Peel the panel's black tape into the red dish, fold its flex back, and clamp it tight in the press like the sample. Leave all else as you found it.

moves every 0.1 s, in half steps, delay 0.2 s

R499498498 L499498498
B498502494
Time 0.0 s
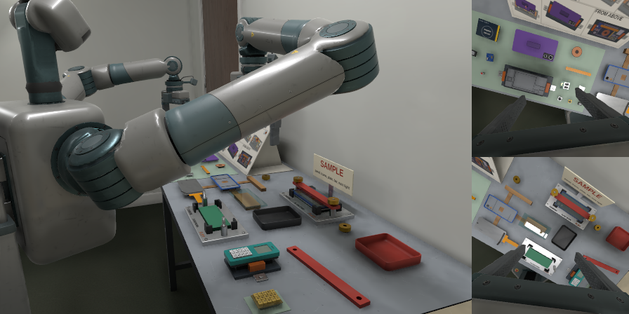C515 R511547484500600500568500426128e545495407 L440567605500600500568500426128e357511586

B493507480
B486515462
B481521449
B478524441
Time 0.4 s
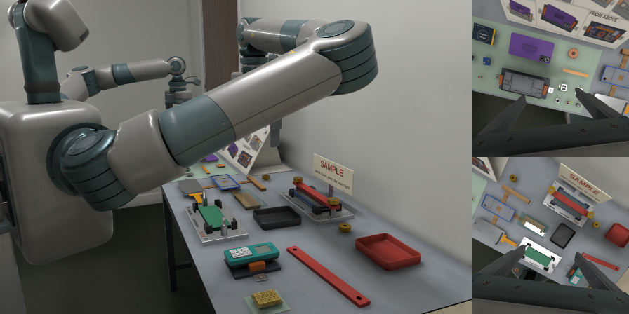C515 R510547477500600500563500422128e539495399 L447567602500600500563500423128e363511588

B479523441
B482520448
B487515461
B493508479
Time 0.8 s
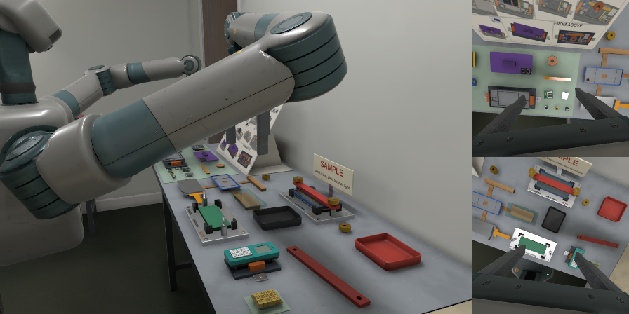C515 R503547458500600500549500413128e519495376 L462566592500600500549500413128e378511593

hold
hold
hold
hold
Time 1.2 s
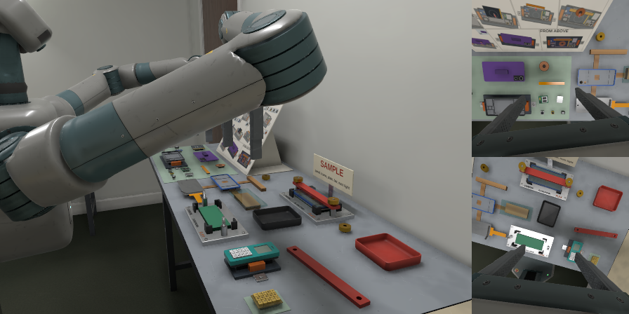C515 R502547454500600500546500411128e514495372 L466567590500600500546500411128e381511593

hold
hold
hold
L499498496
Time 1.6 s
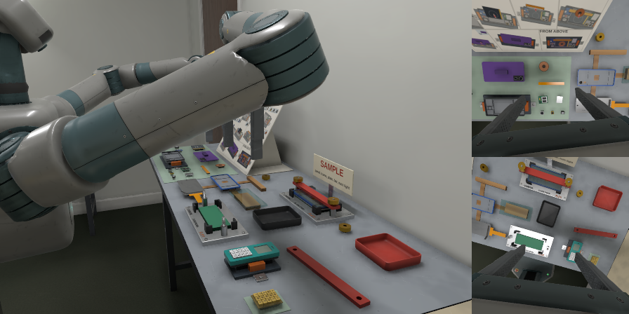C515 R502547454500600500546500411128e514495372 L465567590500600500546500411128e381511593

R493500506 L497498490499494502500
R484502517501502498460 L494502479497482505464
R463512547503504495460 L489512451491456513500
R442524578504504491460 L483526422483430521500
R423546606505506488460e496484615 L479542398474406526500e520512499
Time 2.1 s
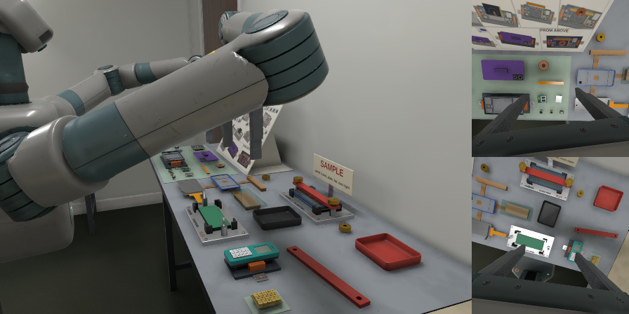C515 R500547456501600500545500411101e514494375 L465567588498600499551500414104e382511593

R410564621507508488460e491488635 L475556384467392525500e502522506
R404582627507508488478e485496651 L473564377462384521500e471536514
R400590630509508487500e477508661 L472566373459382515500e441548520
R400598630508508485500e467516670 L473564377456386508500e413554523
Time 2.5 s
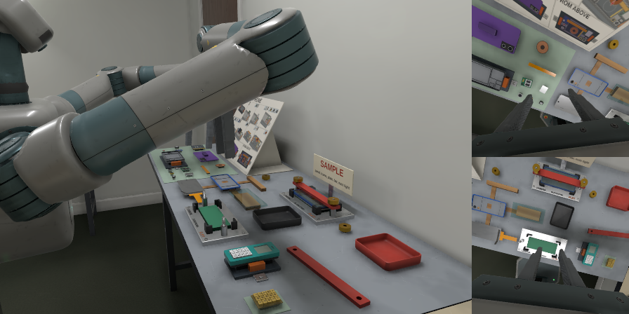C515 R486557477508600503541499409030e513491396 L461576569491597478592500460092e383513594

R400598630508508485500e454524674 L476558386459394501500e400554521
R402598630508508485500e442530675 L482544412466420497500
R404594627509508487500e430536670 L488528439478446496500
R412580619509508487500e423534653 L495514466487472497500
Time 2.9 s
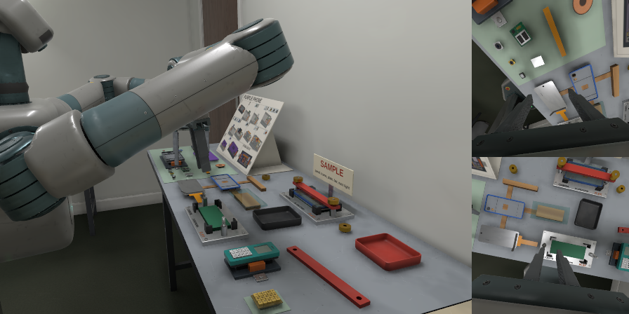C515 R470574499517598505537499407030e506494426 L457587550509589456598500520092e368522597

R423564606508506490500e424532632
R444544575506504492500 L500500494498496499500
R466524544
R485510521
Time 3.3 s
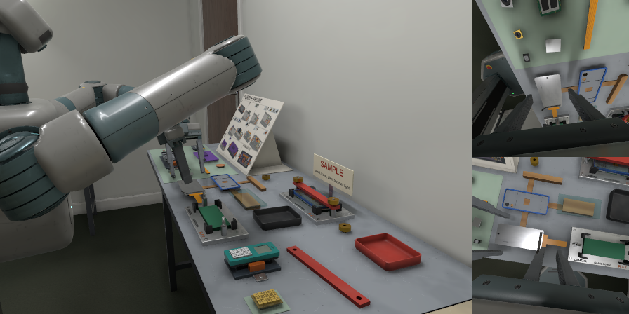C515 R458585516523597507533499406030e493499449 L456589546516587453595500532092e364524598

hold
R498500501
hold
hold
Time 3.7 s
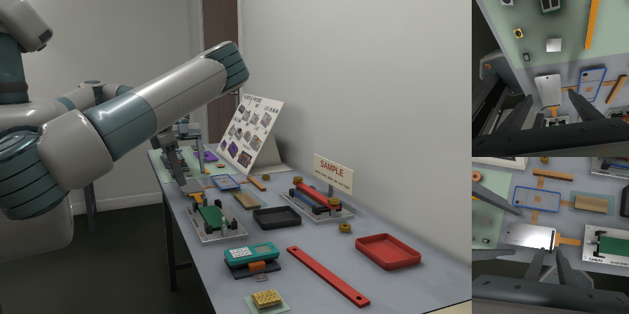C515 R455588520524597508532500405030e491500452 L457589546516587453595500532092e363524598

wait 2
R501496496 L499496496
L498496494
hold
R499498496
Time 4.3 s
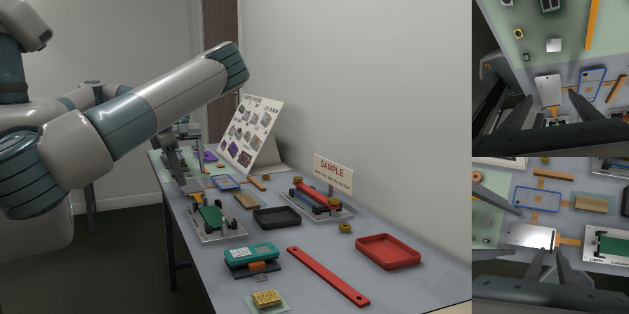C515 R455588520524597509533500405030e492500452 L456589546516587453595500532092e363524598

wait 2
R499502496 L499502496
R498510494 L499508496
R498524494 L499524496
R499538496 L499536496
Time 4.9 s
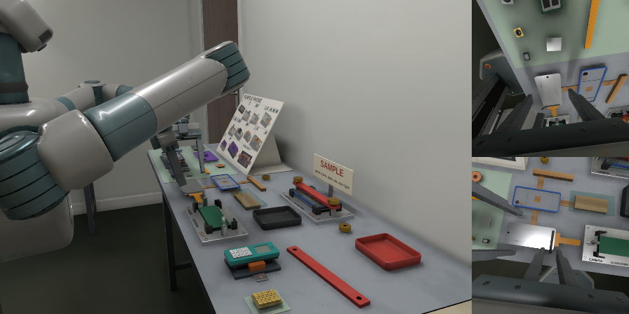C515 R455588520524597509533500405030e492500452 L456589546516587453595500532092e363524598

R497540497 L499540496
R498534499 L499534496
R499522498 L498522499
L499510498
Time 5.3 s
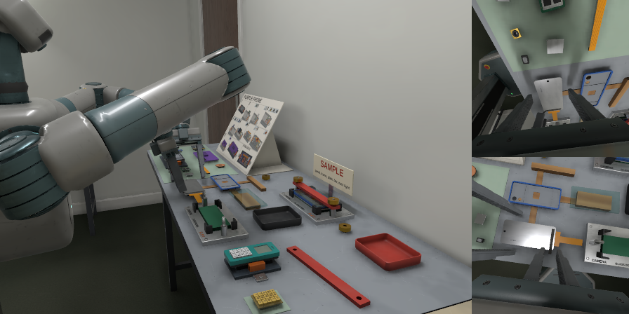C515 R455594519524597508533500405030e492504453 L456595546516587453595500532092e364526598

hold
hold
R499498498500500500470 L499498498500500500467
hold
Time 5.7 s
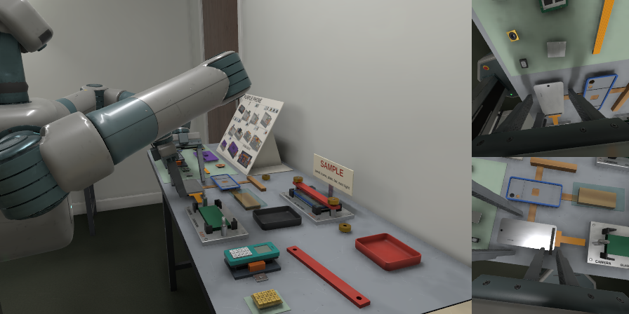C515 R455596519524597508533500405030e492505453 L456597546516587453595500532092e364527598

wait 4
L499498496500500500490
hold
R499494496
R499492498
R499486498
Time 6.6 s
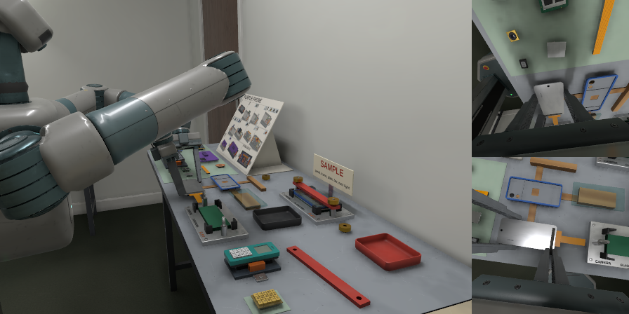C515 R455596519524597508532500405007e492505453 L456597546516587452595500532066e364527598

R499482498
R501480498
R502478499 L499498498
R506476500
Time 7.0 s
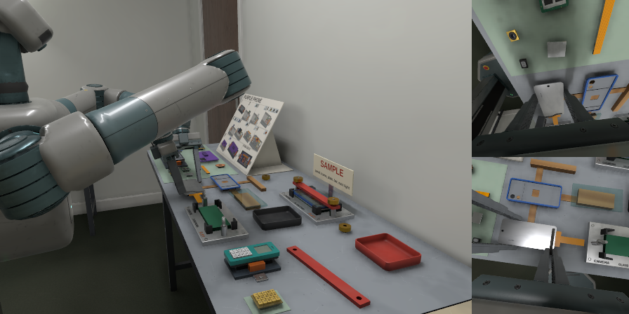C515 R455594519524597508533500405007e492503453 L456597546516586452595500532066e364527598

R508474500
R515470494499504498500
R525468485499508498500
R553474465502518499500
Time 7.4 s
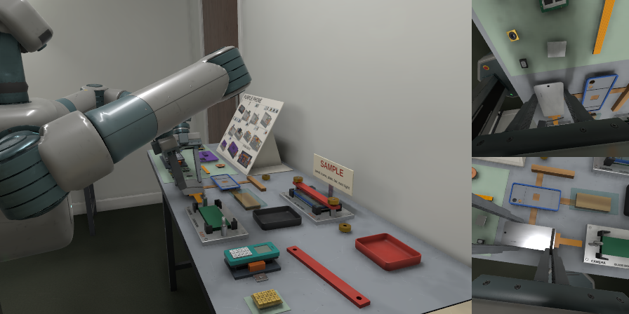C515 R456590520524597508532500405007e493501451 L456597546516586452595500532066e364527598

R582484443502530499500
R607494421500540500500
R623496409500546500500e559494405
R627498404498548501500e556494400
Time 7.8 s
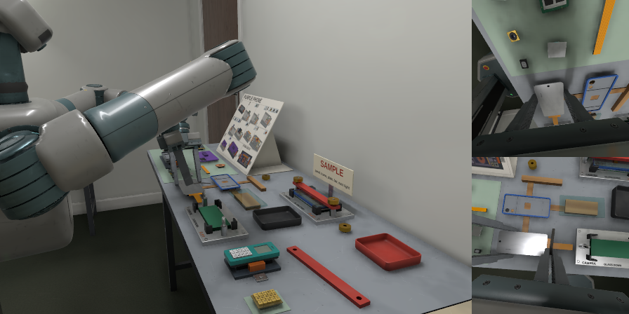C515 R466587514526596506521501402007e499499442 L456597546516586452595500532066e364527598

R631498403500550500500 L499496498
R629498403500550500500 L499488498
R631498403499550498500 L499472496
R631498403499550498500 L503444487
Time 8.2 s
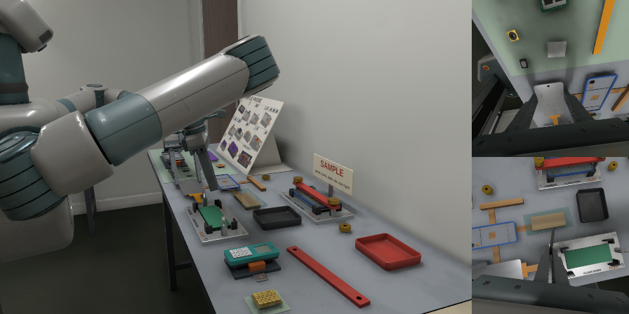C515 R487587498526597499493501400007e509498424 L456597546516586452595500532066e364527598

R631498403498550499500e534508402 L507416473
R631498403500550500500e528510405 L519398441
R633498402500550500500e523512409 L533396406
R633498400499550498500e520516414 L545414374e588436480
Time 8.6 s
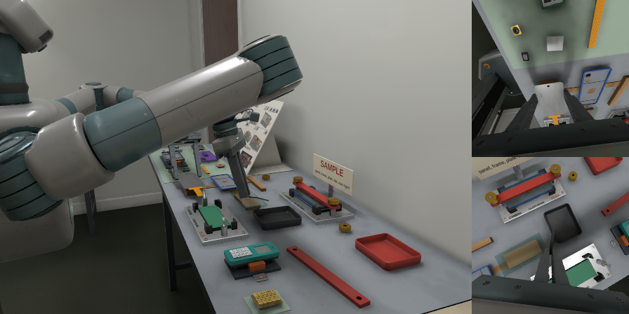C515 R512587480524597490461500408007e515500406 L458585542516587453595500532066e365522598

R633498400499550498500e516518421 L550438356e607438475
R631498403499550498500e514518430 L555464349e619444466
R632498405499548498500e511520439 L554482347
R631498403499548498500e509520448 L554494345
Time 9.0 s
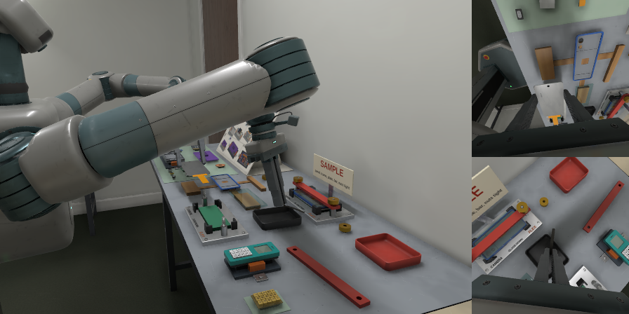C515 R535586464519597484436500423007e518502392 L466574520516587453595500532066e382512594

R631498403499548498500 L554498345
R631498403499550498500 L553498349
R628498406499548498500 L547498361
R617498413499544498500 L536500395
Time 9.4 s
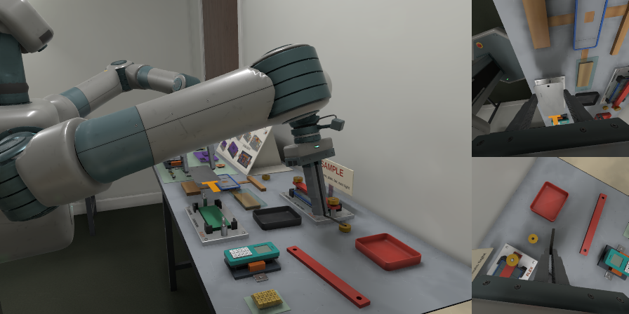C515 R554586450515597479419500442007e519506383 L474573498516587453595500532066e403504584

R600498425499538498500 L523500432
R567498449499526498500 L512498466
R538496473499514498500
L499498496
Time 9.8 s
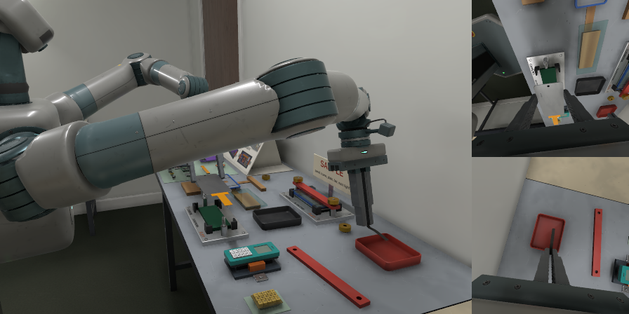C515 R574587435508597476407499464007e520510381 L480573481516587453595500532066e416501576

R503496497499502498500
hold
hold
hold
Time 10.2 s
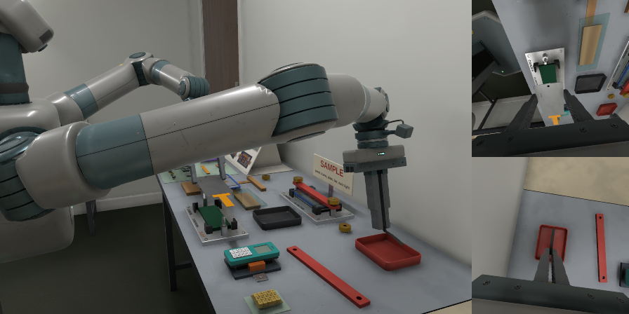C515 R577587433508597476405500468007e520511381 L480573480516586452595500532066e416501576

hold
hold
R497498503
R495498503 L497498503
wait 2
R498496501
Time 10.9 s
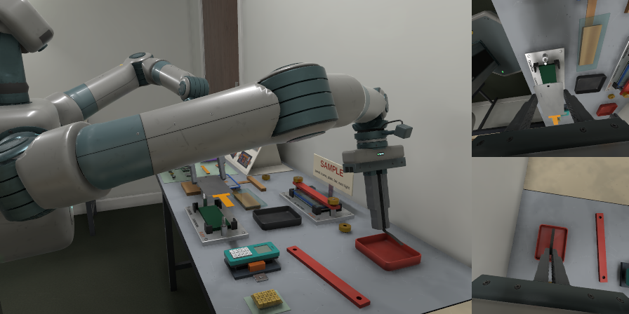C515 R577587433508597476405500468007e520511382 L480573480516586452595500532066e416501577

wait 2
R498504499
R497512497
R497530495
R497544497
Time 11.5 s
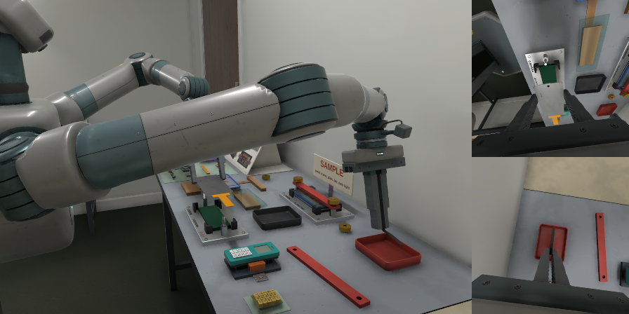C515 R577588433508597476405500468007e521511381 L480573480516586452595500532066e416501577

R497548497
R498540499
R498526499
R498512499500500500515 L498498499
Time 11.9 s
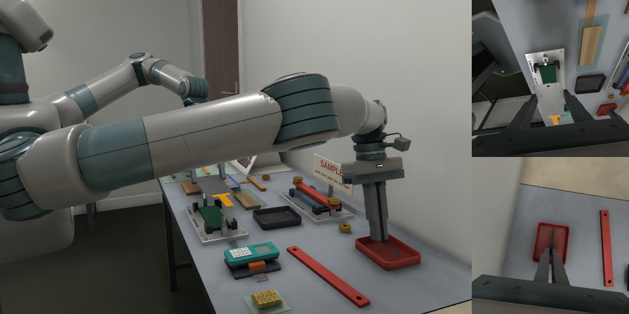C515 R577595433508597476405500468007e521515381 L480573480516587452595500532066e416501577

hold
R498496501
hold
R498494501
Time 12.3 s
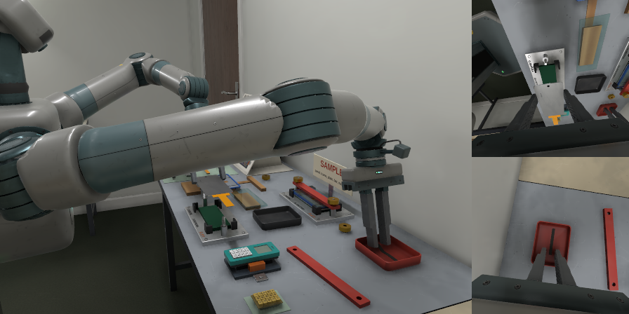C515 R577597433508597476405500468022e522516381 L480573480516587453595500532066e416501577

R498484501
R496472499e495482505
R488448501504500499500
R473432501509500502500
R436438503520500507500
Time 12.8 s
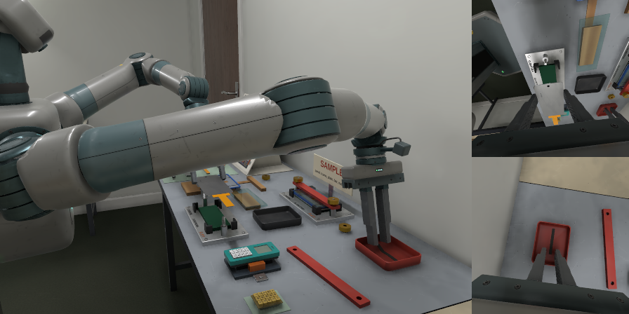C515 R577594433508597476405500468022e521513381 L480573480516587452595500532066e416501577

R402458504532500512500
R369478506545500515500
R349490508553500519500
R337496509555500520500e465534348 L498500499502498499500
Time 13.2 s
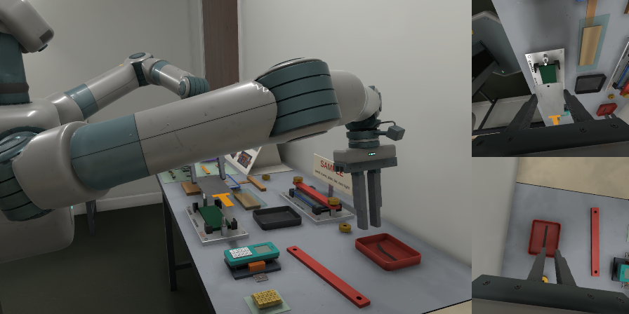C515 R566585434505599488405501468022e518509365 L480573480516586452595500532066e416501577

R333498510556500522487e458542352 L498500501
R331498512558500522500e452550360
R331498512558500522500 L498498501500500500500
R331498510558500522500
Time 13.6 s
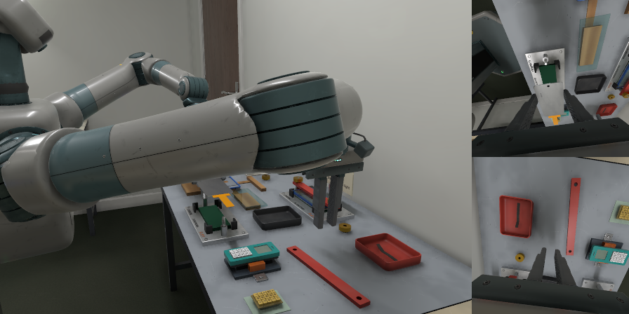C515 R540585435495598519405502468008e511515340 L480573480517587453594500533066e416500576

R333498510558500522500
R339498510556500522500
R354498510551498519500
R388496507538498517500
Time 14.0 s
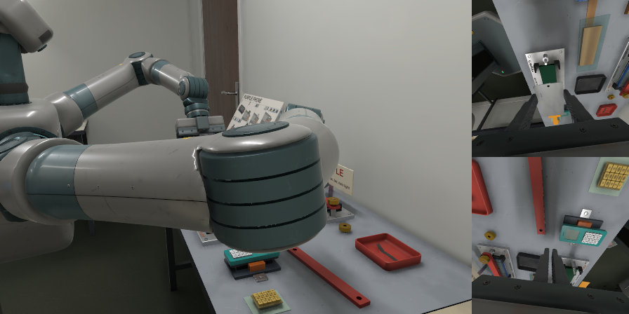C515 R509585437484583553405502469008e501526319 L480573480516587453594500533066e416501576

R427496505526500512500
R462498504
hold
R492498502
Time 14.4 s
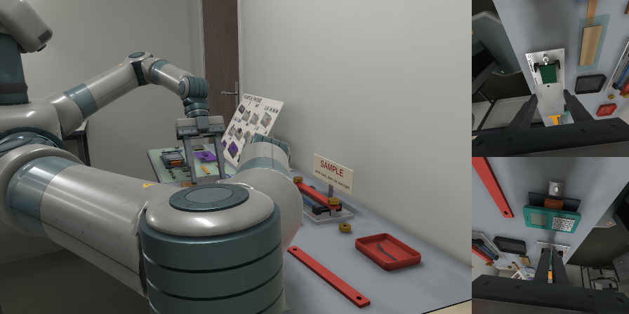C515 R494584438478571567405500469008e493532310 L480573480516587453594500533066e416501576

hold
hold
R498492499e500488500
R499480498e501490502
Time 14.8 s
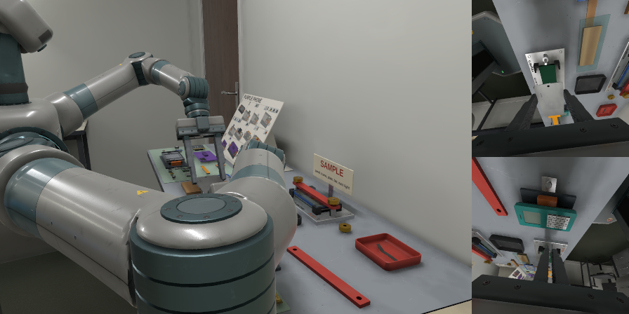C515 R494584438478571567405500469008e493532310 L480573480516587453594500533066e416501576

R499456498e498482501
R498434501 Le500498500
R496418507
R492412515
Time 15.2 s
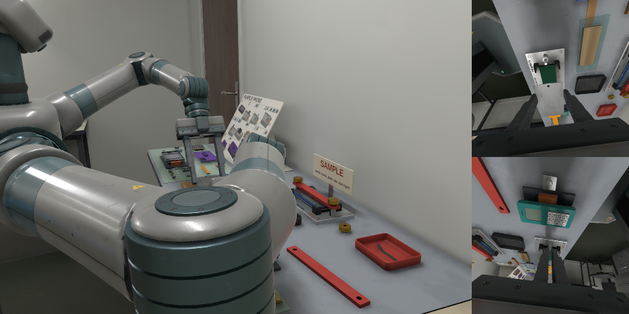C515 R494579438478571567405500469008e493530309 L480573480516587453594500533066e416501576

R487418530
R483430544
R478444556
R475460563
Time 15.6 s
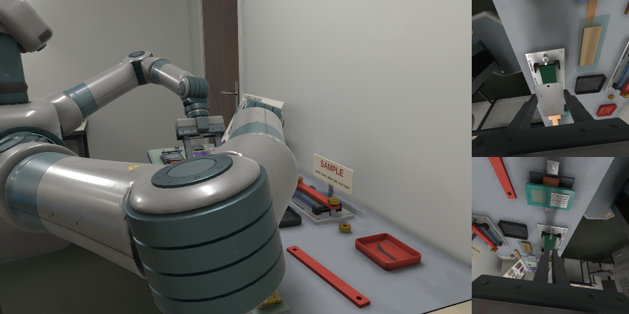C515 R493565442478571567405500469008e495524313 L480573480516587453594500533066e416500576

R474476565
R473490567
R475506567
R474520565
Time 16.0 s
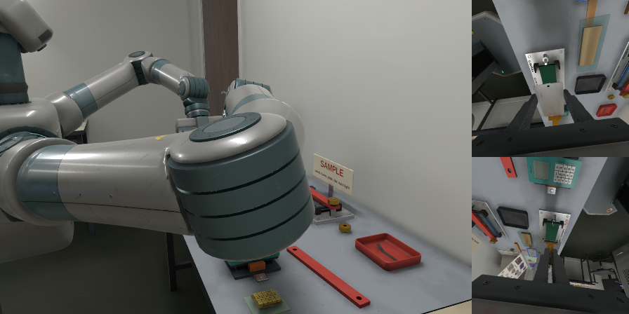C515 R489561454478571567405500469008e502518323 L480573480516587453594500533066e416500576

R478532558
R479538547
R486532533
R491522519
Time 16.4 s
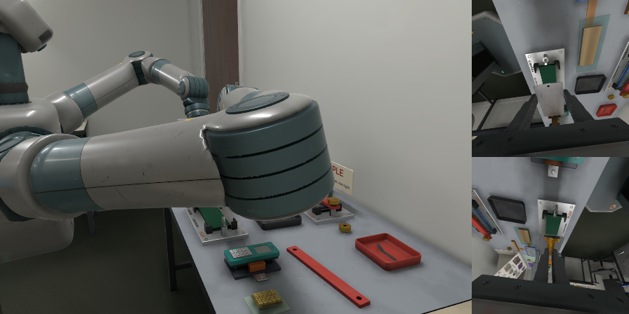C515 R486565463478571567405500469008e508516333 L480573480516587453594500533066e416500576

R497498503e501494504
R503476487 L498506501
R513460457 L498528501
R523458430 L498554501
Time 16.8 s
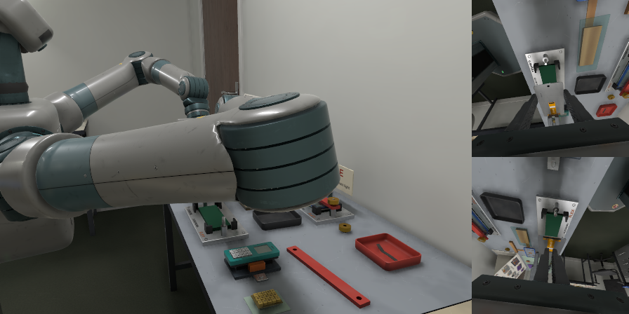C515 R485567464478571567405500469008e509516335 L480574480516587453594500533066e416500576

R529470414 L498572499
R527482414 L498576499
R519494439500498500500 L498556501
R508498467 L497532503
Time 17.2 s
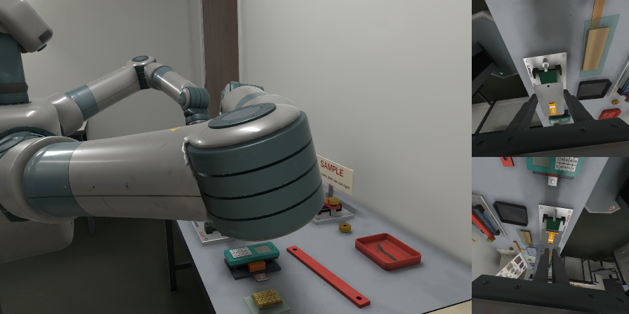C515 R490561450478570568405500469008e502519322 L480585480516587453595500533066e418505577

hold
hold
R498498501 L498498501
hold
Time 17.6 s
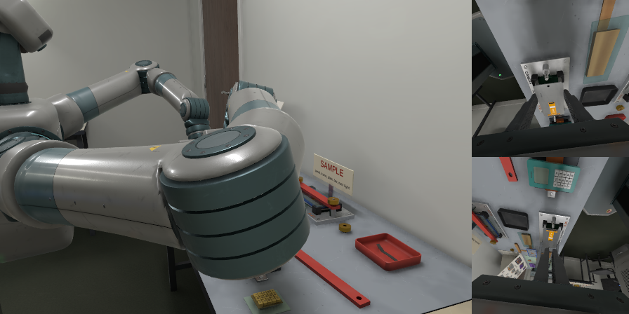C515 R491561447477570567405500468008e499521318 L480588480516587453594500533066e419508577

hold
R505500495496500499500 L498502501
R517502485491498496538 L498506501
R547514467479496491500e505484511 L498516501
R577528446468494488500e509480518 L498524501e508510498
R603546427456492483500e516478527 L496530501
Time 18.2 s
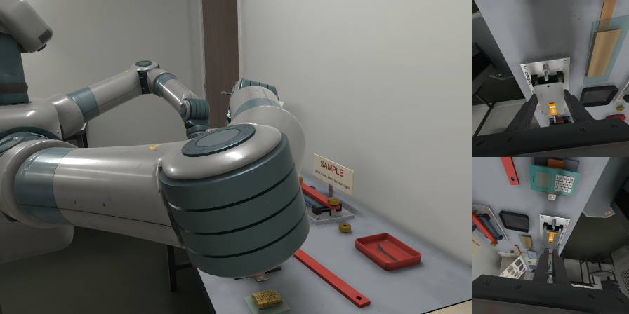C515 R494562445478574564406500467040e499521318 L480589480516587453595500533066e420508577

R618562414449492481500e522482536 L496530501
R625574409444490478500e528486544 L498522501
R628582407442490476500e532486551 L498514501
R630582407443490474500e531484552
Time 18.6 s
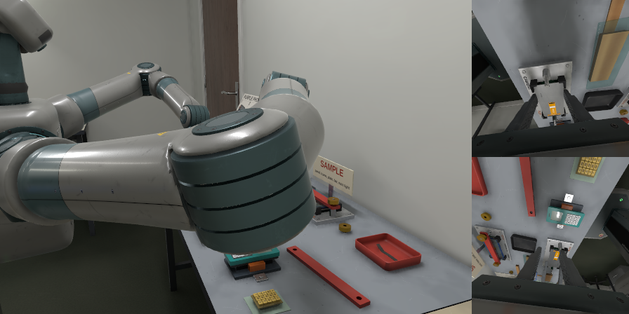C515 R513572432484590541407500462046e502518323 L480594480516587453594500533066e421510577

R627578410445490473500
R609566421452492476500
R585550438462494481500 L498504501
R554532461475496486500
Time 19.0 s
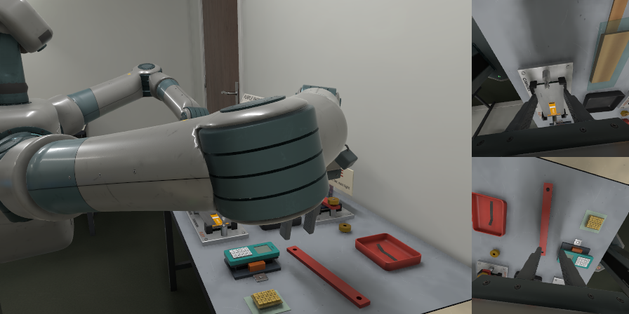C515 R535586416496600508410500457046e507516330 L480595480516587453595500533066e421510577

R528516480
hold
hold
R498498501
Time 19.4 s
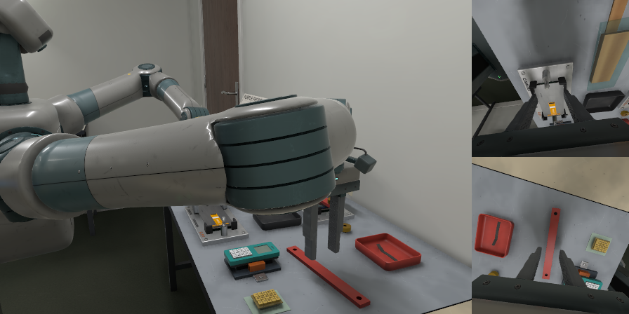C515 R541589412500600501410500455046e508516333 L480595480516587453595500532066e421510577

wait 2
L498502501500500500517
L498500501
L498488501
L496472501
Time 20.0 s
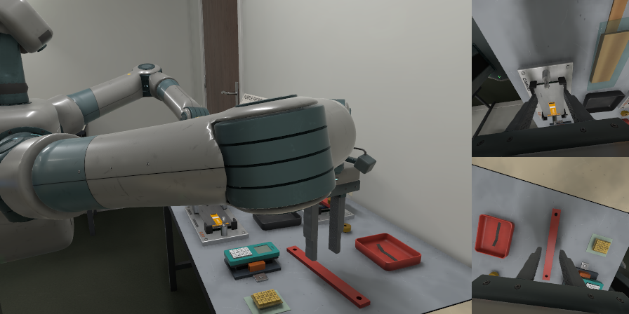C515 R541589412500600500411500455046e508516333 L480595480516587453595500532083e421510577

L497462505502508499500
L497460513504518499500
L503470532508544500500e506542509
L502484555511570501508
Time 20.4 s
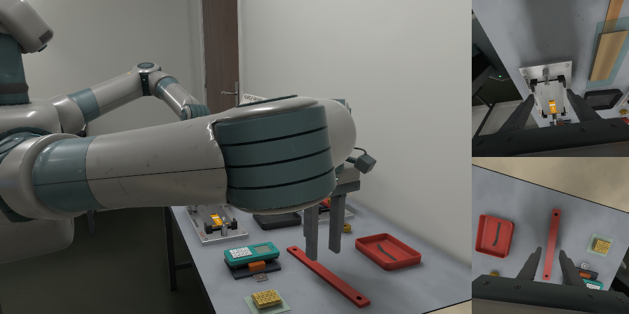C515 R541589412500600500411501455046e508516333 L480591480515587453595500530083e420509577

L505494573515594502500
L504496584516610500500
L504496586517618495500
L503498588516620491500e550510464
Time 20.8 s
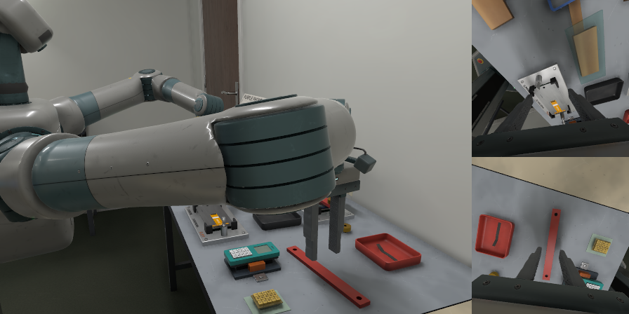C515 R541589412500600500410500455046e508516333 L481588490496590457600500490091e424517576

L504498590516620490500
L506500592515620486500
L506500592514620482500
L506500592511620480500e505496495
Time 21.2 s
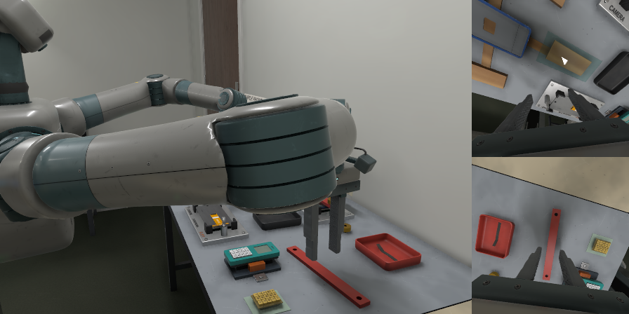C515 R541589412500600500411501455046e508516333 L482588505477594476570499429091e431519572

L507498594507620480500e489494507
L507498594505620480500
L507498594501620479500
L506498592497620480500
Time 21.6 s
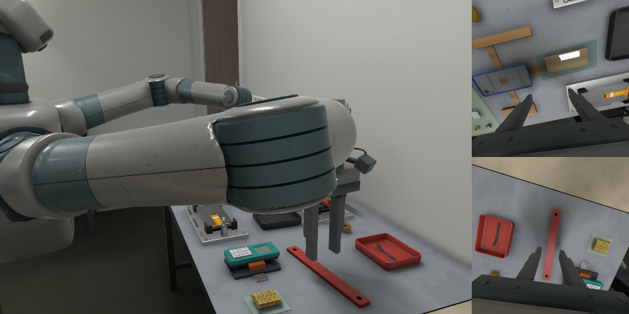C515 R541589412500600500411501455046e508516333 L484588522480598499499499400091e429519573

L506498592493620481500e438518548
L508500591489618482500e436518546
L506498585488612485500
L506498577487602489500
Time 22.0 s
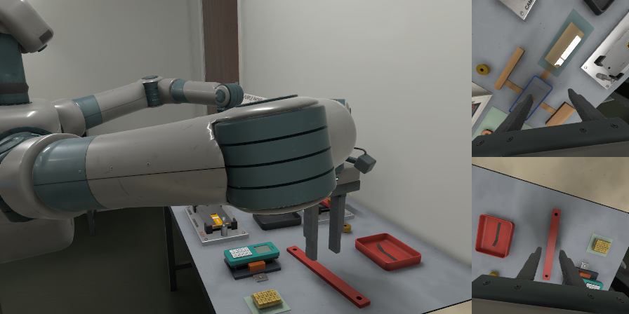C515 R541589412500600500411501455046e508516333 L486588535491599506442499419091e419521580

L503498559490578492500
L502500539495550495500
L499498519497526497500
L498498507
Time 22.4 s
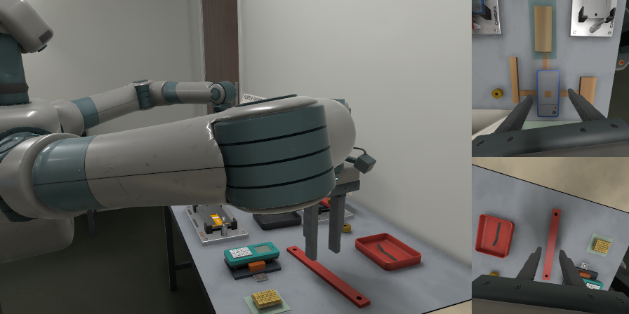C515 R541589412500600500410501455046e508516333 L487588547499600501408499461091e411525586

hold
hold
hold
L499504498
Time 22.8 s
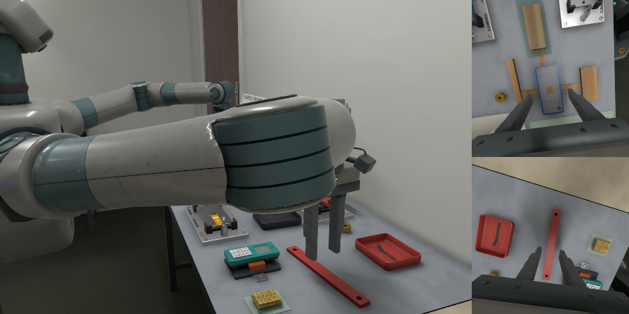C515 R541589412500600500411500455046e508516333 L487588549500600500405500468091e410525586

L501510498
L501526498
L501540498
L499544498
L498538499
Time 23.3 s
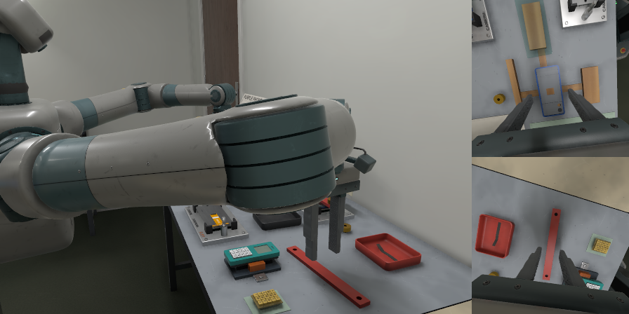C515 R541589412500600500411501455046e508516333 L488593549500600500405500468091e411527586

L498522499
L498512501
hold
L498500501500500500470
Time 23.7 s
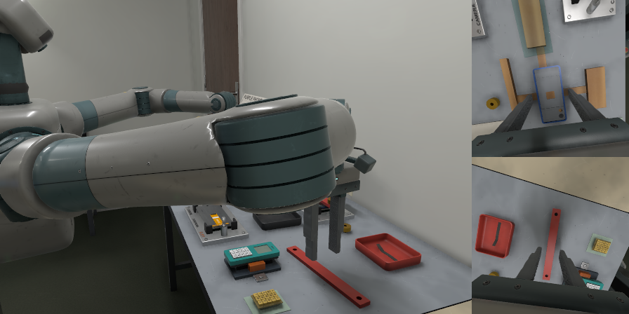C515 R541589412500600500411501455046e508516333 L487597548500600500405500468091e411530586

hold
hold
hold
L498496499
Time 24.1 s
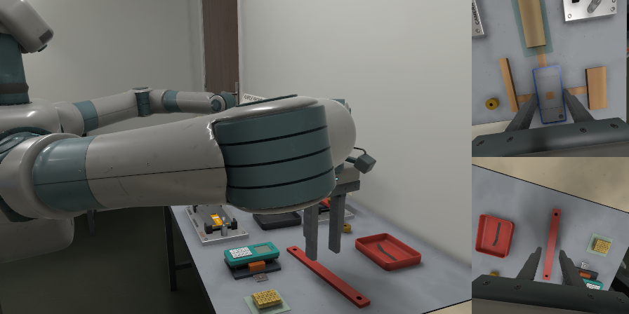C515 R541589412500600500411500455046e508516333 L487597548500600500405500468067e411530586

L498486499500500500494
L499472498
L499444490e505470495
L498422476e511454489
L494420439
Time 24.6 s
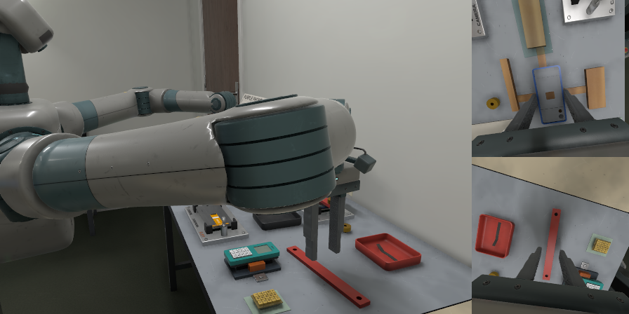C515 R541589412500600500411500455046e508516333 L488595548500600500405500468067e412528586

L491434403
L490460370
L489480350
L488494340e578484444
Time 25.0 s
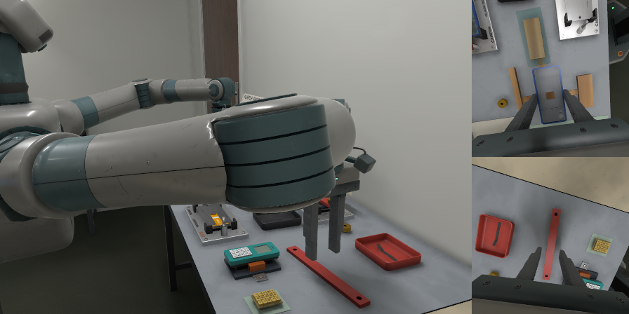C515 R540589412500600500410500455046e508516333 L487583537500600500405500468067e417521582

L487498338e580482437
L485498338e584482428
L485498338e588486418
L485498338e588486410
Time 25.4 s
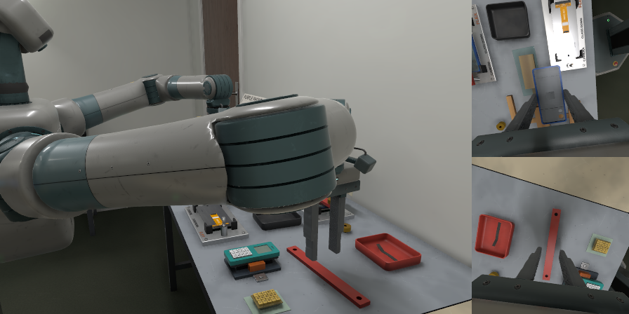C515 R541589412500600500410500455046e508516333 L485582511500600501405500468067e430517572

L487500344e584486405
L489502366
L490506395498498501500
L493522436
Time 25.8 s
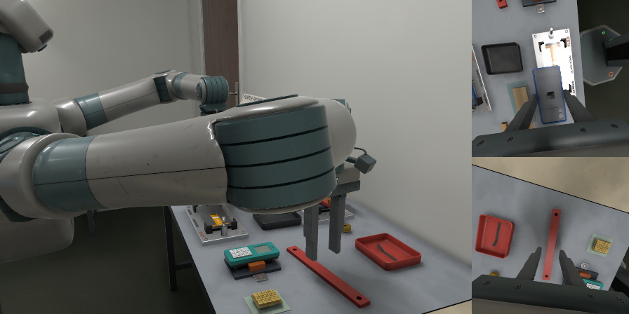C515 R541589412500600500411500455046e508516333 L483582484500600501405500468067e444514556

L494536469
L495534489
L498520499499500498500
L498508501
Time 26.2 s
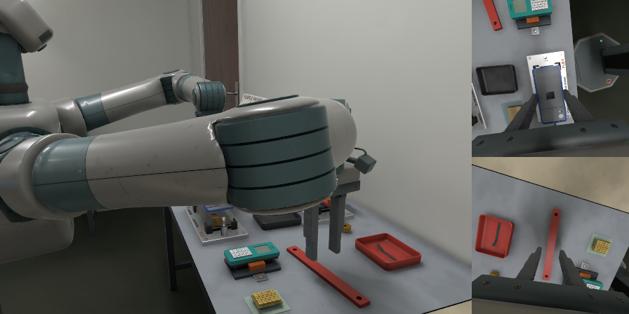C515 R541589412500600500411500455046e508516333 L482586473499600500406499467067e449517551

hold
hold
L498498501
hold
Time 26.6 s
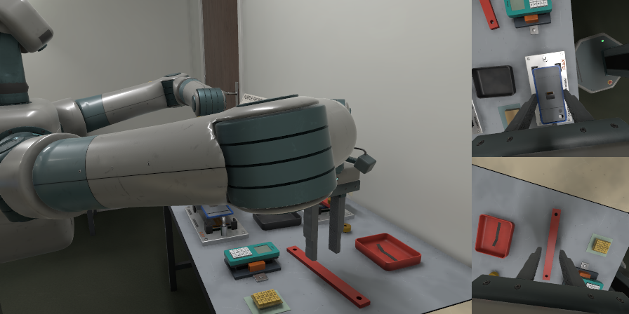C515 R541589412500600500410500455046e508516333 L483588473500600500406500467067e449517551

hold
L498500501
L498504501
L499514502500502500500
L499524502
L498528501
L498528501
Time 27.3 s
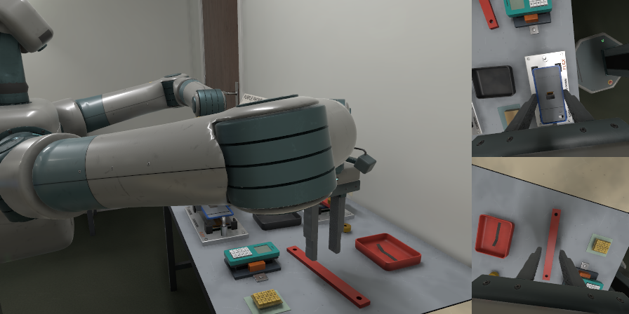C515 R541589412500600500410501455046e508516333 L483589473500600500405500468067e449519551

L498520501
L498514501
hold
hold
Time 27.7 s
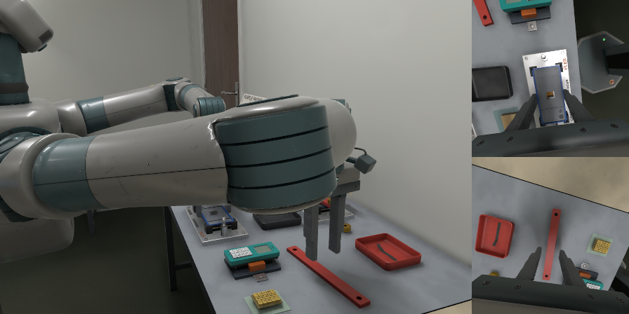C515 R541589412500600500411500455046e508516333 L483594473500600500405500468067e450522551

hold
L498502501500500500517
L498498501
L498488501
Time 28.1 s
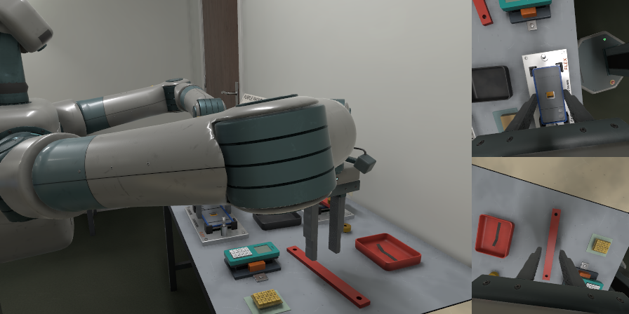C515 R541589412500600500411501455046e508516333 L483594473500600500405500468067e450522551

L499472502
L502462508
L510462522
L531472552500498500500
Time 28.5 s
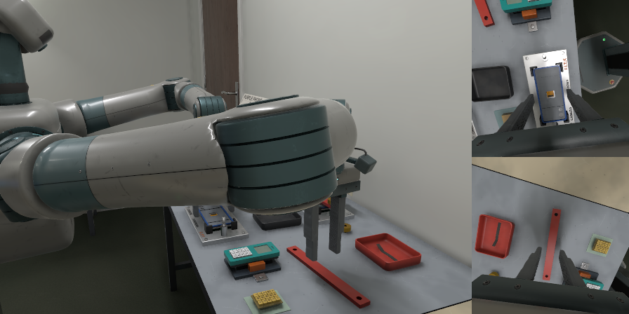C515 R541589412500600500411500455046e508516333 L483591473500600500405500468084e449520551

L551484584500496500508e473498536
L569494610e468508544
L577498624500496500500e465512547
L577498626e471516539
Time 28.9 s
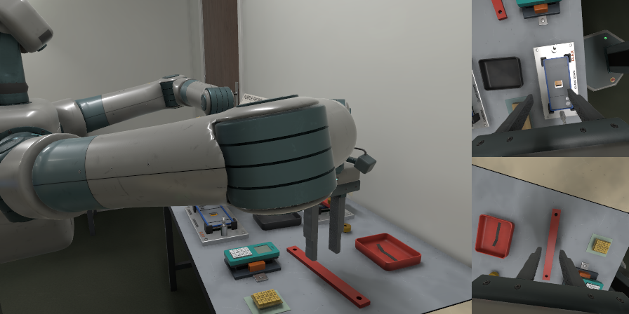C515 R541589412500600500411501455046e508516333 L491588485499600500406500467092e445519556

L571500618501496498500e479514529
L552500587e486510518
L532500556501498498500
L516498527
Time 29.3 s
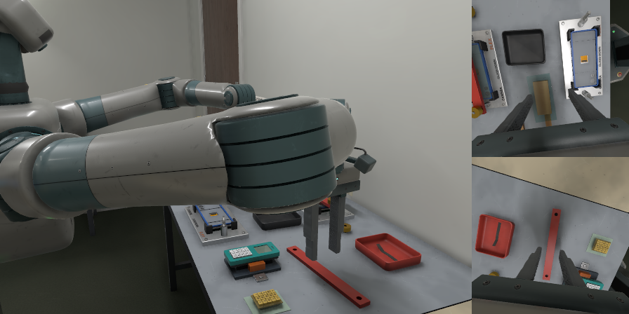C515 R541589412500600500410501455046e508516333 L503588504499600500406499465092e441521562

hold
hold
hold
hold
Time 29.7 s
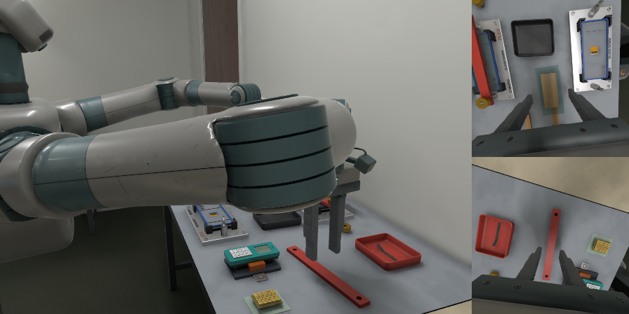C515 R541589412500600500411500455046e508516333 L505588507500600500407500464092e441521562

L498504501
L500510500
L500526500
L500540500
L500542500
L498538501
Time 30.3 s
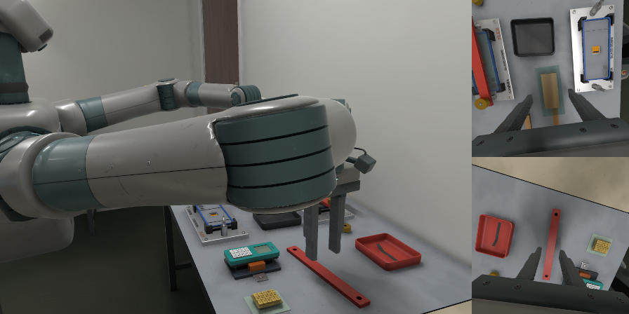C515 R541589412500600500411501455046e508516333 L506590507500600500407500464092e441524562

L498524501
hold
hold
L496500501500500500469
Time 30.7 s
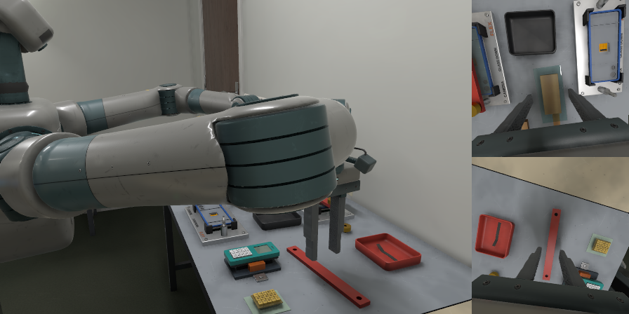C515 R541589412500600500411500455046e508516333 L506597507500600500407500464092e441527563

hold
hold
L498498501
L498496501
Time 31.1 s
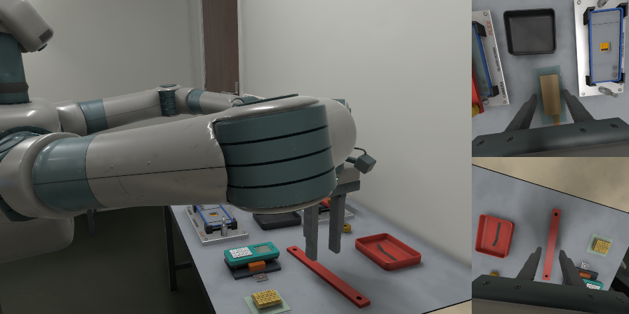C515 R541589412500600500411501455046e508516333 L506597507500600500407500464067e441527563

L498488499
L498472499
L492444492
L482422480e501454489
L462420452500502500500e501450487
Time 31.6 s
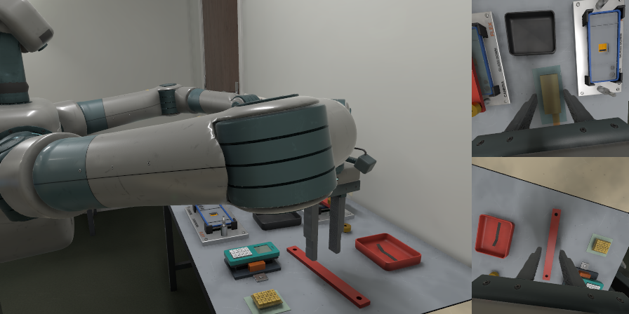C515 R541589412500600500411500455046e508516333 L506593507500600500407500464067e441525562

L439438421e506454482
L420462395500504500500
L410482381
L408494382499504502500
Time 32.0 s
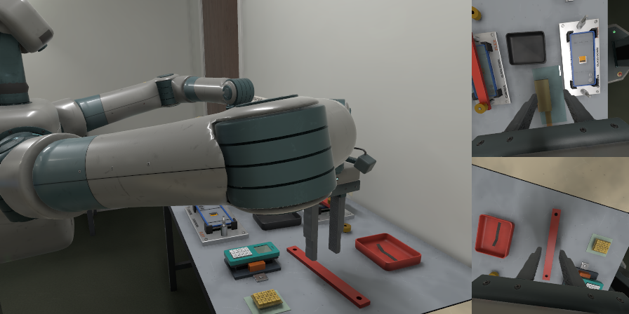C515 R541589412500600500410500455046e508516333 L496582493501600501406501466067e442517560

L416498394
L438510423
L460522453
L479528477e510514491
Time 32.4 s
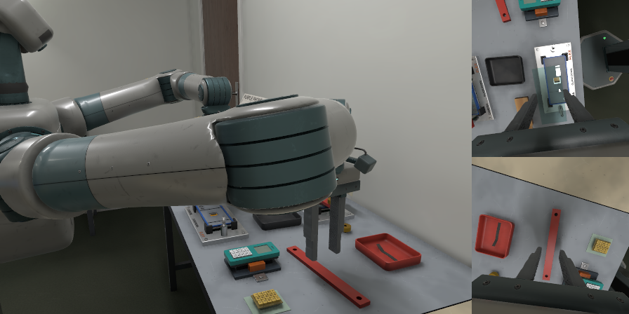C515 R541589412500600500411500455046e508516333 L483582477500600501406500467067e446515554

L491528490e507516496
L495518497e504512499
Le502506499
hold
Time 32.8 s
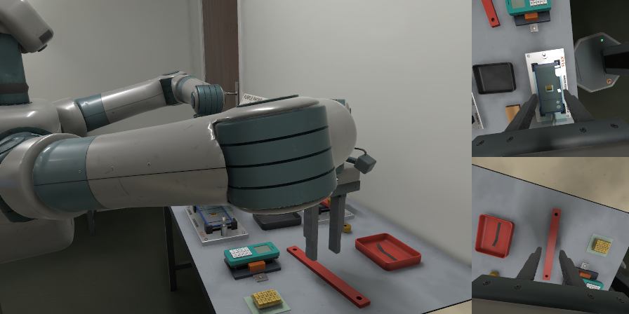C515 R541589412500600500411500455046e508516333 L482587475500600500406500467067e448517552

hold
L498498501
hold
R498500499 L499500498
R499506496 L502502493
R498520494 L503508489500502500500
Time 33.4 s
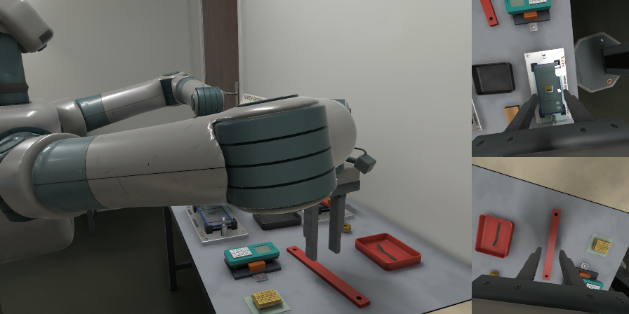C515 R541589412500600500410501455046e508516333 L482587475500600500406500467067e448517552

R500538492 L505516488
R498546494 L504522493
R499546496 L501524496
R498534501 L500520500
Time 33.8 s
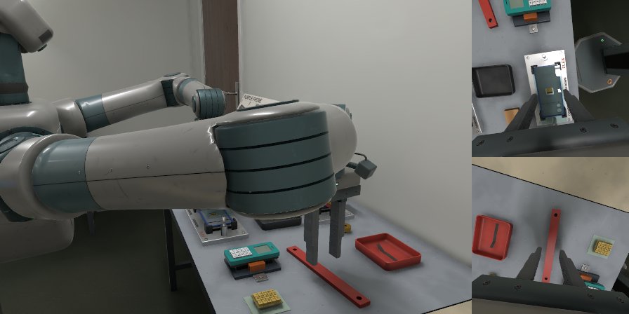C515 R541595411500600500411500455046e508519332 L483590473499600500405499468067e449518551

R498520501 L498512501
L496506501
hold
hold
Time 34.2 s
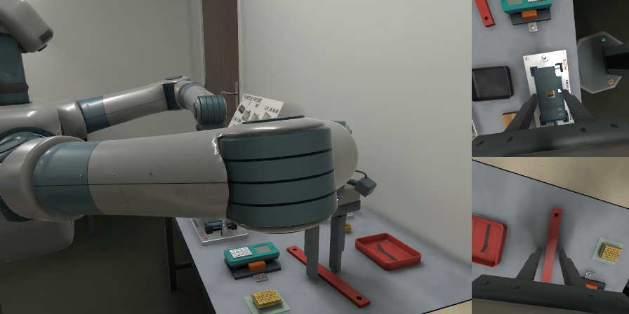C515 R541600411500600500411500455046e509521332 L483592473500600500405500468067e450520551

hold
R498498501500500500471
hold
hold
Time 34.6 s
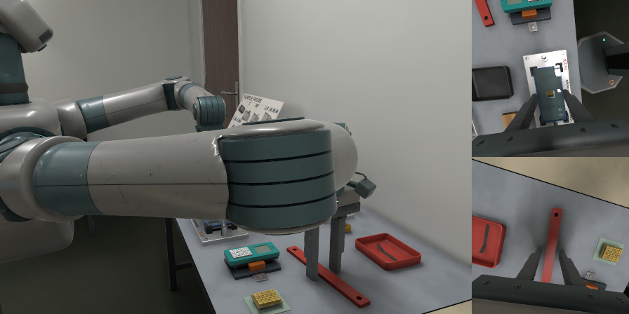C515 R541600411500600500411500455028e509521332 L483592473500600500405500468067e450520551

hold
hold
R498496501500500500492
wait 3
R498486501 L498500501500500500517
R496472501 L498498501
R490442509e498470507 L498488501
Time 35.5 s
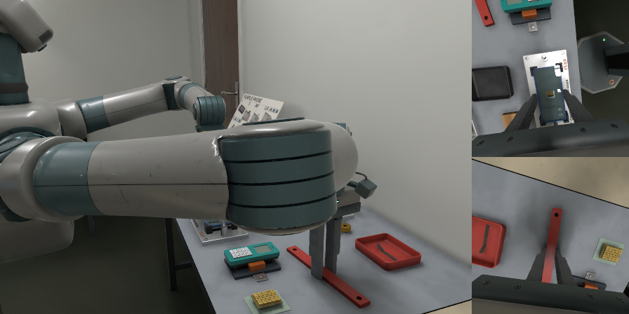C515 R541600410500600500411500455023e509521332 L483592473500600500405500468067e450520551

R480418518 L498474501
R456408545498502501500 L500468508500498500500
R430416573498504501500 L506472523500492500500
R408444597498506501500 L523482556500480500500
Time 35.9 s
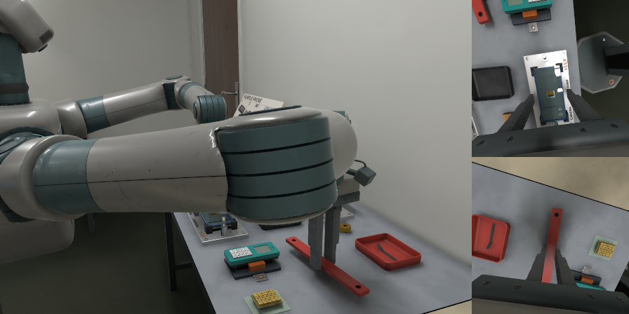C515 R538588413500600501410500456023e508515333 L483590473500600500405500468084e449518551

R395470609500506500500e527458586 L539490591500470500462
R386488616500506500500e528460598 L553496620500460500500
R385494618501508502500e528462611 L560498637500454500500
R383498619501508502500e526466621 L564498644499450498500
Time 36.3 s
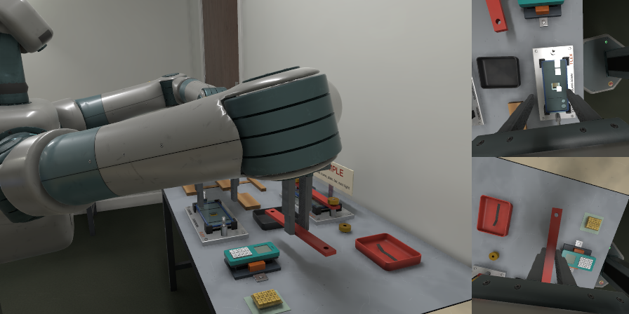C515 R523581430501600499409501459023e512507347 L489588485499600500411499454046e444518557

R385498618502508501500e520466629 L565498648501450498500
R383498619502506501500e515468639 L565498648501450498500
R385498618502506501500e507470643 L567498648502450499500
R388498615502506499500e499472649 L567498650502448499500
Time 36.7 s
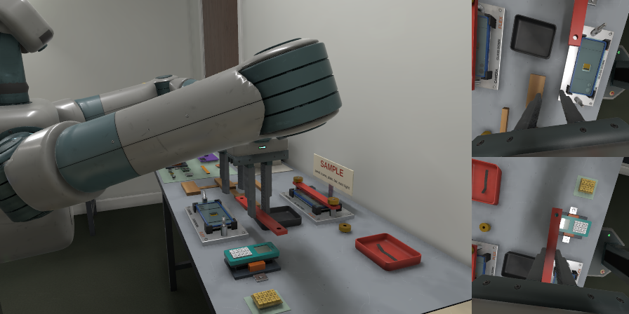C515 R504581450500600499407500463023e516501368 L500588510499600499428499430046e437520566

R395500609500506500500e493476643 L567498650502448499500
R416498587501506502500e489484615 L567498648501448498500
R439498560 L566498646501450498500
R467498532502502501500 L563498641503452497500
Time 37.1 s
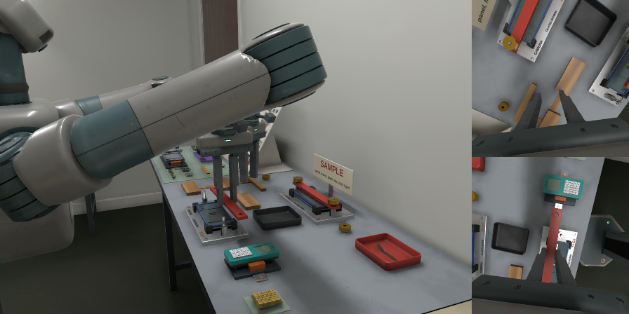C515 R486581469501600499406500466023e515496392 L512587535499600499452499412046e434521569

L559500625504456499500
L544504594504468499500e530506471
L529510561502478499500e523510477
L515508531e513508486
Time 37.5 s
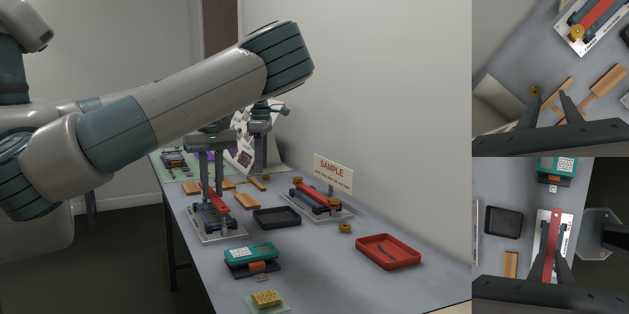C515 R482581473500600500406500467023e514495397 L521588555499600499474499403046e437523566

hold
hold
hold
hold
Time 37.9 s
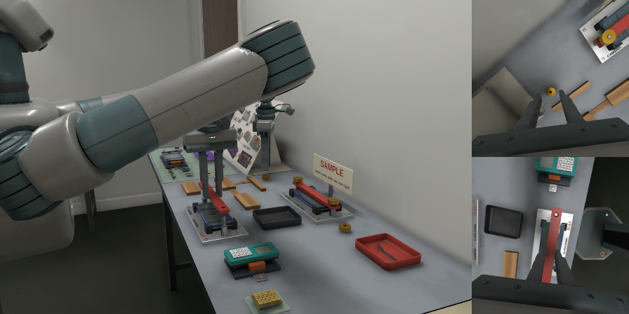C515 R482581473500600500406500467023e515495397 L524589561500600500481499402046e439524565

L499498498
hold
R499498498
hold
R499498496
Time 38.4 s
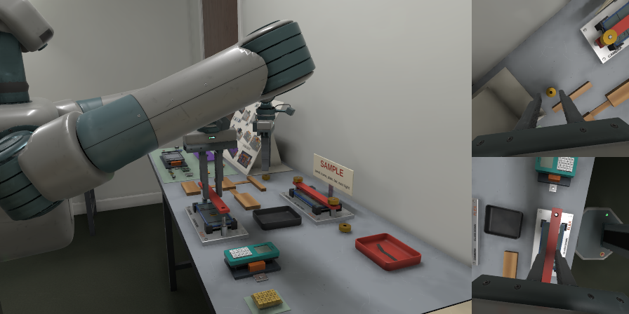C515 R482581473500600500406500467023e515495397 L524589561500600500481500402046e439524565

hold
R499498498
hold
L498498499
R498500499 L498502499
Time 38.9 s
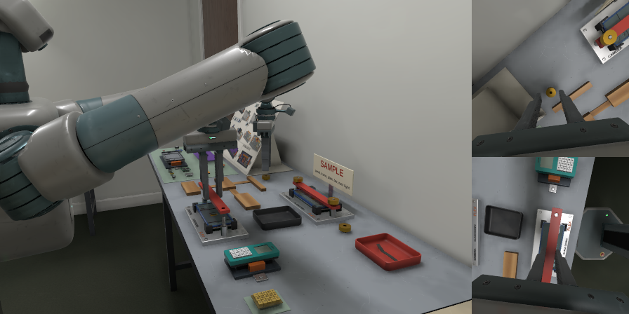C515 R483582473500600500406500467023e515495397 L524589561500600500481500402046e439524565

R499502496 L498506499
R499508496 L498518499
R499516496 L498532499
R499526496 L498542499
R499530496 L498540499
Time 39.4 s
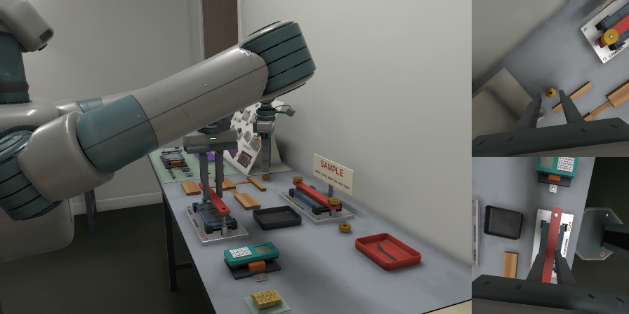C515 R483582472500600500406500467023e515496396 L524591561500600500481500402046e439525565

R499530498 L498530499
R498528499
R498524499 L498508499
R499516498
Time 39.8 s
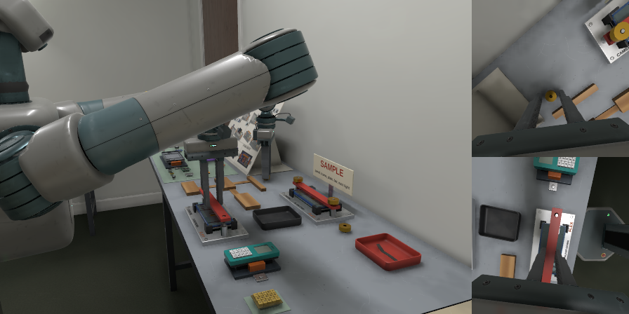C515 R483588472500600500406500467023e516499397 L524598561500600500481500402046e439529566

R499508498
hold
hold
hold
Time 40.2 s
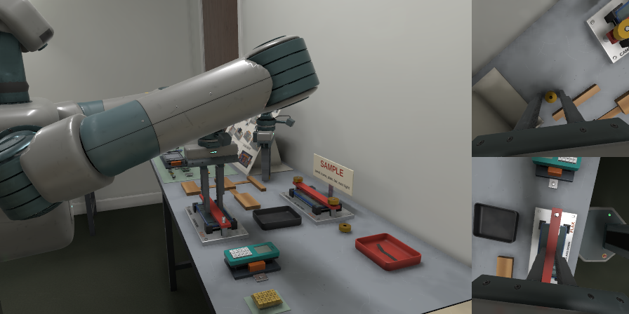C515 R483591472500600500406500467023e517501398 L524598561500600500481500402046e439529566

L498496499499500498476
hold
hold
L499498498500500500500
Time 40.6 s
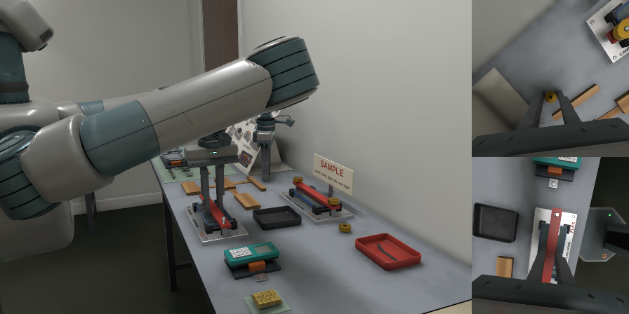C515 R483591472500600500406500467023e517501398 L524598561500600500481500402028e438529566

hold
hold
hold
hold
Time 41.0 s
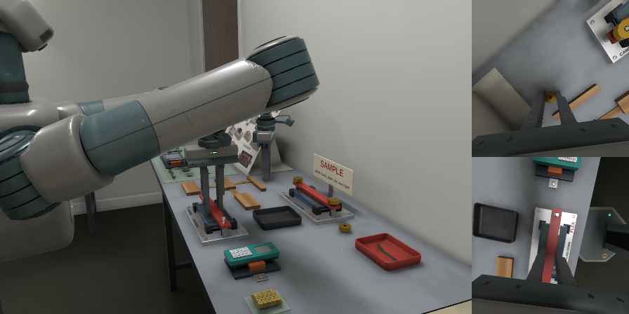C515 R483591472500600500406500467023e517501398 L524598561500600500481500402028e439529566

hold
L497496497
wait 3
R499498498500500500517 L499486498
R499496498 L497472497500498500500
R498486499 L493442489500494500500
R499472498 L482418478500484500500e492454500
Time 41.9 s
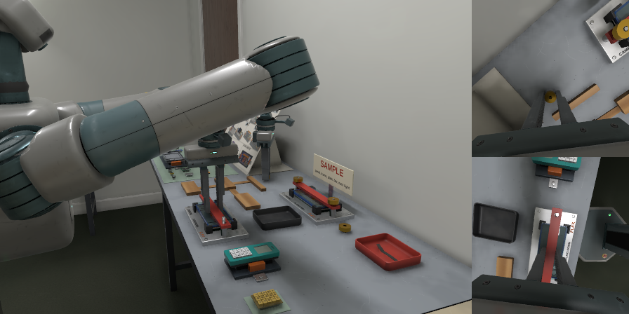C515 R483591472500600500405500467039e517501398 L524597561500600500481500402028e438528566

R508454498500498500500 L460404451500462500500e480438510
R522444496500492500500 L438406423500440500500e464432520
R553456490500480500500 L419432400501422502500e455440525
R585474483499468498506 L410460390499412502500e458448522
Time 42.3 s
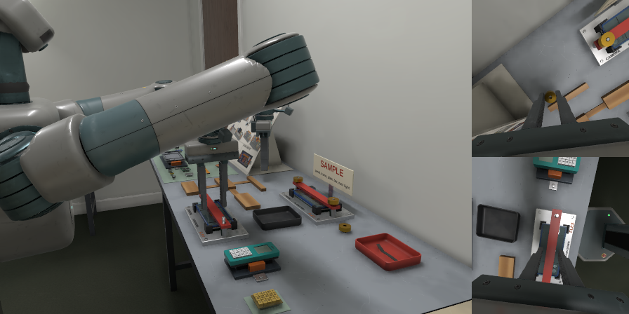C515 R484586472500600500406500467040e516498395 L520585556501600500494500400028e434519568

R616490477500458500500 L406484382499408502500e461434510
R636496474500450500500 L405494377497404503500e465410495
R647498471500446500500 L400496376499402502500e472412487
R649498470499444498500 L398498374497400503500e479426483
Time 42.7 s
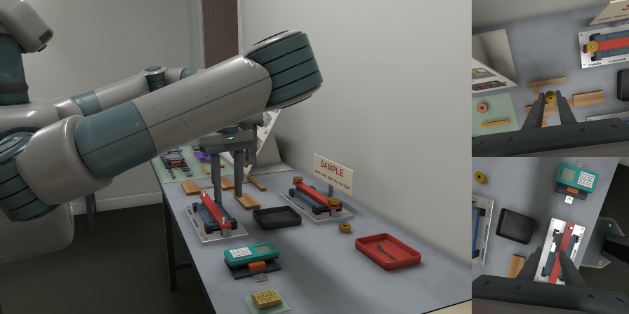C515 R498581470500600500414500450046e518502386 L506578538501600501543501410028e427506571

R651498470499444498500 L398500376498400501500e487440481
R652498472499444496500 L398500376498400501500e495442472
R654498471501444498500 L404500383498406501500e501444467
R656500471501442498500 L414500395497416503500e505448464
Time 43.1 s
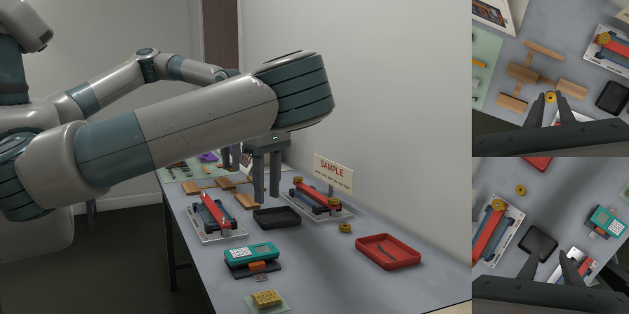C515 R524581465499600500434499425046e520508380 L490578517501600501585500447028e423494568

R656500471499442498500 L435498418497436503500e508460467
R650500472499444496500 L457498447499458502500e507478480
R625508479499454496500 L478500473498478501500e505492488
R587524485501466496500
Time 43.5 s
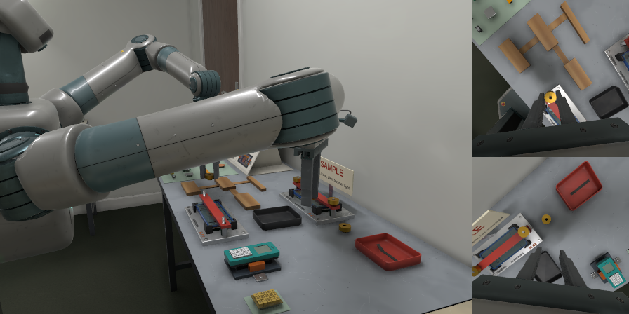C515 R550581460499600500462500407046e521513381 L476578501500600501600500490028e424486562

R550536493
R524540498499490496500
R508532500
hold
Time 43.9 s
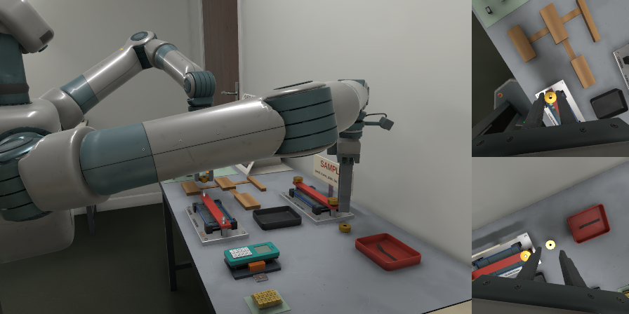C515 R565587457500600500480500402046e522518383 L475578499500600500600500497028e424485561

hold
hold
hold
hold
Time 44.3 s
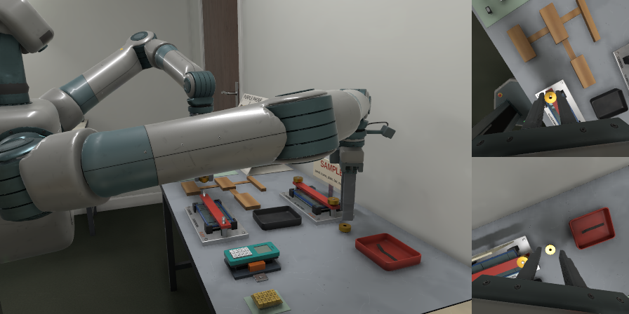C515 R565589457500600500481500402046e522519383 L475578499500600500600500496028e424485561

hold
R496498501 L496498501
hold
hold
L498498501
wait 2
R498502499 L499498496
R498510499 L498500492
R498524499 L498502486
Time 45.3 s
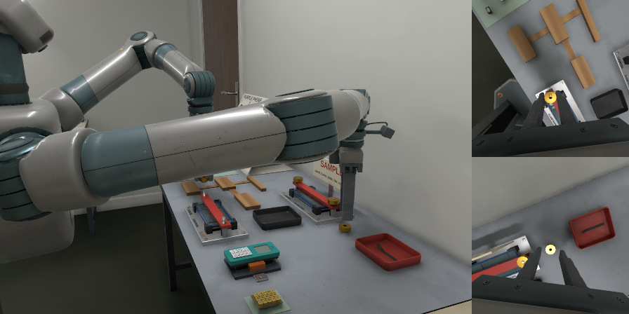C515 R565589457500600500481500402046e522519383 L475578499500600500600500496028e424485562

R498538499 L497506482
R496542499 L498514484
R496538499 L497520490
R498524499 L497526497
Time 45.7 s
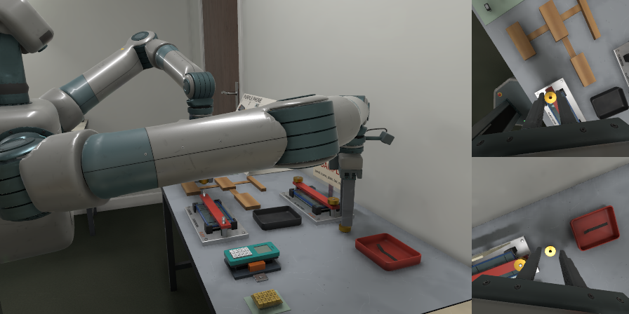C515 R565596457500600500481500402046e523522383 L475580496500600500600500496028e425485560

L498526499
L498524499
R498498501500500500476 L498522501
L498518501
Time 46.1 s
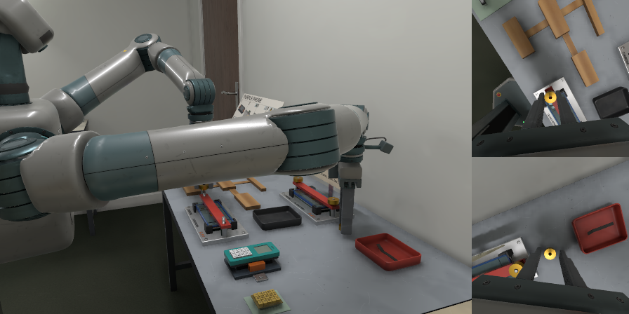C515 R565598457500600500481500402045e523524383 L475584496500600500600500496028e427487560

L498514501
hold
hold
hold
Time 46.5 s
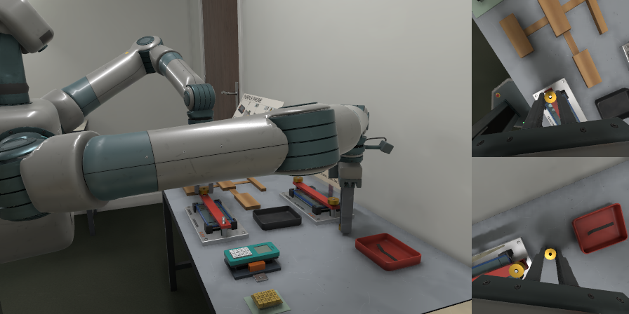C515 R565598457500600500481500402027e523524383 L475586496500600500600500496028e428489560

R498488501
R496472501
R487442499502494499500e495466497
R473416499500484500500
R439404496500458500500
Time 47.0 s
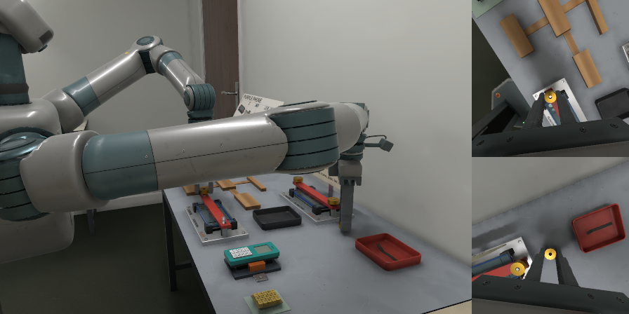C515 R564593457501600500483500402027e523522383 L475586496500600500600500496028e428489560

R401408494500434500500
R369434492500412500500
R348460489499398502500
R338484490499392502500
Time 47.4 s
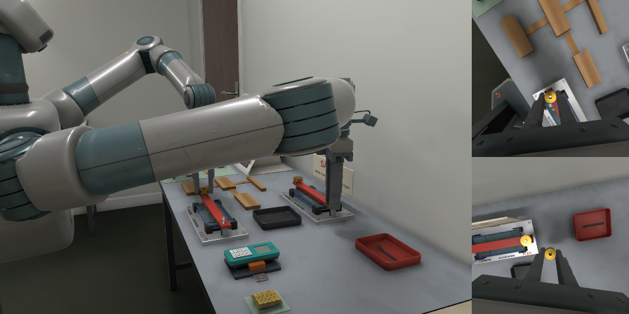C515 R548579456502600501521500402027e521513376 L475586496500600500600500496028e428489560

R334494491499388502500e497498472
R333498489499388502500e498498484
R332498491499388502500e498494494
R334498491499390502500e500496508
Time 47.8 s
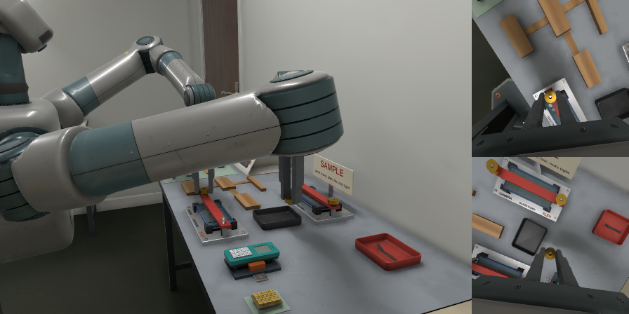C515 R521578455501600501576499434027e520512370 L475586496500600500600500496028e428489560

R342498491499394502500e501498520
R367500490499410502500e502500524
R397500493499432502500e502498524
R437500496499458502500
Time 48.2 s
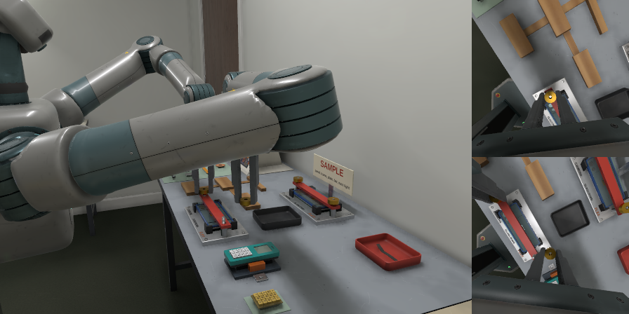C515 R496578453501600500599499486027e520511372 L475586496500600500600500496028e428489560

R467500499
hold
hold
hold
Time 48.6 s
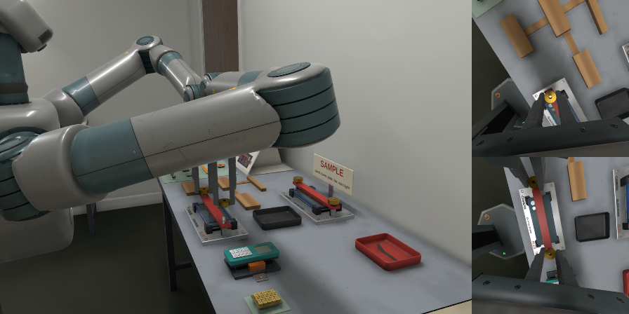C515 R490578453500600500600500499027e520510374 L475586496500600500600500496028e428489560

R498498501
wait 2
R499498496
R498498492
R498500484
R497506480
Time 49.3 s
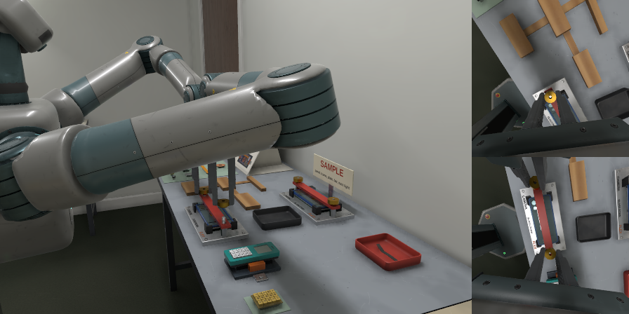C515 R490578453500600500600500499027e520511374 L475586496500600500600500496028e428489560

R498512484
R497520490
R497524497500498500500
R498526499
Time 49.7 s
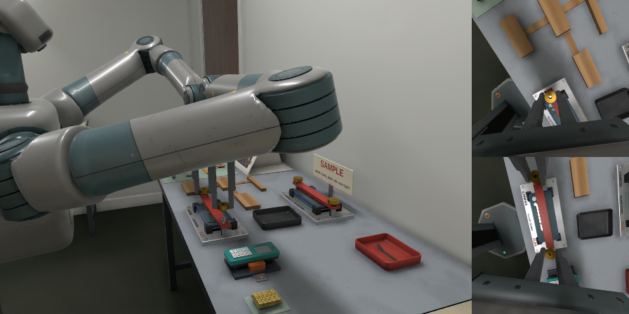C515 R490580450500600500600500499027e520512371 L475586496500600500600500496028e428489560

R498524501
R498522501
R498518501
R498512501
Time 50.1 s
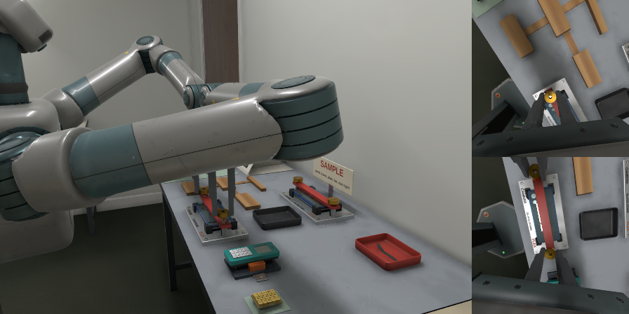C515 R490585450500600500600500500027e521515371 L475586496500600500600500496028e428489560

R498506501
hold
hold
R498504501500548500490e499494502 L498502501500546500490
R498504501500596500500 L498502501500592500500
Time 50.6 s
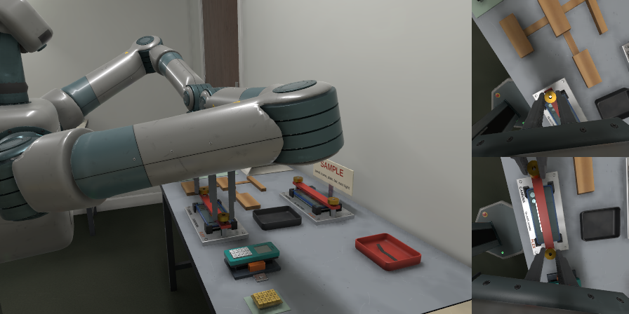C515 R490586450500600500600500500027e521516371 L475586496500600500600500496028e428489560

R498504501500630500500e496482499 L498502501500628500500e509542518
R498504501500642500500 L498502501500640500500
R496504501500646500500e496480499 L498502501500644500500e509542516
R496504501500648500500 L498502501500646500500
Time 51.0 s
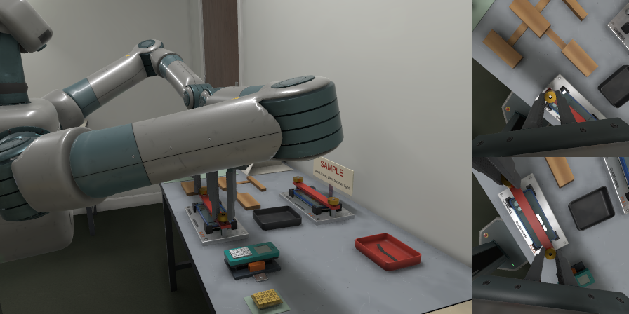C515 R490586450500600500582500442027e520513371 L475586496500600500580500440027e429494563

R496504501500648500500e494478502 L500502500500646500500e510540514
R496504501502648499500 L500502500498646501500
R496504501502648499500e494478502 L500502500498646501500e507538512
R496504501500648500500 L500502500498646501500
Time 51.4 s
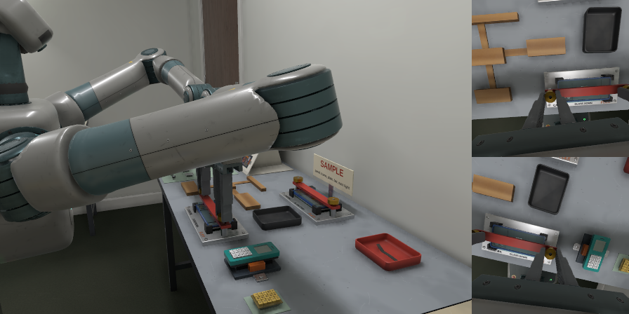C515 R490586450500600500510500401027e519509371 L475587496500600500509500400027e430500565

R497504503500646500500e493474506 L500502500498646501500
R497504503502646499500 L500502500498644501500
R497504503502648499500 L498502499498644501500e506536509
R497504503502648499500 L498502499498646501500
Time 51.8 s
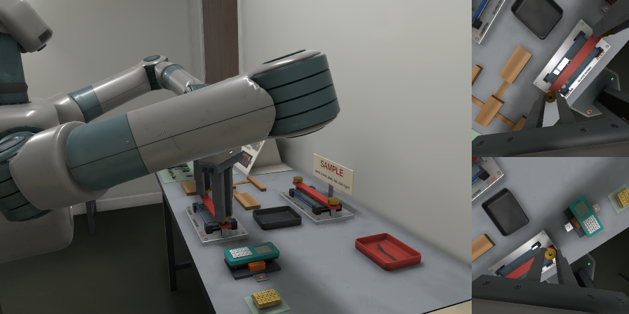C515 R490586450500600499441500420027e518504371 L475587496500600501440500420027e431506567

R497504503502648499500e491474505 L498502499498646501500e504532507
R497504503502648499500 L498502499498646501500
R497504503502648499500e489472507 L498502499498646501500e506532507
R497504503502648499500 L498502499498646501500
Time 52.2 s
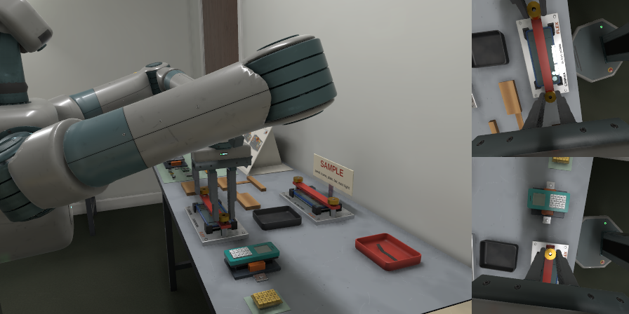C515 R490586450500600500400500492027e516500372 L475587496500600501400500491027e432511568

R497504505502648499500e490470509 L498504499498646501500e503530503
R499504504502648499500 L498504499498644501500
R499504504500648500500 L498504499498644501500
R499504502500648500500e487468512 L498504499498646501500e505530503
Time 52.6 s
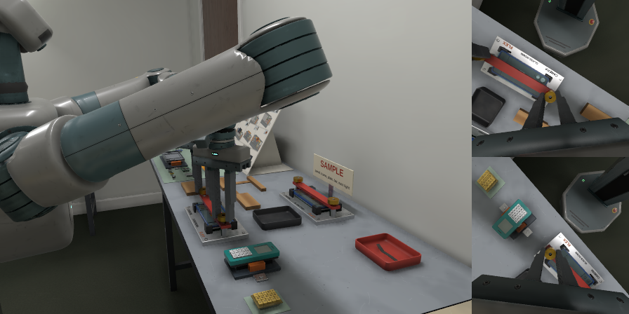C515 R490586450500600500428500569027e514495372 L475587496501600501427500568027e432515569

R499504502500648500500 L498504499499646502500
R499504502499646498500 L498504499499646502500
R499504502500644500500e483466515 L498504499500642500500
R499504502500610500500 L496504501500608500500
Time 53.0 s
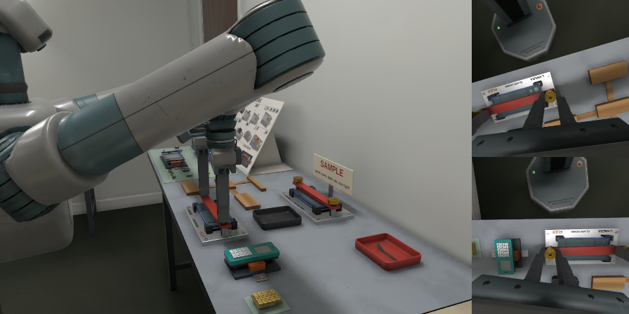C515 R490586450500600500505500600027e512489373 L475587496501600500501500600027e433519569

R499504502500562500510 L496504501500560500510
R499504502500488500500 L496504501501488502500e500498500
R498504501500424500500 L498500501501424502500
R499498498499380498500 L499496498500380500500
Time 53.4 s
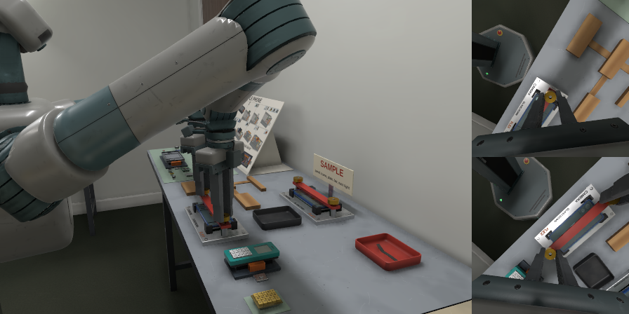C515 R490586450500600500557500582037e510486375 L475587496501600500554500584037e433522570

R498496499501362498500e518536491 L499496498500362500500e496478499
R498498499500356500500 L498498499500356500500
R498500501500354500500e515536496 L498498501500354500500
R498500501500354500500 L498498501500352500500
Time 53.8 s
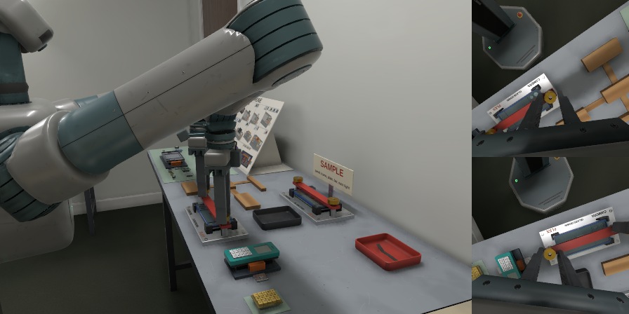C515 R490587450500600500495500600037e513491373 L475587496500600500491500600037e433518569

R500498500500354500500 L498500501502352499500e498476494
R499498498500354500500 L498498501502352499500
R498498499500352500500e513532494 L498498499500354500500
R498500499500352500500 L498498499500354500500e497474495
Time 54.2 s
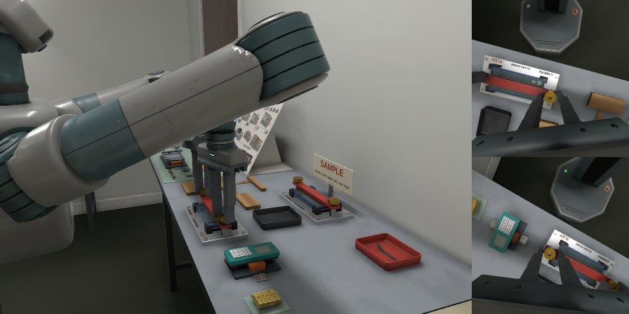C515 R490587450500600500415500553037e515497372 L475587496500600500413500550037e432514569

R498500501500352500500 L498498501500354500500
R498500501500354500500e512530497 L498500501501354502500
R498498499500354500500 L498498499500354500500
R498498499500354500500 L498498499500354500500e497470490
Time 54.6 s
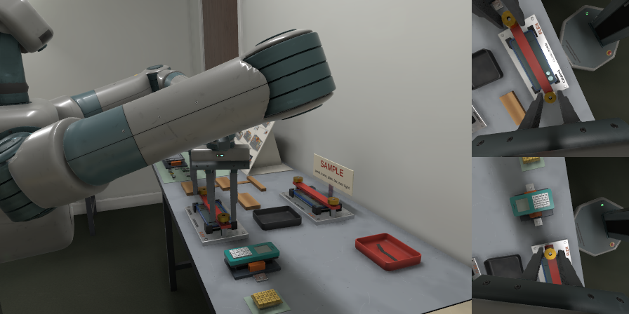C515 R490587450500600500404500471037e517502372 L475587496500600500405500467037e431509568

R498498499500354500500 L498498499500352500500
R498500499500354500500e508526500 L498498501500352500500
R498500501500354500500 L500500500500352500500
R498498501500354500500 L498498501500354500500e496466486
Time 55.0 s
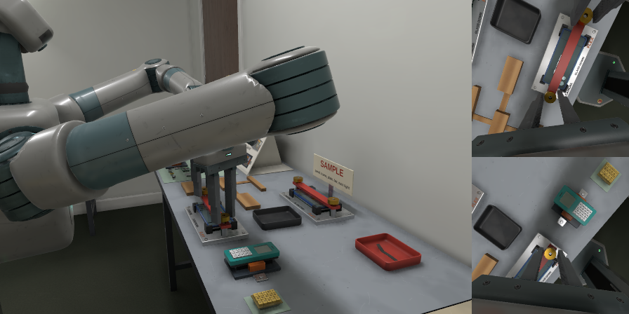C515 R490587450500600500449500414037e519507371 L475587496500600500453500412037e431504567

R498498501500352500500 L498498499500354500500
R498498501500352500500e506524500 L498498501500354500500
R499498498499354498500 L498498501500354500500e496464485
R498498499499354498500 L498498501500354500500
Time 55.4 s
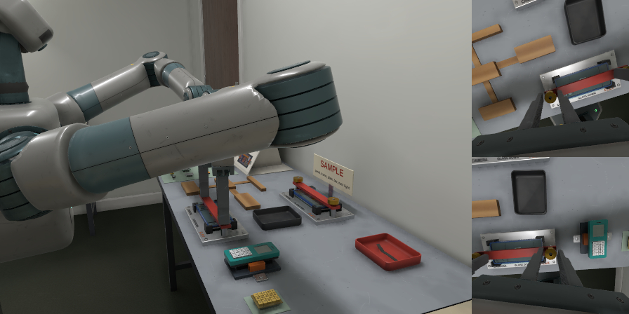C515 R490587450500600500532500405037e520511371 L475587496500600500535500406037e430498564

R498500499499354498500 L498498501500354500500
R498500499500354500500e506526500 L498498499500354500500e496462478
R498500501500382500500 L499498498500382500500
R500498500500428500482 L500498500500428500482
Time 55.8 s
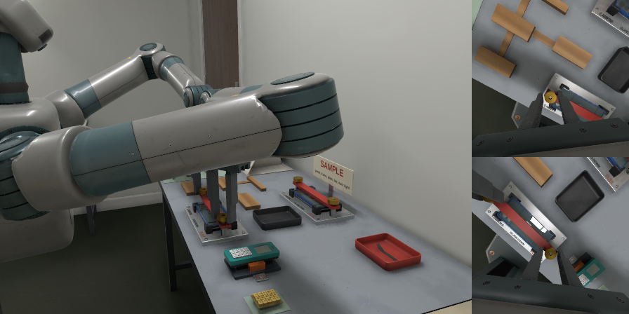C515 R490587450500600500592500461037e521515371 L475587496500600500594500465037e429492561

R498498501500498500500 L498498501500498500500
R498498501500566500500 L498500501500566500500
R498498501500614500500e496482501 L498500501499614498500e505536519
R498498501500638500500 L498500501498638499500
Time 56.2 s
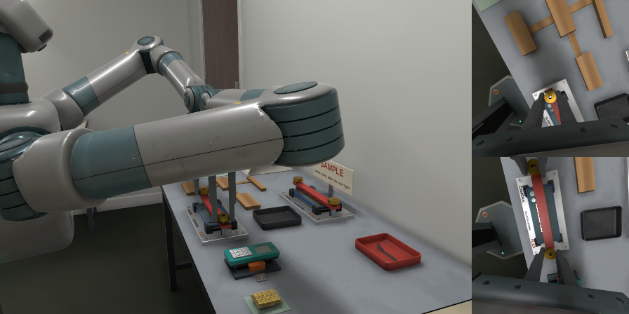C515 R490587450500600500600500494028e521516371 L475587496500600500600500498028e429490561

R498498501500644500500e493474504 L498500501498646501500
R498498501500646500500 L498500501498646501500e507542517
R498498501500648500500 L500500500500646500500
R498498501500648500500 L500500500499646498500
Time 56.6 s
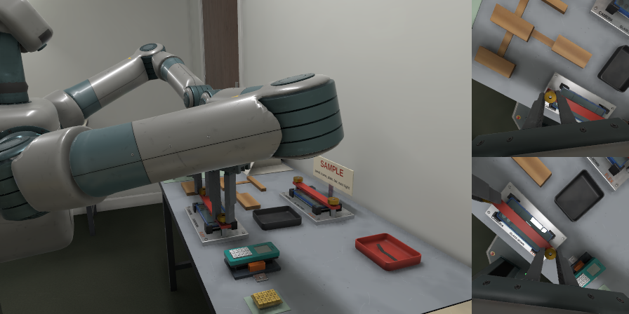C515 R490587450500600500559500419028e520512371 L475587496500600500562500421028e430497564

R498498501500648500500e494478502 L500500500498648499500e504540515
R498498501500646500500 L500500500498648499500
R498498501500646500500e492474502 L500500500498648501500
R498498501500646500500 L500500500498646501500
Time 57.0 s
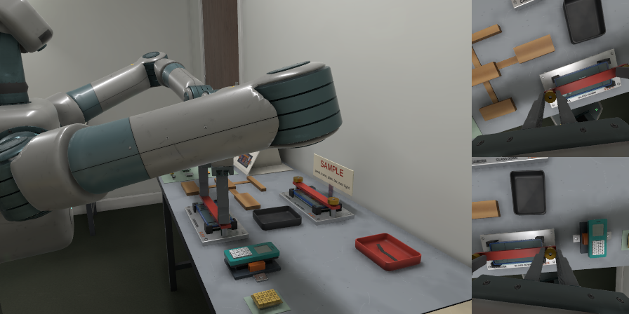C515 R490587450500600500488500401028e519508371 L475587496500600501492501400028e431503566

R498498499500646500500e492474502 L499500498498646501500e505536511
R498498499500648500500 L499500498498646499500
R498498499500648500500e491472505 L499500498498648501500
R498498499500648500500 L498500499498648501500
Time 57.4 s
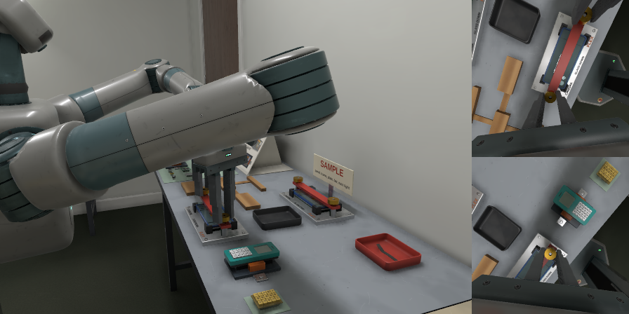C515 R490587450500600500412500452028e518503371 L475587496500600501414500449028e432508567

R498498499500646500500e490472503 L498500499498646501500e504530507
R498498499500646500500 L498500499498646501500
R498498499500646500500e489470505 L498500499498646501500
R498498499500646500500 L498500499500648500500
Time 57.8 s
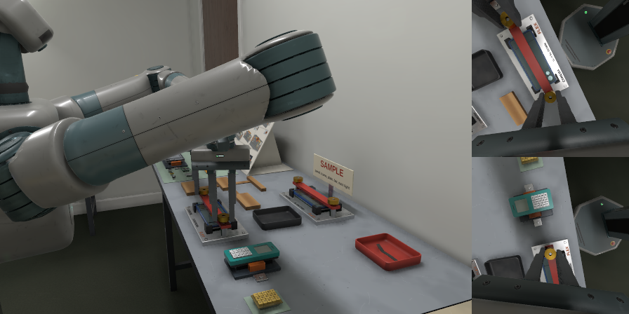C515 R490587450500600500406500535028e516499372 L475587496500600500405500531028e432513569

R498498499500648500500e487468506 L498500499500648500500e503526503
R498498499500648500500 L498500499498648501500
R498498499500648500500 L498500499498646501500
R496498499500646500500e486466510 L498500499498646501500e503526503
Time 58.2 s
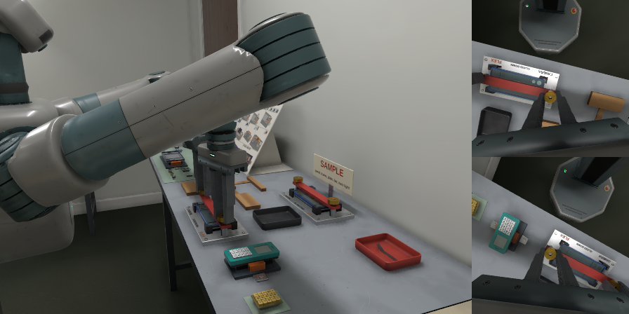C515 R490587450500600500465500594028e514493373 L475587496500600501462500592028e433517569

R496498499500646500500 L496500499498646501500
R496498499500624500500 L496500499498626501500
R496498499500580500500 L496500501498582501500
R496498501500538500500
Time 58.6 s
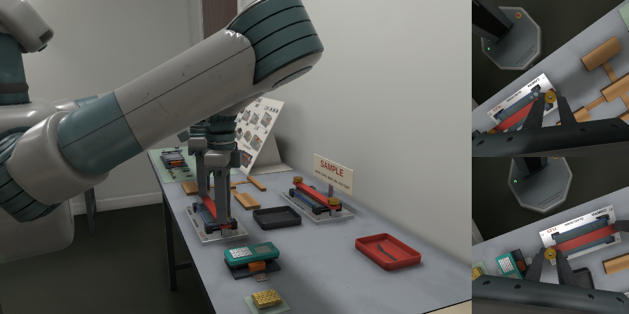C515 R490587450500600500537500593028e511488374 L475587496500600501534499594028e434521569

hold
hold
hold
R496498501500452500510e506510498 L496500501500452500510e498492501
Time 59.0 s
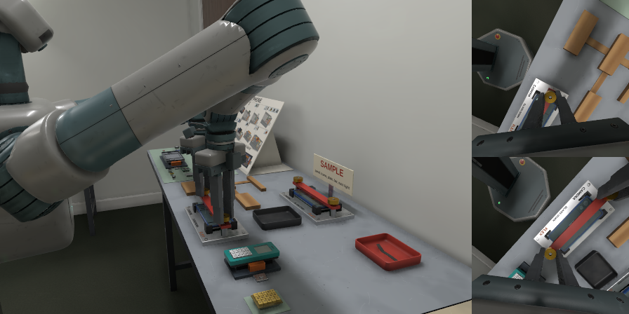C515 R490587450500600500560500580028e511486374 L475587496500600500557499582028e434522570

R496498501500404500509 L496500501500404500509
R498498501500368500500 L498498501500368500500
R499500498500358500500e518538491 L499498498500358500500e498478499
R499500498500356500500 L499498498500354500500
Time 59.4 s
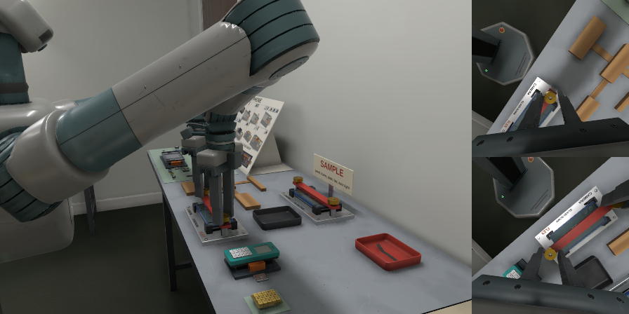C515 R490587450500600500532500595037e512489374 L475588496500600501528499596037e433520570

R498498501502354499500 L498498499500354500500
R498498501502354499500e515534494 L498498499500352500500e495476495
R498498501500352500500 L498498501500354500500
R498498499500352500500 L500498500500354500500
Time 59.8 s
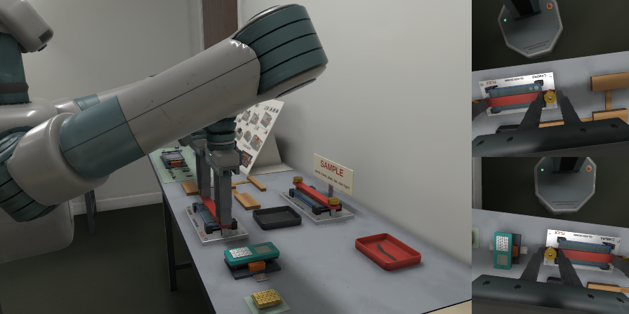C515 R490587450500600500450500587037e515495372 L475588496500600500447500585037e433517569

R498500499500354500500e512532497 L498498501500354500500e497476495
R498500501500354500500 L498498501500352500500
R498498501500354500500 L498498499500352500500
R498498501500354500500e510530499 L498498499501354502500e498474494
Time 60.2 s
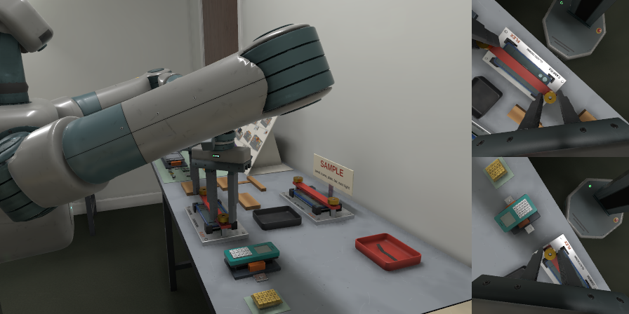C515 R490587450500600500400500509037e516500372 L475588496500600500400500505037e432512569

R498498501500354500500 L498498499501354502500
R499498498500354500500e508526500 L498498501501354502500
R498498499500352500500 L498498501502354499500
R498498501500352500500e508526498 L498498501502354499500e497468490
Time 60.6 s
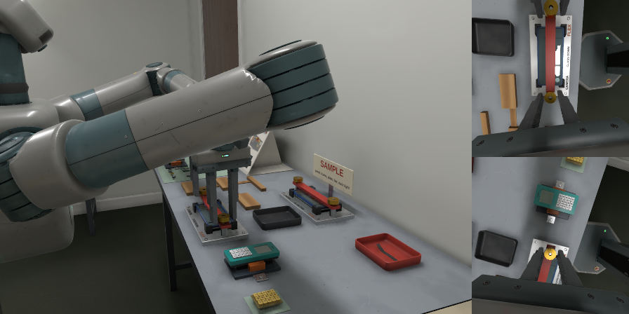C515 R490587450500600500428500431037e518505371 L475588496500600500430500428037e431507567

R498500501500352500500 L498498499500352500500
R498498501500354500500e507524502 L499498498500352500500
R498500499500354500500 L498498499500352500500e496466486
R498498501500354500500 L498498501500354500500
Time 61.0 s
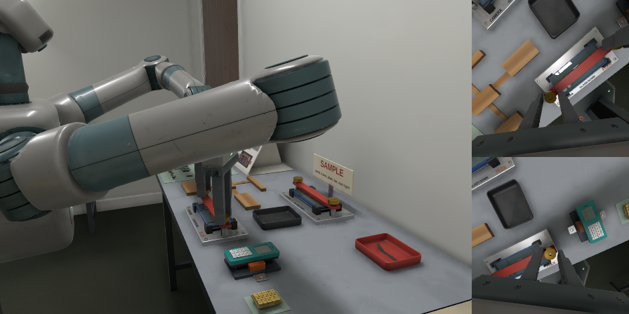C515 R490587450500600500505500400037e519509371 L475588496500600500509500400037e431502566

R498498499500354500500e506526500 L498498501500354500500
R498498501500354500500 L498498501500354500500
R498498501499354498500e504522501 L500498500500354500500e495460483
R498500501500356500500 L498498499500356500500
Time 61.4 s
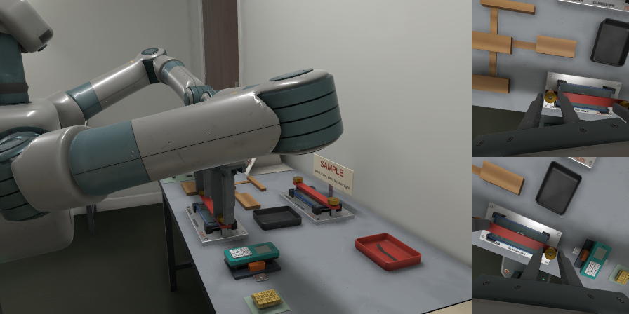C515 R490587450500600500571500430037e520513371 L475588496500600500574500433037e430496563

R498498499500390500500 L498498501500392500500
R498498499500440500481 L498498501500440500481
R498498501500514500500e500498500 L498498501500514500500
R498498501500578500500 L498500501500578500500
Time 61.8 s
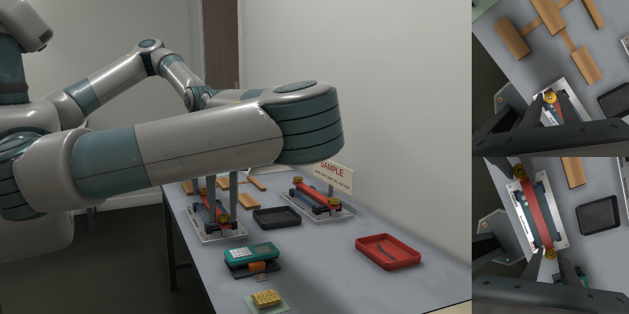C515 R490587450500600500600500497037e521517371 L475588496500600500600500500037e429490561

R498498501499620498500e496478501 L498500501499620498500e507538517
R498498501499640498500 L498500501499640498500
R498498501500644500500e494476502 L498500501500646500500
R498498501500646500500 L498500501500646500500
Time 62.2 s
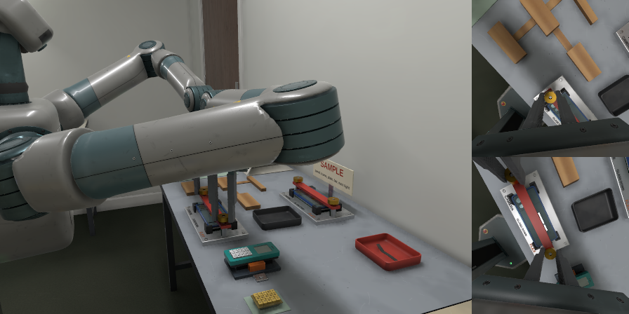C515 R490587450500600500590500456029e520514371 L475588496500600500592500460029e429495563

R498498501499646498500e494476502 L498500501500646500500e508540514
R498498501500648500500 L498500501498646501500
R498498501500648500500e492476502 L498500501498646501500e506536513
R500498500500648500500 L498500501498648501500
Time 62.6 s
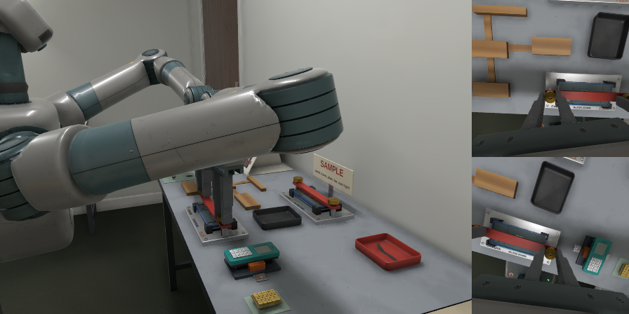C515 R490587450500600500527500404029e519510371 L475588496500600501530501405028e431501565

R500498500500646500500e492474502 L498500501498648499500
R499498498500646500500 L498500501498648501500
R499498498500646500500e493474504 L498500501498646501500e502532508
R498498499500648500500 L498500499498646501500
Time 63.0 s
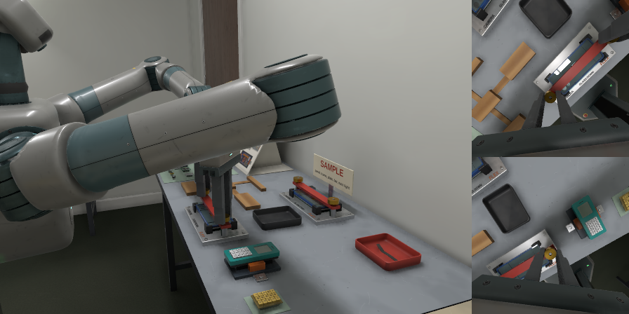C515 R490587450500600500445500417029e518506371 L475588496500600501448501415029e431507567

R498498499500648500500e491472505 L498500499498646501500
R498498499500648500500 L498500499498646501500
R498498499500646500500e491472505 L498500499498648501500e504530507
R498498499500646500500 L498500499498648501500
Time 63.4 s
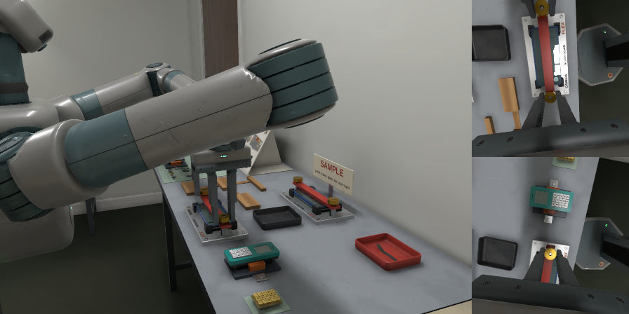C515 R490587450500600500400500498029e517501372 L475588496500600501400500493028e432512568

R498498499500646500500e489470505 L498500499500648500500
R498500499500646500500 L498500499500646500500
R498500499500648500500e487470506 L498500499500646500500e507528504
R496500499500648500500 L498500499500646500500
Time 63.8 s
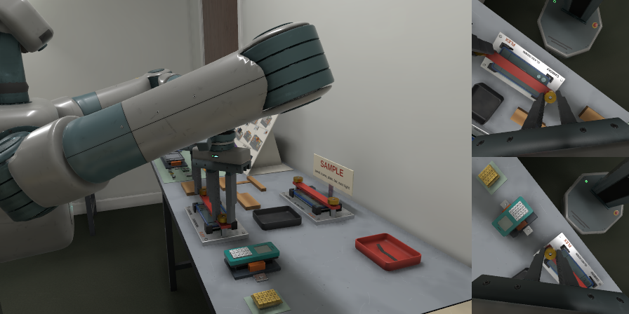C515 R490587450500600500432500574029e515496372 L475588496501600500430500571028e433516569

R496500499500648500500e488468507 L498500499500648500500
R496500499500646500500 L498500499500648500500
R496500499502646499500e484466509 L498500501500646500500e502522501
R496498499502616499500 L498500501500616500500
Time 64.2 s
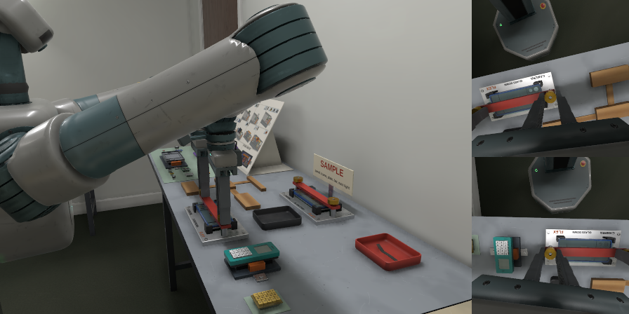C515 R490587450500600500512500599029e512491373 L475588496501600500507500600028e433520570

R496498501502570499510 L498500501500570500510
R496498501500502500508 L498500501500502500508
R498498501500434500500 L498498499500434500500
R498498501500386500500e515530494 L498498499500386500500e500484500
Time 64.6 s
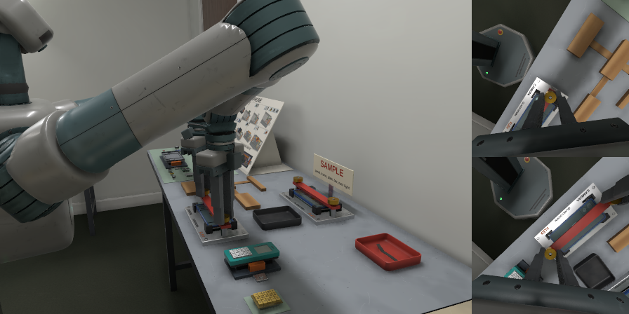C515 R490587450500600500557500582037e511487374 L475588496500600500554500584038e433522570

R499500498500364500500 L498498499500364500500
R498498501500356500500 L498498499500356500500
R498500501500354500500e517536493 L498498501500354500500e497476497
R498498501500354500500 L500498500500354500500
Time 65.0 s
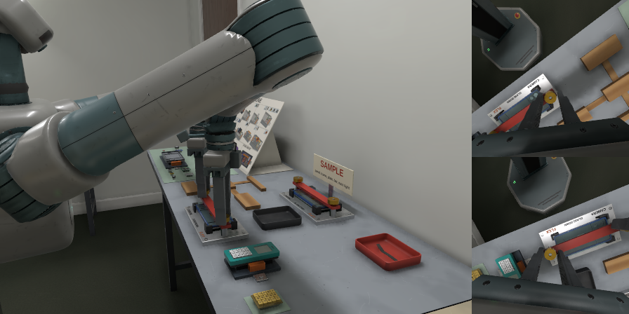C515 R490587450500600500499500600037e513492373 L475588496500600500495500600036e433519570

R498498499500354500500e513532494 L500498500500354500500
R499498498500354500500 L498498501500354500500
R498500499500352500500e513532494 L498498501500352500500e497474495
R498500501500352500500 L496498501501352502500
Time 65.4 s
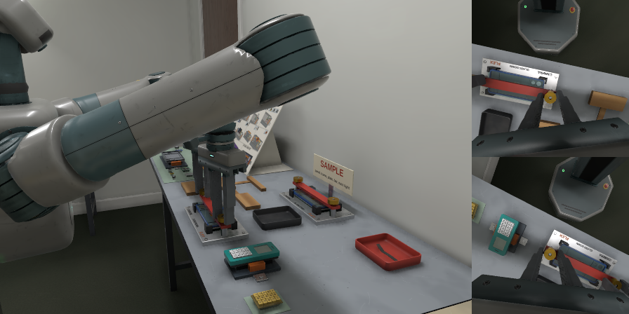C515 R490587450500600500418500557037e515498372 L475588496501600500416500554036e432515569

R498498501500352500500e510528499 L498498499501352502500
R498498501500354500500 L498498499500354500500
R498498501500354500500 L499498498500354500500e498474492
R498498499500354500500 L498498501500354500500
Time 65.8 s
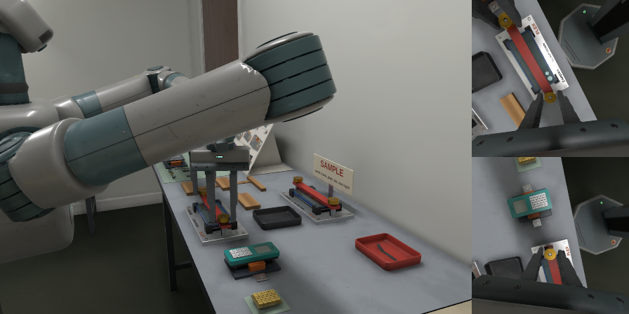C515 R490587450500600500401500485037e517503371 L475588496500600500402500481036e432511568

R498498499500354500500e508526498 L498498501500354500500
R500498500500354500500 L498498501500354500500
R498500501500354500500e506524500 L498498499500354500500e499468488
R498500501500354500500 L498498499501352502500
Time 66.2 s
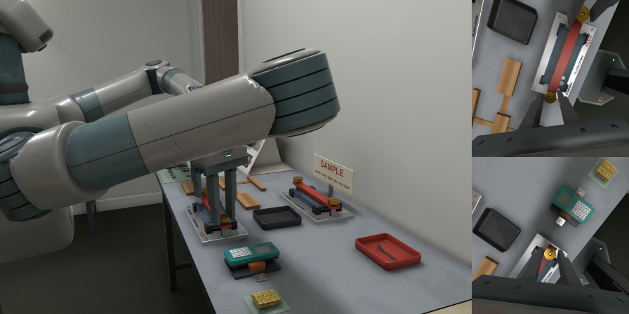C515 R490587450500600500446500416037e519507371 L475588496500600500449500414036e431506567

R498500499500352500500 L498498499501352502500
R498498499500352500500e507526502 L498498501500352500500e496468486
R498498501499352498500 L500498500500354500500
R498498501499354498500e505520503 L498498501500354500500e494462485
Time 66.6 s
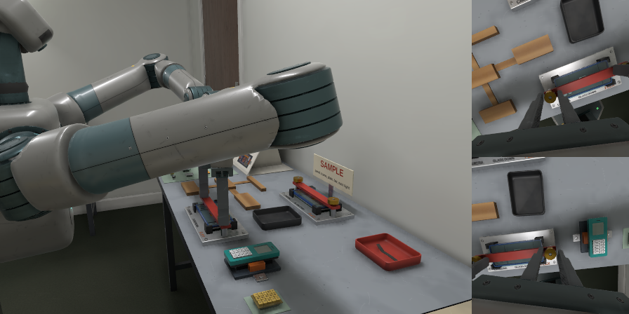C515 R490588450500600500538500407037e520512371 L475588496500600500542500409036e430500565

R498498501499354498500 L498498501500354500500
R498498501500354500500e505522503 L498498501500354500500
R498498501500374500500 L498498499500374500500
R498498501500420500500 L498498499500420500500
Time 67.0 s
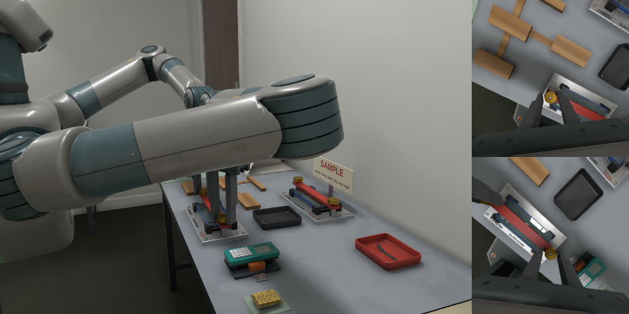C515 R490587450500600500595500468037e521515371 L475588496500600500596500471036e429493562

L498498501500462500500
R498498501500488500500
hold
hold
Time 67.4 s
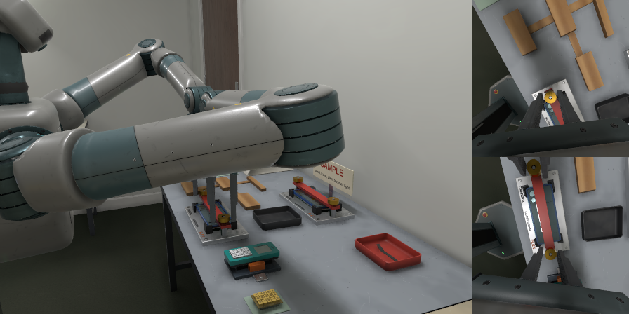C515 R490587450500600500600500502037e521517371 L475588496500600500600500506036e429491561

hold
R499500498499548498482 L498500499500548500482
R499500498499596498500e496486501 L498500499500594500500e506528513
R498500499500630500500 L498500501499630498500
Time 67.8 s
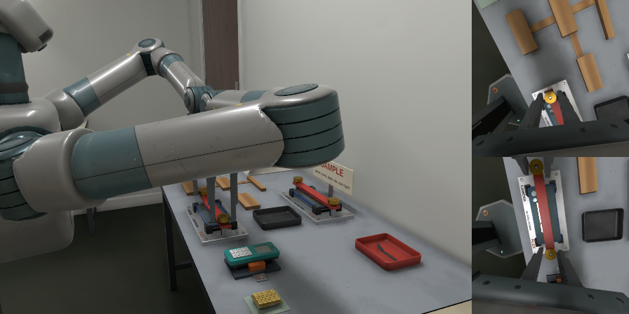C515 R490587450500600500600500497028e521517371 L475588496500600500600500501028e429491561

R498500499500642500500e494474500 L498500501499642498500
R498500499500646500500 L498500501500646500500
R498500499500646500500 L498500501500648500500e508540514
R498500499500646500500 L498500501500646500500
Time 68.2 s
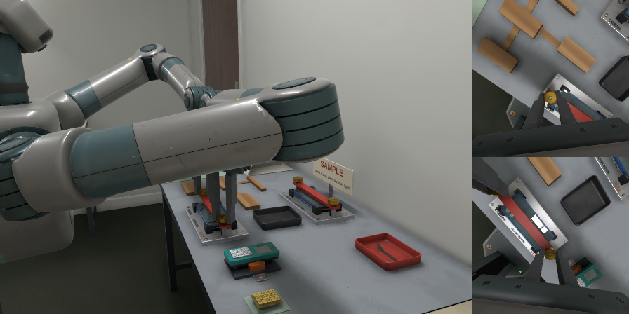C515 R490587450500600500569500427028e520513371 L475588496500600500571500430028e430498564

R498500499500646500500e495478503 L498500501500646500500
R498500499500648500500 L498500501500646500500
R498500499500648500500 L498500501498648501500e505534511
R498500499500648500500e494480502 L498500501498648501500
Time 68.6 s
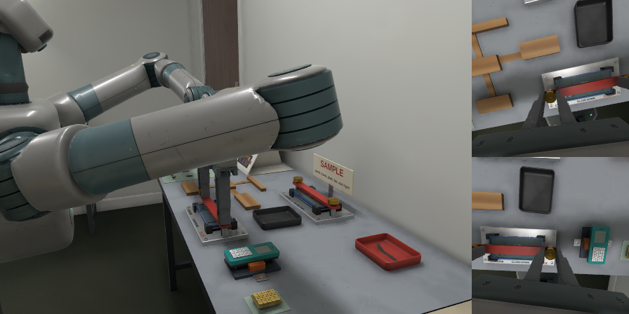C515 R490587450500600500501500400028e519509371 L475588496500600500505500400028e431504566

R498500499500646500500 L498500501500648500500
R498500501500646500500e492474502 L498500501499646498500
R498500501500646500500 L498500501498646499500
R498500501500648500500 L498500501498646501500e504530507
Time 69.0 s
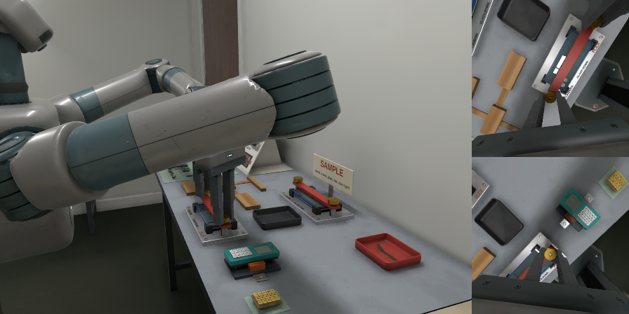C515 R490587450500600500419500442028e518505371 L475588496500600501421500439028e432509567

R498500501500648500500 L498500501500646500500
R498500501500646500500e491472505 L498500499500648500500
R498500501500646500500 L498500499500648500500
R498500501500646500500 L498500499498648501500e503528505
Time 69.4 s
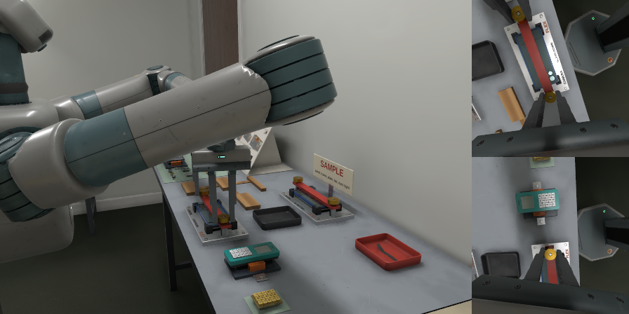C515 R490588450500600500403500523028e517500372 L475588496500600500402500519027e432513569

R498500501502648499500 L498500499498646501500
R498500501500648500500e488470507 L498500499498646501500
R498500501500648500500 L498500499498646501500e503524503
R498500501500646500500 L498500499498648501500
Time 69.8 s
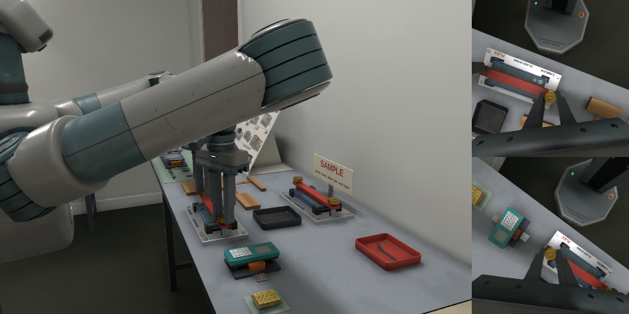C515 R490588450500600500444500583028e515495372 L475588496500600501441500581027e433518569

R498500501500646500500 L498500499498648501500
R498500501500644500500e486468510 L498500499498644501500e503526503
R498500501500608500500 L496500501498608501500
R498500499500560500510 L496500501498558501510
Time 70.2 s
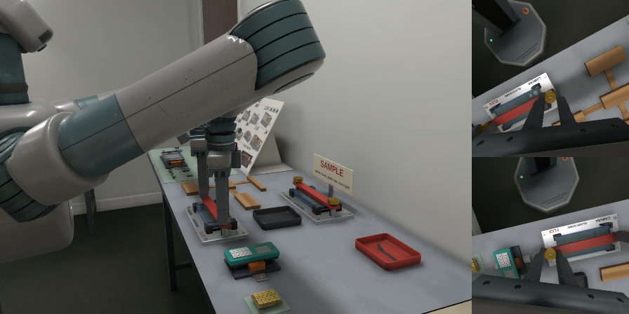C515 R490588450500600500536500593028e512490374 L475588496500600501532499595027e434521569

R498500499500486500509 L498500501498486501500
R498498501500422500500 L498498501500422500500
R498498501500380500500e515532494 L498498499500380500500e499482498
R499498498500362500500 L498498499500362500500
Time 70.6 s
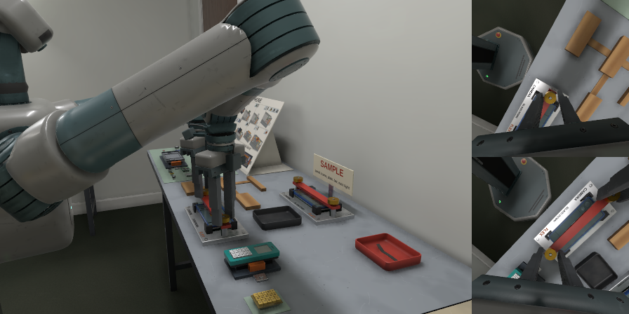C515 R490588450500600500543500590037e512489374 L475588496500600500540500592037e433522570

R499498498499356498500 L498498499500356500500
R498498501502354499500e515534494 L498498501500354500500e497478497
R498498501500352500500 L500498500500352500500
R498498501500354500500 L499498498500354500500
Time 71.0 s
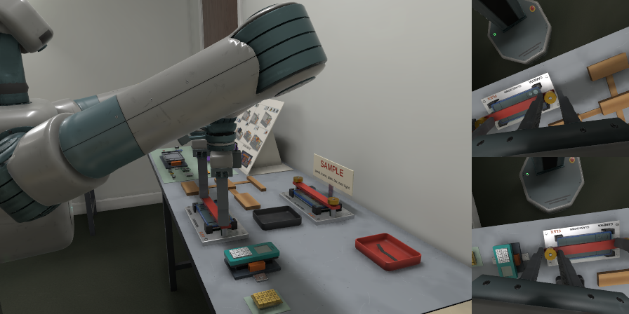C515 R490588450500600500464500593037e514495373 L475588496500600500460500592037e433518570

R498498501500354500500e512532497 L498498499500354500500e498476494
R498500501500354500500 L498498499500354500500
R498500499500352500500e510530499 L498498501501352502500
R498498499500352500500 L498498501501352502500
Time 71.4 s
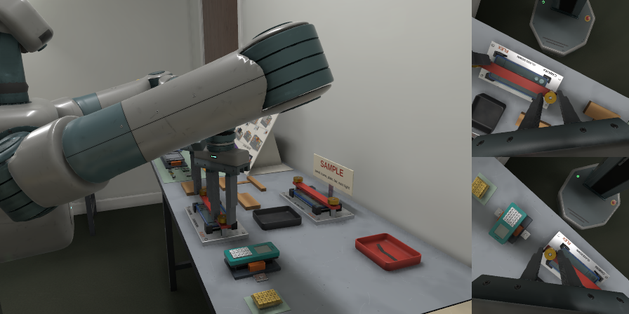C515 R490588450500600500406500534037e516500372 L475588496500600500405500530037e432514569

R498498499500354500500e510528497 L498498501501354502500e498474492
R498498501500354500500 L498500501500354500500
R498498501500354500500e510528497 L498498499502354499500
R498498501500354500500 L498498499502352499500
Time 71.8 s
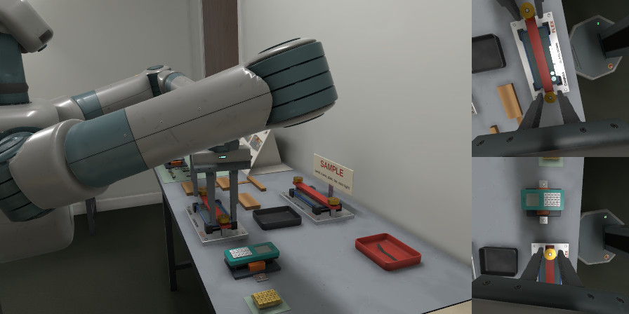C515 R490588450500600500413500452037e518504371 L475588496500600500414500448037e432510568

R500498500500354500500e508526498 L498498499500354500500e497470490
R498500499500352500500 L498498501500354500500
R498500501500352500500e506522500 L498498501500354500500
R498500499500354500500 L498498501500352500500
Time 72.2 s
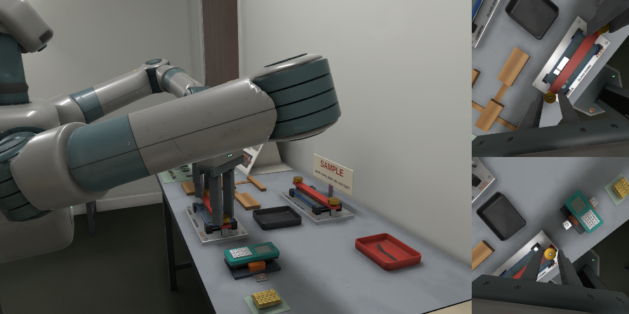C515 R490588450500600500479500402037e519509371 L475588496500600500483500402037e431504566

R498498501500354500500 L499498498500352500500e498468486
R498498499499354498500 L500498500500354500500
R498498501499352498500e507524502 L500498500500354500500
R498498501499354498500 L498498501500354500500
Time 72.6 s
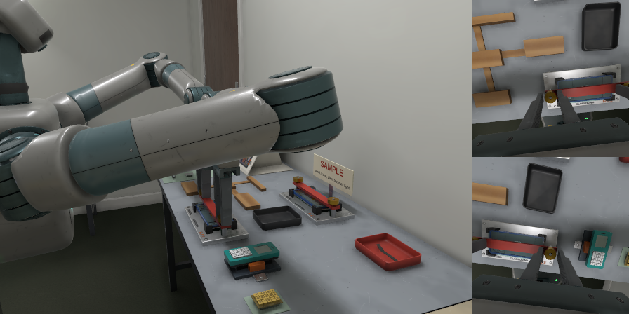C515 R490588450500600500560500420037e520513371 L475588496500600500563500422037e430499564

R498498501500354500500e505522503 L498498501500354500500e495462481
R498498501500384500500 L498498499500382500500
R498498499500428500481 L498498499500428500482
R498500499500498500500 L498498501500498500500
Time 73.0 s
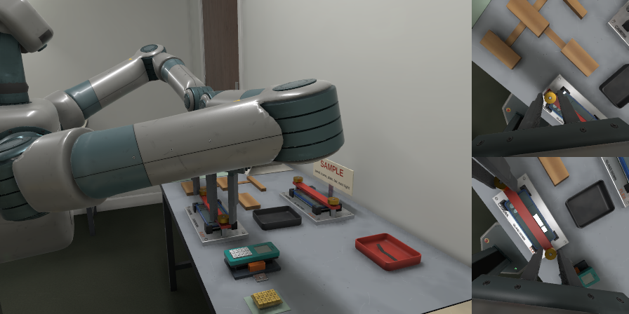C515 R490588450500600500599500489037e521516371 L475588496500600500600500493037e429492561

R498500501500566500500e498490501 L498498501499566498500
R498500501500614500500 L498498501499614498500
R498500501500638500500 L498498501499638498500e507540517
R498500501500644500500 L498498501500644500500
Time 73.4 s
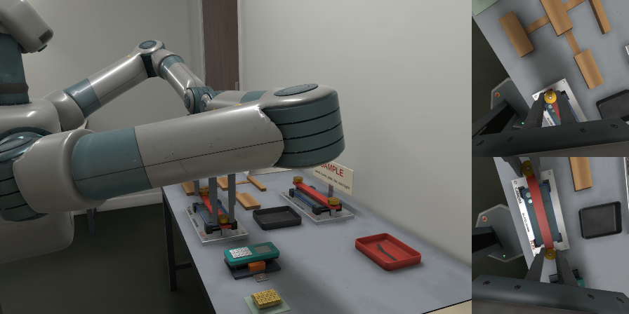C515 R490588450500600500598500479027e521515371 L475588496500600500598500483028e430494562

R498500501500646500500e495478503 L498498501500646500500
R498500501500646500500 L498498501498646501500
R498500501500646500500e494476502 L498498501498646501500e504536514
R498500501500646500500 L500498500498646501500
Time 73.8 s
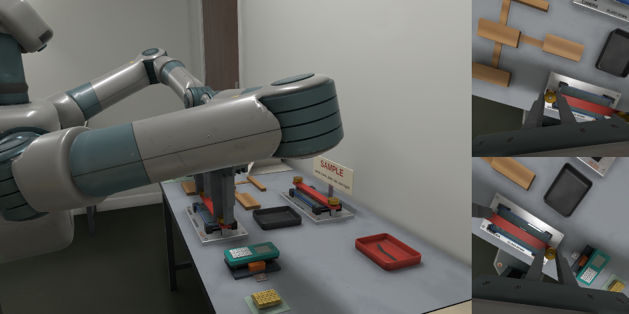C515 R490588450500600500550500413027e520512371 L475588496500600501553501415028e431501565

R498500501500648500500e495478503 L500498500498646501500
R498500499500648500500 L500498500498648499500
R498500499500646500500e494476502 L500498500498648499500e503532510
R498500499500646500500 L500500500498648499500
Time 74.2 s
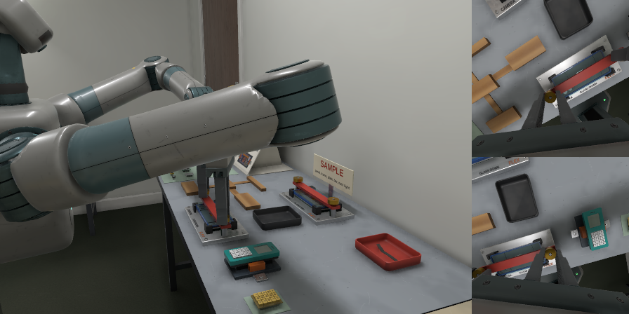C515 R490588450500600500458500409027e519508371 L475588496500600501462501408028e431506567

R498500499500646500500e494476500 L498500499500646500500
R498500499500648500500 L498500499500646500500
R498500499500648500500e492474502 L498500499500646500500e503528505
R498500499500646500500 L498500499498646501500
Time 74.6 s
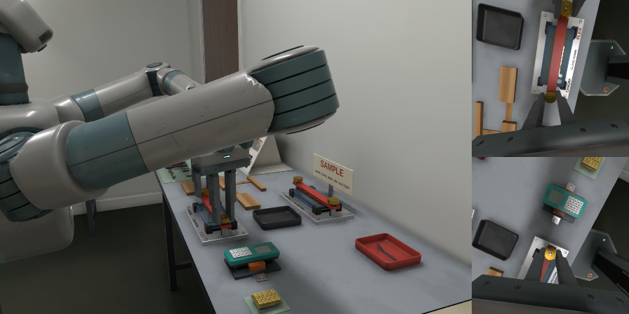C515 R490588450500600500404500472027e518503372 L475588496500600501405500468028e432511568

R498500499500646500500e490472503 L498500499498646501500
R498500499500646500500 L498500499498648501500
R498500499500648500500 L498500499500648500500e503526505
R498500499502648499500 L498500499500648500500
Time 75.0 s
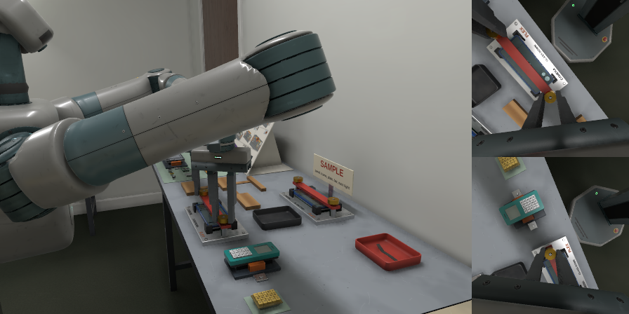C515 R490588450500600500416500554027e516499372 L475588496500600500414500550028e433516569

R498500499502648499500e488470507 L498500499500646500500
R498500501500650500500 L498500499498646501500
R498498501500650500500 L498500499498648501500e501520504
R500498500500620500500 L498500501500620500500
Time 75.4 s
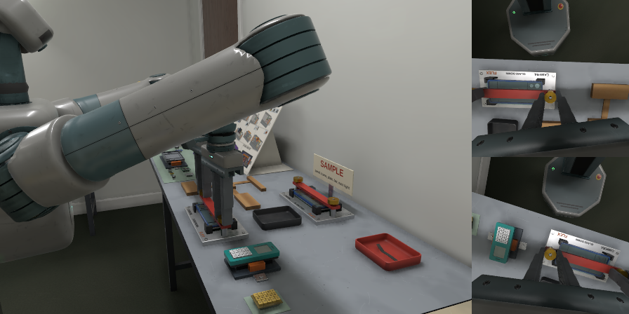C515 R490588450500600500484500599029e514494373 L475588496500600500480500598029e433520569

R500498500500574500500 L498500501500574500500
R500498500500536500500
R498498499
hold
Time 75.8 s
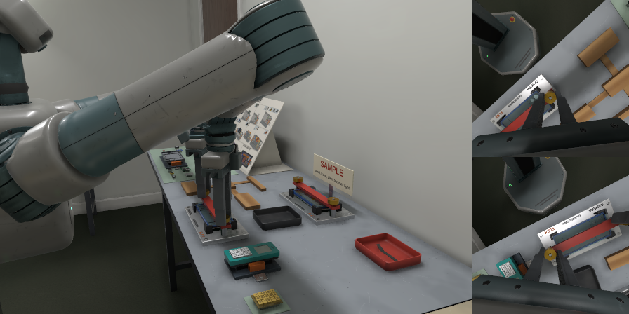C515 R490588450500600500533500594029e512491373 L475588496500600500530500595028e433521569

hold
R498498499500532500500e495490505 L498498501500534500500
R498498499500556500500 L498498501500558500500
R498498499500554500500 L498498501500556500500
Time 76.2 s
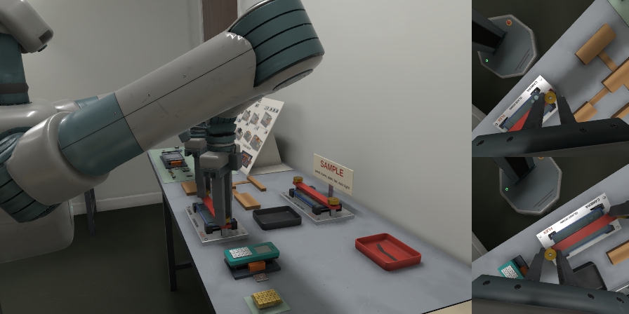C515 R490588450500600500537500593029e512490374 L475588496500600500532500595027e433521570

hold
hold
hold
hold
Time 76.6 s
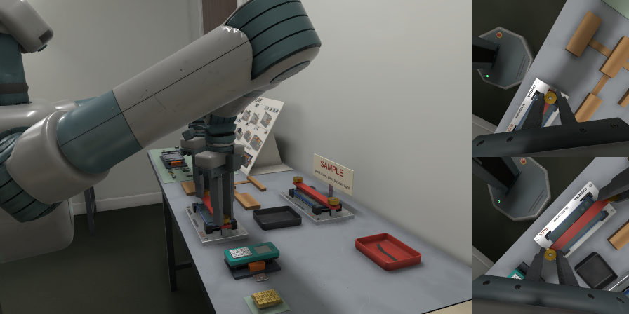C515 R490588450500600500559500581028e511488374 L475588496500600500555500584029e434522570

R498496499500500500522 L498498501499502498521
R498494499 L498496501
R498488501 L498490499
R498480501 L498478499500502500500
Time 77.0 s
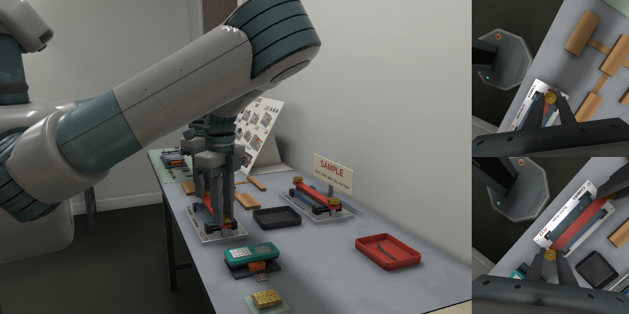C515 R490588450500600500560500580048e511488374 L475588496500600500556500583050e433522570

R498454501 L498454499
R499428496500498500500 L497428503500498500500
R503404487500488500500 L493404512500488500500
R507394473500478500500 L488394526500478500500
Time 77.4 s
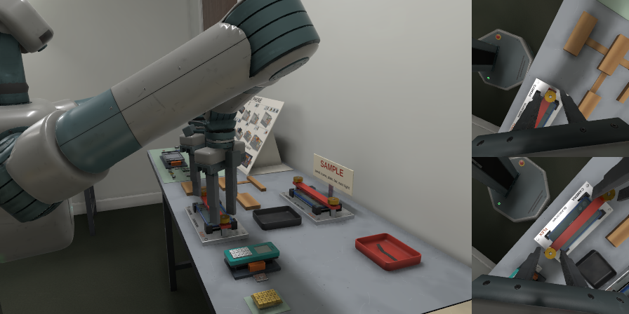C515 R490583450500600500560500580050e510485372 L475584496500600500556500583050e433519569

R512404460500468500500e475480436 L484404540500468500500e459442517
R514424453500464500500 L481422546500464500500e452452523
R511452458498468499500 L484450540500468500500
R509474471498478499500 L489474528500478500500
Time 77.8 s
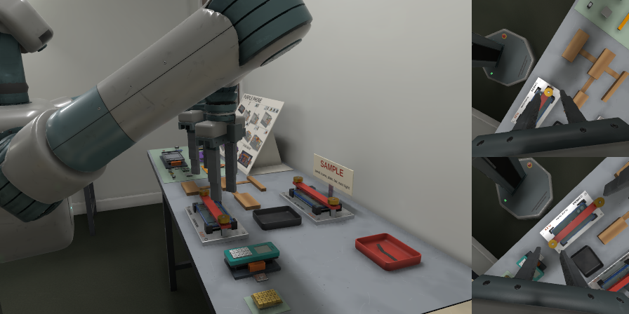C515 R492567445500600501549499587050e505481361 L473568501500600500545500589050e427509572

R504490484498488501500
R500496494500494500500 L496498507
hold
R498498499
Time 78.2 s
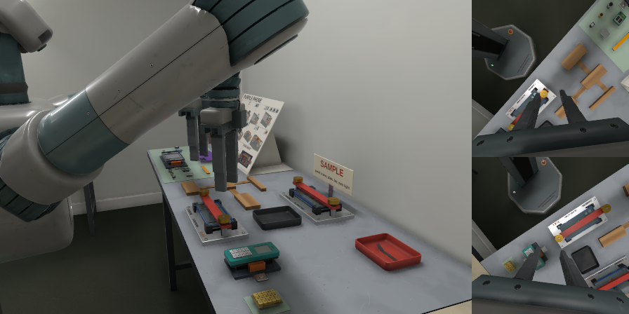C515 R493563440500600500537500593050e504482357 L472563505500600500534500594050e423507574

hold
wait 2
L498498499500498500500
hold
hold
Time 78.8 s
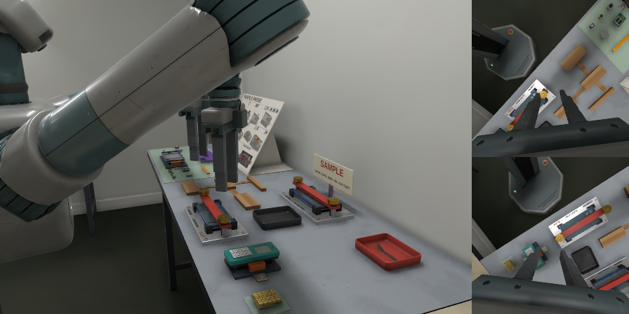C515 R493563440500600500537500593050e504482357 L471563505500600500533500594050e423507574

hold
hold
hold
hold
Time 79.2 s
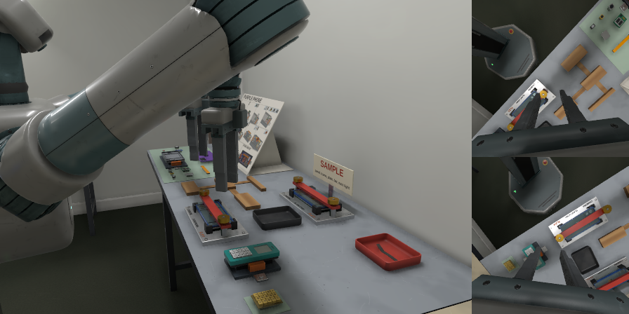C515 R493563440500600500537500593050e504482357 L471563505500600500533500594050e423507574

hold
hold
hold
hold
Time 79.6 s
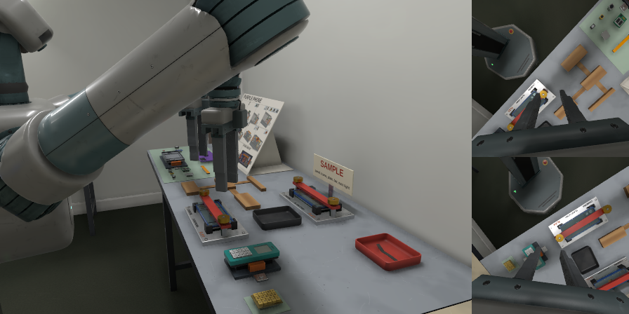C515 R493563440500600500537500593050e504482357 L471563505500600500533500594050e423507574

hold
hold
hold
hold
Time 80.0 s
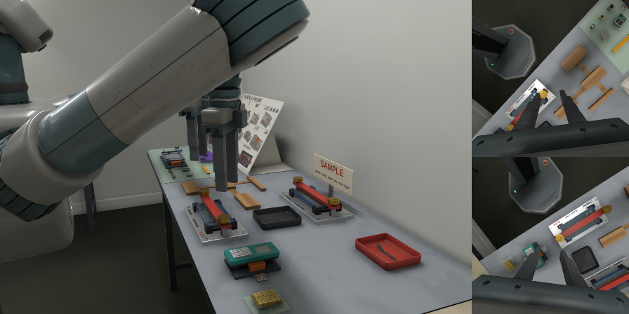C515 R493563440500600500537500593050e504482357 L471563505500600500533500594050e423507574

done
